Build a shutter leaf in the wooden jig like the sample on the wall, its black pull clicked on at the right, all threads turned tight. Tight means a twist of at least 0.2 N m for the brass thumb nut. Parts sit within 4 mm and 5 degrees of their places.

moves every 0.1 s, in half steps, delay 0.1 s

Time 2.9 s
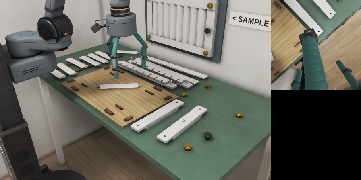C529 R486597464500600499565499424128e439496489

hold
R500506500
R500520500e500518500
R500536500e500536500
R500542500e500544500
R500538500e497542501
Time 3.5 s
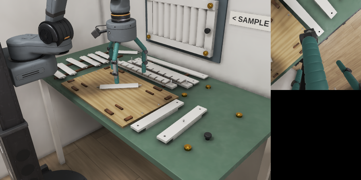C529 R486604464500600499565499424128e439503489

R500528500e497534501
hold
hold
hold
hold
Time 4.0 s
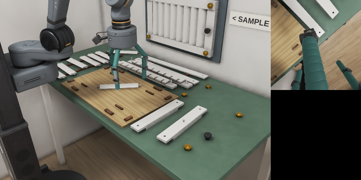C529 R486607464500600499565499424128e439507490

hold
R496508518500504500460
R493516540500510500460
R489526564500516500460
R485534583500522500460
R481538593500524500460
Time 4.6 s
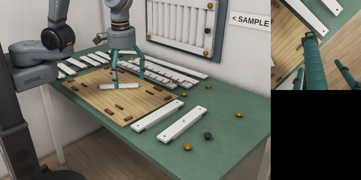C529 R484612474500600500558499418109e438506497

R483536595500526500464
R483536595499526502500
R483538595499524502500
R483538594500524500500
R481538593500526500500
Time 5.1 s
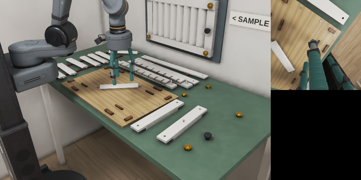C529 R479622501500600499537499407069e439506512

R481538595500526500500
R483538595503526499500
R483538594503526499500
R482536591500524500500
R485534583500522500500
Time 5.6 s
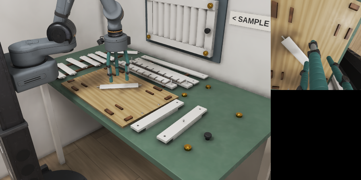C529 R475632524500600499516499401069e443508525

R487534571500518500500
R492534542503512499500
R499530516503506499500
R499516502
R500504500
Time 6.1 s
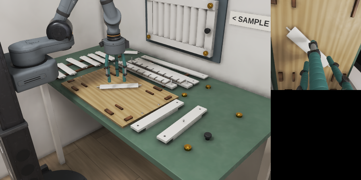C529 R472642540500600499501499400069e450513537

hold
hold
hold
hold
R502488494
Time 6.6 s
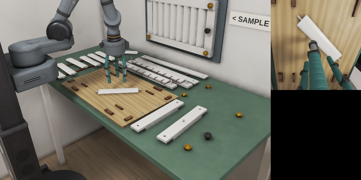C529 R472642540500600500501500400069e450513537

R503476484
R504482457
R505500436500498500500
R507530448
R504554474500500500500e552534490
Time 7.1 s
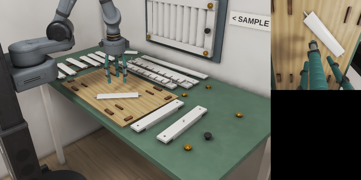C529 R473639531500600500502500400069e448511530

R502552494e543536504
R499536502e525528506
R497526501e515518507
R500520500e511516506
R500512500e508512503
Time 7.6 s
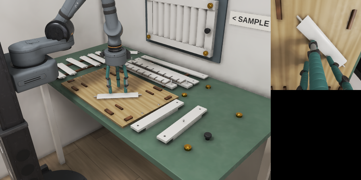C529 R473650528500600500502500400069e458519529

R502512501500500500485e504508501
Re502508501
hold
hold
hold
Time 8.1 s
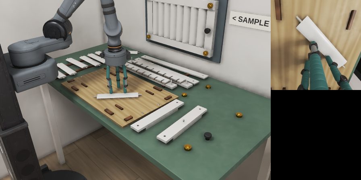C529 R473650527501600498502498400055e457520531

R501514504
hold
hold
R501514504504500499518
hold
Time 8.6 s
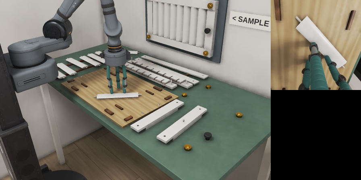C529 R473650527501600498502498400055e457520531

hold
hold
R501510504502500501500
hold
hold
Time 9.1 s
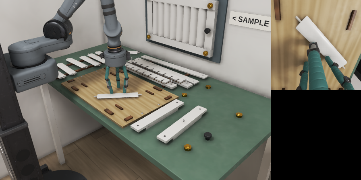C529 R473651527501600499502499400072e457520530

hold
R501488504
R503464505502500501495e462478506
R512442502
R521436501
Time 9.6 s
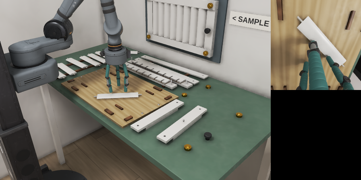C529 R474647528500600499502499400072e453518531

R522472499
R515512499
R509520499
hold
R498500499
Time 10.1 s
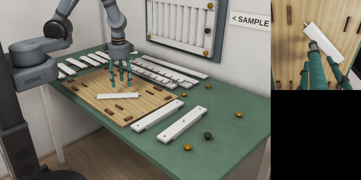C529 R478642528500600499502499400069e451515531

hold
R500498500
R499488496
R499478485
R498484457503500499500
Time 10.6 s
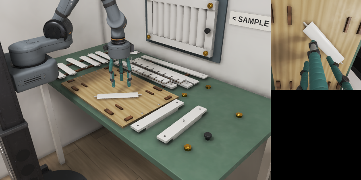C529 R478640527500600499502499400069e449514530

R497500434
R499530447
R500554475
R499552496
R500536500
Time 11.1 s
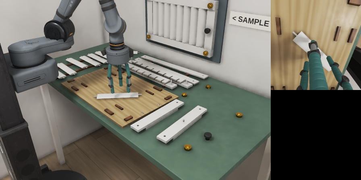C529 R477645516501600501502501400069e454516522

R500524500
R500520500
hold
R500504500
hold
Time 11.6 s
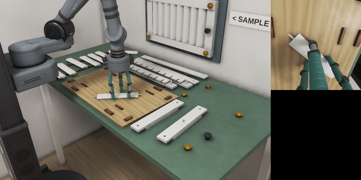C529 R478652516501600500502500400069e460521520

hold
R500500500500500500486
hold
hold
hold
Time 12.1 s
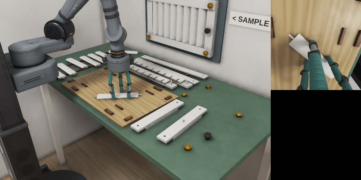C529 R477652516501600500502500400063e460521520

hold
hold
R500500500500500500490
hold
hold
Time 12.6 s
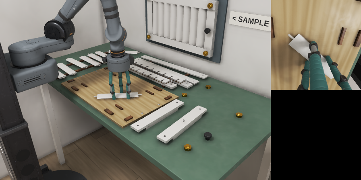C529 R477652516501600501502500400061e460521520

hold
hold
hold
R500486500
R500470500
R499452502
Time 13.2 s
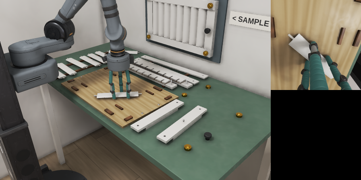C529 R477650516501600500502500400061e459520521

R499442502
R498452499
R498468499
R500484500
hold
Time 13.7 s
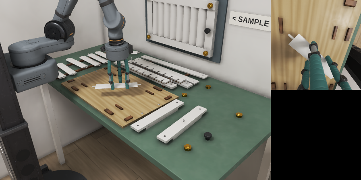C529 R477638516501600500502500400061e448512523

hold
hold
B500494500
B500483500
R503502497 B500470500
B500459500
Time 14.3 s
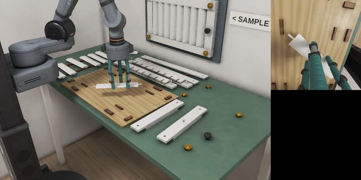C529 R480637513501600500502500400060e452512518

B500450500
B500444499
B500439499
B500436500
B500436500
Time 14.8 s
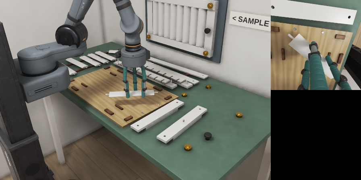C529 R497638492501600500502500400060e468512499

B500439500
B500444500
B500450499
B500459499
B500469500
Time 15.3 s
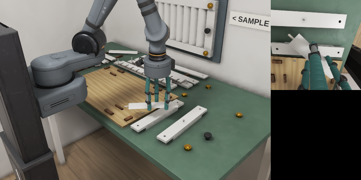C529 R518638467501600501502501400060e489512474

B500481500
hold
hold
hold
hold
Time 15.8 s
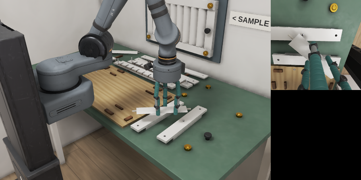C529 R524638461501600500502500400060e495512468

hold
hold
hold
hold
R517500512
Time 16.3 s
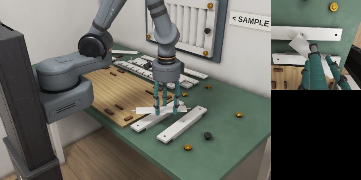C529 R524638461501600500502500400060e495512468

R535500527
R557500544
R573500558
R582500563
R584500564
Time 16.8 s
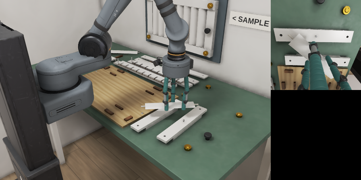C529 R538638471500600500502500400060e503518475

R586500564
R585500566
R585500566
R584500564
R586500564501498498500
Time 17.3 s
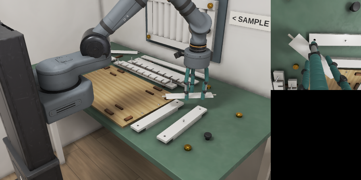C529 R559638487500600500501500400060e513527483

R585500562
R576506557
R563514546
R538530525
R518544510
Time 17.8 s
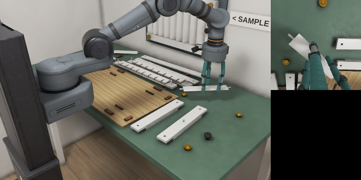C529 R579639503500600499502499400060e526545490

R506550500
R503550499
R501544498
R500536500
R500520500
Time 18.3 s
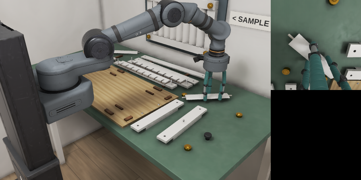C529 R582653505501600500502500400060e529555492

hold
hold
R500500500500500500512
hold
hold
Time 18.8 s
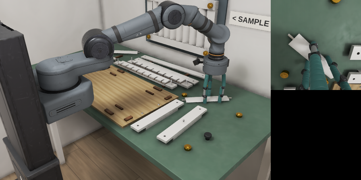C529 R581655505501600500502500400062e529555492

hold
hold
hold
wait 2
R500480500
R500456500500500500494
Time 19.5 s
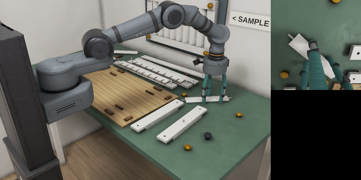C529 R581654505501600500502500400073e529555492

R494430506500502500500
R482420515500506500500
R456442538499512502500
R432476560499520502500
R421496573499524502500
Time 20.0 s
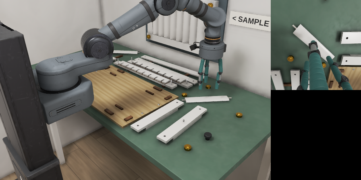C529 R575638510501600500495500400067e523543493

R421500573499524502500
R422500569499524502500
R422500569499524502500
R422500571499524502500
R421500573500524500500
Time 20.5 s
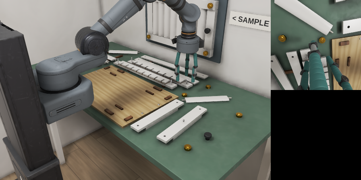C529 R551638532500600500470500405067e506532510

R422500571500524500500
R422500571499524502500
R422500571499524502500
R422500571499524502500
R422500571500524500500
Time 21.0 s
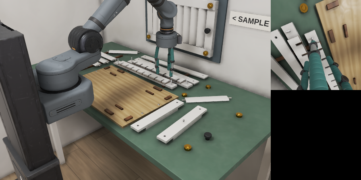C529 R532638550500600500451500413067e494530520

R422498571500524500500
R422500571500522500500
R424500572500522500500
R427500568499522502500
R433502562499522502500
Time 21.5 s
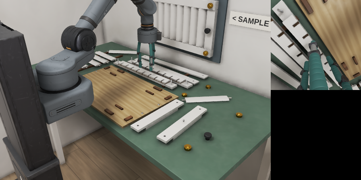C529 R508638572500600500431500427067e477530535

R455510542500514500500
R475514523500508500500
R491510508
hold
hold
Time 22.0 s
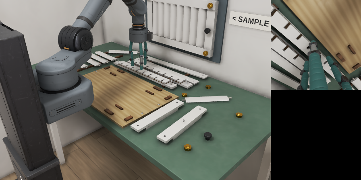C529 R501640578500600499426500433067e473532539

R500500500
R502504501
R504516501503500499500
R506530502
R506534502
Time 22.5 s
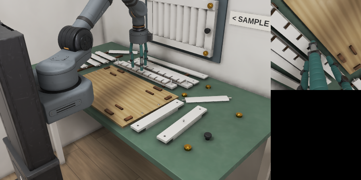C529 R502642578501600500426501433067e473533539

R506532502
R504526501
R500522500
hold
R498504499
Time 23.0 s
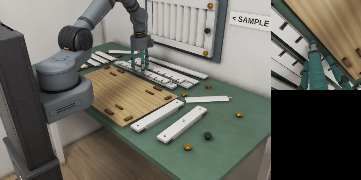C529 R503650578501600500426501433067e475538542

R500500500
hold
R500500500501500498482
hold
R500500500
hold
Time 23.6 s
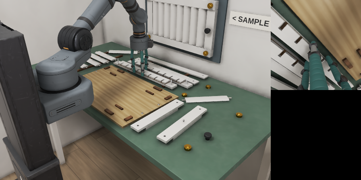C529 R503650578501600501426502433059e475538542

hold
hold
hold
hold
hold
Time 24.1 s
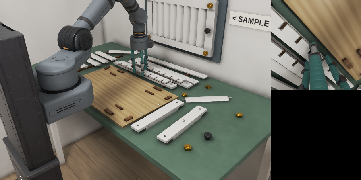C529 R503650578501600501426502433058e475538542

hold
R500482500
R499460497
R492436487
R483426469
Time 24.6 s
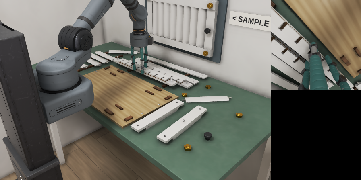C529 R502642577501600501426502433057e473532539

R471448442499502502500
R460482417
R459502415499502502500
R464508425497502501500
R476524452
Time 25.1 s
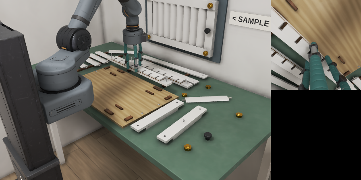C529 R494636560501600502425502434057e467520528

R490538480
R497542495
R501534498
R500518500
hold
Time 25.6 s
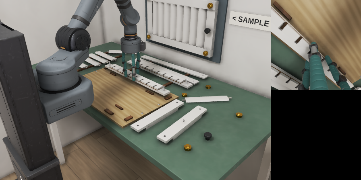C529 R491646555500600500425500434057e469523530

R500498500
hold
R500500500
R498506499
R497512501
R498516499
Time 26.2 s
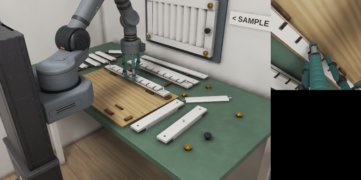C529 R491647555500600501425501434057e469524531

R500514500
R500508500
hold
hold
hold
R501500498500500500510
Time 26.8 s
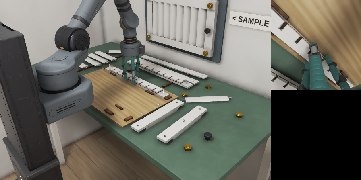C529 R491650555501600500425501434057e470525532

R501500498500500500508
hold
R500500500
hold
hold
R500482500
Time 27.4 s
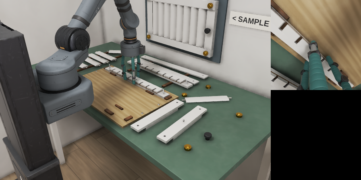C529 R491650555501600500425501434066e470525532

R503462503
R516448514
R535446528
R559466545500500500500
R576490557
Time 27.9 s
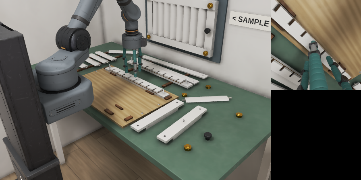C529 R495639558501600501425501434066e468521529

R581502561
R581502561
R576500557
R567502552
R547510537
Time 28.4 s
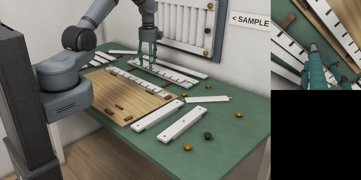C529 R518638575500600499425500434066e484538537

R527516520
R510510508
R503502503
hold
hold
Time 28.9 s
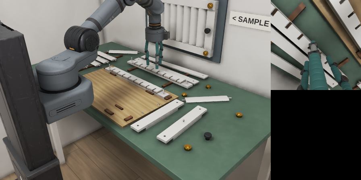C529 R523640579501600500425501434066e487542538

R500516500
R500532500500502500500
R502538501
R502534501
R500526500
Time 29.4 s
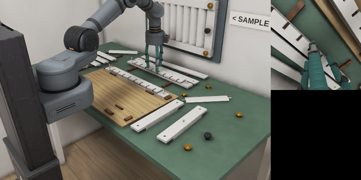C529 R523647579501600500424501435066e488546540

R500520500
R500510500
R500504500
hold
hold
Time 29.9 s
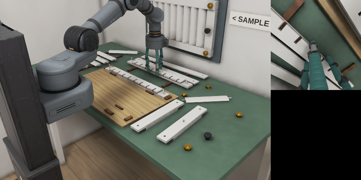C529 R523650579501600500424501435066e488547540

R500500500500500500483
hold
hold
hold
hold
hold
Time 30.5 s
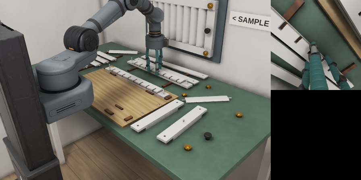C529 R523650579501600500424501435058e488547540

hold
hold
hold
hold
R500480500
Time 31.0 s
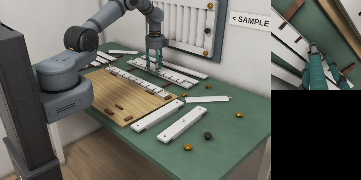C529 R523650579501600500424501435057e488547540

R499456497500498500500
R492436493500490500500
R484430486500482500500
R475452481500472500500
R470480475500466500500
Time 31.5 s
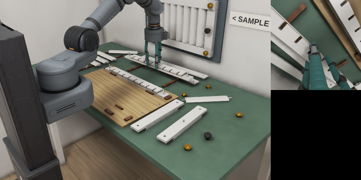C529 R521637577501600501431502428057e484536536

R470494475500464500500
R470498475499464502500
R468498475497464501500
R468498475498464499500
R468500477500462500500
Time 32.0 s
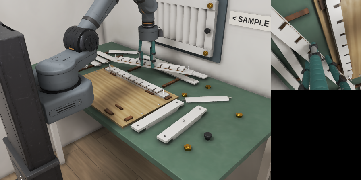C529 R512636570501600501461501408057e479528532

R468500475499464502500
R469498473499464502500
R468498475500464500500
R468498475500464500500
R468498475497464501500
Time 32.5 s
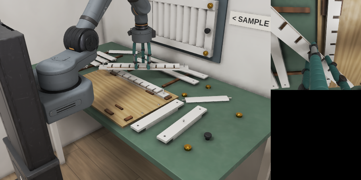C529 R504636564501600502492502400057e475523529

R470500475497464501500e480486491
R470500475499464502500
R468498475500464500500
R469498473500464500500
R468500475499464502500
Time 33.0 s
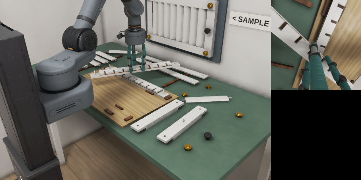C529 R496636557501600501528501404057e471518525

R468500475497464501500
R470498475498464499500
R470498475500464500500
R469498473499464502500
R469500473499464502500
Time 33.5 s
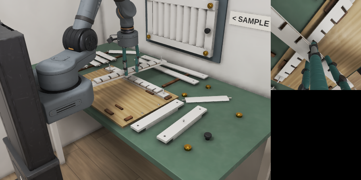C529 R487636551501600501559500420057e466514521

R470500475499464502500
R470498475497464501500
R468498475498464499500
R468500475500462500500
R468500475499462502500
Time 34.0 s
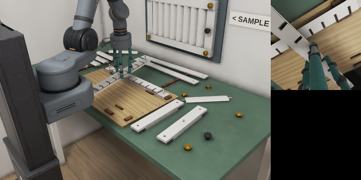C529 R479636544500600500584500445057e462511518

R472498476499466502500
R477498480499474502500
R484498486500482500500
R487500489498484499500
R486500491498484499500e478498503
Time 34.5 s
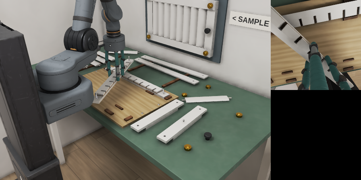C529 R472636538500600501596500472057e459509514

R483500488499480502500e461498504
R478498484500476500500e454500499
R475498479501472498500e453498495
R474498477499468497500e454500493
R470500475498466499500e457500490
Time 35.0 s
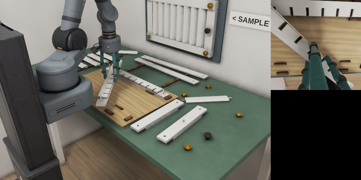C529 R466636533500600501600500496057e447509514

R468500477498464499500e458502488
R468502475500464500500e461500485
R470506475500464500500e466504489
R470510475498464499500e471508492
R470518475498462499500e478514495
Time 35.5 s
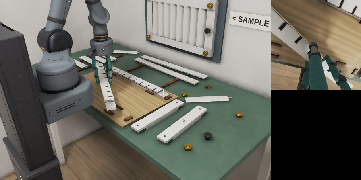C529 R459637527500600501596500527057e439509511

R470524475498464499500e484516497
R471528473498466499500e490518499
R472528476500466500500e489518494
R478522482500474500500e492518497
R485514487500482500500e496510499
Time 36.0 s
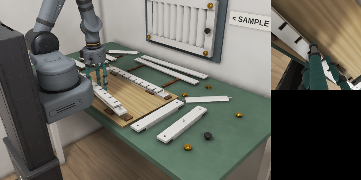C529 R450644520500600500579499561057e435514509

R494506494
hold
hold
hold
R501508503500498500500
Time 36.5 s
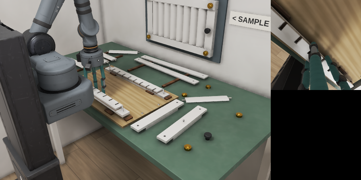C529 R448646519500600500576499565057e435515509

R503516505
R501518504500498500500
R499514502
R500508500
hold
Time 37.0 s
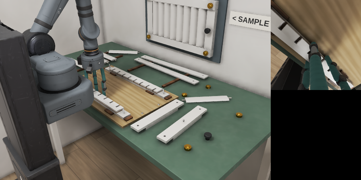C529 R449650520500600500575499566057e438518512

hold
R500500500500500500510
R500500500500500500508
hold
hold
hold
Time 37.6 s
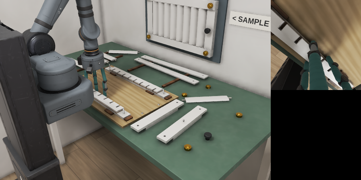C529 R449650520500600500575500566066e438518512

hold
R500480500
R503458499500502500508
R516446489500512500500
R535448476500522500500
R551468468500530500500e482496448
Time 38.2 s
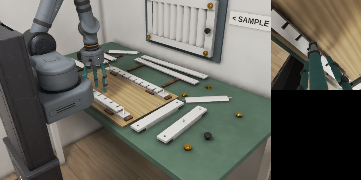C529 R450642519501600500578499563070e434512507

R561490463500536500500e508514463
R561498457500538500500e535510478
R565502463498540499500e539508485
R564502464498538499500e540506488
R559500461498538499500e546506490
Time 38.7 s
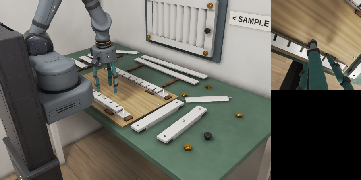C529 R468638508500600500595499531074e440513498

R559500461500538500500e541508484
R563500462500538500500e543506485
R561500461498536499500e546508488
R563500462499536497500e544506487
R561500461501538498500e541506484
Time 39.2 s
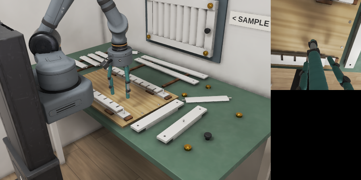C529 R483638498500600500600500500073e450515494

R561500463500538500500e541512484
R561500463500536500500
R561500461500536500500
R561500461499538497500
R561500463499538497500
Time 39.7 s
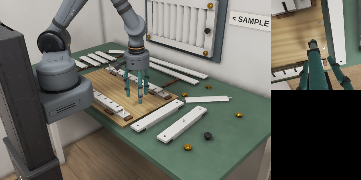C529 R501638486500600500592500461073e465519489

R561500463500536500500
R561500463500536500500
R559502463501536498500
R551506466501532498500
R534516480501520498500
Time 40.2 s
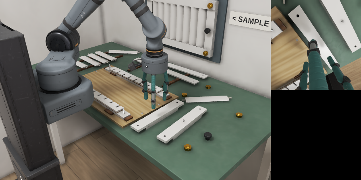C529 R517638476500600500573500432074e477523484

R518524491498508499500
R505518497498502499500
hold
R498500499501500498500
hold
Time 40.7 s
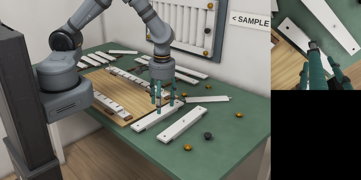C529 R521642474500600500568500427074e480525483

hold
R500514500
R499530497
R497534495
R499532497498502499500
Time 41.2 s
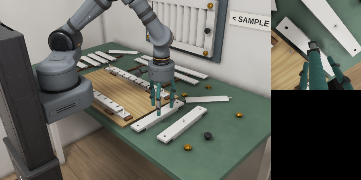C529 R521645474501600500568499427074e482527482

R498526499
R499520502500500500500
R500512500
hold
hold
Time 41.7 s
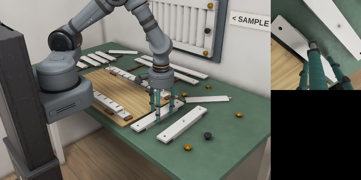C529 R521652473501600499568499426074e485531482

R500498500500500500482
R500500500
hold
hold
hold
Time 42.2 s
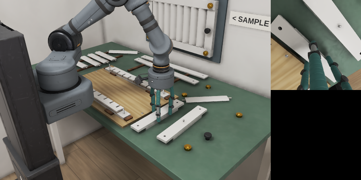C529 R521652473500600499568499426065e485531482

hold
hold
hold
hold
hold
R500478500500500500490
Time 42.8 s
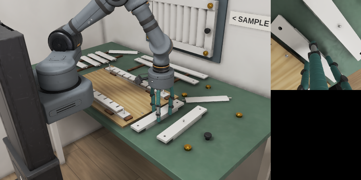C529 R521652473500600500568499426063e485531482

R499454502
R492428510
R480418523
R459442547e439464530
R438478572e439480539
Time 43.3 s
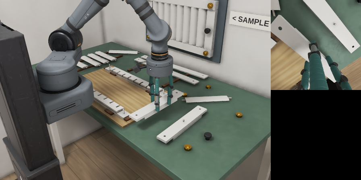C529 R518636477501600499568499426063e473520486

R430496584
R429498586
R430500584501502503500
R430500584
R429500586
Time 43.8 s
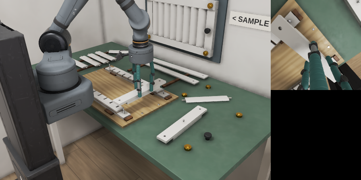C529 R499635500501600499567499426063e458516498

R427500585
R428498584
R431498582
R430500584
R430500584502502501500e451508534
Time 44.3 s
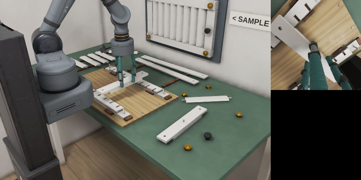C529 R479635523501600499567499426063e444515508

R430500584e449510532
R430498584
R432498585
R432500585
R430500584
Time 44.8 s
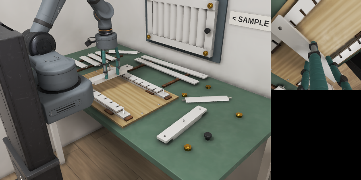C529 R460635547501600499566499425063e431518518

R430500584502500501500
R432498585
R434500584
R441506575
R453512560
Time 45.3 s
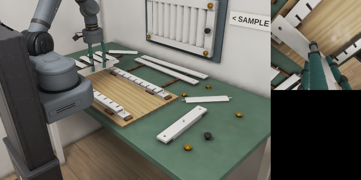C529 R441635570501600499566499425063e421523530

R474522534
R494530511502502501500
R502520501
hold
hold
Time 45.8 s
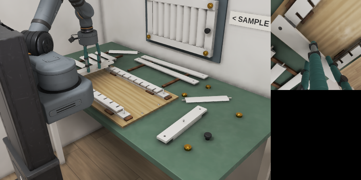C529 R436640576501600500565500424063e420527534

R502504501
R503508503
R503510503
R502510501e498510499
R501510498
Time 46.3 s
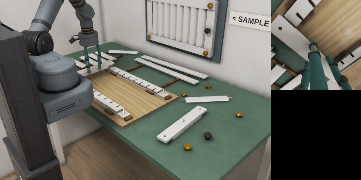C529 R436642577501600500565500424063e421528535

R501506498
R500504500
hold
hold
hold
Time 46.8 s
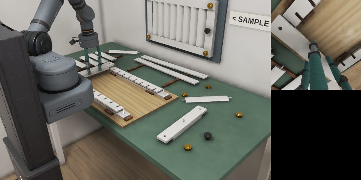C529 R436644577501600500565500424063e421530536

R500508500
R499518502
R499522502
R500520500
R501512498
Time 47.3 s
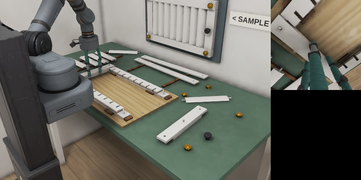C529 R436648577501600500565500424063e421532537

hold
hold
hold
R499500502500500500510
R500500500500500500508
hold
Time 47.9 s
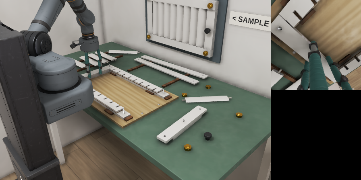C529 R436649577501600500565500424069e421533538

R500500500
hold
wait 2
R500478500
R504456495
R522450472
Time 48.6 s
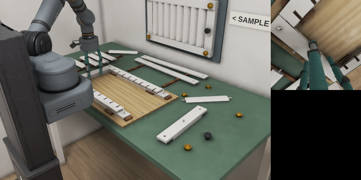C529 R436647577501600500565500424071e421531537

R545456447
R562474428
R569492420
R572500416
R572502416e541486459
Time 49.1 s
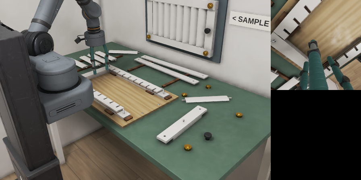C529 R449638562501600501565500424071e427522526

R572500416e539488458
R572500416e542490461
R571500418e545490465
R568502423e546494469
R551500441e532498475
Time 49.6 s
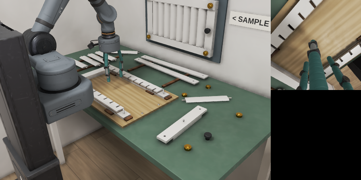C529 R469638539500600501565500424071e439518515

R534500461
R516500482
R506500496
R500500500500500500500
hold
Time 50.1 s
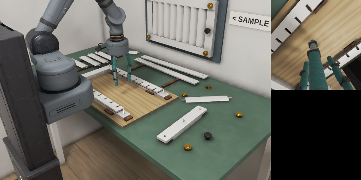C529 R477638529501600500565500424071e445518510

hold
B500501500
B500504500
B500511500
B500520500
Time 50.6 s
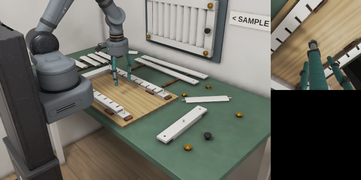C529 R476638530500600501565500424071e443518512

B500528500
B500535500
B500542499
B500548499
B500554500
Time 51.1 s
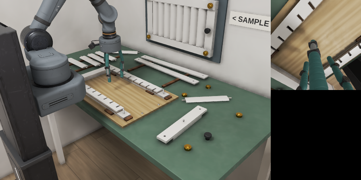C529 R466638542500600501565500424071e434518523

B500559500
B500563499
B499565499
B499568499
B500570500
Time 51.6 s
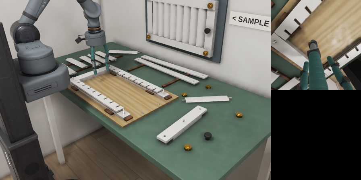C529 R442638570500600500565500424071e408518554

B500570500
B499569499
B499568499
B500566499
B500563500
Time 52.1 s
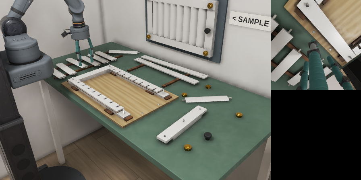C529 R420638596500600500565500424071e388518577

B499559500
B499554500
B500548499
B500542499
B499535500
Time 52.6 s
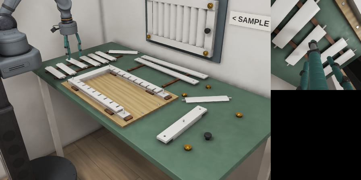C529 R399638620501600500565500424071e367518601

B499527500
B500520500
B500512500
hold
hold
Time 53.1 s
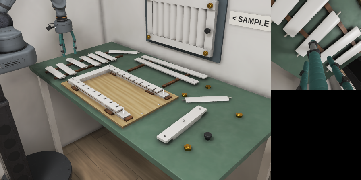C529 R391638631501600500565500424071e358518611

hold
hold
hold
hold
hold
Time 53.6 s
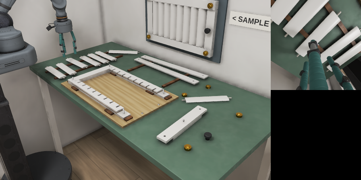C529 R391638630500600500565500424071e358518611

R504500501
R518500510500506500500
R538500521500512500500
R565500534499520502500
R584500546499526502500
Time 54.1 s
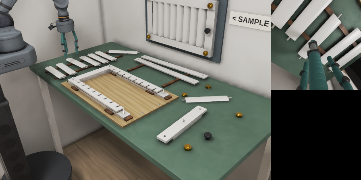C529 R395638632501600500561500421071e361519613

R595500552499528502500
R595500552501528503500
R595500550502528501500
R595500550502528501500
R595500552502528501500
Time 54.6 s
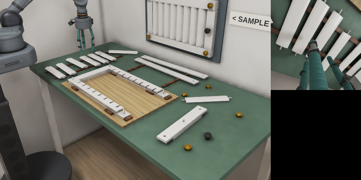C529 R419638646498600499539500408071e380528622

R597502552502528501500
R597500552503528499500
R597500552503530499500
R597500552502530501500
R593502549502526501500
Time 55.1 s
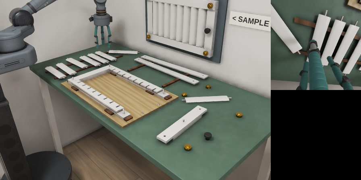C529 R448638661496600499509500400071e407547631

R570504537502520501500
R546506526503514499500
R535506522503510499500
R530508518503508499500
R520522511
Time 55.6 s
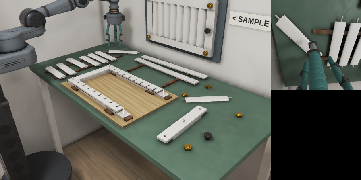C529 R463639669496600500493500400071e422565632

R507528504
R499518504
hold
hold
hold
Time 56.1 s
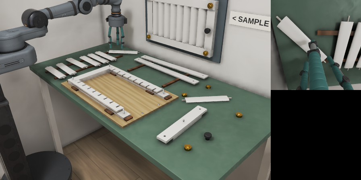C529 R465643670496600501492501400071e422568632

hold
R499496502
R504480499e509506492
R512470495502502501500e513508485
R523502493506502500500e516518482
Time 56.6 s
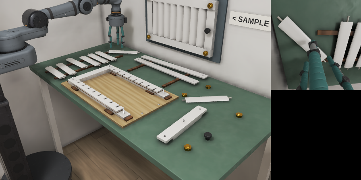C529 R465641670496600501492501400071e423569631

R527544494509502499500e514522488
R517560499e508524496
R507550504
R501538503
R502528501502500501500
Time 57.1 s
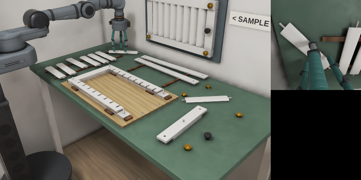C529 R469649669496600505491505401071e426574628

R501514503
R499506502
hold
hold
R502500501500500500483
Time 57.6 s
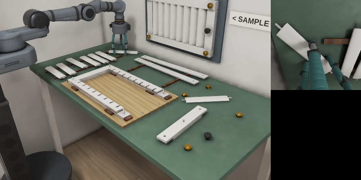C529 R469653669496600506491506401071e426577628

hold
hold
hold
hold
hold
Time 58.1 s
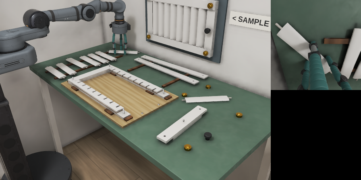C529 R470653669496600506491506401062e426577628

hold
R500500500500500500490
hold
hold
hold
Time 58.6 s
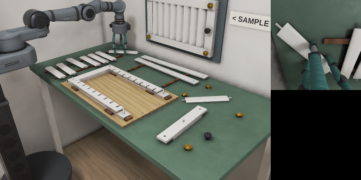C529 R470653669496600506491506401061e426577628

hold
R501480498
R501456496
R500430487500498500500e487438502
R497418476500496500500e480418498
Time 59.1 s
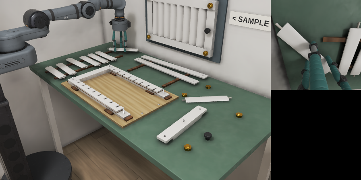C529 R470647669496600506491506401060e426574628

R488440458502492501500e473406485
R483474442502488501500e473406474
R482492431504486501500e474424464
R478496417506484502500e472438455
R474500403506480502500
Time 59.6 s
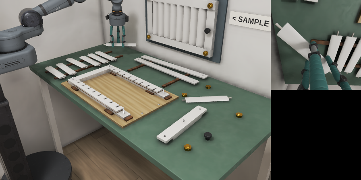C529 R467636655495599510501510401060e420550623

R472500397506478502500
R472500397506478502500
R472500397506480502500
R472500397505480504500
R472500397505478504500
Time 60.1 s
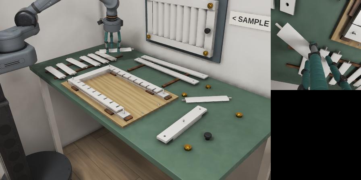C529 R459636624492598516523517404060e413535603

R475500395506478502500
R475500395508478502500
R472500397507478504500
R474500397505478504500
R474500399506478502500e501494439
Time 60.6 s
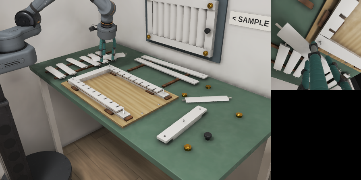C529 R452636595487597520542524413060e414530586

R472500398508478502500e504502436
R472500397508478502500
R476500398506478502500
R476502404506480502500
R477514427504484501500
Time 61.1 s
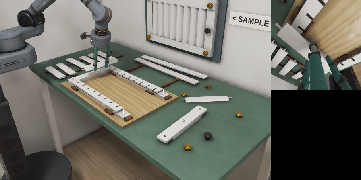C529 R445636570482595524557530424060e415530571

R480528458504490501500
R488534486500494500500
R493532502
R496520507
hold
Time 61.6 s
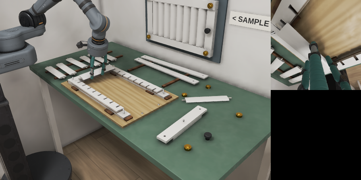C529 R441644562479595524562532428060e417533563

hold
R500500500
R500502500
R499508497
R500514494
R499516496
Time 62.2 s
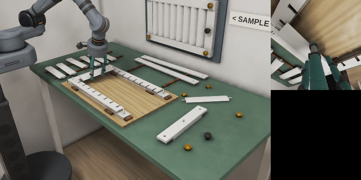C529 R441645562479595524562532428060e418534563

R501518498
R500518500
R500516500
R500510500
hold
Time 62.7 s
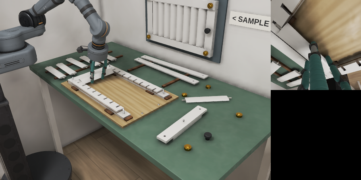C529 R441650562479595524562532428060e419537562

hold
R500502500500500500510
R500502500500500500509
hold
hold
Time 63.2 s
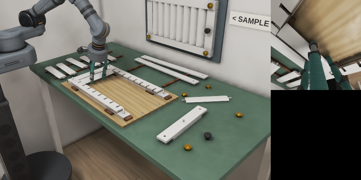C529 R441650562479595524562532428068e419537562

hold
hold
hold
hold
hold
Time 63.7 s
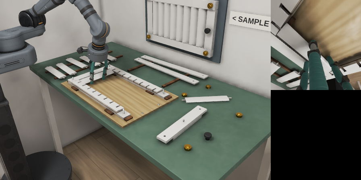C529 R441650562479595524562532428070e419537562

R506482496
R507460492500502500503
R501442492500508500500
R489438496497516501500
R470458509494526500500
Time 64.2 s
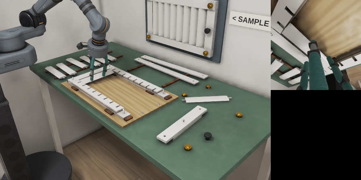C529 R441642560480595524560531427070e417532562

R452484524493532502500
R444498530493534502500
R447502529491534501500
R447502527491536501500
R445500528493536502500
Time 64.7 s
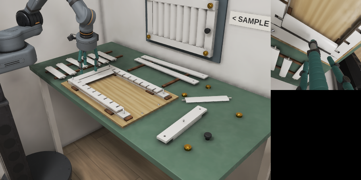C529 R429637566487597523536526410073e403523568

R445500528492534504500
R445502528492534504500e445482528
R447502529491534501500
R445500528491534501500
R445500526493534502500
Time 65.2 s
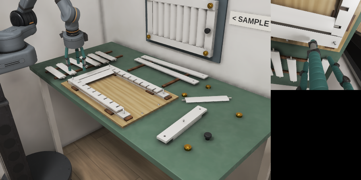C529 R413637575494598518500518402073e384516577

R447502527493534502500
R445502528491534503500
R445500528491534503500
R445500528493534502500e444490524
R445502528493536502500e438496522
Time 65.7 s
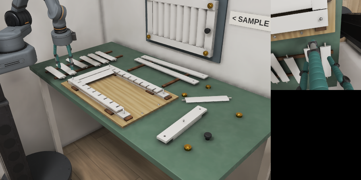C529 R399638581498599512471511405073e374512582

R443500528491536501500e442496523
R445500526491534501500e451494522
R447502527493534502500e452494518
R445502526493536502500e454494519
R446504525491534501500e458496520
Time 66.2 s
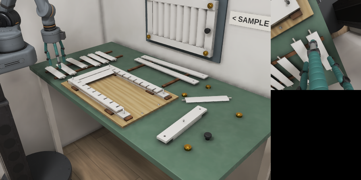C529 R383638590501600505438505421073e356510589

R455508521493530502500e467504512
R472518514495520503500e487512506
R487526506e508518502
R497518503500502500500
hold
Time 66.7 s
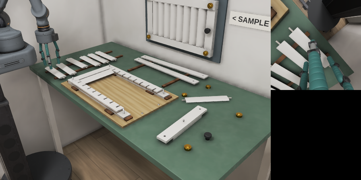C529 R374642594500600500425500434073e353513591

hold
hold
R501516498500502500500
R501532498e521524499
R501536498e525528500
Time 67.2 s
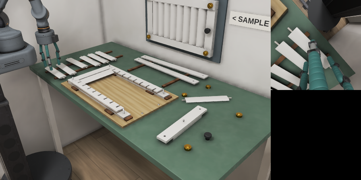C529 R374644594501600500425501434073e354514591

R499532497e525522502
R500526500e522518503
R500520500e516516501
R500512500e510508501
Re502502501
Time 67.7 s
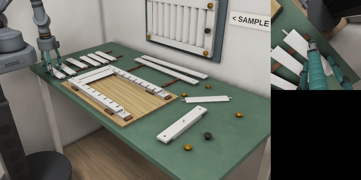C529 R374652594501600500424501435073e361520592

hold
hold
hold
R500500500500500500482
hold
hold
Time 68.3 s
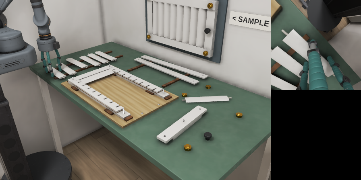C529 R374652594501600500424501435072e361521592

hold
hold
hold
hold
R500502500500500500490
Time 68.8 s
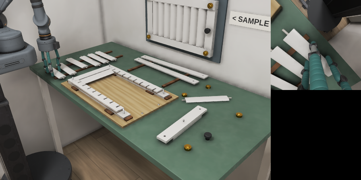C529 R374652594501600500424501435061e361521592

hold
hold
hold
hold
R500480500
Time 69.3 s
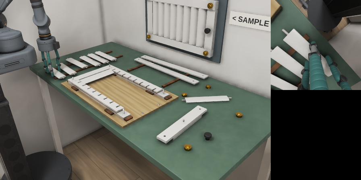C529 R374652594501600501424501435061e361521592

R503458499
R513438494502492501500
R527430488502484501500
R545452477504474501500
R560484471506466502500
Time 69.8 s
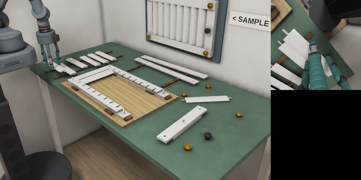C529 R377640593501600501428502430060e352512589

R567498469506464500500
R567500467507464498500
R565500468507464498500e554512484
R565500468507464498500e563508487
R569500470505464497500e563508487
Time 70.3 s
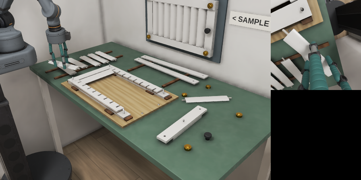C529 R394638584499600507455506411060e362515584

R567500469505462497500e562510484
R563498468507462498500e561512480
R563498468507464498500
R567500469507464498500
R565500468507464498500
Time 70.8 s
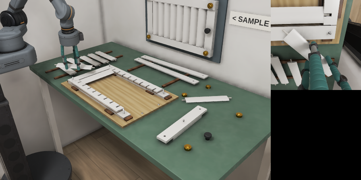C529 R412637575496599512489512401060e380519579

R565500468507464498500
R565500468505462497500
R565498468506462496500
R565498468508464496500
R563500468507464498500
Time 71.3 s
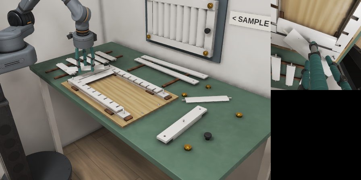C529 R430637566492598516524517404060e395526573

R564500466507464498500
R565500468505464497500
R562502470505464497500
R550512476505470497500
R535524484505478497500
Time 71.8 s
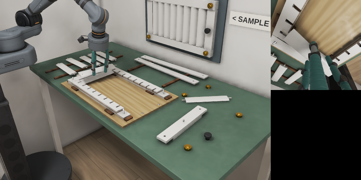C529 R449638557485597518557523421060e415535565

R516530495
R501530503
R496520505498500499500
hold
R500500500500500500500
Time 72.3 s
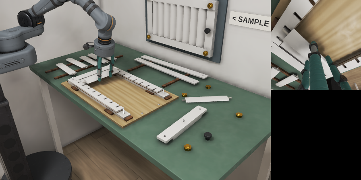C529 R452644556484597518563524426060e419540564

hold
hold
R500506500
R500514500
R500518500
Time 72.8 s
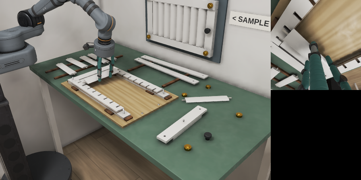C529 R452645556485597518563524426060e419540563

R500516500
R500514500
R500512500
R500508500
hold
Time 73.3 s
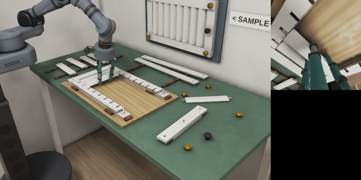C529 R452649556485597518563524426060e420543563

hold
hold
R500500500500500500510
R500500500500500500509
hold
hold
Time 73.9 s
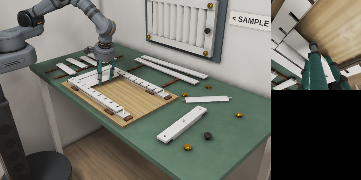C529 R452649556485597518563524426065e420543563

hold
hold
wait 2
R503480497
R504460495500502500503
R496446501498508499500e478470510
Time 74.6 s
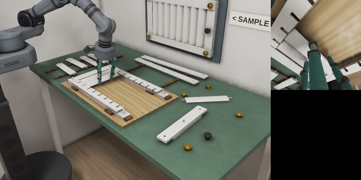C529 R452645555485597518563524426071e419540563

R482442511497518501500e463462517
R464462526496528501500e454464525
R452488537495534503500e447474529
R449500540495536503500e446478531
R449500540493536502500
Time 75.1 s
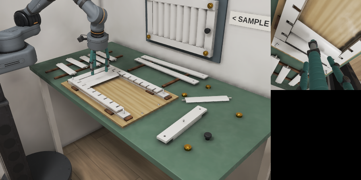C529 R444637561489598518544521413073e409533568

R447502540495536503500
R449500540495534503500
R449500540493534502500
R449500540493536502500
R447500540495536503500
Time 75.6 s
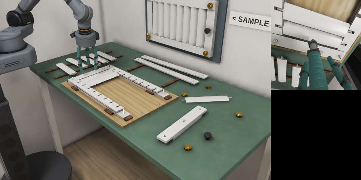C529 R430637573494599515512516402073e394526576

R447502540495536503500
R447502540493534502500
R447500540493534502500
R449500540496536501500
R449500540496536501500
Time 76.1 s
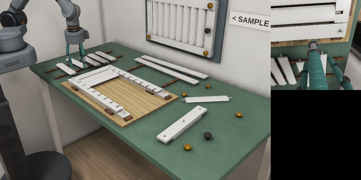C529 R414638585499599511474510404073e378519585

R448500538493536502500
R447502540493536502500
R449502540495536503500
R447500540495536503500
R447500540495536503500
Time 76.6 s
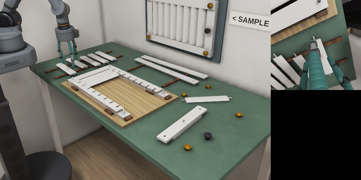C529 R401638595501600506446505416073e369515591

R447502540493536502500
R450504537494534500500
R459508531496528501500
R475518519497518501500
R489526509499510502500e510518507
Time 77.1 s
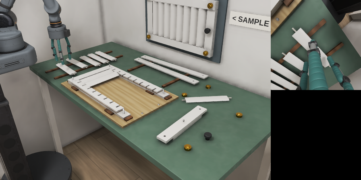C529 R388639604501600500424501435073e360513598

R497518503
hold
hold
hold
R502516501
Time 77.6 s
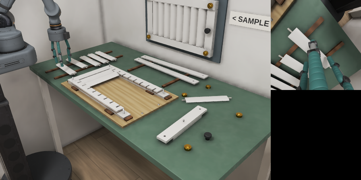C529 R388642605501600500422501437073e362515599

R502532501
R502536501498500499500
R502532501
R500526500
R500520500
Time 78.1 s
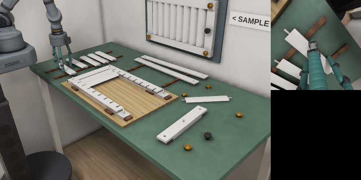C529 R388650605501600500422500437073e368520601

R500510500
R500504500
hold
hold
R500500500500500500482
hold
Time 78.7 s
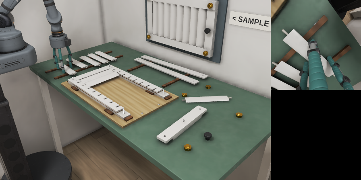C529 R388652605501600500422500437073e370522601

hold
hold
hold
hold
hold
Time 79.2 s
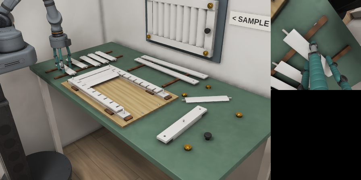C529 R388652605501600500422500437062e370522601

R500500500500500500490
hold
hold
hold
hold
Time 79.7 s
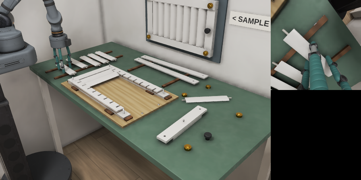C529 R388652605501600500422500437061e370522601

R500478500
R501454498500498500500
R511436491502492501500
R526432479504484501500
R545454466504474499500
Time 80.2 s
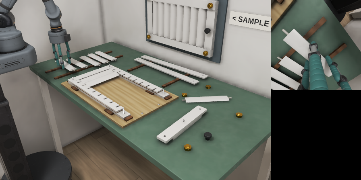C529 R390642604501600501425501434060e362514598

R556484457506466500500
R562498453506462500500
R562500451506462500500
R560500450505462497500e540516469
R560500452505464497500e540522469
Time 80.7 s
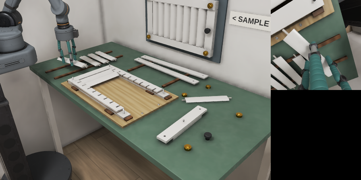C529 R405638591499600507451505413060e372516589

R560498452505464497500
R562498453507462498500
R562500453507462498500
R560500452505462497500
R560500452505462497500
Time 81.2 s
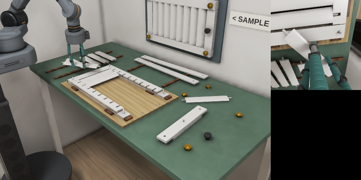C529 R420637579497599511480511403060e383520582

R560500452507462498500
R560500452507462498500
R560498452507464498500
R560498452505464497500
R560500452505462497500
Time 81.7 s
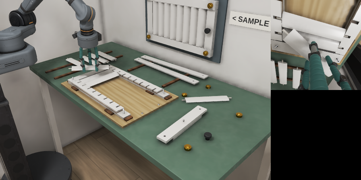C529 R438637565492598516519517403060e402529571

R560500452507462498500
R560500450507464498500
R560500450505464497500
R557502453505464497500
R546512462505470497500e546534467
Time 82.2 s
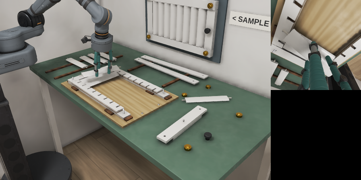C529 R454637551486598518552522417060e419537560

R532522473505476497500e533538475
R514530490e519528487
R501532503e507518498
R496520505
hold
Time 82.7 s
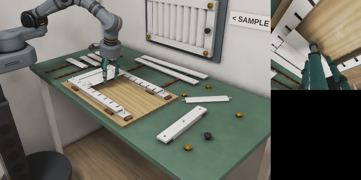C529 R459644547485597519563524426060e424544557

R500500500
R500500500500498500500
hold
hold
R500508500
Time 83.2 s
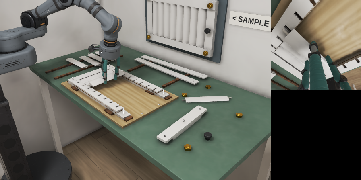C529 R459644547485597518564524427060e424543557

R500516500
R500518500
R501518498
R500516500
R500514500
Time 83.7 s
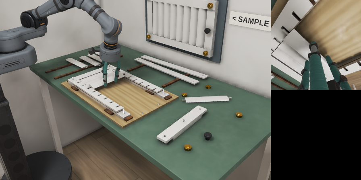C529 R459648547485597518564524427060e425546557

R500508500
hold
hold
R500500500500500500510
R500500500500500500509
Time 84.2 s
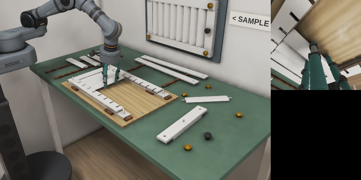C529 R459650547485597518564524426061e426547557

hold
hold
hold
hold
hold
R503480497
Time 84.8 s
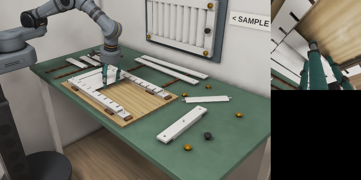C529 R459650547485597518564524426070e426547557

R506458496500502500503
R498444508497510501500
R483442526497520501500
R466462546496530501500
R456488559494534500500
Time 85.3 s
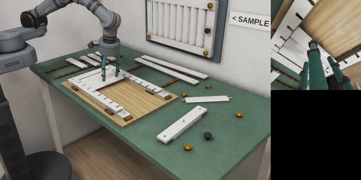C529 R458637550487598518555522419073e419537562

R451500566493536502500
R451502566493538502500
R452502564495538503500
R452500564495536503500e443484545
R452500564493536502500
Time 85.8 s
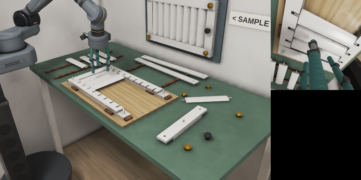C529 R444637568493598516523517404073e403530575

R451500566493538502500
R452502564493538502500
R453502562493536502500
R452500564493536502500
R451500566495538503500
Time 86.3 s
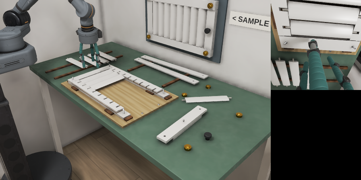C529 R431638586497599511489511401073e388524587

R452500564496538501500
R452500564494536500500
R452502564493536502500
R452502564493538502500
R452502564493538502500
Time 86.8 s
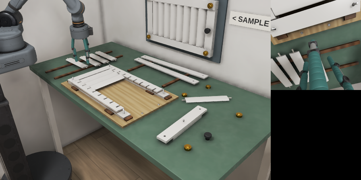C529 R419638602500600506458506409073e379521596

R453500562494536500500
R454502559496536501500e464500534
R460508552496532501500e469508530
R474518534497520501500
R489526515499510502500
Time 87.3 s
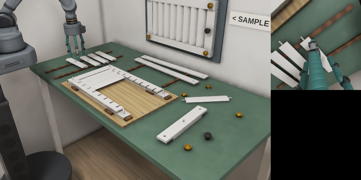C529 R407639619501600501431501428073e369521606

R499520504
R502506501500500500500
hold
R498500499
R500504500
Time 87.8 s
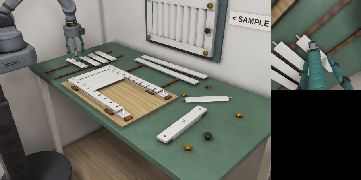C529 R405642621501600500428500431073e370523608

R501516498
R499530497
R498534499
R500532500501500498500
R501526498
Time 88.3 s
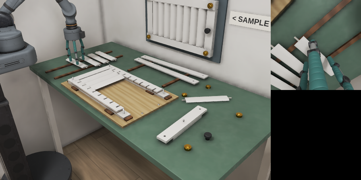C529 R405649621500600500428500431073e373527609

R499520497
R500510500
hold
hold
R500500500500500500482
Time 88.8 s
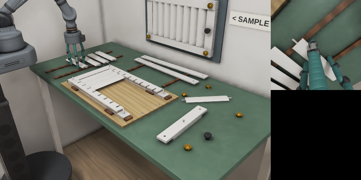C529 R405652620501600500428501431073e374528609

R500502500
hold
hold
hold
hold
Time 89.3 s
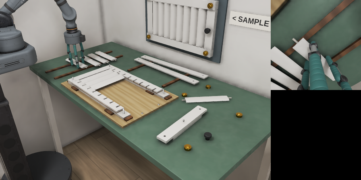C529 R405652620501600500428501431062e375529609

hold
R500500500500500500490
hold
hold
hold
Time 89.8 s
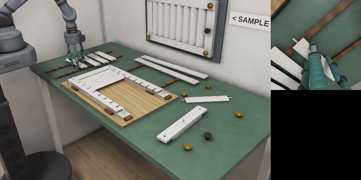C529 R405652620501600500428501431061e375529609

hold
R500480500
R501456498500498500500
R510436489500492500500
R521430475502486501500
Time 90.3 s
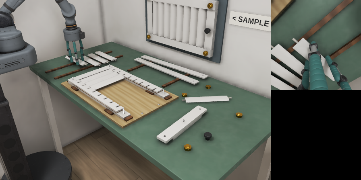C529 R406646620501600500429501430060e372525608

R539454458504476501500
R553484441506468502500
R561498436508466501500
R561500436506464500500
R557500434506464500500e543516459
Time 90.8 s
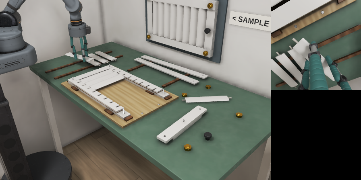C529 R418638606500600506449505414060e376520599

R557500434505464497500
R559498435505464497500
R558498437505464497500
R558500437506464500500
R559500435506464500500
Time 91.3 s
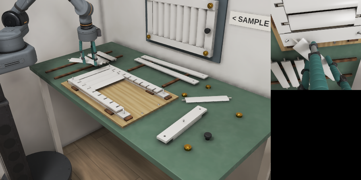C529 R435637586497599511485510402060e393526586

R559500435507464498500
R556500436507464498500
R556498436507464498500
R559498435507464498500
R559500435505464497500
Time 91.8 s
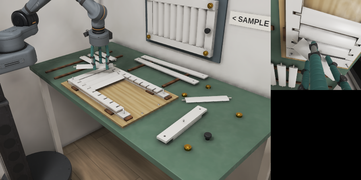C529 R449637570493599515515516402060e406531576

R557500434505464497500
R556500436507464498500
R557500434507464498500
R559500435505464497500
R556502438505466497500
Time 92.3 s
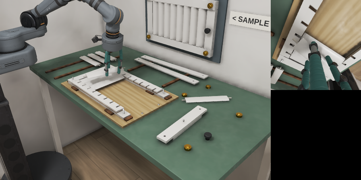C529 R465637552488598517548521415060e424539562

R541512450504472499500e546538456
R528524467503480499500e533538471
R511530487501490498500e517526487
R499530502e504518501
R496520505
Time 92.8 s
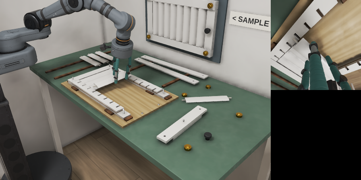C529 R473642543484597518563524426060e435548552

hold
hold
hold
R499506502502500501500
R499514502
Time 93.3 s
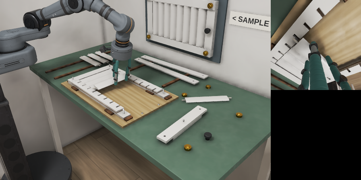C529 R473644543485597517563523426060e434549553

R500518500
R501516498
R500516500
R500514500
R500508500
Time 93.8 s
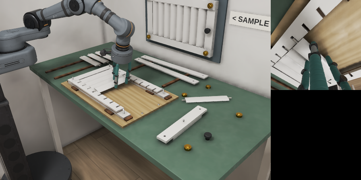C529 R473649543484597518563524426060e436552552

hold
hold
R500500500500500500510
R500500500500500500509
hold
hold
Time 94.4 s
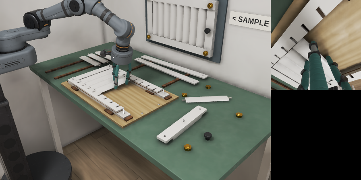C529 R473649543485597518563524426067e436553552

hold
hold
R503482497
R504460495
R498444508497508501500
R488442525497518501500
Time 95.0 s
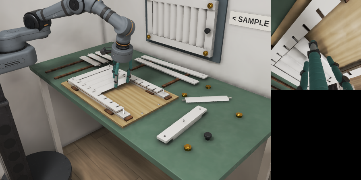C529 R474644543485597518563523426070e434548553

R473462550496526501500
R461486567496532501500
R455500574493536502500
R456502572493536502500
R456500572495534503500e444480557
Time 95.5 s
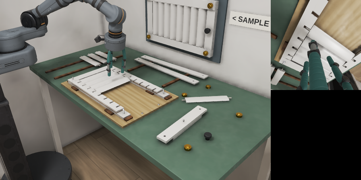C529 R466637557489598517542520411070e424540564

R456500572495536503500
R456500572493536502500
R458500572493534502500
R456500572495534503500
R456500572496536501500
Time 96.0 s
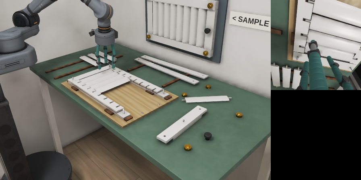C529 R454637577494599514510515402070e409534579

R456500572494536500500
R456500572493536502500
R456502572495536503500
R458502571495534503500
R456500570493534502500
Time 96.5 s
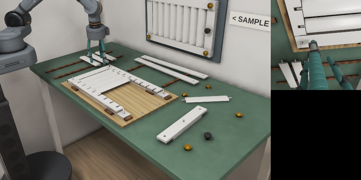C529 R442637597498599510476510403070e396529592

R456500572494536500500e452494543
R455500574494536500500e454498544
R456500572494536500500e461500544
R456502572495536503500
R456502570495536503500
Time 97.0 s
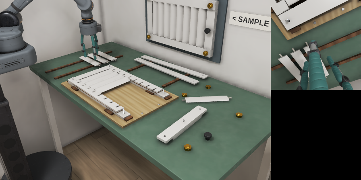C529 R430637616501600505445504416070e384527604

R460502565494532500500
R465508556496528501500
R478518535498518499500
R494526513
R499518502
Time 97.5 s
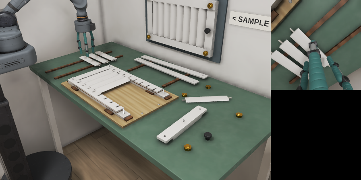C529 R420640632501600500425501434070e377528614

R500506500
hold
hold
R500516500499502502500
R500532500
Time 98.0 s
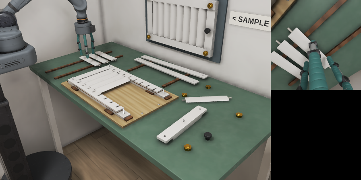C529 R420642633501600500425501434070e378530614

R500536500
R500532500
R498526499
R500522500
hold
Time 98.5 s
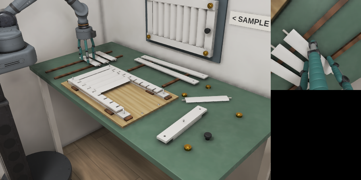C529 R420651632500600500424500435070e381535616

R500504500
R501502498498500499485
hold
hold
hold
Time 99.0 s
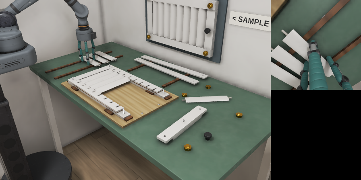C529 R420652632500600499424500435063e382536617

hold
hold
hold
R499500502500500500490
hold
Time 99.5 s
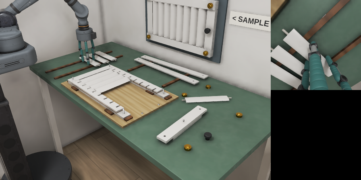C529 R420652632501600499424500435061e382536617

hold
hold
hold
hold
R500478500
R501454496502498501500
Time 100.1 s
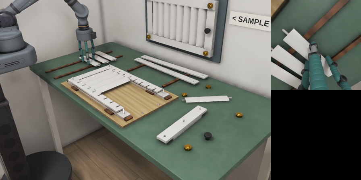C529 R420651633501600499424500435060e381535616

R507434483502492501500
R517430466502486501500
R532454441504476501500e505474458
R542484421506468500500e527492450
R547498412506464500500e536504447
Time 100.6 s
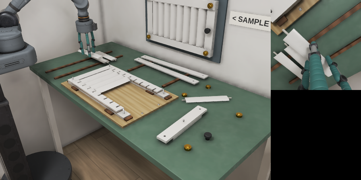C529 R425638623501600502435502424060e379527610

R549500413506462500500e542506448
R547502414506462500500
R549500415507464498500
R549498415505464497500
R547500414504462499500
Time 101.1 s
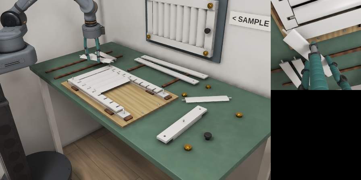C529 R439637597499600509468508406060e393528592

R547500414506462500500
R547500414507462498500
R547500414507462498500
R547500414507462498500
R549498415507464498500
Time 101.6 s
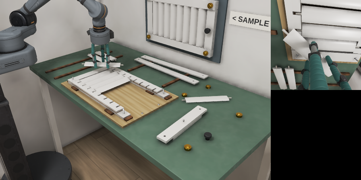C529 R451637575495599513499513401060e405532580

R547500414507464498500
R547500412505462497500
R547500412505462497500e554532438
R547500414506462500500e554534436
R547500414507464498500e556536430
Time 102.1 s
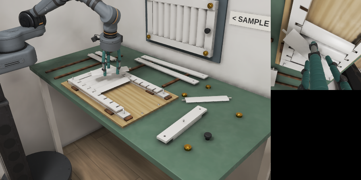C529 R465637549489598517537520409060e424541559

R547500412505464497500
R542502415505464497500
R532512433505470497500
R524522453505480497500
R511530480501490498500
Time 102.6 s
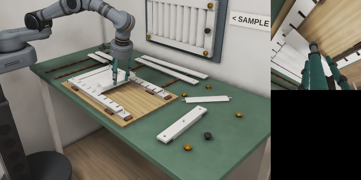C529 R474639530484597518561524424060e435548545

R498532499
R496520507
hold
R501500498500500500500
hold
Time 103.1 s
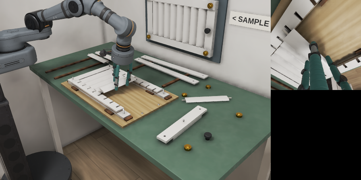C529 R475644529484597517563523426060e437552543

hold
R498506499
R499514497
R499518497
R501516498
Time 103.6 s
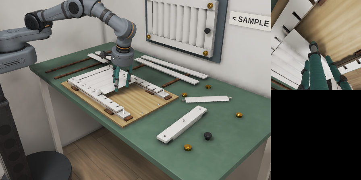C529 R474646529484597518563524426060e437553542

R500516500
R500514500
R500508500
hold
hold
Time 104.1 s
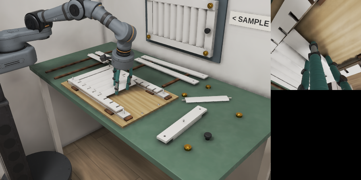C529 R474649529484597518563524426060e438555542

R500500500502500501510
R500500500502500501509
R500500500500500500500
R500500500
hold
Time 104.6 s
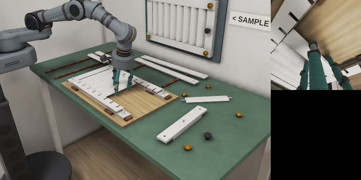C529 R474649529484597518563524426070e438555542

hold
hold
R503482497
R505460497
R501444511498508499500
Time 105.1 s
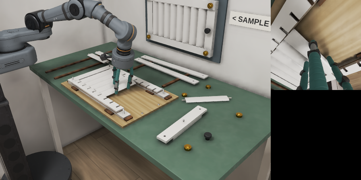C529 R475647528484597518563524426070e438554541

R491442535497518501500
R479462565496526501500
R470486585495532503500e458474572
R465498594493536502500
R464502593493536502500
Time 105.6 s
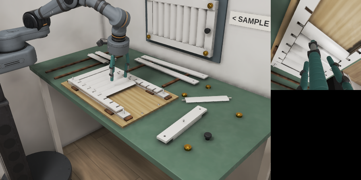C529 R470637543488598518545521413070e431544552

R462500591495534503500
R463500589495534503500
R464500591493536502500
R464500593493536502500
R464500593493536502500
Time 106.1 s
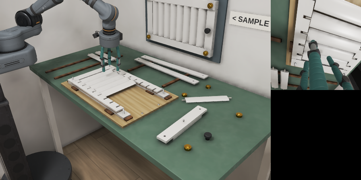C529 R460637569494599515513516402070e416538572

R464502591495536503500
R464500591496536501500
R464500591494536500500
R462500591493534502500
R462500591495534503500
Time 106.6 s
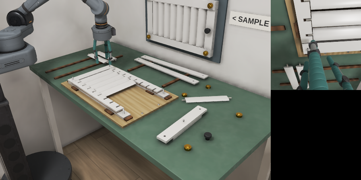C529 R450637594498599511479510403070e403532589

R464500591495536503500
R464500591494536500500e458504558
R462500591494536500500e459508556
R462500591494536500500e463510555
R465500590494536500500
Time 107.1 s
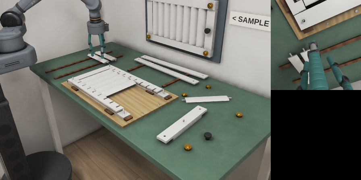C529 R440637619500600505448505415070e392532604

R465502590495536503500
R469504583496532501500
R473510569496528501500
R482518543498518499500
R494524517
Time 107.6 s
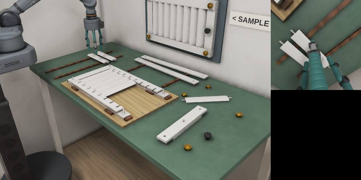C529 R431640642501600500425500434070e385536620

R499518502
hold
R500500500500500500500
hold
hold
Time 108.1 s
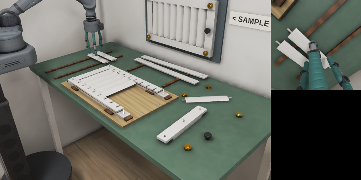C529 R431642642501600500424501435070e385537620

R501516498
R501532498
R500538500
R501534503
R500528500
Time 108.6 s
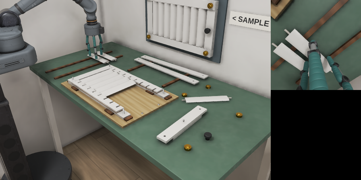C529 R432649642500600500424500435070e388541621

R500520500
R500512500
R500504500
hold
hold
R500500500498500499485
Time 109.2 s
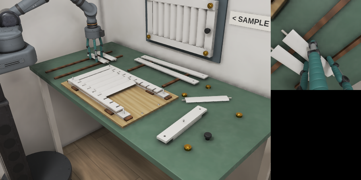C529 R432652642501600500424501435070e388543622

hold
R500500500500500500500
hold
hold
hold
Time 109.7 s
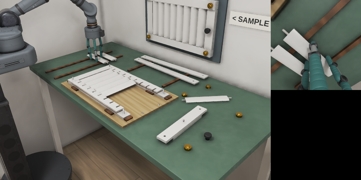C529 R432652642501600500424500435062e388543622

R500502500500500500490
hold
hold
hold
R500478500
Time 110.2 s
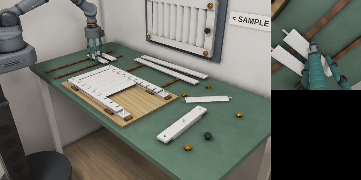C529 R432652642501600500424501435061e388543622

R501454498
R508434482502492501500
R517430461502484501500
R529454430504476501500
R540484408506468502500e523490442
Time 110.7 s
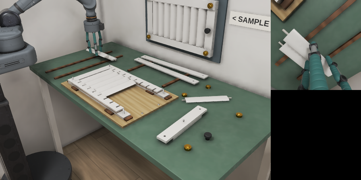C529 R434638636502600501430502428060e387533615

R545500399508464501500e534500435
R545500399506462500500
R543500398504462499500
R543500400504464499500
R543500398506464500500
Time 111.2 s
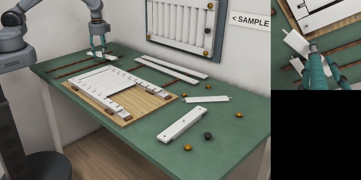C529 R446638608499600507458506409060e397532598

R544498397507462498500
R545500399507462498500
R543500398506464500500
R543500398506464500500
R545500399507462498500
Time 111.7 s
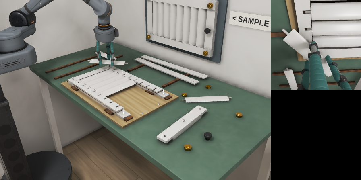C529 R458637580496599513492512401060e412536580

R543500398505462497500e554526431
R543498398505462497500e554532429
R543500398507462498500
R543500398507464498500
R543500398507464498500
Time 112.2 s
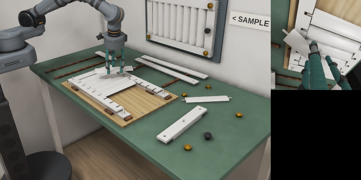C529 R470637552490598516527518406060e428543559

R544500397505464497500
R542500396505464497500
R541502400507464498500
R533512418507470498500
R521522442503480497500
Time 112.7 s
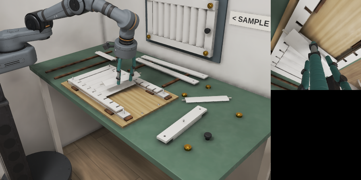C529 R481638525484597518557524422060e442553535

R508530475501490496500
R501532498
R498520506
R499506502
hold
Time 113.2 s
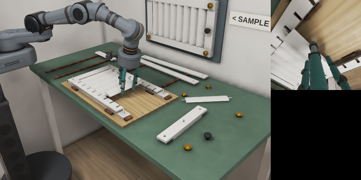C529 R482644520484597518563524426060e443557533

hold
R499506502
R499514502500498500500
R499518502
R500516500
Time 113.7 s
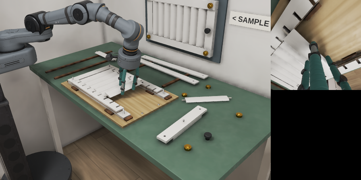C529 R482646520484597518563524426060e443558533

R500514500
R500514500
hold
hold
hold
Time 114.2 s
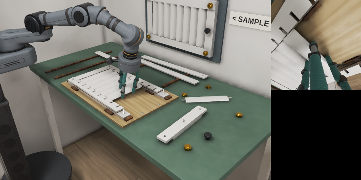C529 R482649520484597518563524426060e443560533

R500500500500500500510
R500500500500500500509
hold
hold
hold
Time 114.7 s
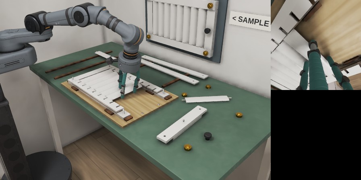C529 R482649520484597518563524426070e443560533

hold
R503478497
R505456497500502500503e498486499
R501444517499510502500
R491446548497520501500
R480466580496526501500
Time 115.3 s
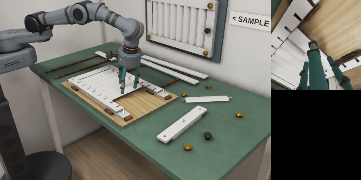C529 R483640522485597519559524423073e441554537

R470488600493532502500
R466500607493534502500
R466500605493536502500
R466500605493536502500
R467500607495534503500
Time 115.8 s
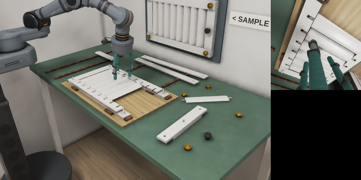C529 R475637547491598517535519408073e431545557

R467500607495534503500e456486578
R468500605493534502500e451486579
R466500605493534502500e453484575
R466500607495536503500e454488571
R468500605495536503500
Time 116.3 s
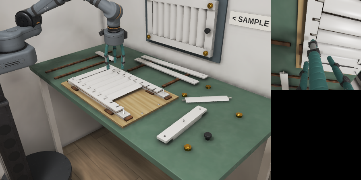C529 R466637576495599514503514401073e417540578

R466502605493536502500
R468500605494536500500
R468500605494534500500
R466502605495534503500
R466502605495536503500
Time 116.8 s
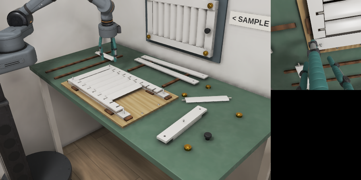C529 R458637605499600509470508405073e406537597

R468500605494536500500
R468500605494536500500e465516564
R466500605494536500500e473516565
R467502603494534500500e475516563
R472504594496532501500
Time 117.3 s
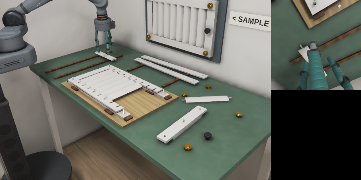C529 R448638634500600503439503420073e397539615

R475506582496528501500
R484518549498518499500
R493526521
R499520504502502501500
hold
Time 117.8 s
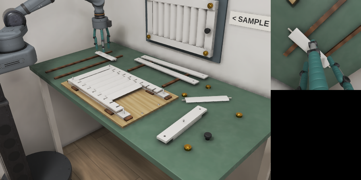C529 R443641652501600500425500434073e394545626

hold
hold
R502516501
R504532499499500497500
R504536501
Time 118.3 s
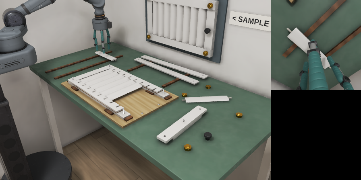C529 R443643652500600500424500435073e395546626

R502532501
R500526500
R500520500
R500512500
hold
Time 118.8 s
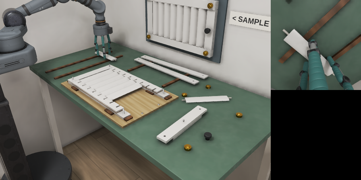C529 R443652652501600499424500435073e396551627

hold
R500500500500500500482
hold
hold
hold
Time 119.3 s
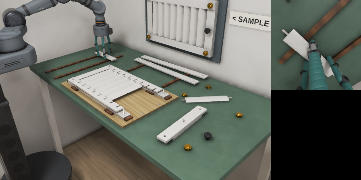C529 R443652652501600500424501435066e396551627

hold
hold
hold
R500500500500500500490
hold
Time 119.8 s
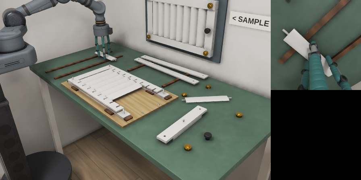C529 R443652652501600500424501435061e396551627

hold
hold
hold
R500486500
R500468500
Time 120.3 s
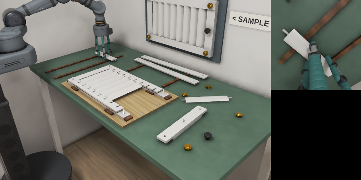C529 R444651652501600500424501435060e396551627

R498448499
R497440501
R497450501
R500466500
R503484499
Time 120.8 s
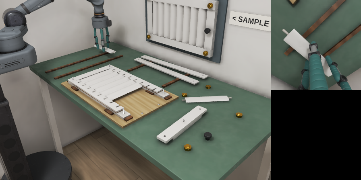C529 R443638652502600500424501435060e394543626

hold
R500500500
hold
hold
B500495500
B500487500
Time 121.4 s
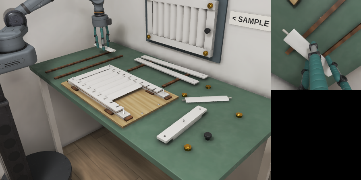C529 R443638652501600499424501435060e394542625

B501479500
B501470500
B500462500
B500455500
B501449500
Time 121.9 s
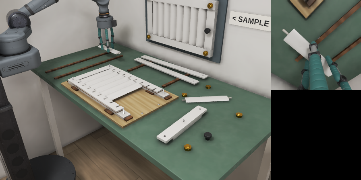C529 R453638640501600499424501435060e402542616

B501443500
B500438500
B501435500
B501433500
B500432500
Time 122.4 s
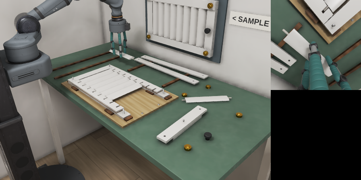C529 R478638612501600500424501435060e428542586

B501431500
B501432500
B501434500
B501438500
B500441500
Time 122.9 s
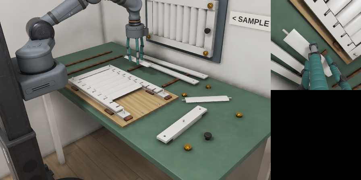C529 R502638584501600500424501435060e452542558

B500447500
B501453500
B501459500
B500466500
B500475500
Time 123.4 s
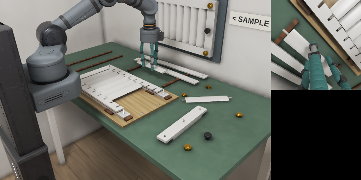C529 R518638565501600500424500435060e468542539

B501484500
B500493500
hold
hold
hold
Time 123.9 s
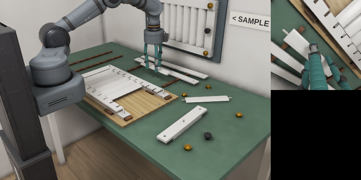C529 R520638562501600500424501435060e471542536

hold
hold
hold
hold
R496500492502492501500
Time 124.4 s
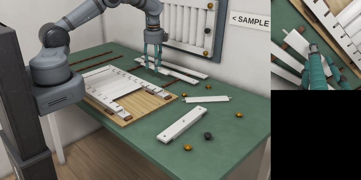C529 R520638562501600500424501435060e471542536

R491500482503484499500
R485498470504476499500
R478498464504468499500
R477498459506466502500
R477500459506464502500
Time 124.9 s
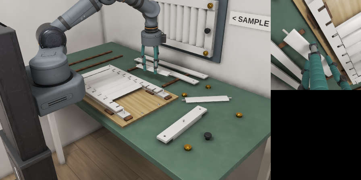C529 R516638555502600504440504420060e467538531

R477500459506464502500
R476498458504464499500
R476498458504464499500
R477500459506462500500
R477500459506462502500
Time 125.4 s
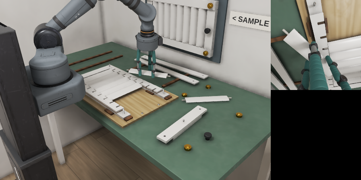C529 R510637543499599510475510404060e463531521

R478500457506464502500
R477498459506464500500
R476498458506464500500
R476498458504462499500
R477500459504462501500e493496475
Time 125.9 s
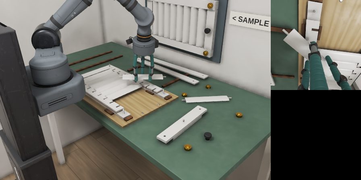C529 R503637531495599515509515402060e461527513

R477500459506464502500
R477500459506464500500
R478498457506462500500
R476498458506462502500
R476500458506464500500
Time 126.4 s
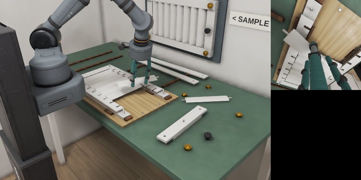C529 R497637521490598517540520410060e460526507

R477502459504464499500
R479510466504468501500
R480522477504476501500
R486532491502486501500
R491532501
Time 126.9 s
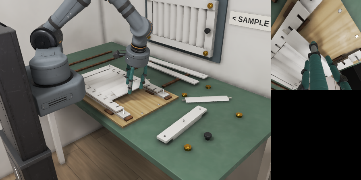C529 R491641512484597519563524427060e461527501

R497520503498500499500
hold
hold
hold
R501508498
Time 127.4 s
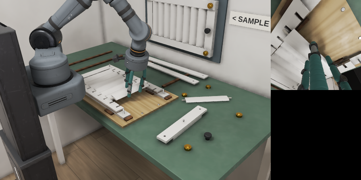C529 R491644512485597518564523426060e462528501

R501516498
R501518498
R500518500
R500516500
R500514500
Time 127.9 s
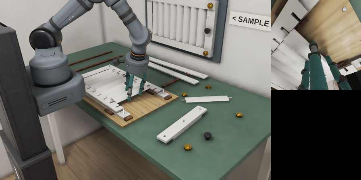C529 R491648512484597518563524426060e464531501

hold
R500502500
hold
hold
R500502500500500500510
R500502500500500500509
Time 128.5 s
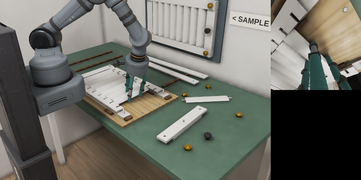C529 R491649512485597518563524426060e465532501

hold
hold
hold
hold
R503480497
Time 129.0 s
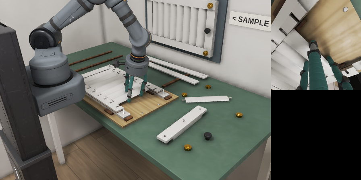C529 R491650512485597518563524426070e465532501

R509460492500500500503
R527444488498504499500e490480497
R550440487496510499500
R577462489494518498500
R599490492492524498500
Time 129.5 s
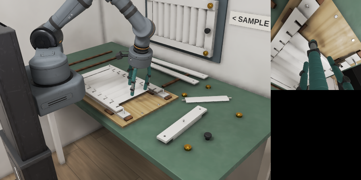C529 R499637509487598517560521423073e465528501

R607502493492526498500
R607502493492526498500
R605502494491526495500
R607504495491526495500
R607504495492526493500
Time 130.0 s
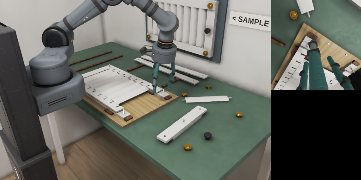C529 R525637508492599512542514410073e480535502

R607502493492526493500
R607500493494526494500
R607502493493526496500e568548497
R606504492491526495500e570552497
R601506495492526493500e573554496
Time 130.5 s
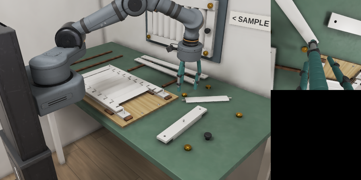C529 R557638505497600504516504401073e504549502

R581514497494520494500
R556524497497514495500
R530530499
R510532501
R501520503
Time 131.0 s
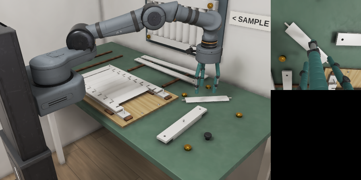C529 R572642504500600500502500400073e514558501

hold
R500500500
hold
R500504500
R500516500498500499500
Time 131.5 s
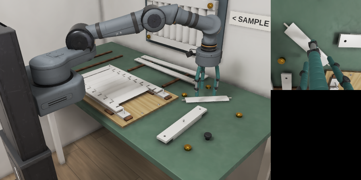C529 R573645505501600500502500400073e514560501

R499530497
R499536497
R499534496
R501528498
R501520498
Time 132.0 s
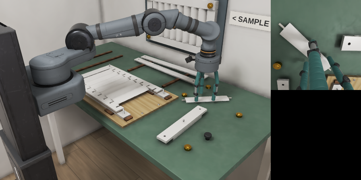C529 R572653504501600500502500400073e515565501

R500512500
hold
hold
R500498500500500500482
R500500500
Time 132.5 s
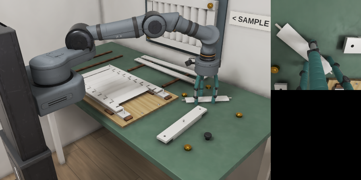C529 R572655504501600500502500400073e515566501

hold
hold
hold
hold
hold
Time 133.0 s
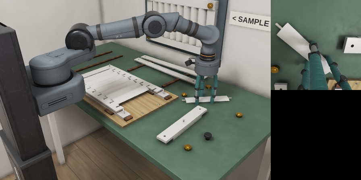C529 R572655504501600500502500400062e515566501

R500500500500500500490
hold
hold
hold
hold
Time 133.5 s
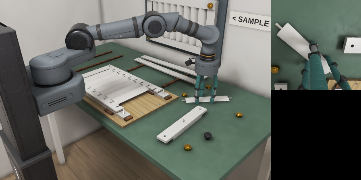C529 R572655504501600500502500400061e515566501

R500480500
R498456499
R492430499
R479418500501496503500
R446438497505486504500e454440500
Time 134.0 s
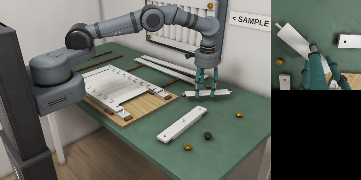C529 R571644504501600500503500400060e513559501

R411470494507478504500e428444502
R392490495507474504500e420448501
R390496496509472505500e423454496
R391502492508472507500
R391502492508472507500
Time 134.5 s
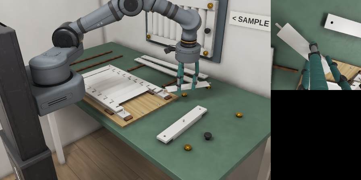C529 R547637503499600508525508403060e495544501

R391500494508472507500
R391500494508472507500
R391500492508470507500
R393500493508470507500
R393500493509472505500
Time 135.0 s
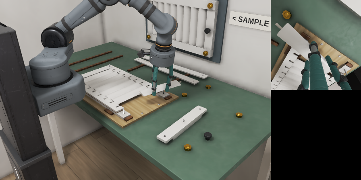C529 R515637500491598515551517416060e473531497

R397502494509474505500
R416512498506480506500
R442524502504486506500
R471532505
R488532505e501520498
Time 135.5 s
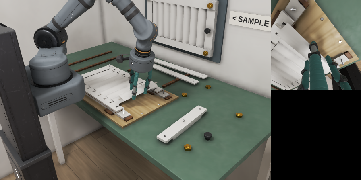C529 R495641500485597518563524426060e465528494

R495520503
R497506501
hold
hold
R501506498
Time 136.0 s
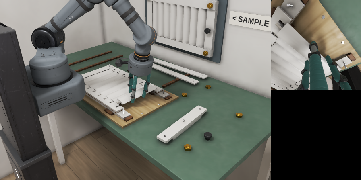C529 R495644500485597518563524426060e465530494

R501514498
R501518498
R501518498
R500516500
R500514500
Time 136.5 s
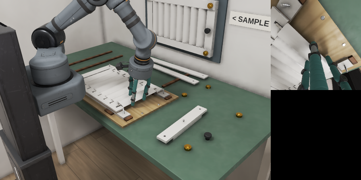C529 R495648500485597518563524426060e467533494

hold
R500502500
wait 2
R500500500500500500510
R500500500500500500509
hold
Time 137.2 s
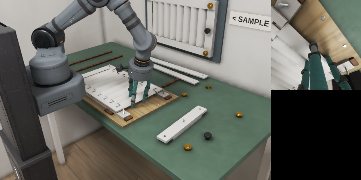C529 R495649500485597518563524426063e467533494

hold
hold
hold
hold
R503482497
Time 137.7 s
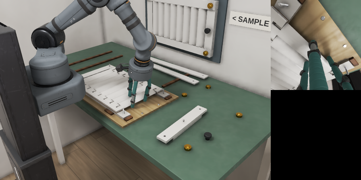C529 R495649500485597518563524426070e467533494

R509460490500500500504
R524444476498498499500
R540442462497498497500
R559464448496496494500
R573490435492496493500
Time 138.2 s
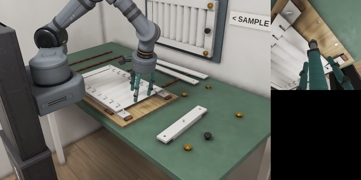C529 R502637494487598516565521427074e468528492

R579502431492496493500
R579504431492496493500
R579502431490496491500e546530475
R579502431490496491500e542530476
R579502431490496491500
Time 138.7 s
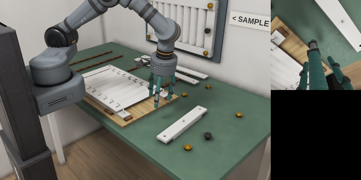C529 R523637475493599508569511428074e481535485

R579502431490494491500
R575504436490496491500
R564506445492496491500
R541514465496498492500
R520520483497498495500
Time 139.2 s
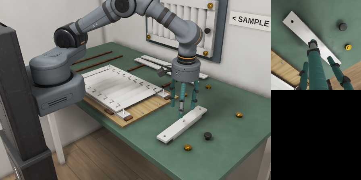C529 R542639458499600500572501430074e493542478

R506516496
R502504501
hold
R500500500
R500504500
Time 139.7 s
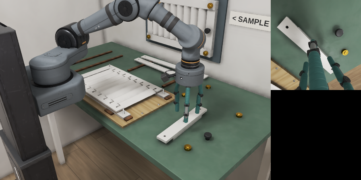C529 R544641457500600500572500431074e494543478

R498516499500502500500
R498530499
R498536499
R501532498
R499526497
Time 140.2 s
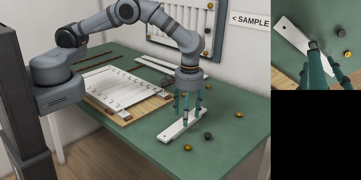C529 R543647457500600500572500430074e495546477

R501520498
R500512500
Re492508504
hold
hold
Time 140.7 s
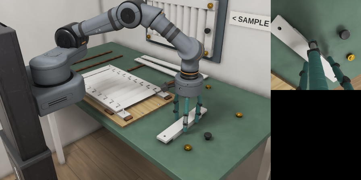C529 R543651456500600500572500430074e495549477

R500500500
R500500500500500500482
hold
R500500500
hold
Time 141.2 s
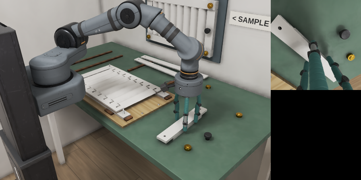C529 R543651456500600500572500430065e495549477

hold
hold
hold
hold
hold
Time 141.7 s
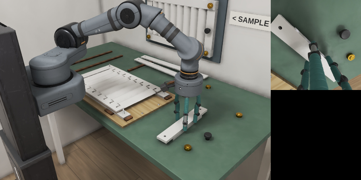C529 R543651456500600500572500430063e495549477

hold
R500482500500500500490
R499460502
R496432505
R487420513500502500500
R463440536
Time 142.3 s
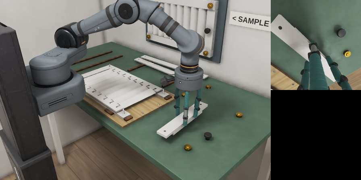C529 R543640457501600499572499430063e491540479

R441470559499504502500e440466542
R429488571499506502500
R426496573
R427502571499504502500
R429502571501506503500
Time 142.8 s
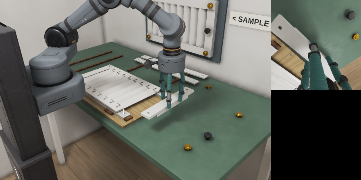C529 R528634472501600499569498428063e477533488

R428500573501506503500
R429500570499504502500
R441506559
R457514543502502501500
R477524524
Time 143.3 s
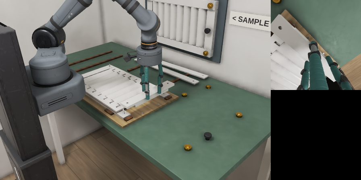C529 R508635492501600499566498425063e460525498

R493528508
R499518502
R500506500
hold
hold
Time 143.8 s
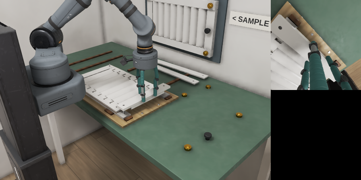C529 R506640494501600500565499424063e461527498

R499502497e497510497
R499506497e497510497
R499508497
R498510499
R500510500
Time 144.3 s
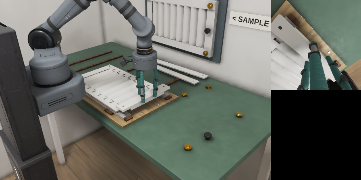C529 R506642493501600500566499425063e461529498

R500508500
hold
hold
hold
R500510500
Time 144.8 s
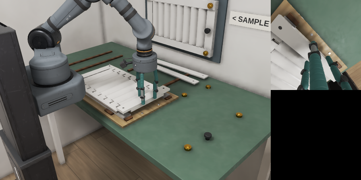C529 R506643494501600500566499424063e462529498

R500520500
R500522500
R500520500
hold
hold
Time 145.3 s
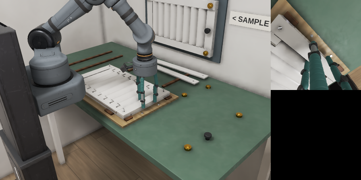C529 R506648494501600500566500425063e464532498

R500500500
hold
R500500500500502500510
R500500500500502500508
hold
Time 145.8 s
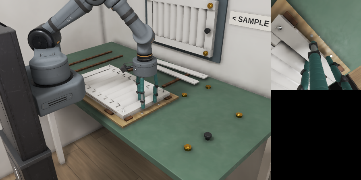C529 R506648493501600500565499424067e464532498

hold
hold
hold
R500480500
R503458505500502500496
R507452530500512500500
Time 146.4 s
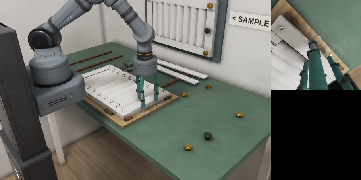C529 R506645494501600500565499424071e463531498

R516460556500526500500
R521478572499534502500
R523494579499536502500
R525500579500538500500
R525500579501538498500
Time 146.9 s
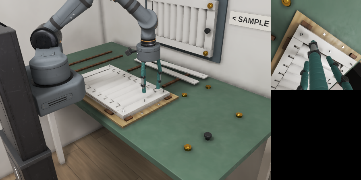C529 R511638510500600499542499409067e463529506

R523500579501538498500
R523502579503538499500
R525500579503538499500e514528542
R523500579502538501500e514530540
R522500581500538500500
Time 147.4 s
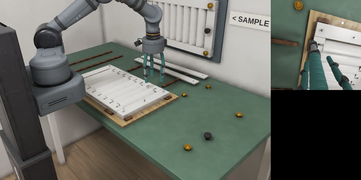C529 R518638532500600499506499400067e467534518

R525502579501538498500
R525502579503538499500
R523500579503538499500
R523498579501538498500
R523500579501538498500
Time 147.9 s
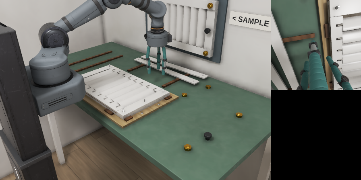C529 R524638554500600499470499405067e473542531

R525502579503538499500
R525502579503538499500
R525500579503536499500
R525500579503536499500
R524502575503534499500
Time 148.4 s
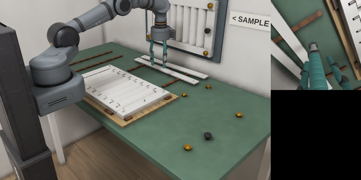C529 R530638576501600499438500421067e481553543

R521508566502532501500e542566526
R514518542502520501500e529556514
R508528520503508499500e511536506
R502518507503502499500
hold
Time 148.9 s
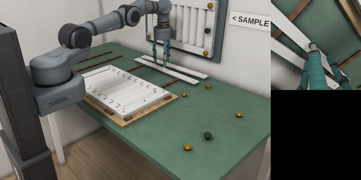C529 R534642588501600499424500436067e489567549

R501500503
hold
hold
R498516499
R498532499
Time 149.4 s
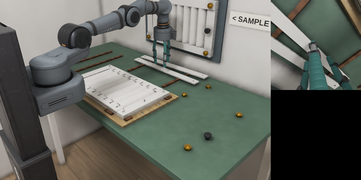C529 R534644588501600500424501435067e489568549

R498538499
R500532500
R500526500
R500518500
R500512500
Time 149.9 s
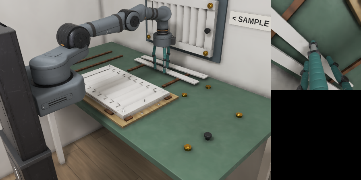C529 R534651588501600500424501435067e489572549

hold
R502500501
R502500501500500500482
hold
R500500500
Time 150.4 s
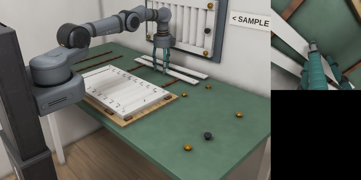C529 R534653588501600500424501435064e489573549

hold
hold
hold
hold
R500500500500500500490
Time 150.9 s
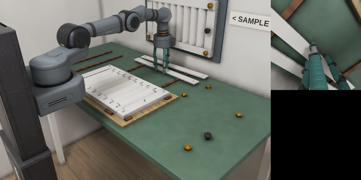C529 R534653588501600500424501435057e489573549

hold
hold
hold
hold
R500478500
R496454499
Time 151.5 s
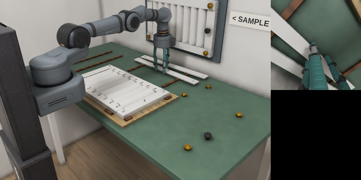C529 R534652588501600500424500435056e489572549

R483434488
R466430474
R448452460
R431482448e427428479
R421498439e423428471
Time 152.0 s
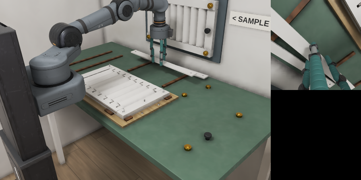C529 R525638582501600501424502435056e475554546

R417500433e421436464
R413502430e422450460
R411500429497498501500
R415500432
R420502436
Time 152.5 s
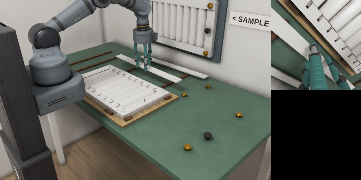C529 R503638564501600501425502434056e454539533

R439510453
R464518474
R485518489
hold
hold
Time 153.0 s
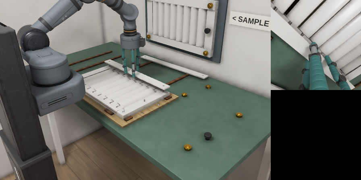C529 R491641555501600500425501434056e447536529

R501500498
R501504498
R501508498
R501510498
R500510500
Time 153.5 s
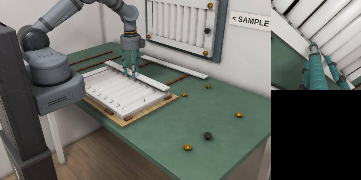C529 R491642555501600500425500434056e448536529

R500510500
R500508500
R500504500
hold
hold
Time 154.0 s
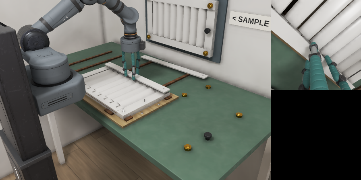C529 R491644555501600500425500434056e448538529

R500510500
R500518500
R500512500
R500504500
hold
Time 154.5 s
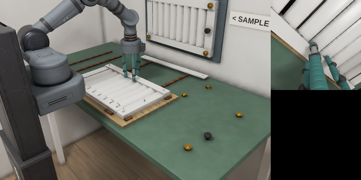C529 R491647555501600500425500434056e449539530

hold
R500500500500500500510
R500502500500500500508
hold
hold
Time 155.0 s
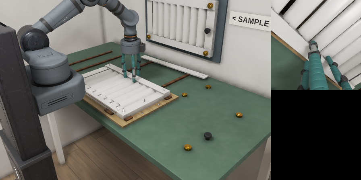C529 R491647555501600500425501434064e449539530

hold
hold
R500478500
R504458506501500498460
R531456527506500494460
R561468551511498487460
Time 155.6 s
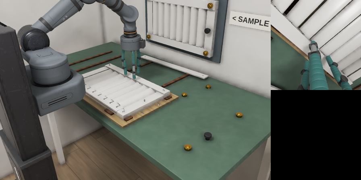C529 R492641556502600501425502434061e448536529

R582482566514498483460
R588492573516498482466
R589496571519498481500
R588496573519496481500
R590496573519496481500e529548516
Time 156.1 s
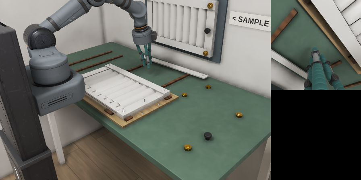C529 R515637574517597515428522435019e455540534

R590498573519498479500
R588498573519498479500
R588494573519498479500
R585498569519498481500
R578502565516498482500
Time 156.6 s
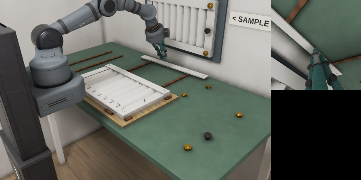C529 R541636596534589532436546439016e467555542

R559516551513498487500
R540530534
R524534523
R516530516503500497500
R508518509
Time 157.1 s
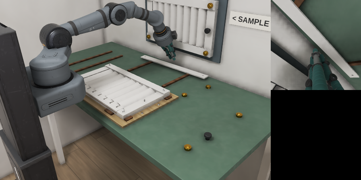C529 R551643605539585536439553441016e475565546

R501506503
hold
hold
R507516504
R511530510
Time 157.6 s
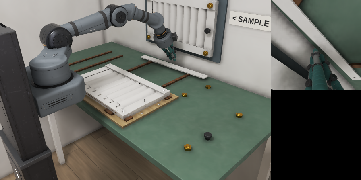C529 R551644605539584537440554441016e475566546

R515536513
R513532513
R503522503
R492512493
R480506483
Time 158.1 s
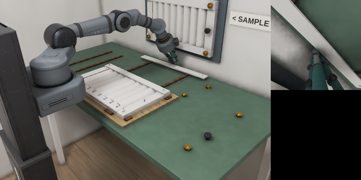C529 R553652607539584537439554441016e478572547

R474502477
R471500472
R471498472
R471498472e469492484
R473498472
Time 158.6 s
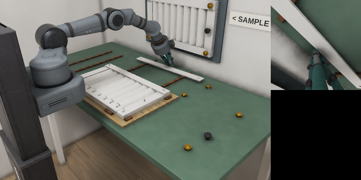C529 R547652600539584537440554442016e472569544

R474500475
R479498481497500501500
R489486490
R495474496494500504540
R496472494488500511540
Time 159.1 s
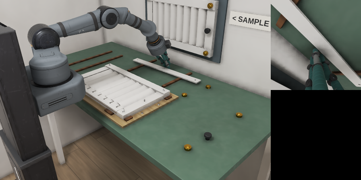C529 R541649595539585537439553441016e466566540

R489480490481500519540
R485488487478500522540
R484490484477500524536
R482490484477500526500
R484492484477500526500
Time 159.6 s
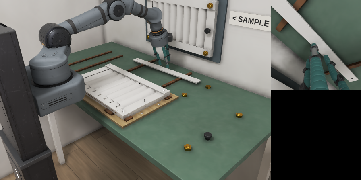C529 R537644592520596518431526433058e476558546

R484494484477500526500
R486492485478500522500
R489492488484500518500
R490496493490500511500
R492500498496498507500
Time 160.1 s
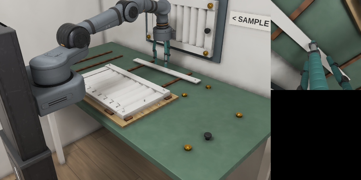C529 R535642588502600500428502431067e489563549

hold
hold
hold
R500514500
R501530503502502501500
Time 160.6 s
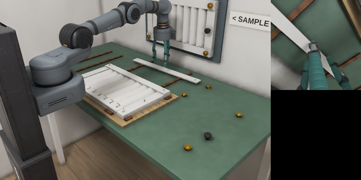C529 R534643588501600500429501430067e490564549

R501536504
R501532503
R499526502
R499520502
R499512502
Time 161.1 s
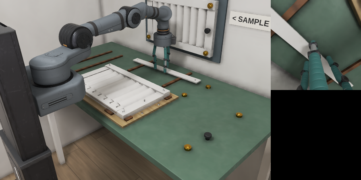C529 R534651589501600500428501431067e490569549

hold
hold
hold
R500500500500500500482
hold
hold
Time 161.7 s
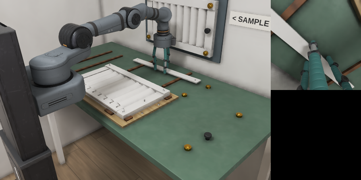C529 R534652589501600500428501431065e490569549

hold
hold
hold
hold
R500500500500500500490
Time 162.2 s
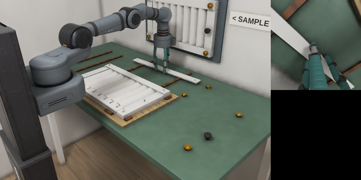C529 R534652589501600500428501431057e490569549

hold
hold
hold
hold
R500480500
R497456497
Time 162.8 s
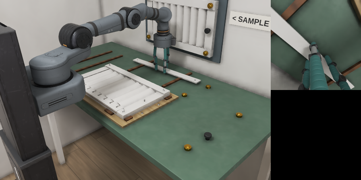C529 R534652589501600500428501431056e490569549

R483434486
R466428474
R446452459498502499500e435418485
R430482444e421432479
R420498434
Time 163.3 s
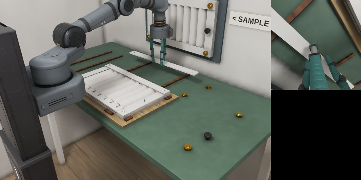C529 R525638582501600501427502431056e476548545

R415500431
R414500428497502501500
R414500428
R414500428
R413500430497502501500
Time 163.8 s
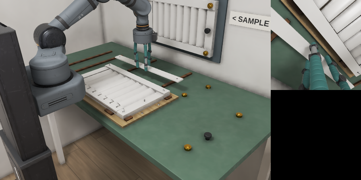C529 R505638565502600501427502432056e459536536

R415500431
R413500430e438466459
R413500430e439472455
R414500428497502501500
R414500428
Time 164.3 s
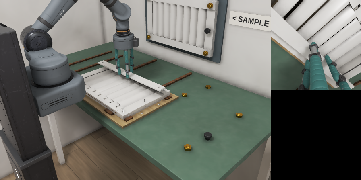C529 R479638544502600501426502433056e438523521

R415502431
R415500431497502503500
R415500431e457464465
R418500434e460466468
R424502437497502501500e462474469
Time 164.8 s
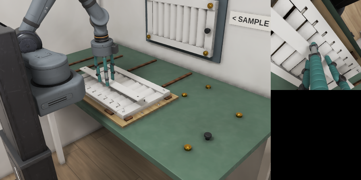C529 R456638525502600501425502434056e424514509

R442508452
R467518472
R489518490
R498508499
hold
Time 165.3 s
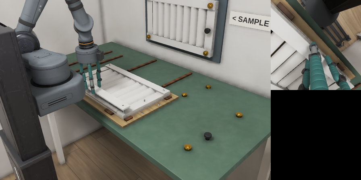C529 R445641516501600500425501434056e422513506

hold
R500502500
R499506502
R499508502
R500510500
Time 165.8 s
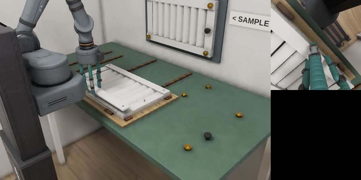C529 R445641517501600500425501434056e423513507

R500510500
R500508500
R500504500
hold
hold
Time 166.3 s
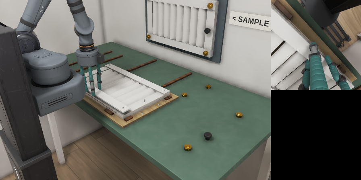C529 R445644517501600500425501434056e424515508

R500510500
R500518500
R500512500
R500504500
hold
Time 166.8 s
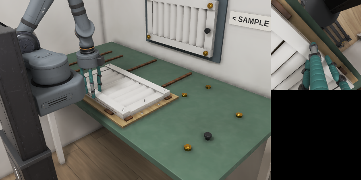C529 R445646517501600500425501434056e427516508

hold
R503500499498500499510
R501500498500500500508
R500500500
R500500500
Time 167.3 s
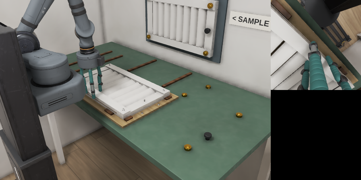C529 R445646516501600501425501434065e427516508

hold
hold
R500482500
R500464500
R498462499
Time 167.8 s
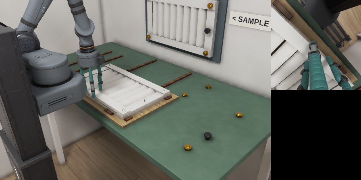C529 R445643517501600501425501434064e426515508

R498468499
R500482500
hold
hold
hold
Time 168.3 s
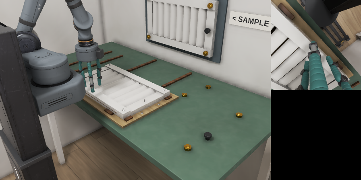C529 R445638516501600500425501434064e420511506

B500492500
B501478500
B501463500
B500451500
B500444500
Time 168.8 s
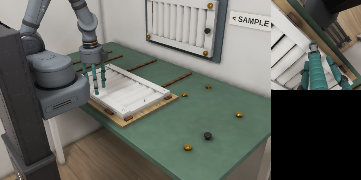C529 R452638508501600500425501434064e426511499

B501443500
B501447500
B500454500
B501465500
B501480500
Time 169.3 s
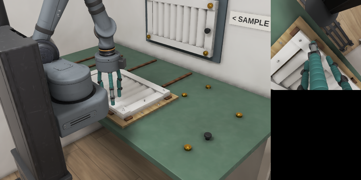C529 R472638485501600501425501434064e447511474

R498500506
hold
hold
hold
hold
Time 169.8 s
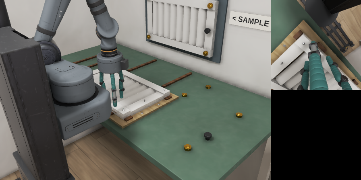C529 R473638484501600500425501434064e448511473

hold
hold
hold
hold
R521500499500500500473
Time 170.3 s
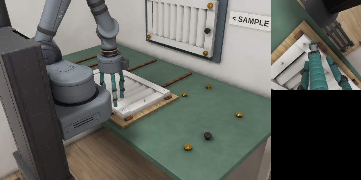C529 R473638484501600500425501434064e448511473

R547500496500498500500
R576500493500490500500
R597500492500480500500
R608500491500472500500
R610500491501464498500
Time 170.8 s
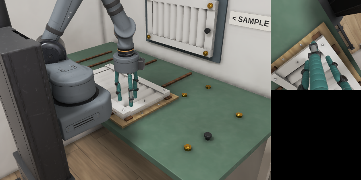C529 R491638482500600500432500427058e458513474

R610500491501462498500
R608500491501462498500
R611500490501462498500
R611500490501460498500
R610500491501460498500
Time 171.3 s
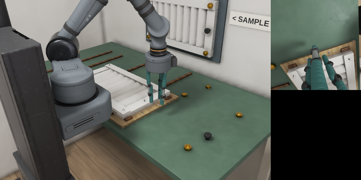C529 R521638480500600500462500407037e479520475

R608500491503462497500e569534495
R608500491503462497500
R611498490501460498500
R611500489501460498500
R610502491501462498500
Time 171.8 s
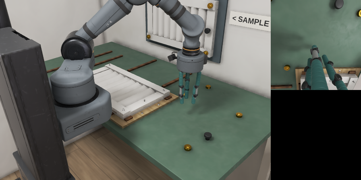C529 R551637477500600500499500400037e500529475

R610500491501462496500
R609500489501462496500
R609500489503462499500
R610500491503460499500
R610502491501462496500
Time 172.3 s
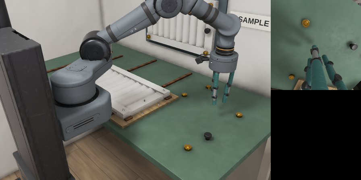C529 R584637474499600500539501408037e530543471

R602504491501462496500
R578516494501462496500
R550530495503462497500
R523536499503468499500
R508534502501476498500
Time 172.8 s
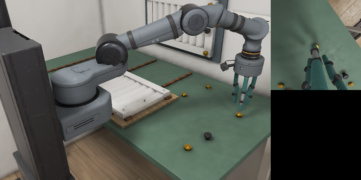C529 R602642472499600501566501425037e544554466

R501520503501486496500
R499506502
hold
hold
R500514500498500499500
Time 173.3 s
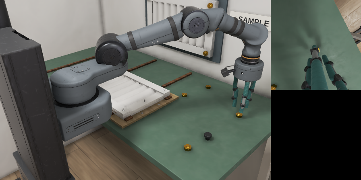C529 R602646472501600501572500431037e545556466

R498526499
R498530499497500501500
R501528498
R501524498498500499500
R499518497
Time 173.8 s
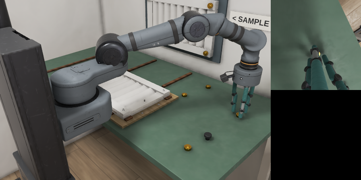C529 R602652472500600499572500431037e546560467

R500510500
R500504500
hold
R500500500500500500478
hold
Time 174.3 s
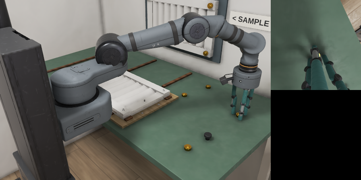C529 R602654472501600499572499431036e546561467

hold
hold
hold
hold
hold
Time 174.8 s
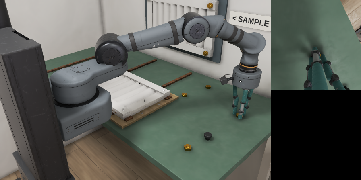C529 R602654472501600499572499431024e546561467

hold
hold
hold
R500480500
R497456501500498500500e491478503
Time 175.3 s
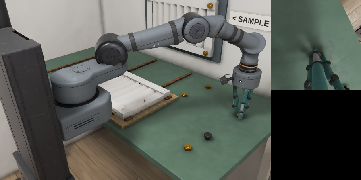C529 R602654472500600499572499431024e546561467

R492430504500490500500
R482418511500480500500
R453438529500470500500
R425468545499464502500
R409488555499462502500
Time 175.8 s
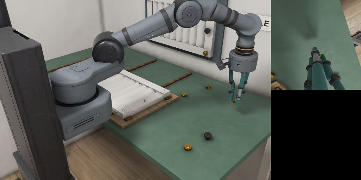C529 R595637476502600500583499445024e539548469

R407494554497462501500
R408496550499462502500
R409494553499462502500
R409494553499462502500
R409494555499462502500e434472535
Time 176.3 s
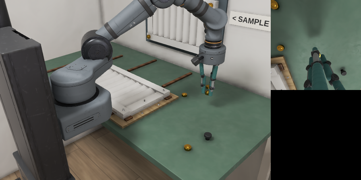C529 R568635492502600500598498482024e516532482

R409496553499462502500e433474533
R409496553499462502500e435474532
R409494553499462502500e436472530
R409494553499462502500e434478529
R413496549499462502500e439480526
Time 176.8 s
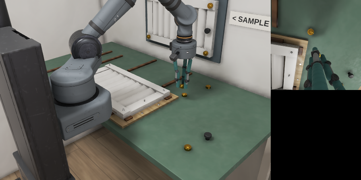C529 R545634505501600500599499515024e501525489

R418496547499462502500
R438496537499468502500
R461498523500476500500
R482498511502486501500
hold
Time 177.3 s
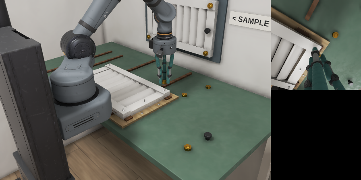C529 R528633515501600500590499543024e488521494

hold
hold
R500510500
R502520501
R502530501
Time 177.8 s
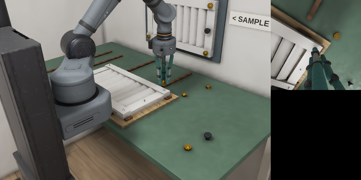C529 R528635515501600501590499544024e488521495

R502534501
R498528499
R498516499
R500512500
R500512500
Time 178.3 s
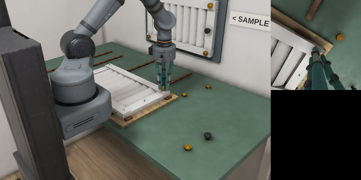C529 R528642516501600501590499544024e491525496

R502510501
R502508501
hold
hold
hold
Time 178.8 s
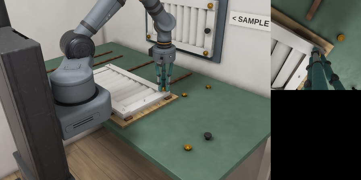C529 R528643516501600501590499544024e492526497

hold
hold
R502506501500544500500
R502506501500588500500
R502506501500604500500
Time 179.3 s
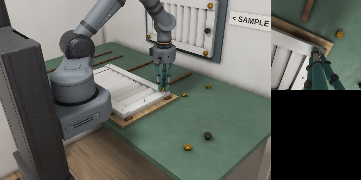C529 R528643516501600501597499522024e491526497

R502506501500604500500e492512499
R502506501500604500500
R502506501500604500500
R502506501502606501500
R502506501502606501500
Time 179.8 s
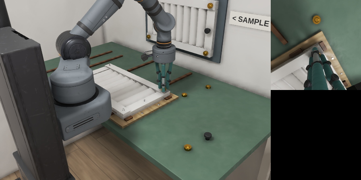C529 R528643516501600500573499432024e489528497

R502506501499606502500
R502506501499604502500
R502506501502604501500e493510496
R502506501502606501500
R502506501500606500500
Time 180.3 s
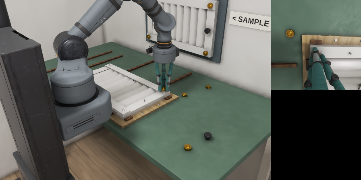C529 R528643515501600500474501404023e488530496

R502506501500604500500
R502506501500604500500
R502506501500606500500
R502506501500606500500e494516500
R502506501500604500500
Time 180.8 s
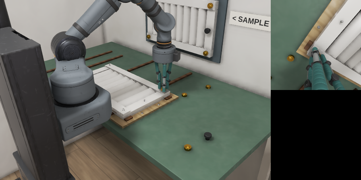C529 R528643515501600500405501469023e486532496

R502506501502604501500
R502506501502606501500
R502506501500606500500
R502506501500604500500
R502506501500606500500
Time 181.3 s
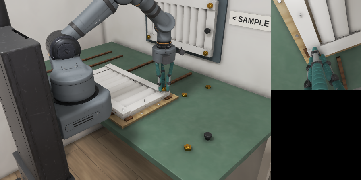C529 R528643515501600500416501554023e486533496

R502506501499598502510
R502506501501564503508
R502506501500526500500
hold
R497498501
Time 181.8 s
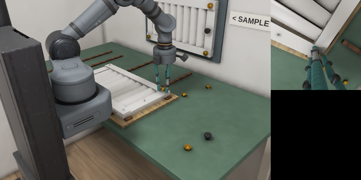C529 R528644515501600500460500591032e486534496

hold
hold
hold
hold
R500500500500456500500
R500500500500410500500
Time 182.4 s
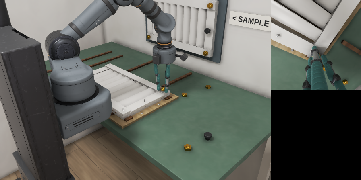C529 R528644516501600500459500591032e485534496

R500500500500394500500
R500500500500392500500
R500500500500392500500
R500500500500392500500
R500500500500392500500e502498501
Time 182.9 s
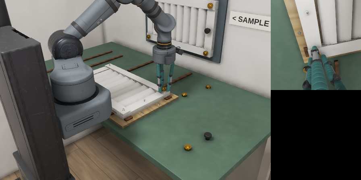C529 R528644516501600500402501520032e487532496

R500500500502392501500
R498500499502392501500
R501500498501392498500
R502500501501392498500
R500500500500392500500
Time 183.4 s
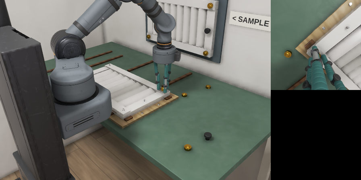C529 R528644516501600501432501427032e488530496

R500500500500392500500
R500500500500392500500
R500500500500392500500e500502500
R500500500500392500500
R498500499500392500500
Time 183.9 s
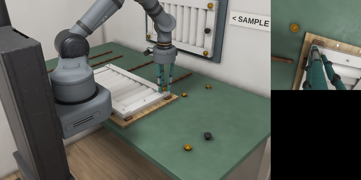C529 R528644516501600501537500407032e489529497

R500500500500392500500
R500500500500392500500
R500500500501392498500
R501500498501394498500
R500500500498392499500
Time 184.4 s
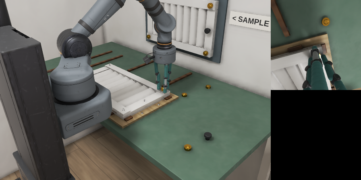C529 R528644516501600501599499484032e491527497

R500500500498392499500
R500500500500392500500
R500498500500392500500
R500500500500392500500e506496500
R500500500500394500500
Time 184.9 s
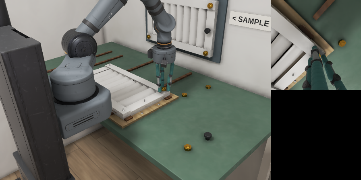C529 R528644516501600500572499569032e493525498

R500500500500400500484
R502500501500436500500
R500500500500474500500
hold
hold
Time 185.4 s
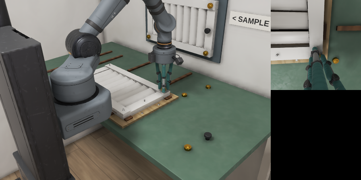C529 R528644516501600500511500599025e495524498

hold
hold
R500500500500546500500
R500500500500592500500
R500500500500608500500e487512500
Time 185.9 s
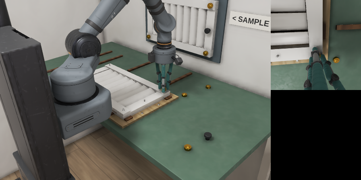C529 R528644516501600500524500597024e495524498

R500500500500608500500
R500500500500606500500
R502500501502608501500
R502500501502608501500
R502500501500608500500
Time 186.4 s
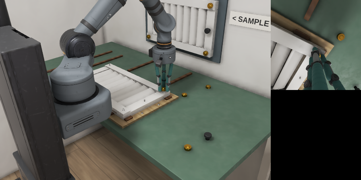C529 R528644516501600500598499520024e492526497

R502500501500608500500
R502500501502608501500
R502500501502608501500e491508495
R502500501502608501500
R502500501502608501500
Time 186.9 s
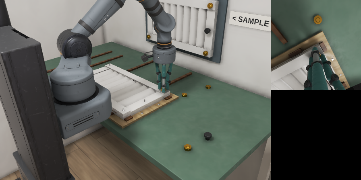C529 R528644516501600500575499434024e490528497

R502500501502608501500
R502500501500608500500
R502500501500608500500
R502500501502608501500e493510496
R502500501502608501500
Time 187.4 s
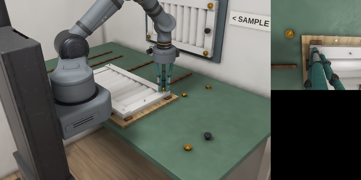C529 R528644516501600500483500402024e489529497

R502500501500608500500
R502500501500608500500
R502500501500608500500
R502500501500608500500
R502500501500608500500
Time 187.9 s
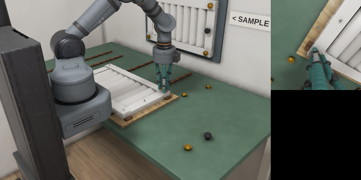C529 R528644515501600500407501464024e488531496

R502500501500608500500e489510496
R502500501502608501500
R500500500502608501500
R502500501500608500500
R501500503500600500510
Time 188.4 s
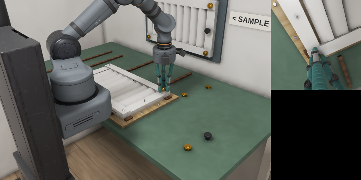C529 R528644515501600500421500561024e486533496

R502500501500564500507
R502500501500526500500
hold
hold
hold
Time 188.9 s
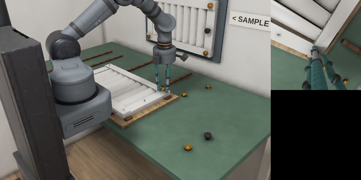C529 R529644516501600500460500592034e486533496

hold
hold
hold
hold
R500500500500454500500
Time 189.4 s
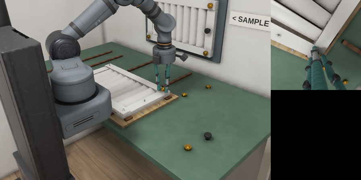C529 R528644516501600500460500591031e486533496

R500500500500410500500
R500500500500394500500
R500500500500392500500e502498501
R500500500500392500500
R498500499500392500500
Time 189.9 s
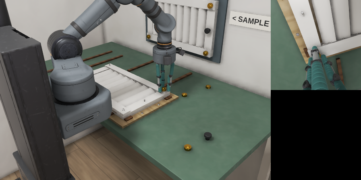C529 R528644516501600500402501520031e487532496

R500500500500392500500
R500500500500392500500
R500498500500392500500
R500500500500392500500
R502500501500392500500e502500501
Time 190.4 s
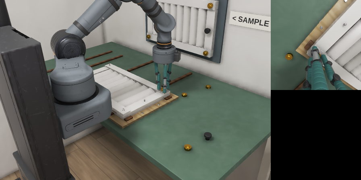C529 R528644516501600500432501427031e488530497

R500500500500392500500
R498500499500392500500
R500500500500392500500
R502500501500392500500
R500500500500392500500
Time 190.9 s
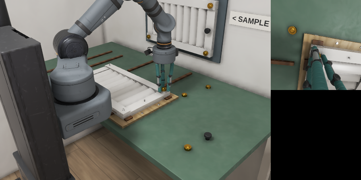C529 R528644516501600500527500404031e489529497

R498500499500392500500
R500500500500392500500
R500500500500392500500e504496499
R502500501500392500500
R500498500500394500500
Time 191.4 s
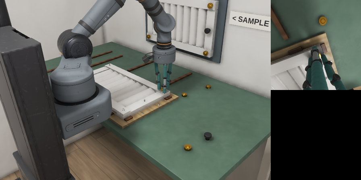C529 R528644516501600500596499473031e491527497

R500498500500392500500
R501500498500392500500
R500500500500392500500e502500501
R498500499500392500500
R498500499498392499500
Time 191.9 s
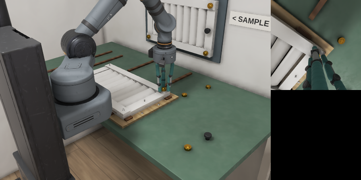C529 R528644516501600501573499569031e493526497

R502500501498392499500
R502500501500400500485
R500500500500436500500
R500500500500476500500
hold
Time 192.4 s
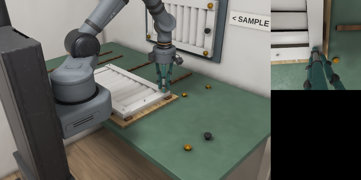C529 R528644516501600500511500599025e494524498

hold
hold
R500500500501500498500
hold
hold
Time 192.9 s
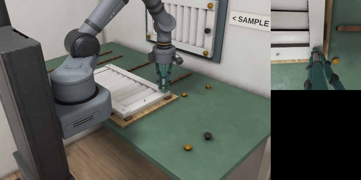C529 R528644516501600500511500599024e494524498

R502500501500546500490
R502500501500590500500
R502500501502606501500
R502500501502608501500
R502500501500608500500
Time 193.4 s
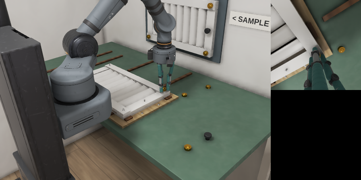C529 R528644516501600500575499566023e493525497

R502500501500608500500e488508498
R502500501502608501500
R500500500502608501500
R502500501500608500500
R502500501500608500500
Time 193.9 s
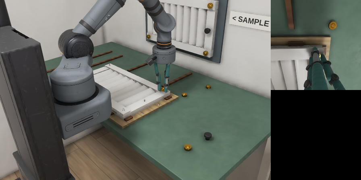C529 R528644516501600500598499480023e491527497

R502500501502608501500
R502500501502608501500e491508495
R502500501502608501500
R502500501500608500500
R502500501500608500500
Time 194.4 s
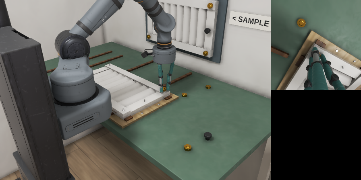C529 R528644516501600500533500406023e490529497

R502500501502608501500
R500500500502608501500
R502500501500608500500e490512499
R502500501500608500500
R500500500500608500500
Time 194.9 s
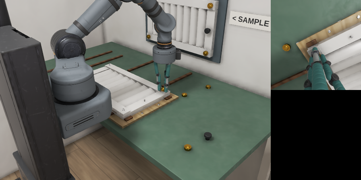C529 R528644515501600500429500429023e488531496

R502500501502608501500
R502500501500608500500
R502500501500608500500
R502500501500608500500
R502500501500608500500
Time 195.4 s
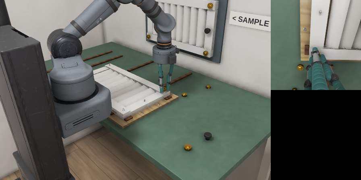C529 R528644515501600500403501524023e487532496

R502500501500608500500
R502500501502608501500e495512496
R502500501502602501510
R501500503500564500508
R499502502500524500500
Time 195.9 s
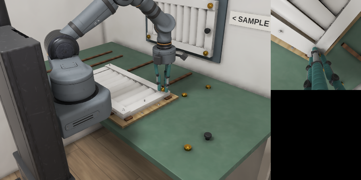C529 R528644515501600500457500590031e485534495

R497502501500506500500
R498500499
hold
hold
hold
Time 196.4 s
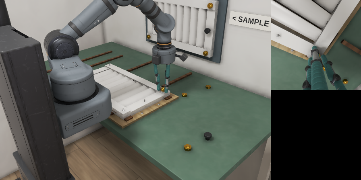C529 R528644516501600500460500592032e485534495

hold
R500500500500454500500
R500500500500408500500
R500500500500394500500
R500500500500392500500
R500500500500392500500
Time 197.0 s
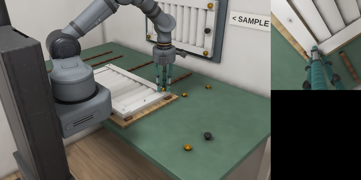C529 R528644516501600500418500558032e486532496

R500500500500392500500e502500501
R500500500500392500500
R498500499500392500500
R500498500501392498500
R502500501501392498500
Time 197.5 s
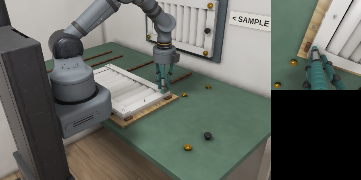C529 R528644516501600500413501451032e487531496

R501500498500392500500
R500500500500392500500
R500500500500392500500
R500500500500392500500
R500500500500392500500e502500501
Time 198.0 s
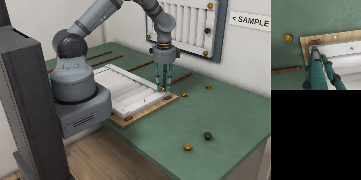C529 R528644516501600500487501401032e489529497

R500500500500392500500
R498498499500394500500
R500500500500394500500
R502500501500392500500
R500500500500392500500
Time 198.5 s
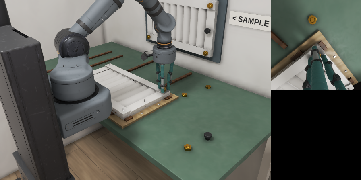C529 R528644516501600500577500437032e490528497

R498500499500392500500
R500500500501392498500
R501500498501392498500
R501500498500392500500e505496497
R500498500498392499500
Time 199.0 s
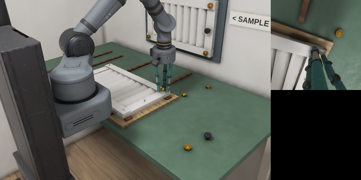C529 R528644516501600501594499534032e492526497

R499498502498392499500
R500500500500392500500
R501502498500400500484
R502500501500436500500
R499500502500476500500
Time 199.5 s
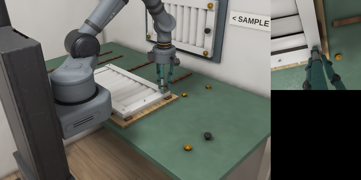C529 R528644515501600500516500599028e495524498

R500500500500496500500
hold
R500500500500500500500
hold
R502500501500508500500
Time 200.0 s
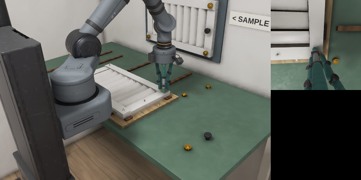C529 R528644516501600500511500599024e495524498

R502500501500546500500
R502500501500586500500e487510500
R500500500500604500500
R500500500500608500500
R502500501500608500500
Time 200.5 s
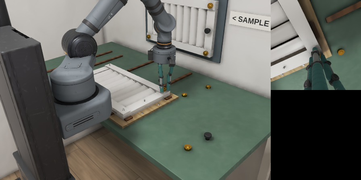C529 R528644516501600500568499573024e493526498

R502500501500608500500
R502500501502608501500
R502500501502608501500
R502500501500608500500
R502500501500608500500e488512498
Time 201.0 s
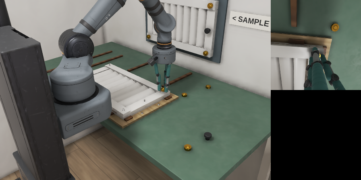C529 R528644516501600500598499479024e491527497

R502500501500608500500
R500500500500608500500
R502500501502608501500
R500500500502608501500
R502500501500608500500
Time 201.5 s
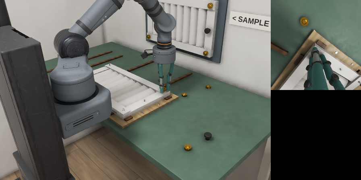C529 R528644515500600500533500406024e489529497

R502500501500608500500
R502500501500608500500
R502500501500608500500
R502500501500608500500e489508496
R502500501500608500500
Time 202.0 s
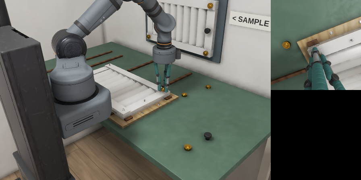C529 R528644515501600500445500417024e489530497

R500500500500608500500
R502500501502608501500
R502500501502608501500
R502500501500608500500
R502500501500608500500
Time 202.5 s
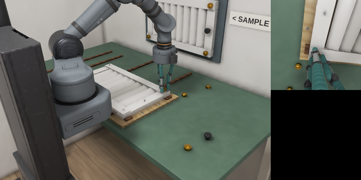C529 R528644515501600500400501504024e487532496

R502500501500608500500
R502500501500608500500
R502500501502600501510e491512495
R502500501502564501507
R501500503500526500500
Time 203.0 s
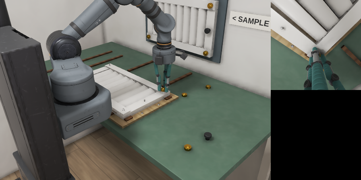C529 R528644515501600500449500586024e485533495

hold
hold
hold
R498500499
hold
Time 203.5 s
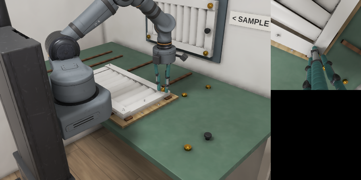C529 R528644516501600500460500592031e485534495

hold
R500500500500456500500
R500500500500412500500
R500500500500396500500
R500500500500394500500
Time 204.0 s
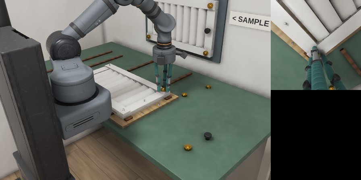C529 R528644516501600500426500567031e486533496

R498500499500394500500
R500500500500394500500
R500500500500394500500
R500500500501394498500e500496500
R500500500500394500500
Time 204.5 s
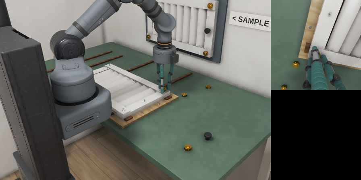C529 R528644516501600500407501463031e487531496

R500500500500394500500
R501500498500394500500
R501500498500394500500
R500500500500396500500
R500500500500396500500e500500500
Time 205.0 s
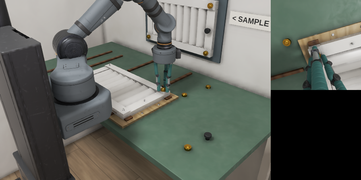C529 R528644515501600500472500404031e489530497

R500500500500394500500
R500498500500394500500
R500500500500394500500
R500500500500394500500
R500500500500394500500
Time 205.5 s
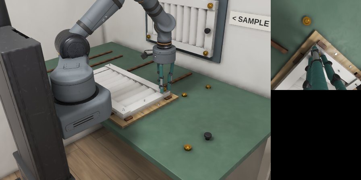C529 R528644515501600500573500431031e490528497

R500500500500394500500
R500500500500396500500
R500500500500396500500
R500500500500394500500e502500501
R500500500500394500500
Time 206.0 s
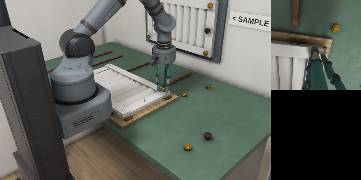C529 R528644516501600500599499515031e492526497

R498500499500394500500
R500500500500402500485
R502500501500438500500
R500500500500476500500
hold
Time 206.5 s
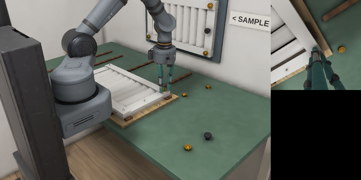C529 R528644516500600500560500580025e493525497

hold
hold
hold
R500498500500546500500
R500498500500592500500
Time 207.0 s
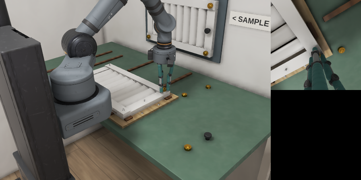C529 R528644516501600500570499572024e493525497

R500498500500606500490
R500498500500608500500
R502500501500608500500
R502500501500608500500e490512499
R502500501500608500500
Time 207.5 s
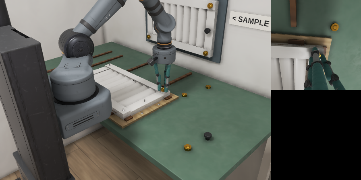C529 R528644516501600500598499478023e491527497

R500500500502610501500
R500500500502610501500
R502500501500608500500
R502500501500608500500
R502500501502610501500
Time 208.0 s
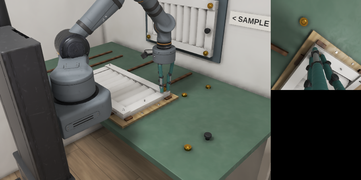C529 R528644516501600500541500409023e490528497

R502500501502608501500e491510495
R502500501502608501500
R502500501500608500500
R502500501500608500500
R502500501502610501500
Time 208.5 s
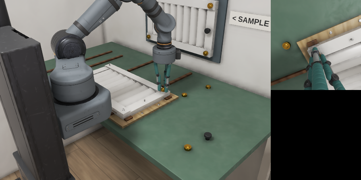C529 R528644515501600500435500424023e488531496

R502500501502610501500
R502500501500608500500
R502500501500608500500
R502500501500610500500e489508496
R502500501500602500500
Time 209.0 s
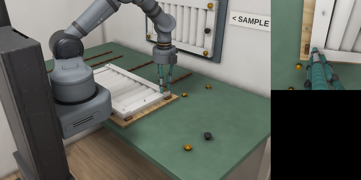C529 R528644515501600500401501517023e487532496

R502500501500566500500
hold
hold
hold
R501500503500504500513
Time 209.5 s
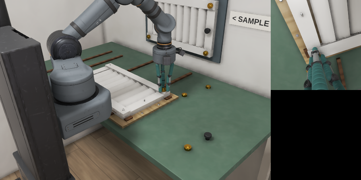C529 R528644515501600500409500542024e486533496

hold
hold
hold
hold
R498500499
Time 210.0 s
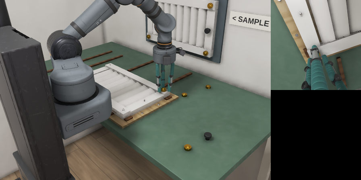C529 R528644516501600500410500544037e486533496

hold
hold
R502482501
R510466503501496498477
R532468510501484496500
R555482520499472496500
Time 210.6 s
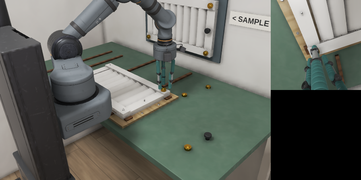C529 R531639517502600501408502539033e486530496

R567494526499466496500
R571500527502464494500
R570500525502464494500
R568498524500466494500
R569500527501466492500
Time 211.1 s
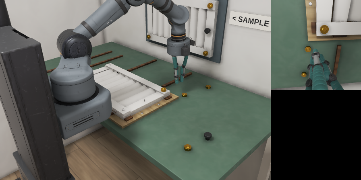C529 R548638523506600501401506510014e496535499

R570500529502464492500
R569498527502464494500
R570498525502466492500
R570500525502466492500
R569500527502464492500
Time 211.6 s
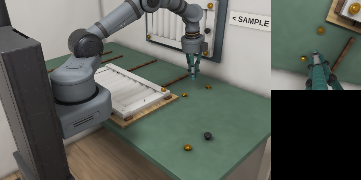C529 R567638530511599504403511477014e509542502

R569498527502464492500
R569500527502466494500
R565502525502468494500
R560508523502472494500
R544520519504480495500
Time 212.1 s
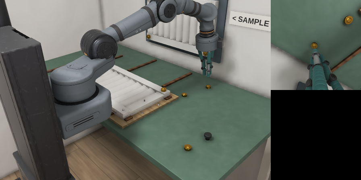C529 R585638537514599508416516447014e524552503

R529534514503488497500
R516538509
R508534507
R503518505
R501506503
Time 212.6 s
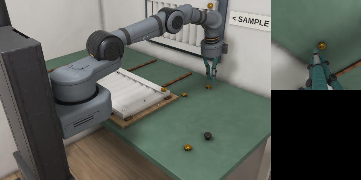C529 R591646540514599510421517441014e531563502

hold
hold
R503516499
R504532501
R506538502
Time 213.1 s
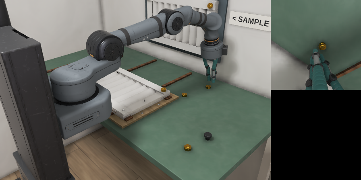C529 R591649540515598510421518441014e531564502

R504534501
R489520490
R473506481e468466502
R465498478e462464500
R471496480
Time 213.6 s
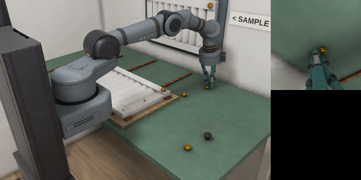C529 R588655537515598510421518442014e529565503

R483484486497500501500
R494468494497500503523
R488462492490500511500
R480464485486500518500
R480474485488500519500
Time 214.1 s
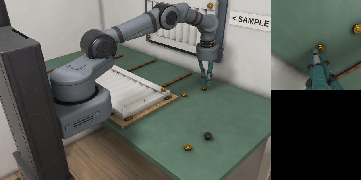C529 R584648534510599506420511441014e526559502

R485484487491500516500
R490492493
hold
hold
hold
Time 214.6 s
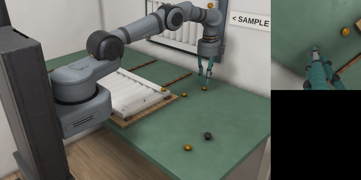C529 R581644532501600500420501441033e530560502

hold
hold
hold
R499516502498500499500
R499530502
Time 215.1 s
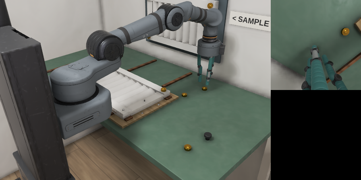C529 R581646532501600500420501441037e530561502

R502536501
R502532501
R500526500
R499520502
R499512502
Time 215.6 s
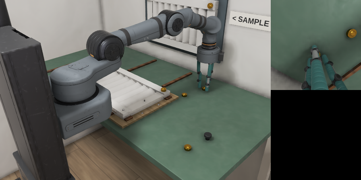C529 R581653532501600499420500441037e531565503

hold
hold
hold
R500500500500500500479
hold
hold
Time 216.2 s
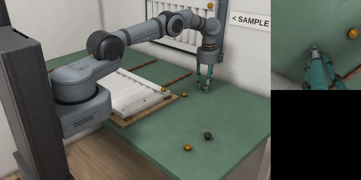C529 R581654532501600499420501440036e531566503

hold
hold
hold
hold
hold
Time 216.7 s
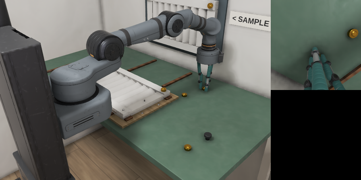C529 R581654532501600499420501440024e531566503

hold
R500500500500500500490
hold
hold
hold
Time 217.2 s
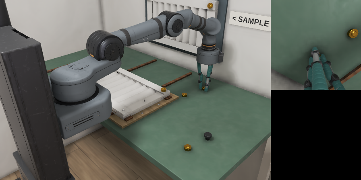C529 R581654532501600499420501440023e531566503

hold
R500478500
R497454501500498500500
R488426505500490500500
R475416511499480502500
R445440528499470502500
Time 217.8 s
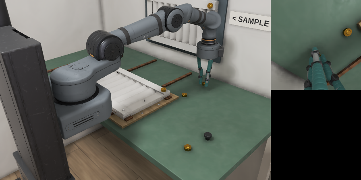C529 R580643533502600500423501436023e528556503

R416474544499464502500
R401492554498462499500
R399496552498462499500
R402496550500462500500
R404496549499462502500
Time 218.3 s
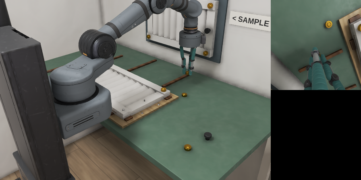C529 R559637544502600500446501416023e513544510

R404496551499462502500e435480532
R401498552499462502500e433484531
R402498550499462502500e436488530
R404496551499462502500e437486526
R406496551499462502500
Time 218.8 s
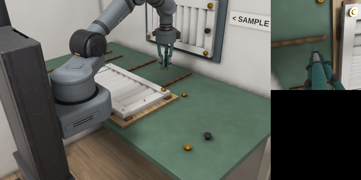C529 R529636560501600500483500401023e492537520

R404496551501462503500
R402498550501462503500
R404496551502462501500
R404496551500462500500
R404498551500462500500
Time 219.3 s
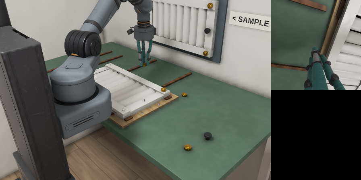C529 R503635574500600501520501402023e476536527

R404498551502462501500
R404496551501460503500
R404496551501460503500
R405498553500462500500
R406498551500462500500
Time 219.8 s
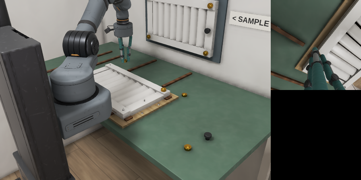C529 R476634588499600500555501416023e461541535

R411496547501464503500
R434498535501468503500
R457498524502468501500
R479500512502442501500
R494500504501410503500
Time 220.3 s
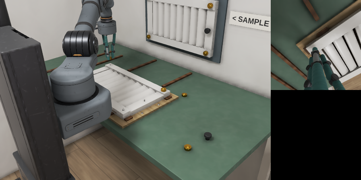C529 R457633598499600500581501441023e453549540

R502500501501396503500
R503498499502394501500
R500500500502392501500
R500500500502392501500
R500500500502392501500
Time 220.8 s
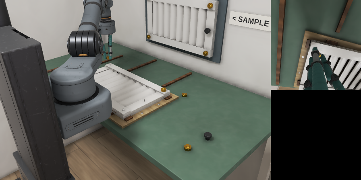C529 R457633598499600500594501535023e455550540

R501500498502400501500
R501500498500438500500
hold
hold
R502500501500500500500
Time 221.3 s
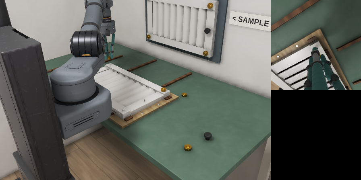C529 R457633598499600500559501581023e456551540

hold
hold
R504510501
R508520502
R506526502
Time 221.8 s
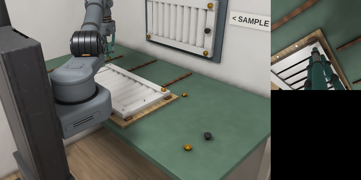C529 R458635598499600500559501581023e456552540

R502530501
R500526500
R500518500
R500512500
R500510500
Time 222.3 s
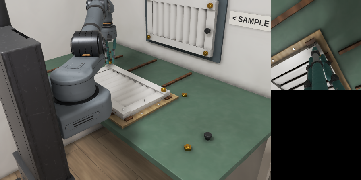C529 R459641598499600500559501581023e457554541

R500508500
R500510500
hold
hold
R502504501500544500500
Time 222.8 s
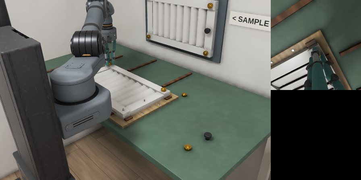C529 R458643598499600500559501581023e457555541

R502504501498590499500
R502504501498606499500
R502504501498608499500
R502504501498608499500
R502504501498610499500
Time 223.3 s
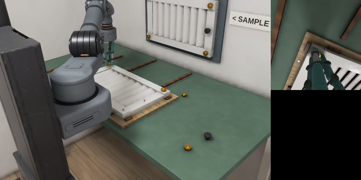C529 R458643598499600501598501521023e456554541

R502504501498610499500
R502504501497608501500e486504504
R502504501497608501500
R500504500496608499500
R502504501496608499500
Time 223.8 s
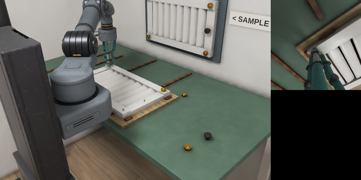C529 R458643598499600501561501421023e453554541

R502504501498610499500
R502504501498610499500
R502504501498608499500
R502504501498608499500
R502504501498608499500
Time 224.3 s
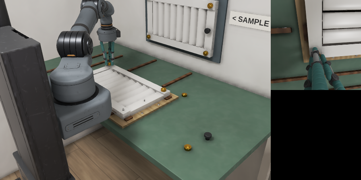C529 R458643598499600500474500403023e451555541

R502504501497608501500
R502504501497608501500
R500504500498610499500
R500504500496610499500
R500504500496608501500e495530503
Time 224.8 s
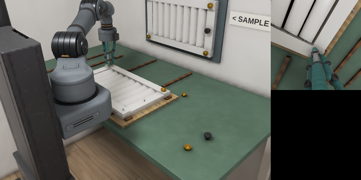C529 R458643598499600501404499471023e449557541

R502506501497600501510
R500504500498566499508
R500504500498526499500
R502502501500506500500
hold
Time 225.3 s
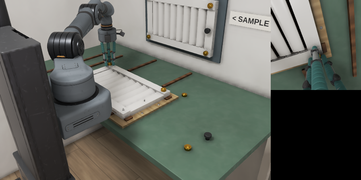C529 R458644598499600500408500540031e448562541

R498498499
hold
hold
hold
R500500500500456500500
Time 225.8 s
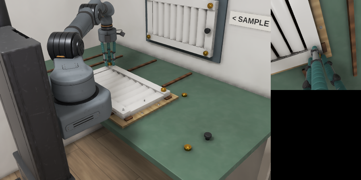C529 R459644598499600500409499540032e448562540

R500500500502410501500
R502500501502392501500
R500500500502392501500
R500500500502392501500
R500500500502392501500
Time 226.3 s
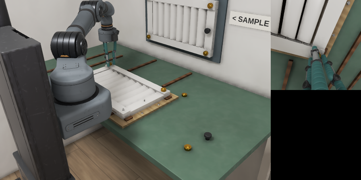C529 R459644598499600500405499468032e449558541

R500498500502392501500
R500500500502392501500
R500500500502392501500
R500500500502392501500
R500500500502394501500
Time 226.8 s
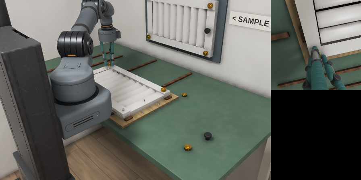C529 R459644598499600500479500402032e452555541

R500500500502394501500
R500500500502392501500
R500500500502392501500
R500498500502392501500
R500498500500392500500
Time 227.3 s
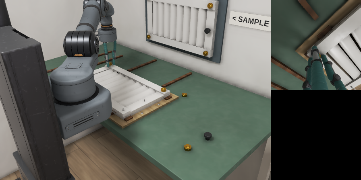C529 R458644598499600501572501431032e454554541

R500500500500392500500
R500500500502392501500
R501500498502394501500
R501500498502392501500
R500500500500392500500
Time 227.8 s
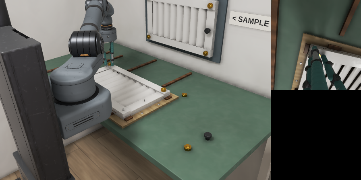C529 R459644598500600501597500526032e456554541

R500500500500392500500
R500500500502392501500
R500500500502392501500
R500500500500392500500
R500500500500392500500
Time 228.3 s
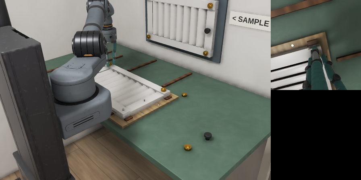C529 R459644598499600501528500596032e457555541

R500500500502392501500
R500500500502400501484
R500500500500436500500
R500500500500474500500
hold
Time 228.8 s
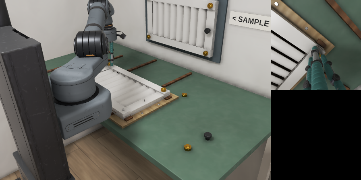C529 R458644598499600500442499581025e458556541

hold
hold
hold
R502500501500546500500
R502500501498592499500
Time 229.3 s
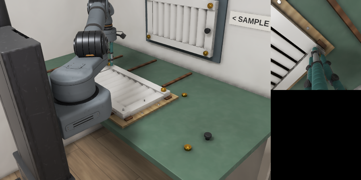C529 R458644598499600500441499581024e458556541

R502500501498608499500
R502500501498608499500
R502500501498608499500
R502500501498608499500
R502500501498608499500
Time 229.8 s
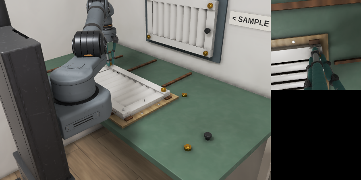C529 R458644598499600500541500591024e457555541

R502500501498606499500
R502500501498608499500
R502500501498608499500
R502500501498608499500
R502500501498608499500
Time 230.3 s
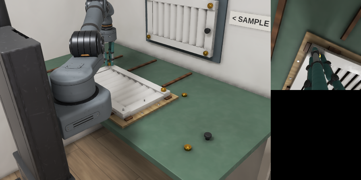C529 R458644598500600500599500513024e456555541

R502500501500608500500e491492501
R502500501500608500500
R502500501498608499500
R502500501497608501500
R502502501498608499500
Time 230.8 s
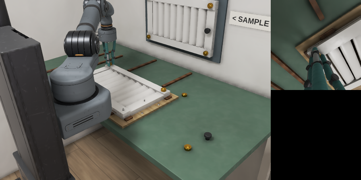C529 R458644598499600500570501429024e454554541

R502502501498608499500
R502502501498606499500
R502502501498606499500e485510500
R502502501498608499500
R500502500498608499500
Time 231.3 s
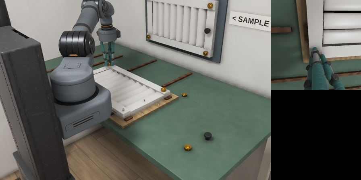C529 R458644598499600500476500403023e451555541

R502502501498608499500
R502502501498608499500
R502502501498608499500
R500502500496608501500
R500502500496606501500
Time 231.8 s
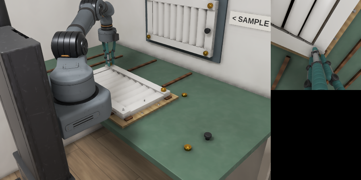C529 R458644598499600501402500480023e449559541

R502502501498600499510e492524499
R500502500498564499508
R500502500500526500500
R500502500
hold
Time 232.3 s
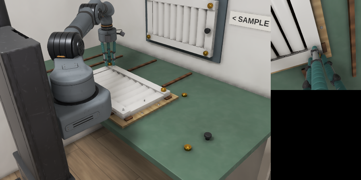C529 R459644598499600501408499540032e448562540

hold
hold
hold
R500500500
hold
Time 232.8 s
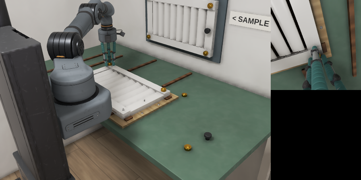C529 R459644598499600501408499539032e448562540

hold
R500500500500454500500
R500500500500408500500
R500500500502394501500
R500500500502394501500
R500498500502392501500
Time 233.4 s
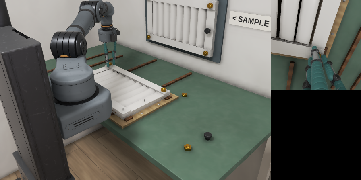C529 R459644598499600500406499466032e449558541

R500498500502392501500
R500500500502392501500
R500500500502392501500
R500500500502392501500
R502500501502392501500
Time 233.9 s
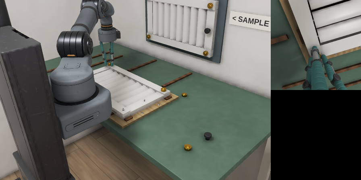C529 R459644598499600500470500404032e451556541

R500500500502392501500
R500500500502392501500
R500500500502394501500
R500498500502394501500
R500498500500392500500
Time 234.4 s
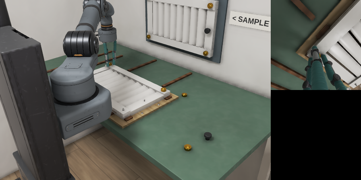C529 R459644598499600501566501425032e454554541

R500500500500392500500
R500500500502392501500
R501500498502392501500
R501500498502392501500
R500500500500392500500
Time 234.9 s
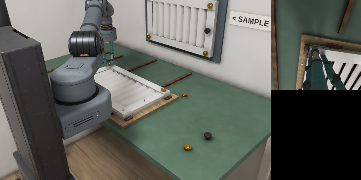C529 R459644598499600501596500528032e456554541

R500500500500392500500
R498500499502392501500
R500500500502394501500
R500500500500394500500
R500500500500392500500
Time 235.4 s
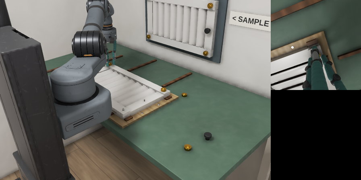C529 R459644598499600501536500593032e457555541

R500500500502390501500
R502500501502392501500
R502500501502400501484
R500500500500436500500
R498500499500474500500
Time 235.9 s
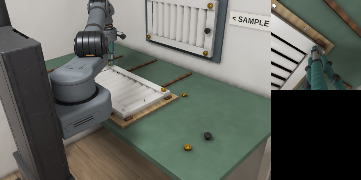C529 R459644598499600500442499581027e458556541

hold
hold
hold
hold
R502500501498546499500
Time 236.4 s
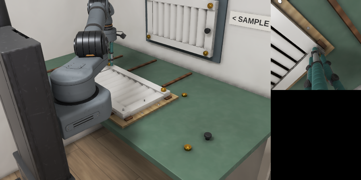C529 R458644598499600500440499580024e458556540

R502500501498592499500
R500500500498606499500
R502500501498608499500
R502500501498608499500
R502500501498608499500
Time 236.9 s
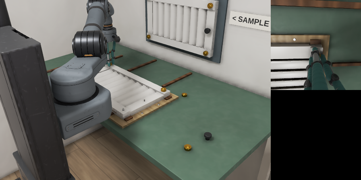C529 R458644598499600500530500595024e457556541

R502500501498608499500
R502500501498608499500
R502500501498608499500
R502500501498608499500
R502500501497610501500
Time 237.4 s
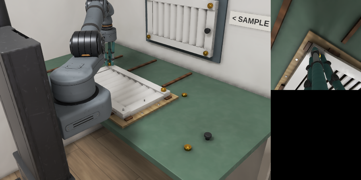C529 R458644598499600500594500534024e456555541

R502500501497608501500
R502500501498608499500
R502500501498610499500
R502500501498610499500e487500502
R502500501498608499500
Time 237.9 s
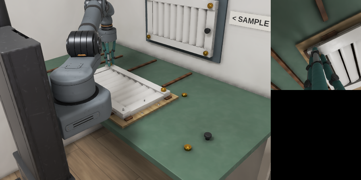C529 R458644598499600500571501429024e454554541

R502500501498608499500
R502500501498608499500
R502500501498608499500
R502500501498608499500
R502500501498608499500
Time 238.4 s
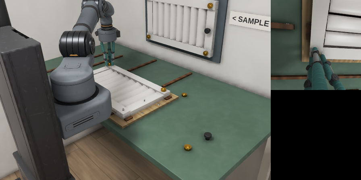C529 R458644598499600501487500401024e452554541

R502500501498608499500
R502500501498610499500
R502500501498610499500e489518501
R500500500497608501500
R500500500498608499500
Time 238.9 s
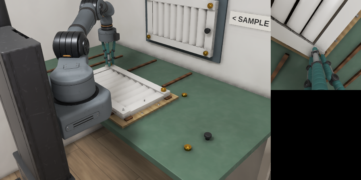C529 R458644598499600501408499460024e450557541

R500500500496608499500
R500500500497602501510
R500500500497564501507
R500500500498524499500
R498502499498506499500
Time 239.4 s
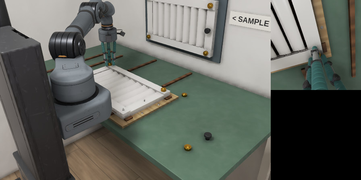C529 R459644598499600500408499539031e448561541

hold
hold
hold
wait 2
R500500500502454501500
R500500500502410501500
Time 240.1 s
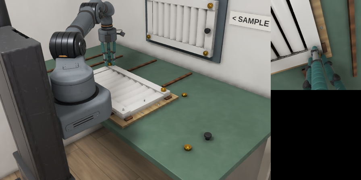C529 R459644598499600500408499539031e448561541

R500500500502396501500
R500500500502396501500
R500500500502394501500e504494501
R500498500502394501500
R500500500502394501500
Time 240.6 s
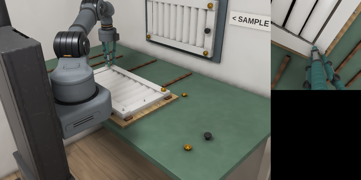C529 R459644598499600500419499441031e450557541

R500500500502394501500
R500500500502396501500
R500498500502396501500
R500500500502394501500
R500500500502394501500
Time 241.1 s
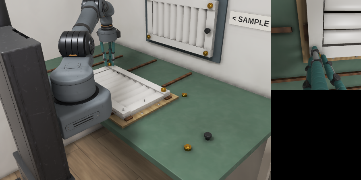C529 R459644598499600500496500400031e452555541

R500500500502394501500
R500500500502394501500
R500500500502396501500
R500500500500396500500
R500498500500394500500
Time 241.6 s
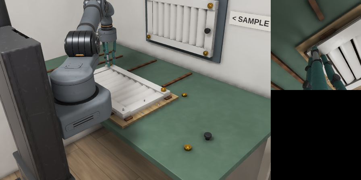C529 R459644598499600501582501443031e454554541

R500500500502394501500
R501500498501396503500
R500500500500396500500
R500500500502394501500
R498500499502394501500
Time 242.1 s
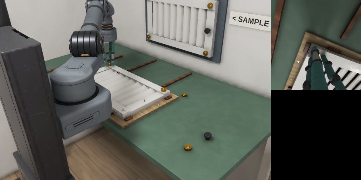C529 R459644598500600500588500548031e457555541

R500500500502394501500
R500500500500394500500
R502500501500394500500
R500500500502402501485
R501500498502438501500
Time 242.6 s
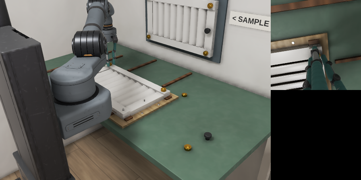C529 R459644598499600500507500600031e458556541

R501500498500476500500
R502500501500494500500
hold
hold
hold
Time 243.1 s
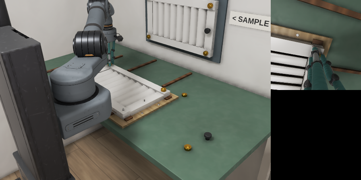C529 R458644598499600500487500599025e458556541

hold
R502500501498546499500
R502500501498590499500
R502500501498604499500
R502500501498606499500
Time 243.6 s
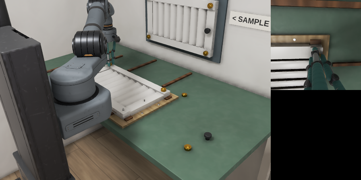C529 R458644598499600500520500598024e457556541

R502500501498606499500
R502500501498606499500
R502500501498608499500
R502500501498608499500
R502500501498606499500
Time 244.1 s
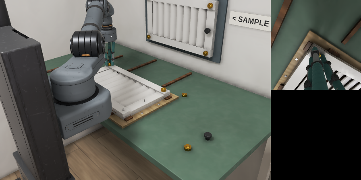C529 R458644598499600500597501526024e456555541

R502500501498606499500
R502500501498606499500
R502500501498606499500
R502500501498606499500
R502500501498606499500e485502501
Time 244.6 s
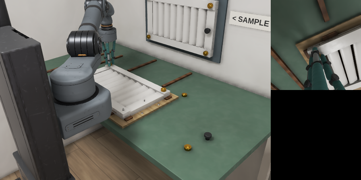C529 R458644598499600500580501440024e455554541

R502500501498606499500
R500500500498606499500
R502500501498606499500
R502500501498606499500
R502500501498606499500
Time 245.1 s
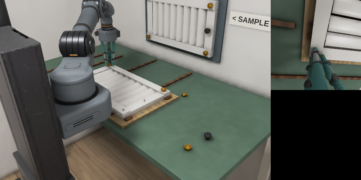C529 R458644598499600500483500401024e452555541

R500500500498606499500
R500500500498606499500
R500500500498606499500
R500500500496606499500
R500500500496606499500
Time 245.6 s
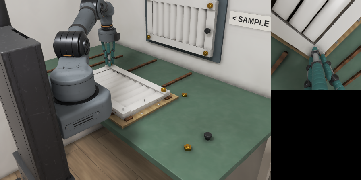C529 R458644598499600501408499461024e450557541

R500500500498606499500e491520501
R500500500498600499510
R500500500498564499507
R502500501500524500500
R500502500500506500500
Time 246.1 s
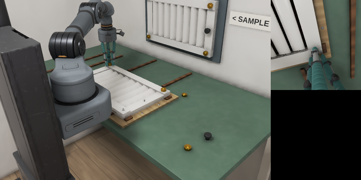C529 R459644598500600500407499537030e448561541

hold
R498500499
hold
hold
hold
R500500500500456500500
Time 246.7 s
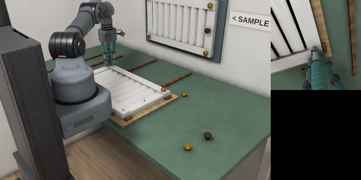C529 R459644598500600500408499539031e448561541

R500500500502410501500
R500500500502394501500
R498500499502394501500
R500500500502396501500
R502500501502396501500
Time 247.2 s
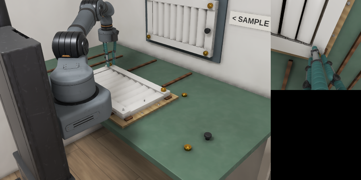C529 R458644598499600500409500458031e450557541

R500500500502394501500
R500498500502394501500
R500498500502396501500
R500500500500396500500
R500500500500394500500
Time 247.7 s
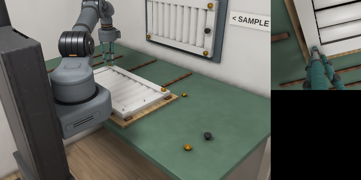C529 R459644598499600500486500401031e453555541

R500500500502394501500
R500500500502394501500
R501500498502394501500
R500500500501394503500
R500500500501396503500
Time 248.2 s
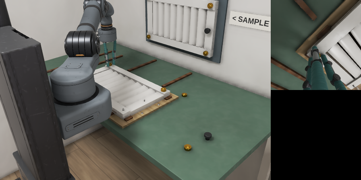C529 R459644598500600500576501436031e455554541

R500500500502396501500
R500500500502394501500
R500498500500394500500
R500500500500394500500
R500500500502394501500
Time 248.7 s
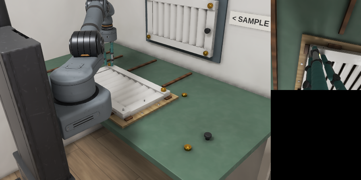C529 R459644598499600500598501520031e456555541

R501500498502394501500
R500500500502394501500
R500500500502394501500
R500500500502396501500
R500500500502402501485
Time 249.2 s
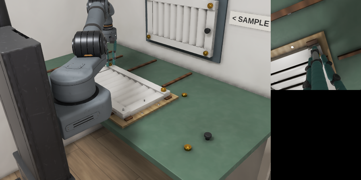C529 R459644598499600500526500596031e458556541

R500500500500436500500
R500500500500476500500
hold
hold
hold
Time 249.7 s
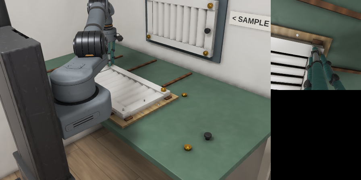C529 R458644598499600500488500599025e458556541

hold
R502500501498544499500
R502500501498586499500
R501500498498602499500
R501500498498604499500
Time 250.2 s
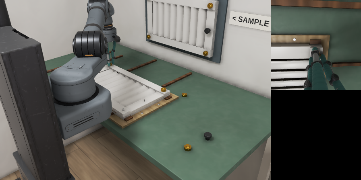C529 R458644598499600500519500598024e458556541

R502500501498602499500
R500500500496602499500
R500500500496604499500
R500500500498604499500
R502500501500604500500
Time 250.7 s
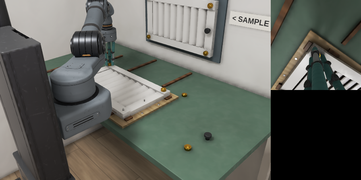C529 R458644598500600500592500539024e456555541

R502500501499604502500e492494504
R502500501497602501500
R500500500498602499500
R500500500498604499500
R500500500498604499500
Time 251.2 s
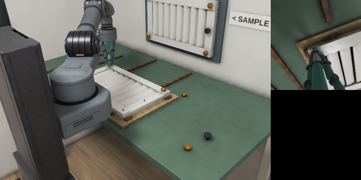C529 R458644598499600500579501438024e454554541

R500500500498602499500
R500500500498602499500
R500500500498604499500
R500500500498604499500
R500500500498602499500
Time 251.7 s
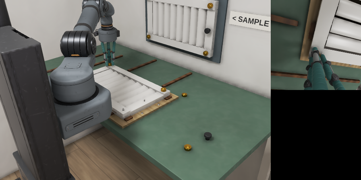C529 R458644598499600501502501400024e453554541

R500500500496602499500
R500500500496604499500
R500502500498604499500
R500502500498604499500
R500502500497602501500
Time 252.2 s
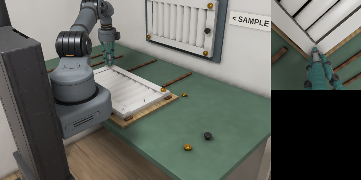C529 R458644598500600500420500440025e450556541

R500502500500562500500
R500500500500528500500e494506498
hold
hold
R500500500500540500500
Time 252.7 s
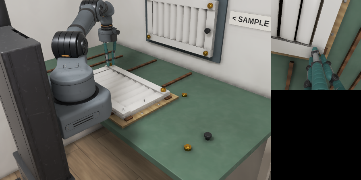C529 R459644598499600500401499484024e449558541

R500500500500572500500
R500500500498552499500
R500500500498520499500
hold
hold
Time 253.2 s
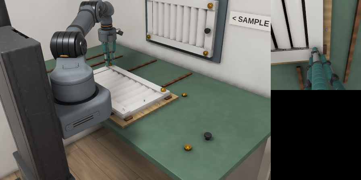C529 R458644598500600500401500517024e449559541

R500500500500504500513
hold
hold
hold
hold
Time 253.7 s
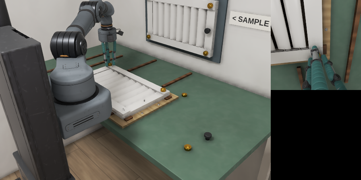C529 R459644598499600500402500519037e449560541

hold
R503482497
R511464491500498500500
R540468469500490500500
R567482444500480500500
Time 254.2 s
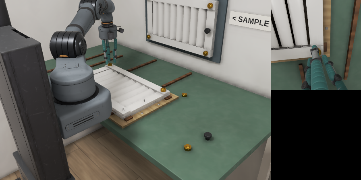C529 R461639597500600500402500517037e449556540

R581492432500472500500
R583498430500464500500e536460459
R583500430500462500500e540468460
R583500430498462499500
R583500430498460499500
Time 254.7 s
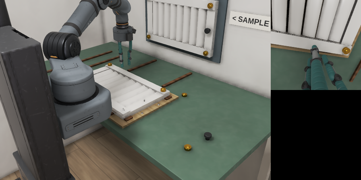C529 R483638578499600501401499487037e458543529

R583500430498462499500
R583500430501462498500
R583500430501462498500
R583500430498462499500
R585500431498462499500
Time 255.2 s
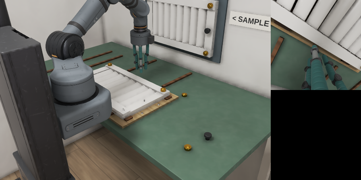C529 R508638557500600500414500449037e474535517

R585500433500460500500
R583500432500460500500
R583500430501462498500e552500464
R583500430501462498500
R581500432500462500500
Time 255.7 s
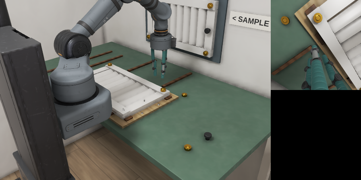C529 R531638538501600501438501421037e490534507

R583500432500462500500
R583500432501460498500
R577502437501460498500
R557516453500462500500
R537530470500462500500
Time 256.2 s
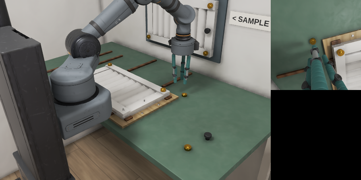C529 R551638522500600501468501405037e503534500

R516538488501468498500
R505534497501476498500
R500520500499486497500
R500506500
R498500499500500500500
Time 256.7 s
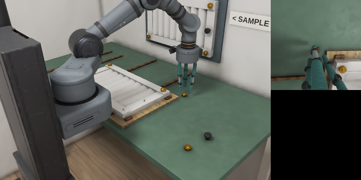C529 R554646519501600501490501400037e509539498

hold
hold
R500514500
R498528499498502499500
R498532499
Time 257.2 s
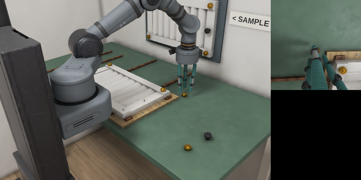C529 R554649519501600500489500401037e510540499

R498528499498500499500
R501522498
R500518500
R500510500
R500504500
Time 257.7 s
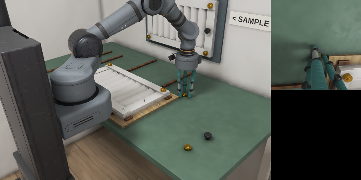C529 R554655519501600499489499401037e511544500

hold
hold
R500500500500500500479
hold
hold
hold
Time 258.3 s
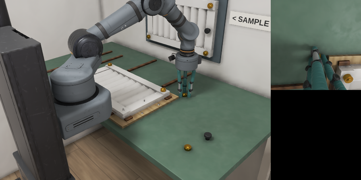C529 R554655519501600499489500401026e511544500

hold
hold
hold
hold
R500500500500500500490
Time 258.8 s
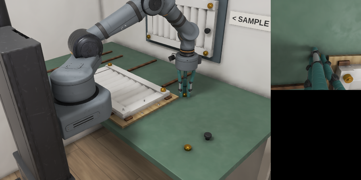C529 R554655519501600499489500401024e511544500

hold
hold
hold
hold
R500480500
R497456501
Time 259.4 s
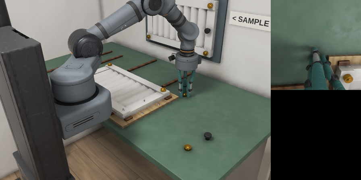C529 R554653519501600500489500401023e511543500

R491428503500490500500
R477416505500480500500e460450493
R445438514500470500500
R414470525499464502500
R398490530497462501500
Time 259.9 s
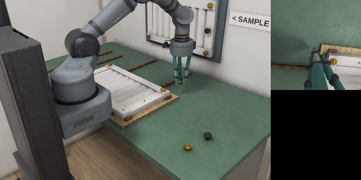C529 R545638521502600501507500400023e502532498

R395496531497462501500
R396498529500462500500
R397496528500462500500
R397496528499462502500
R398496530499462502500
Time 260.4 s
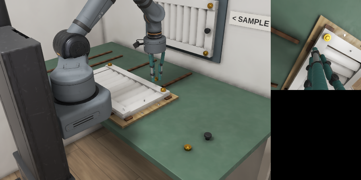C529 R514636530502600500545500411023e478523503

R398498530499462502500
R397498528499460502500
R397496528499460502500
R398496528499462502500
R398496530499462502500
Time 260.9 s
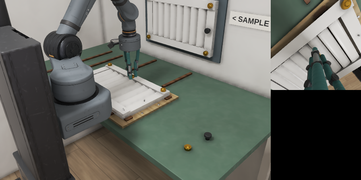C529 R488636537501600500572499431023e463519505

R398498530499462502500
R398496530502462501500
R398496528502462501500e434500504
R397496528499462502500e435504506
R397498528499462502500
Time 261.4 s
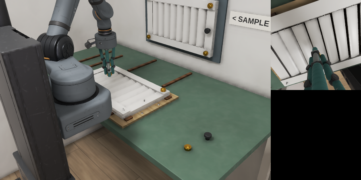C529 R457635546501600500594500465023e441518508

R398498530499462502500
R400496531501462503500
R398496528501462503500
R398496528500462500500
R400498529500462500500
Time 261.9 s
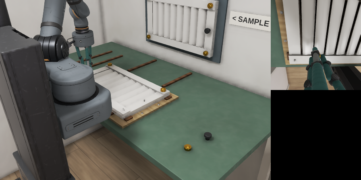C529 R432634553500600500600500497023e428519510

R407498527501462503500
R429498519501468503500
R454498512501468503500
R479498508501442503500
R495500503501410503500
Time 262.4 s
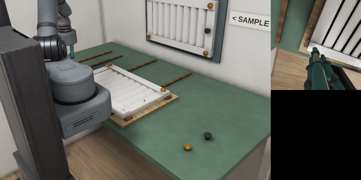C529 R412633559500600500591500541023e417522513

R502500501500396500500
R502500501500394500500e503498503
R500500500500392500500
R501500498502400501500
R503500499500438500500
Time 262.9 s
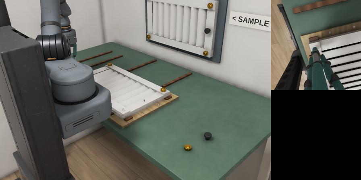C529 R412633559500600500525500597023e418521514

R502498501500478500500
hold
hold
R499510502
R499522504
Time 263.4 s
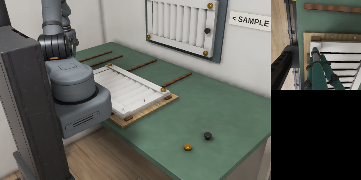C529 R412633559500600500507500600023e419521514

R499530504
R499534502
R501528498
R501518498
R500512500
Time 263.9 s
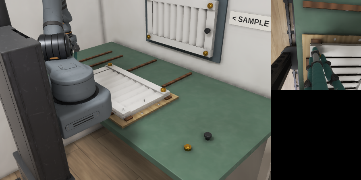C529 R412642560500600500507500600023e418525519

R500512500
R500510500
R500508500
R500504500
hold
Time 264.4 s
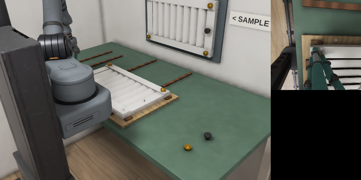C529 R412644559500600501507499600023e417526520

R500504500
hold
R500504500500506500500
R500504500500544500500
R500504500499582502500
R500506500499600502500
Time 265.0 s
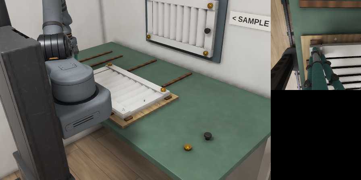C529 R412644559500600501520499598023e417526519

R500506500500604500500e491510495
R500506500500604500500
R500506500499604502500
R500506500497604501500
R500506500497604501500
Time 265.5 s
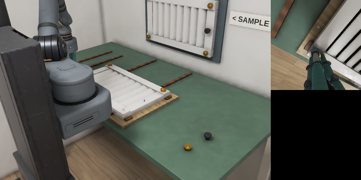C529 R412644559500600501592500540023e416528518

R500506500500604500500e492512493
R498506499500604500500
R500506500499604502500
R500506500497604501500
R500506500498604499500e501500504
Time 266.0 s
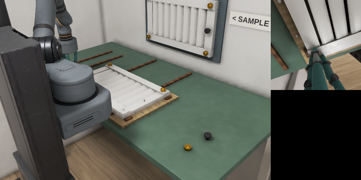C529 R412644559500600501585501447023e414529516

R498506499498604499500
R500506500497604501500
R498506499499604502500e501504503
R498506499500604500500
R500506500497604501500e503500503
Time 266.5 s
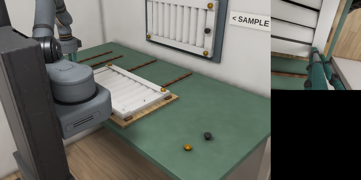C529 R412644559500600501494501400023e414529516

R498506499497604501500
R500506500497604501500e504500506
R498506499499604502500
R498506499497604501500
R498506499497604501500
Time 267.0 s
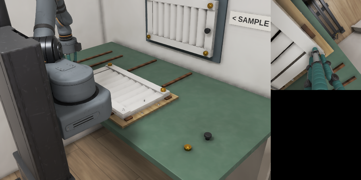C529 R412644559500600501414500449023e414529516

R498506499498598499510
R498506499498564499508
R500504500499526502500
Re499508496
R500498500500500500500
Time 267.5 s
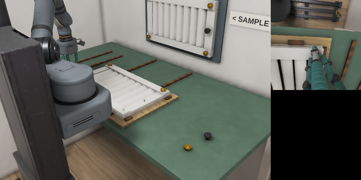C529 R412645560500600500400500505032e414531515

hold
hold
hold
hold
hold
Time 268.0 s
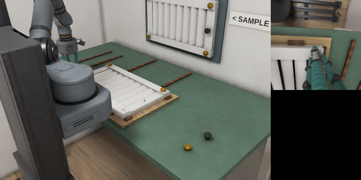C529 R412644560500600500400500505032e413531515

R500500500500454500500
R500500500500410500500
R500500500500394500500
R500500500502392501500e510486514
R500500500502392501500
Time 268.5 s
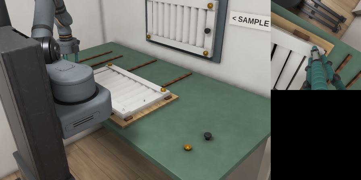C529 R412644560500600500412500453032e414530516

R502500501500392500500
R500500500500392500500
R500500500501392503500
R501500498499394502500
R502500501500392500500
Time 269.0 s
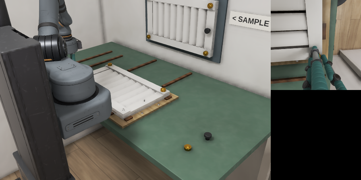C529 R411644559500600501495501400032e416528518

R500500500502392501500
R500500500502392501500
R500500500500392500500
R500500500500394500500
R500500500500394500500
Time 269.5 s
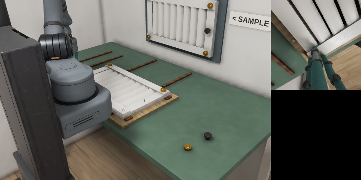C529 R412644559500600501583500444032e418526520

R500500500499392502500
R500500500499392502500
R500500500500392500500
R500500500500392500500
R500500500500392500500
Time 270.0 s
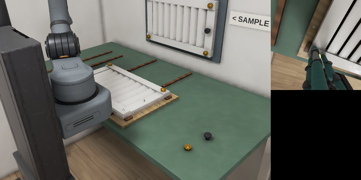C529 R412644560500600500591500542032e420526521

R502500501500394500500
R502500501499394502500e503500499
R500500500499392502500
R496500499502392501500
R500500500502392501500
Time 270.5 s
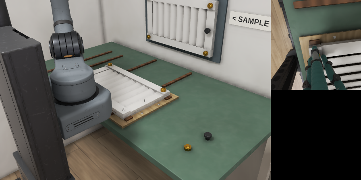C529 R412644559499600500512500599032e422526522

R503500499500392500500
R502500501500392500500
R500500500500400500484
R500500500500436500500
R500500500500474500500
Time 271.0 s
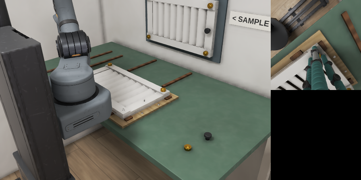C529 R412644559500600500419500559028e424526522

hold
hold
R500500500500546500500
R500500500500590500500
R500500500500606500500
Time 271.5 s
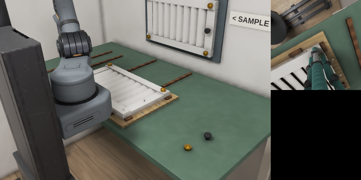C529 R412644560500600500431500572024e424526522

R500500500500606500500
R500500500500606500500
R500500500500606500500
R500500500497606501500
R500500500497606501500
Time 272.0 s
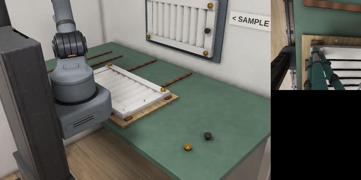C529 R412644560500600501514499599024e422526522

R500500500500606500500
R500500500500606500500e485500495
R500500500498608499500
R498500499498606499500
R500500500500606500500
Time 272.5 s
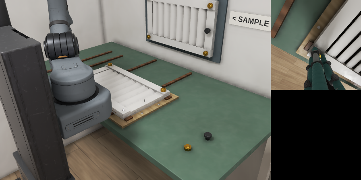C529 R412644560500600500595500531024e419526521

R500500500500606500500
R500500500500606500500
R498500499500606500500
R498500499500606500500
R500500500500606500500
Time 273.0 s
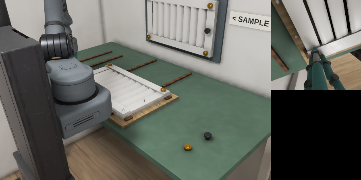C529 R412644560500600501583501445024e418526520

R500500500498606499500
R500500500498606499500
R500500500500606500500
R500500500500606500500
R498500499500606500500
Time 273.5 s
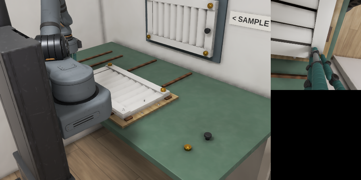C529 R412644559500600500498500400024e416527519

R498500499500606500500e490508491
R498500499497606501500
R498500499500606500500
R500500500500606500500
R500500500497600501510
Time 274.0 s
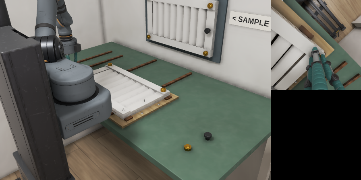C529 R412644559500600501409500458024e414529516

R500500500498564499507
R500500500500524500500
hold
R500500500500500500500
hold
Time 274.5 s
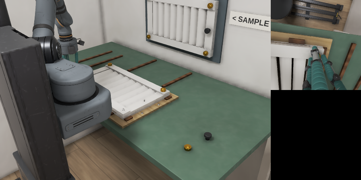C529 R412644559499600500400499496031e414530516

R500500500500500500500
R500500500
hold
hold
R500500500500454500500
R500500500500408500500
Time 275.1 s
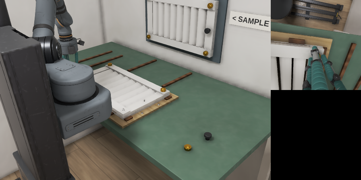C529 R412644559500600500402500482031e414530517

R500500500502394501500
R499500502502392501500
R500500500500392500500
R500500500500392500500
R500500500502392501500e503498503
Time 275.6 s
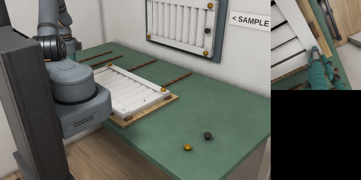C529 R412645560500600500464500407031e416528519

R500498500502392501500
R501498498500392500500
R502500501500392500500
R502502501500392500500
R500500500499394502500
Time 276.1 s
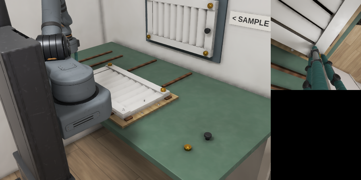C529 R412644560500600501553501415031e417527519

R500500500499394502500
R500500500502392501500
R500500500502392501500
R500498500500392500500
R500500500500392500500
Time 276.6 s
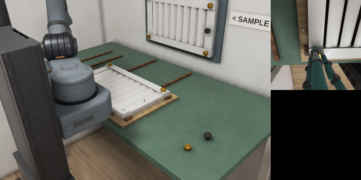C529 R412644559500600501600500500031e419526521

R500500500500392500500
R500500500500394500500
R500500500500394500500
R500500500499392502500e504500501
R500500500499392502500
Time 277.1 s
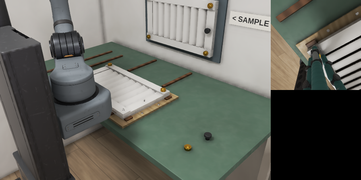C529 R412644560500600501552500586031e421525522

R498500499500392500500
R502500501500392500500
R502500501502392501500
R500500500502392501500
R501500498500392500500
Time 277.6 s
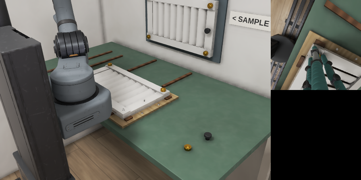C529 R412644560500600501444499583031e424526522

R500500500500400500485
R500500500500436500500
R500500500500476500500
hold
hold
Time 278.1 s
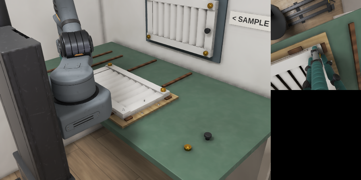C529 R412644559500600500412500547031e425526522

R502500501500500500500
hold
hold
hold
R500500500500546500500
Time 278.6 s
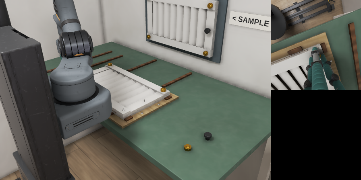C529 R412644559500600500411500546024e425526522

R500500500500590500500
R500500500500606500500
R500500500500608500500
R500500500498608499500
R500500500498608499500
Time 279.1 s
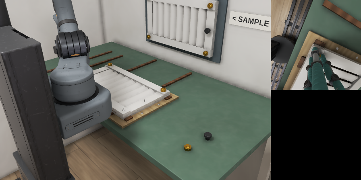C529 R412644560500600501476499597024e423526522

R500500500500608500500e486498498
R500500500500608500500
R498500499500608500490
R500500500500606500500
R500500500500606500500
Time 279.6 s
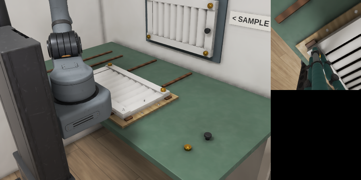C529 R412644560500600501571500571024e421525522

R500500500499608502500
R498500499497608501500
R498500499498608499500
R498500499500608500500
R498500499500606500500
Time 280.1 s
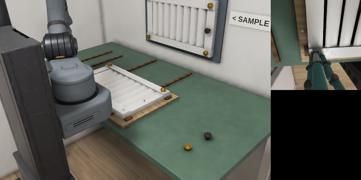C529 R412644560500600500594500467024e419526521

R500500500500608500500e489506490
R500500500500608500500
R498500499500606500500
R500500500497608501500
R500500500497608501500
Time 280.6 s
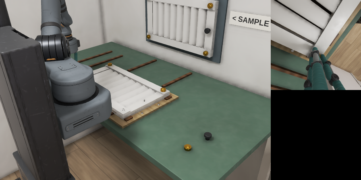C529 R412644559499600500521500402024e417527519

R500500500500608500500
R498500499500608500500
R500500500498606499500
R500500500497606501500
R500500500500608500500
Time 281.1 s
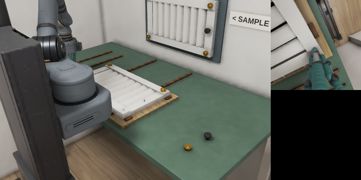C529 R412644559500600500435500424024e415528518

R500500500500608500500
R500500500498600499510
R500500500498566499507
R500500500500526500500
hold
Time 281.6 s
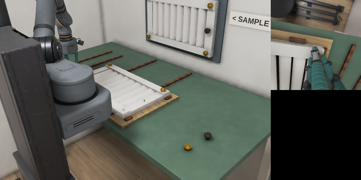C529 R412645559500600500400500494031e414530517

hold
hold
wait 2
R500500500500454500500
R500500500500410500500e501498503
R499500502502394501500
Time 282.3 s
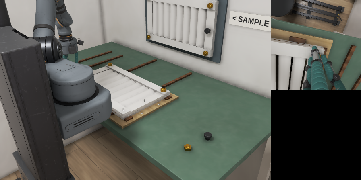C529 R412644559500600500402500481031e414529517

R498500499502392501500
R501500498500392500500
R502500501500392500500
R502500501500392500500
R500500500500392500500
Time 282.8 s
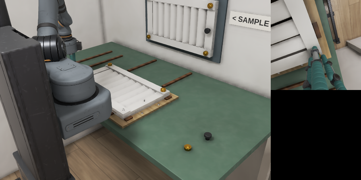C529 R412645559500600501475501403031e416528518

R500500500499392502500
R500500500499392502500
R502500501502392501500
R500500500502392501500
R500498500500394500500
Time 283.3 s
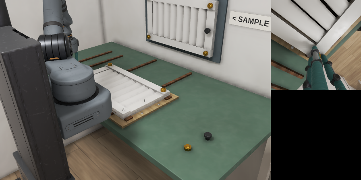C529 R412645560500600501562501422031e418527520

R500498500500394500500
R500500500499392502500
R500500500499392502500e503500503
R500500500500392500500
R498500499500392500500
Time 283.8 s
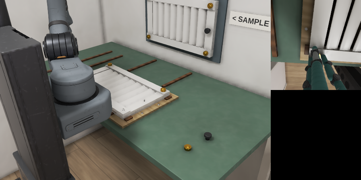C529 R412644560499600500599501512031e419526521

R501500498500392500500
R502500501502392501500
R500500500502394501500
R500500500500394500500
R500500500500392500500
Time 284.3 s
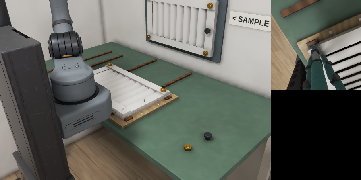C529 R412644559500600501541499591031e421525522

R500500500500392500500
R500500500500392500500
R500500500500392500500
R500500500500392500500
R500500500499400502485
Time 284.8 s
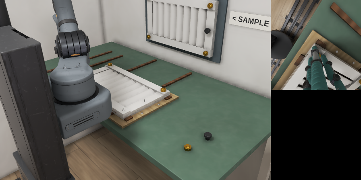C529 R412644559500600501443500582031e424526522

R500500500499436502500
R500500500500476500500
hold
R500500500500500500500
hold
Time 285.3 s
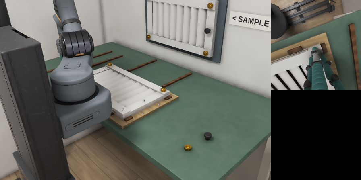C529 R412644559500600500411500545025e425526522

hold
R500500500500546500500
R500500500500592500500
R500500500500606500500
R500500500500606500500e486498498
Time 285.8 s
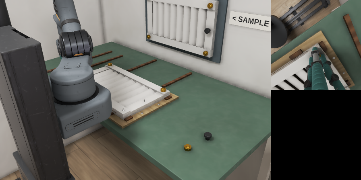C529 R412644559500600500431500572024e424526522

R500500500500608500500
R500500500498608499500
R500500500498608499500
R500500500500608500500
R500500500500608500500
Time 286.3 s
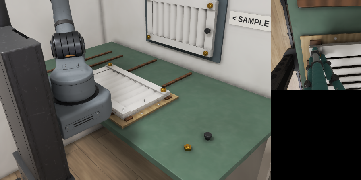C529 R412644560500600500526500597024e422526522

R500500500500608500500
R500500500500608500500
R500500500497608501500
R500500500497608501500
R498500499498608499500
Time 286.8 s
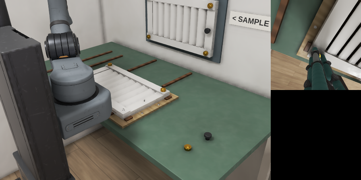C529 R412644560499600500598501518024e420526521

R498500499500608500500
R498500499500608500500e488504492
R500500500497608501500
R498500499500608500500
R498500499500606500500
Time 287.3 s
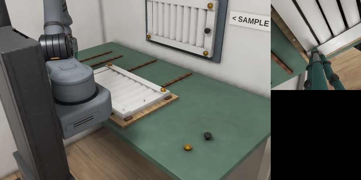C529 R412644559500600500566500425024e417527519

R498500499500606500500
R500500500497608501500
R500500500497608501500
R500500500500608500500
R500500500500608500500
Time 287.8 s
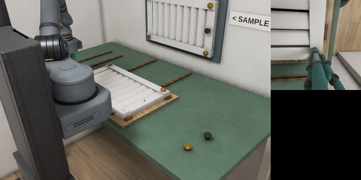C529 R412644559499600500471500404024e416528518

R500500500498608499500
R499500502497608501500
R500500500500608500500e490510491
R500500500500602500510
R498500499500564500507
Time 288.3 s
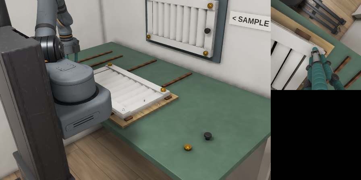C529 R412644559499600500406500465024e414529517

R500500500498524499500
R501500503500506500500
hold
hold
hold
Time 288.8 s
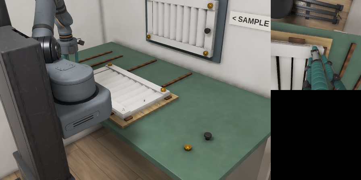C529 R412644560500600501400500495031e414530516

hold
R500500500500454500500
R500500500500410500500
R500500500500396500500
R500500500500394500500
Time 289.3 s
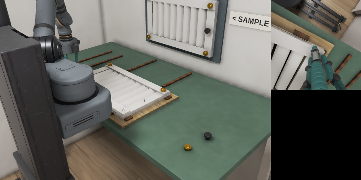C529 R412644560500600500412500453031e414529517

R500500500502394501500
R501500498502394501500
R501500498500394500500
R500500500500394500500
R501500503500396500500
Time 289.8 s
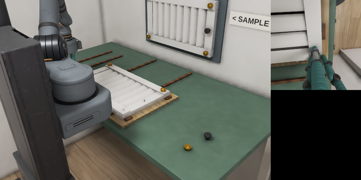C529 R412644559500600500492500400031e416528518

R502500501499396502500
R500500500499394502500
R500500500502394501500
R501500498502396501500
R500498500500396500500e504500501
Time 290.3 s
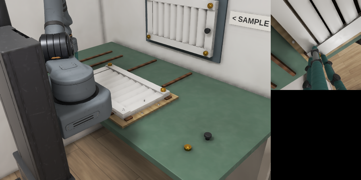C529 R412644560500600501580501440031e418526520

R500500500500394500500
R500500500500394500500
R500500500500396500500
R500500500499396502500
R500500500499394502500
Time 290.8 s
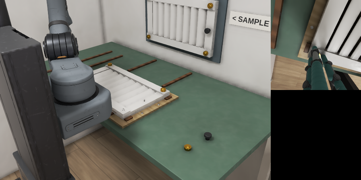C529 R412644559500600501594500535031e419526521

R500500500500394500500
R500500500500394500500
R500500500500394500500
R500500500502396501500
R500500500502396501500
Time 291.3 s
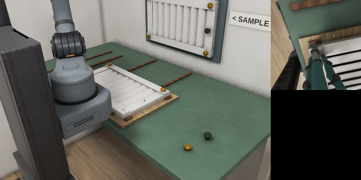C529 R412644560500600500521500598031e422526522

R500500500500394500500
R500500500500402500485
R500500500500438500500
R500500500500476500500
R500500500500494500500
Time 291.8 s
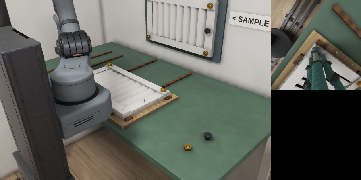C529 R412644560500600501445499584025e424526522

Re494498500
hold
hold
hold
R500498500500544500500
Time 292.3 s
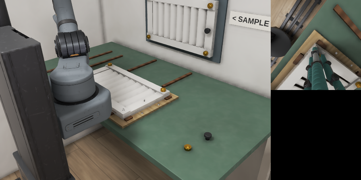C529 R412644560500600501445499584024e423526522

R500500500500588500500
R500500500497602501500
R500500500497602501500
R500500500500602500500
R500500500500602500500
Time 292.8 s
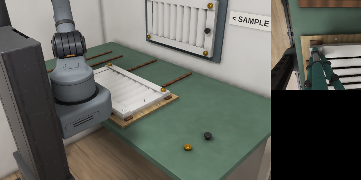C529 R412644560499600500523500597024e422526522

R500500500498604499500
R500500500498604499500
R500500500500602500500
R500500500500602500500
R500500500500604500500e487502494
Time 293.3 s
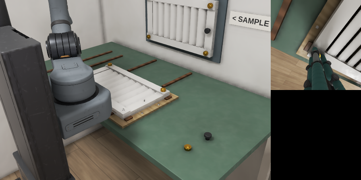C529 R412644560500600500596500526024e420526521

R500500500500604500500
R498500499500602500500
R500500500500602500500
R500500500498602499500
R498500499497604501500
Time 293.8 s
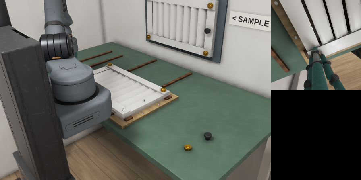C529 R412644560500600500576500435024e418526520

R498500499500604500500
R500500500500602500500
R500500500500602500500
R500500500498602499500
R498500499498604499500
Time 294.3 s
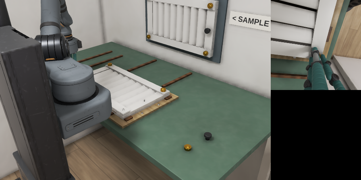C529 R412644560500600500488500401024e416528519

R498500499500604500500e490508491
R498500499500604500500
R498500499500598500500
R500500500500562500500
hold
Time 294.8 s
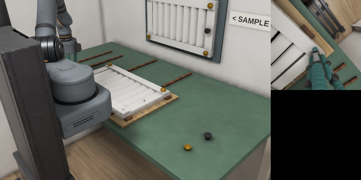C529 R412644560500600501420500440024e414529517

R500500500499510502500
hold
hold
R498500499500540500500
R498500499500572500500
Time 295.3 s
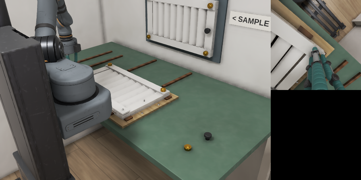C529 R412645559500600501412500453025e415529517

R498500499500554500500
hold
R500500500499508502490
hold
hold
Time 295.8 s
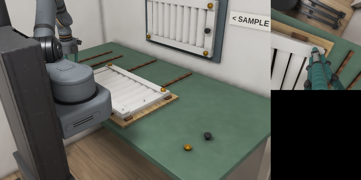C529 R412645559500600501403500474024e414529516

hold
hold
R498500499500504500513
hold
hold
R500500500
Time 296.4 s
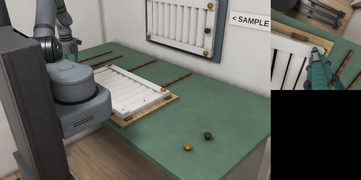C529 R412645559500600501403500475031e414529516

hold
hold
hold
hold
R503480497
R509462490500498500500
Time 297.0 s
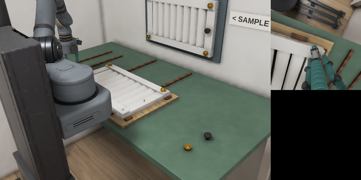C529 R412644559500600501403500476037e414528516

R534466465500490500500
R561482436498480499500
R573492423498470499500
R578498422500464500500
R576500420500462500500e542474461
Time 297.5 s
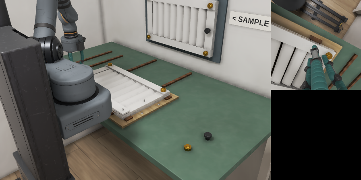C529 R425638545500600501409500459037e424518506

R576500420498462499500e542476461
R575500419498460499500
R576502422498460499500
R578500422499462497500
R578500422499462497500e542490461
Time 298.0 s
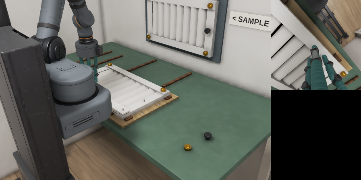C529 R446638524499600501430500429037e437512495

R576500422498460499500e541496459
R574500421498460499500e541498459
R578500422499462497500e537502457
R580502423497462497500e536508455
R578500420497460497500e542506461
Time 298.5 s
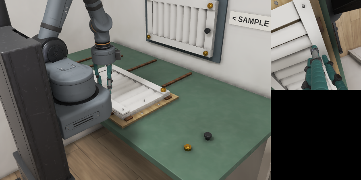C529 R467638502499600501460501408037e448511483

R576500420499460497500e548502463
R580500423498462499500e546506462
R580500421498462499500
R580500421499460497500
R580500421499460497500
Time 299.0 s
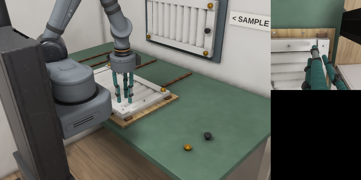C529 R486638482499600501492501400037e459512474

R580500421498462499500
R580500421498462499500
R578500420499460497500
R578500422499460497500
R578500422499462497500
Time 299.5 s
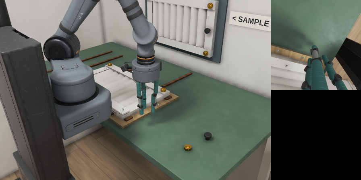C529 R510638458500600501533501406037e477517462

R578500422499462497500
R578500420499460497500
R578500420500460500500
R575500423500462500500
R572504427499462497500
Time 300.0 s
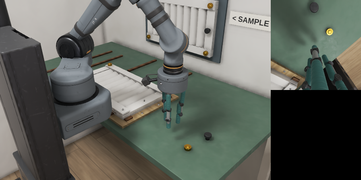C529 R531638436499600501565501424037e494524452

R556516444499460496500
R534528465499462497500
R516536484499468497500
R505534497499476497500
R500520500501486498500
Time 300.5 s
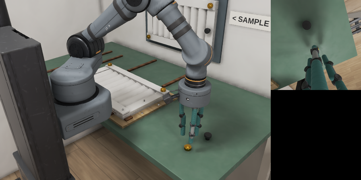C529 R541644425499600500586501449037e503531446

hold
R500500500
R499500502
hold
hold
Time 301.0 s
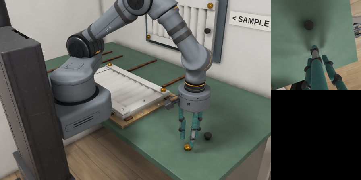C529 R541646426500600501588500453037e503531445

R496514499498500499500
R492526498
R492530498498500499500
R494528498
R496524499
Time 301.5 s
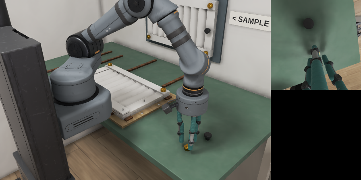C529 R540650425500600500588500453037e504533445

R498518499
R500510500
hold
hold
R500500500500500500479
hold
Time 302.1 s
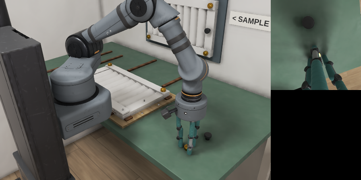C529 R540654425500600500588499453037e505536444

hold
hold
hold
hold
hold
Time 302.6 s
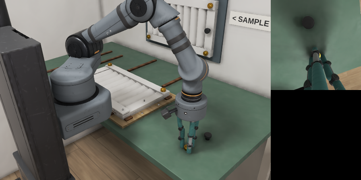C529 R540654425500600500588499453024e505536444

hold
hold
hold
R500478500
R499454502500498500500
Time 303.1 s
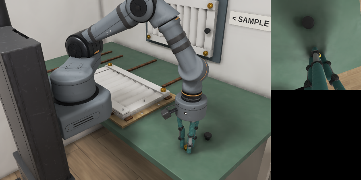C529 R540654425500600500588500453024e505535444

R493430508500490500500
R482418517500480500500
R456438538499470502500
R430470559499464502500e435466538
R420488573499462502500
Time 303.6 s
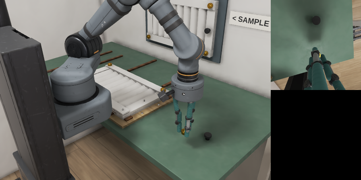C529 R533637431501600499595499469024e491522452

R415492574501462503500
R418496572501462503500
R420496571501462503500e447468535
R420494573501462503500
R420494573501462503500
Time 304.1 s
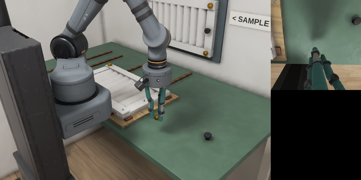C529 R511635451501600499600499505024e474513462

R418494572500460500500
R418494570502460501500
R421496569501462503500e434490523
R427496565501464503500
R442496549502468501500
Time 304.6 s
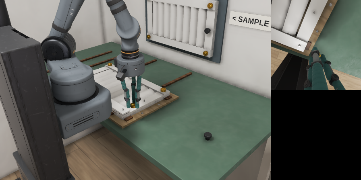C529 R489634471501600499591499541024e456509469

R462498532502476501500
R484498516501488503500
hold
R502500501
R500500500500500500500
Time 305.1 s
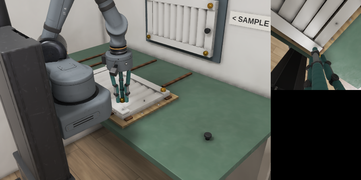C529 R482633477500600500584500554024e452508471

R500500500
R500502500
R500510500
R498520499
R501528498
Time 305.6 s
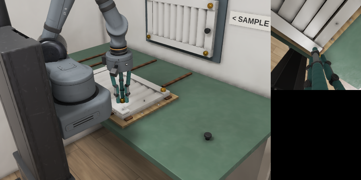C529 R482635477500600500584500554024e454510471

R501532498
R500528500
R500520500
R500512500
R498510499
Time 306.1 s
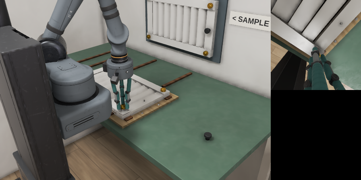C529 R482642477500600500584500554024e460513472

R500510500
R500510500
hold
hold
R500506500500546500500e497506497
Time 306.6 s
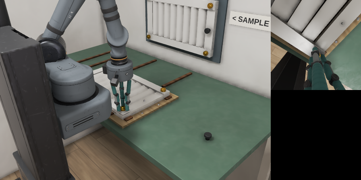C529 R482643477501600500584499554024e461514472

R500506500500592500500e495508496
R500506500500608500500
R500506500499608502500
R500506500499610502500e508504502
R500506500500610500500e499508497
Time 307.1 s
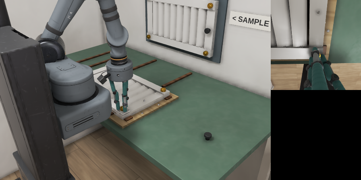C529 R482643477501600500596499473024e461514472

R500506500500610500500
R500506500500610500500
R500506500500610500500e508504502
R500506500500610500500e499508497
R500506500500610500500
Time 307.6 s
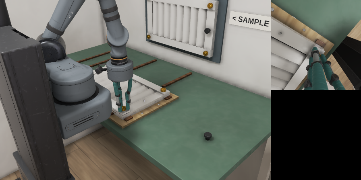C529 R482643477501600500527500404024e460514472

R500506500500610500500
R500506500500610500500
R500506500500610500500e501508498
R500506500500610500500
R500506500500610500500e503506499
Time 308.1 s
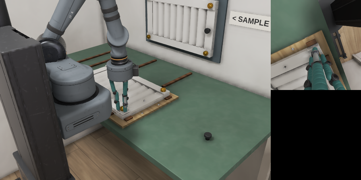C529 R482643477500600500439500421024e461514472

R500506500500610500500
R500508500500610500500e504504499
R500508500500610500500e501508498
R500506500500610500500
R500508500500610500500
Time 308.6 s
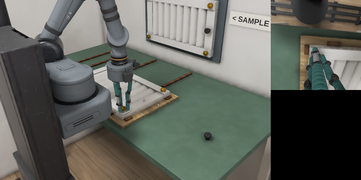C529 R482643477501600500402501521024e460515472

R500508500500610500500
R500508500500610500500e501508498
R500508500500602500510e499508497
R500508500500566500507e508506502
R500506500499528502500e508502502
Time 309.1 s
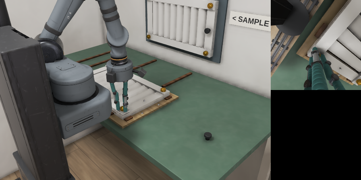C529 R482644477501600500456500590025e461515472

R502500501
hold
hold
hold
hold
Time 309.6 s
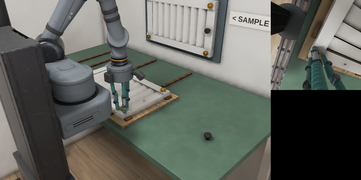C529 R482644477500600500468500595031e462515472

hold
R500500500500454500500
R500500500500408500500
R500500500500394500500e489504494
R500500500500392500500
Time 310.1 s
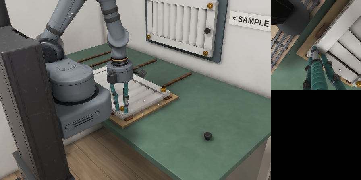C529 R482644477500600500430500572031e460515472

R498500499500392500500
R500500500500392500500
R502500501502392501500
R502500501502392501500
R500500500500392500500
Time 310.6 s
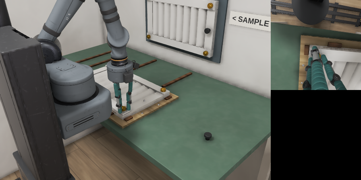C529 R482644477500600500401500488031e460516471

R500500500500392500500
R500500500500392500500e500500500
R500500500500392500500
R500500500500392500500
R500500500500392500500
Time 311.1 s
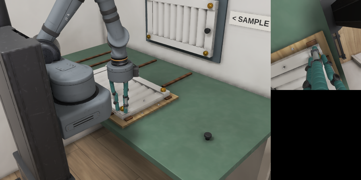C529 R482644477500600500459500409031e459516471

R500500500500392500500e505496504
R500500500500392500500
R500500500500392500500
R500500500500392500500
R500500500500392500500
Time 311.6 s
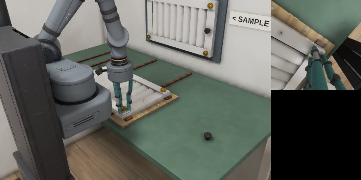C529 R482644477501600500557499418031e459516471

R500500500500394500500
R500500500500392500500
R500500500500392500500e507496504
R500500500500392500500
R502500501499392502500
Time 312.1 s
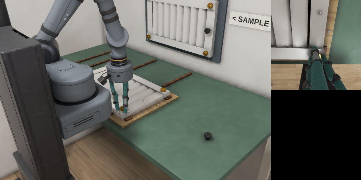C529 R482644477501600500599499515031e459515471

R500500500500392500500
R498498499500392500500e501498503
R500498500498392499500
R502500501500400500485
R500502500500436500500
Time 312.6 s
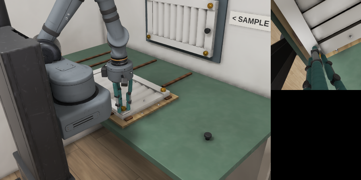C529 R482644477500600500547500588031e459515471

R499500497501474498500
hold
hold
R500500500499546502500
R500500500500592500500
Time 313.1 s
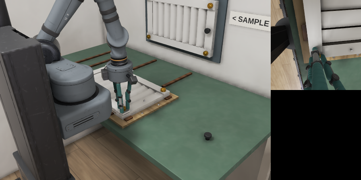C529 R482644477501600500519500598025e459516471

R500500500500608500500
R500500500499608502500
R500500500500608500500e505500504
R500500500500608500500
R500500500500608500500
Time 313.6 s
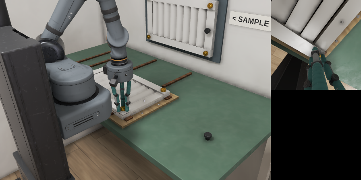C529 R482644477501600500591499541024e461515472

R500500500500608500500e495502496
R500500500502608501500
R500500500500610500500
R500500500500610500500e505496504
R502500501500608500500e491504495
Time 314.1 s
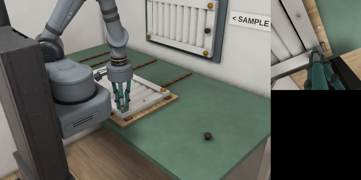C529 R482644477501600500576499435024e462514473

R500500500500608500500
R500500500500608500500
R502500501500608500500
R502500501500608500500e493502496
R500500500500608500500
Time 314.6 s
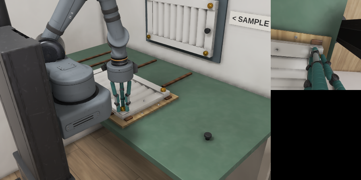C529 R482644477500600500494500400024e462515473

R500500500501608498500
R499500502500610500500
R501500503500610500500e496502499
R500500500500608500500
R498500499500608500500e495502496
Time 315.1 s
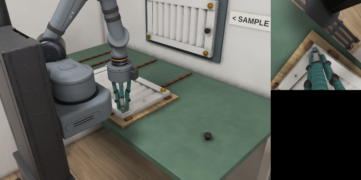C529 R482644477500600500411500454024e461515472

R500500500500608500500
R500500500500608500500
R500500500500608500500e500502500
R500500500500608500500
R500500500500608500500e500502500
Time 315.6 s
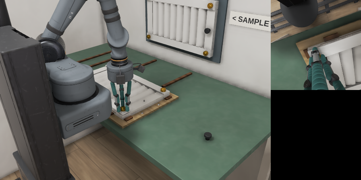C529 R482644477500600500421500561024e462515472

R502500501499602502510
R502500501500566500507
R502500501500524500500
hold
R498500499500500500500
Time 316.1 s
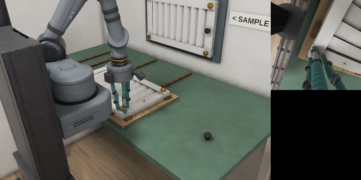C529 R482644477501600501469500595031e462515472

hold
hold
hold
hold
R500500500500456500500
R500500500500412500500
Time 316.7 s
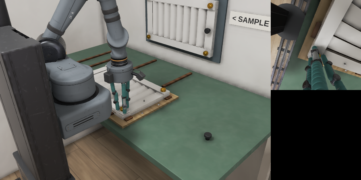C529 R482644477501600500469500595031e462515472

R500500500500396500500
R500500500500394500500e489504494
R500500500500394500500
R498500499500394500500
R502500501501394498500
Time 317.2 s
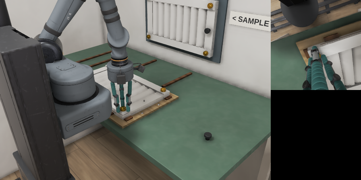C529 R482644477500600500403500523031e460515472

R502500501501394498500
R500500500500394500500
R500500500500394500500
R500500500500394500500
R500500500500396500500
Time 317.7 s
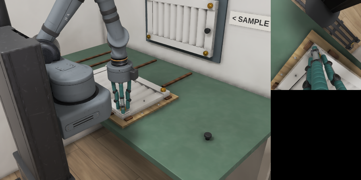C529 R482644477500600500429501430031e459516471

R500500500500396500500e505496504
R500500500500394500500
R500500500500394500500
R500500500500394500500
R500498500500394500500e503498503
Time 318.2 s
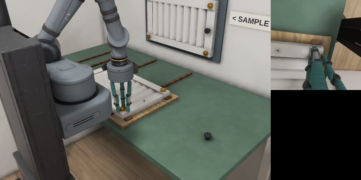C529 R482644477500600500511500401031e459516471

R500500500500394500500
R502500501500396500500
R500500500500394500500
R498500499500394500500e503498503
R500500500500394500500
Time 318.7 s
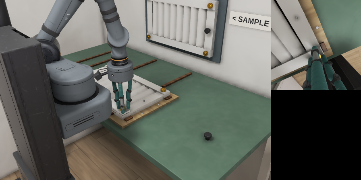C529 R482644477501600500594500465031e460516471

R502500501500394500500
R500500500500396500500
R498500499500396500500e503496503
R500500500500400500484
R502500501500436500500
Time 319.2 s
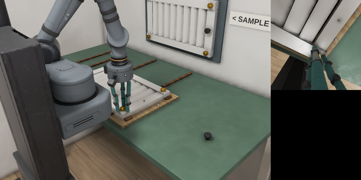C529 R482644477500600500586499552031e460516471

R500500500500476500500
hold
hold
hold
hold
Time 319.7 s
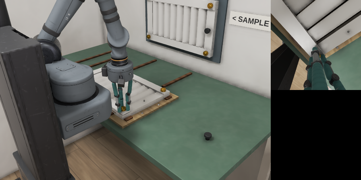C529 R482644477500600500567500574025e460516471

R500498500500544500500
R500498500500588500500
R500500500500604500500
R500500500500606500500e500498500
R500500500500606500500
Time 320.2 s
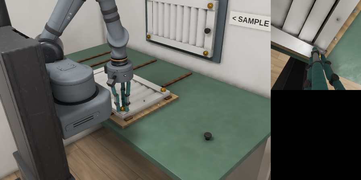C529 R482644477501600500595499530024e461515472

R500500500500604500500
R500500500499606502500e505496504
R500500500500606500500e494502498
R500500500500606500500
R500500500500606500500
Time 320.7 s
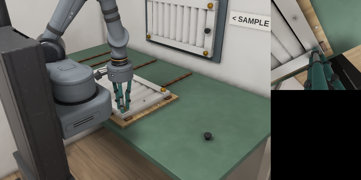C529 R482644477501600500570500429024e461515472

R500500500500606500500e500500500
R500500500500606500500e489504494
R500500500500606500500
R500500500500606500500
R502500501500606500500
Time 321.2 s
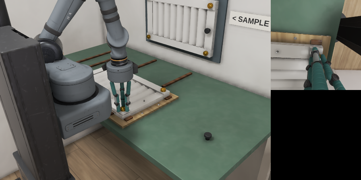C529 R482644477501600500478500402024e461515472

R502500501500606500500e494500498
R500500500500606500500
R500500500500604500500
R500500500500606500500
R500500500500606500500e495500496
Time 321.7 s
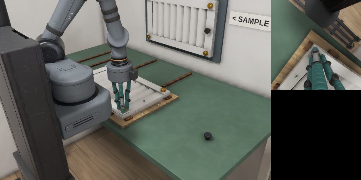C529 R482644477500600500410500456024e462515473

R500500500500606500500
R500500500501606498500e500498500
R502500501500606500500
R502500501500606500500e502498501
R502500501500606500500
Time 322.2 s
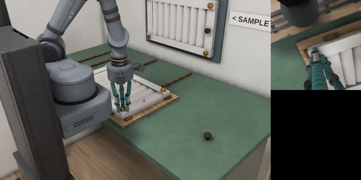C529 R482644477500600500415500552024e462515473

R500500500500598500510e491502495
R500500500500562500507
R500500500500524500500
R499500502500506500500
hold
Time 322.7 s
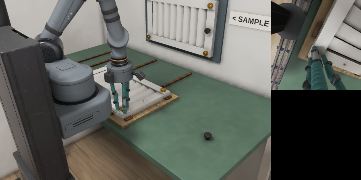C529 R482644477500600500467500594031e461515472

hold
hold
hold
hold
R500500500500454500500
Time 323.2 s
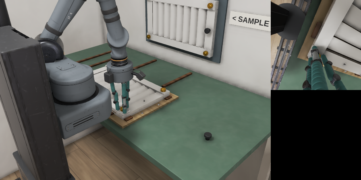C529 R482644477500600500468500595031e461515472

R500500500500408500500
R500500500500394500500
R500500500500392500500
R500500500500392500500e487504494
R500500500500392500500
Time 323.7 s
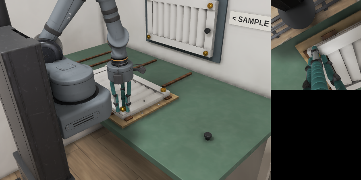C529 R482644477500600500408500538031e460516471

R498500499501392498500e498500499
R500500500500392500500
R502500501500394500500
R502500501500392500500
R498498499500392500500
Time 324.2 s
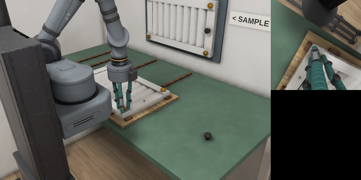C529 R482644477500600500414500450031e459516471

R500500500500392500500
R500500500500392500500
R500500500500392500500e507496504
R501500498500392500500
R502500501500392500500
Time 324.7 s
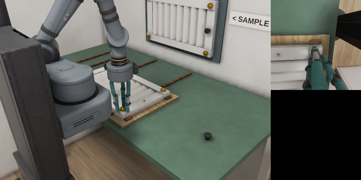C529 R482644477501600500509500400031e460515471

R500500500500392500500
R498500499500392500500
R500500500500392500500e504498501
R500500500500392500500
R500500500500392500500
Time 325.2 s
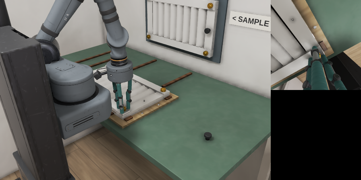C529 R482644477501600500585499447031e459516471

R500498500500392500500
R500498500498392499500e501500504
R500500500498392499500
R500502500500392500500
R500500500500392500500e502502501
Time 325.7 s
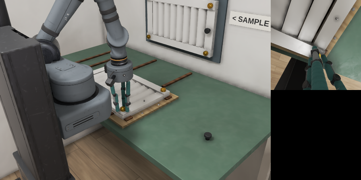C529 R482644477501600500589499545031e459516471

R499498497500394500500
R500500500500400500484
R502500501500436500500
R500500500500474500500
hold
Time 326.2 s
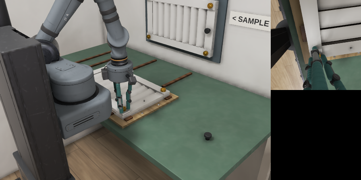C529 R482644477500600500522500598026e459516471

hold
hold
hold
R500500500500546500500
R500500500500592500500
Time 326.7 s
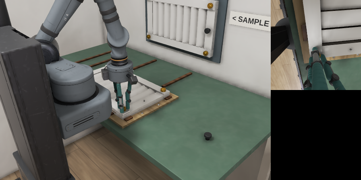C529 R482644477500600500519500598024e459516471

R500500500500608500500
R500500500499608502500
R500500500499608502500
R500500500500608500500
R500500500500610500500e500500500
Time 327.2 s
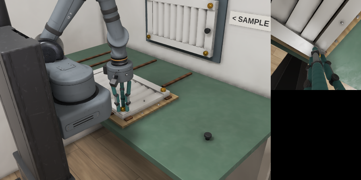C529 R482644477501600500595499532024e461514472

R500500500500610500500
R500500500500608500500e493506496
R500500500500608500500
R500500500500610500500
R500500500502610501500
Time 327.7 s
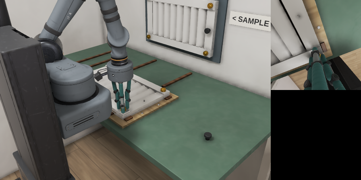C529 R482644477501600500576499435024e461515472

R501500503500608500500e494502498
R500500500500608500500
R500500500500610500500
R500500500500610500500
R501500503500608500500e494500498
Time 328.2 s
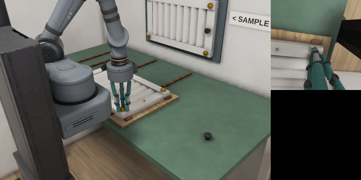C529 R482644477500600500494500400024e461515472

R501500503500608500500
R498500499500608500500
R500500500500610500500e502500501
R500500500500610500500e491504495
R500500500500608500500
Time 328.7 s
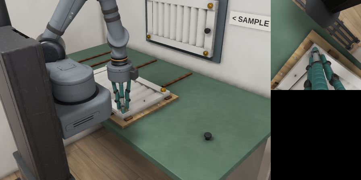C529 R482644477500600500407500463024e461515472

R500500500500608500500
R500500500500610500500e502498501
R499500502500610500500e494502498
R500500500500608500500
R500502500500608500500
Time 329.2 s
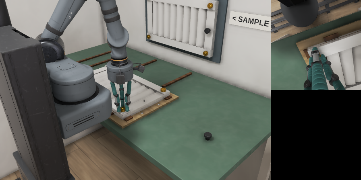C529 R482644477501600500420500560024e461515472

R502502501500602500510e502500501
R502500501500566500507
R500500500500526500500
hold
hold
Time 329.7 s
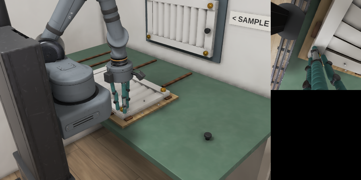C529 R482644477501600500470500595031e462515472

hold
hold
hold
hold
R500500500500456500500
R500500500500414500500
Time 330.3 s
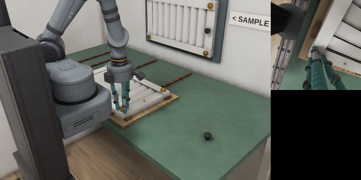C529 R482644477501600500457500590031e462515472

R500500500500398500500
R500500500500396500500
R500500500500396500500e491504495
R500500500500398500500
R498498499500398500500
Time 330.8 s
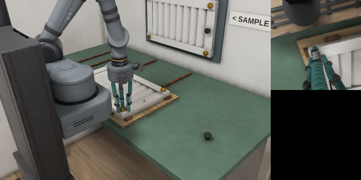C529 R482644477500600500403500525031e461515472

R500500500500398500500
R502500501500396500500
R500500500500396500500
R500500500500398500500
R500500500500398500500
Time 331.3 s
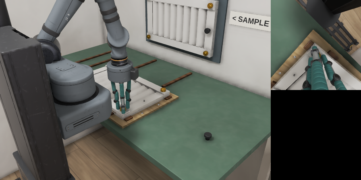C529 R482644477500600500425500433031e459516471

R500500500500398500500e500500500
R500500500500396500500
R500500500500396500500
R500500500500398500500
R500500500500398500500e505496504
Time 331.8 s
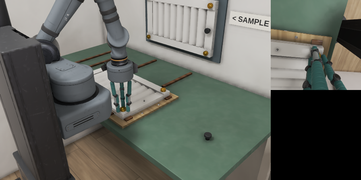C529 R482644477501600500513500401031e459516471

R500498500500398500500
R500500500500396500500
R500500500500396500500
R500500500500398500500e504500501
R500500500500398500500
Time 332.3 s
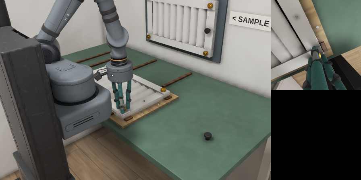C529 R482644477501600500590499456031e459516471

R500500500500396500500
R500500500500404500484
R500500500498438499500
R500500500498476499500
hold
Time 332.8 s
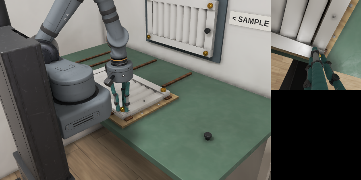C529 R482644477501600500595499530025e459516471

R500500500500500500500
hold
hold
hold
hold
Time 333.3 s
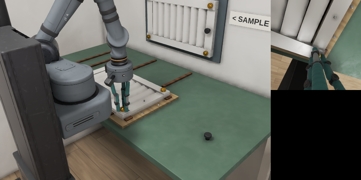C529 R482644477501600500595499531024e459516471

R500500500500542500500
R500500500500584500500
R500500500500600500500
R500500500500602500500
R500500500500602500500
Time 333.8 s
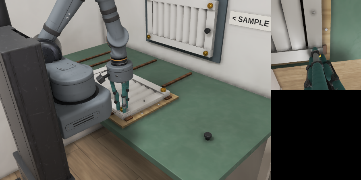C529 R482644477501600500596499472024e460515472

R500500500500600500500
R500500500500600500500
R500500500500600500500e498502499
R500500500500602500500
R500500500500602500500
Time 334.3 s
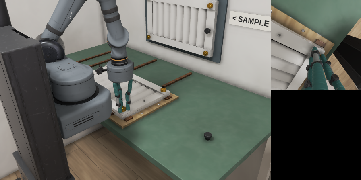C529 R482644477500600500533499406024e461515473

R500500500500600500500
R502500501500600500500e493502496
R502500501500602500500
R500500500501602498500
R500500500500600500500
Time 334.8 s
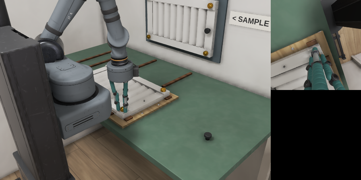C529 R482644477501600500435500424024e462515473

R500500500500600500500e493502496
R500500500500602500500
R500500500500602500500
R502500501500600500500e500500500
R502500501500600500500
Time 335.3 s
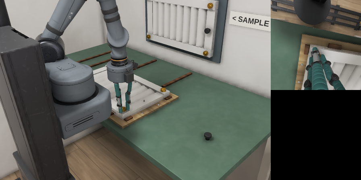C529 R482644477500600500400500500024e462515473

R500500500501602498500e498502499
R502500501500594500500e493502496
R502500501500560500500
hold
R502500501
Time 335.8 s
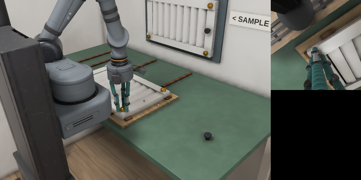C529 R482644477500600500425500566024e461515472

R502500501500502500500
hold
R502500501500506500500
R500500500500538500500
R500500500500568500500
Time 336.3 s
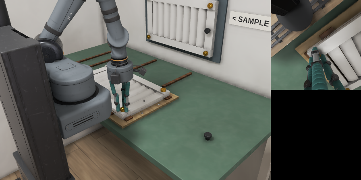C529 R482644477500600500429500571024e461515472

R500500500500552500500
hold
hold
hold
R500500500500504500513
hold
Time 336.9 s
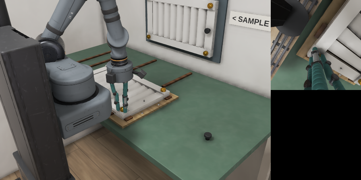C529 R482644477501600500451500587024e462515472

hold
hold
R500500500
hold
hold
hold
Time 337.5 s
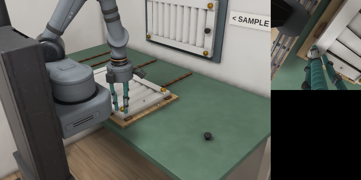C529 R482644477501600500453500588037e462515473

R503482499
R512464495500500500503
R542468480
R574484465
R592494456
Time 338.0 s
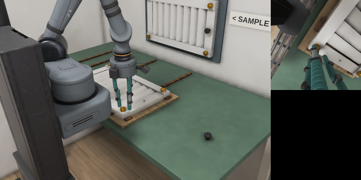C529 R490638473501600500453500588040e462512470

R597498454e557520481
R595500453
R593500454
R594500455
R597500454
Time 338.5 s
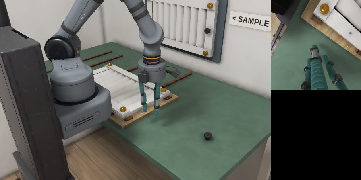C529 R517638460500600500453500588040e480518465

R594500455
R594500455
R594500455
R595500453e560536475
R595500453
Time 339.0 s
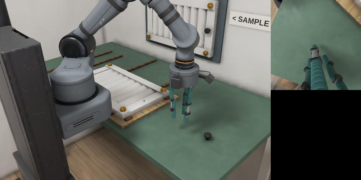C529 R540638448499600499453500588040e495524460

R592500456
R577508464
R557520472
R530528485
R508528496
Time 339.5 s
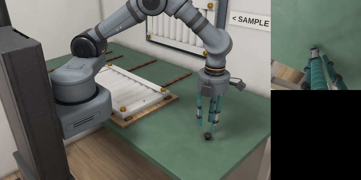C529 R561642438499600500453500588040e514535453

R499518502
hold
hold
hold
R498516499
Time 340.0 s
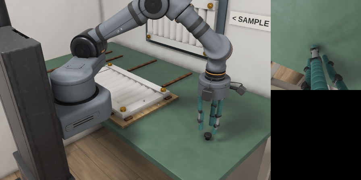C529 R561644438500600499453501588040e514536453

R497530497
R497534495
R499530496
R499524497
R500518500
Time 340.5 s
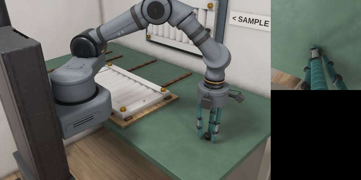C529 R560652437500600499453501588040e516541452

hold
R502504501
hold
R500500500500500500478
hold
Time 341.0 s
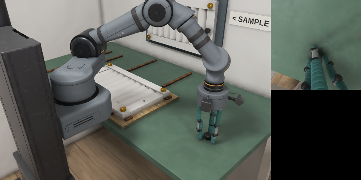C529 R560653437500600499453501588040e517542452

hold
hold
hold
hold
hold
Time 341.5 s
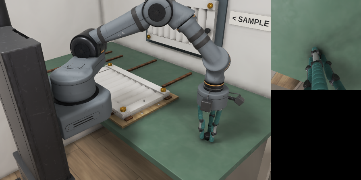C529 R560653437500600499453501588026e517541452

hold
R500500500500500500490
hold
hold
hold
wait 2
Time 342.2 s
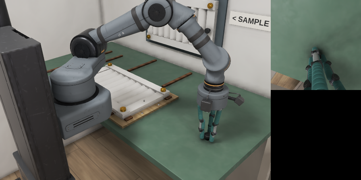C529 R560653437500600499453501588026e517541452

hold
hold
R500480500
R497456501
R494430506
R484418516
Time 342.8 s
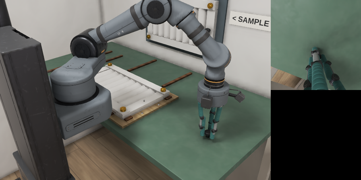C529 R560647437501600499453501588025e513536453

R462440540
R439472564
R427492577
R424498578
R425500577
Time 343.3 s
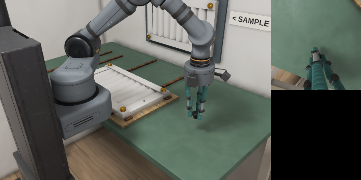C529 R548636450501600499453501588025e501526461

R427500575e442484538
R427502577e440484537
R425500577e444484537
R427500577e444482537
R429500578e447486535
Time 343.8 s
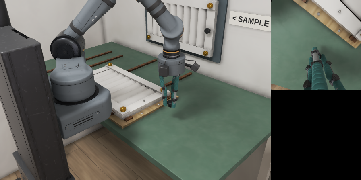C529 R528636471501600499453501588025e485521472

R427500577e447490533
R427502575
R436504568
R449510555
R469520532
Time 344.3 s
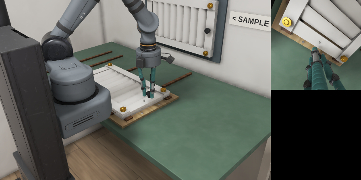C529 R507637493501600499453501588025e469518482

R488528511
R499520502
R502506501
hold
hold
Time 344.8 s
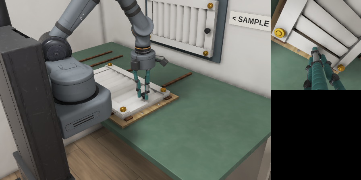C529 R505641496501600500453500588025e470520484

R499504497
R499508496
R499510497
R498510499
R500510500
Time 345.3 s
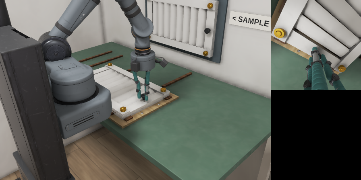C529 R504642496501600500453500588025e471521484

R500508500
R500506500
hold
R500500500
hold
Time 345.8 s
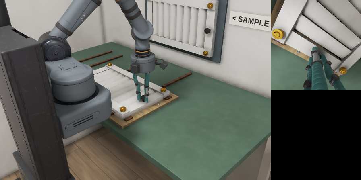C529 R504644496501600500453500588025e472522484

hold
R500504500
R500510500
R500512500
R500516500
R500520500
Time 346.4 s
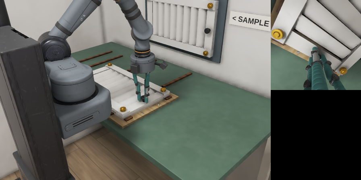C529 R504645496501600500453500588025e472522484

R500524500
hold
hold
R500516500
R500508500
R500502500
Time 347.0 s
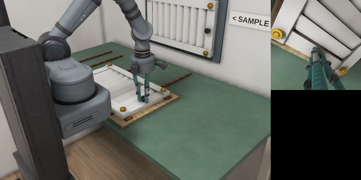C529 R504645496501600500453500588025e472522484

R500496500
hold
R500496500
hold
hold
R500498500
hold
R500500500
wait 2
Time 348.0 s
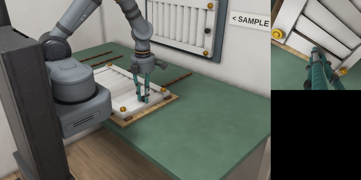C529 R505645496501600500453500588025e472522484

R500500500500500500513
hold
hold
hold
hold
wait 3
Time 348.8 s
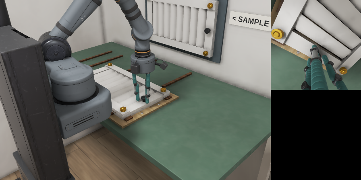C529 R504645496501600500453500588039e472522484

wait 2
R498482499
R501462498500500500540
R504440493500500500540
R512426483500500500540
R530432466500500500540
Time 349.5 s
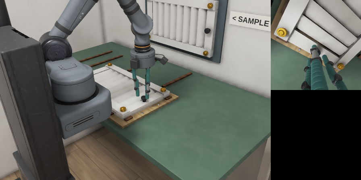C529 R505637495501600500453500588039e468517482

R545444445499500502540
R554454436499500502540
R557458434499500502540e517496472
R553460435499500502540
R546462441500500500540
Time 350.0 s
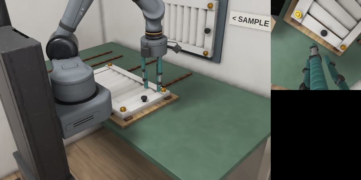C529 R518620479500600500453500588059e470512473

R535472457500500500540
R524484472500500500540
R511494487498500499540
R501498496498500499538
hold
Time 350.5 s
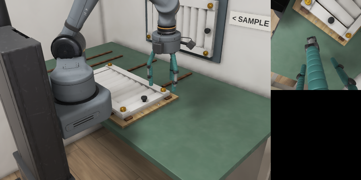C529 R525615470500600500453500588103e473511471

hold
hold
hold
hold
hold
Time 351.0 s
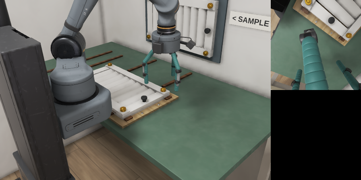C529 R524615470500600500453500588128e473511471

hold
hold
hold
hold
hold
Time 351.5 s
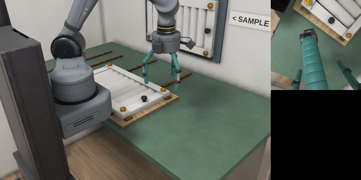C529 R524615470500600500453500588128e473511471

hold
hold
hold
hold
hold
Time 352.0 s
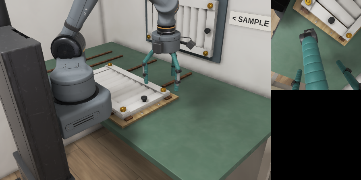C529 R524615470500600500453500588128e473511471

done
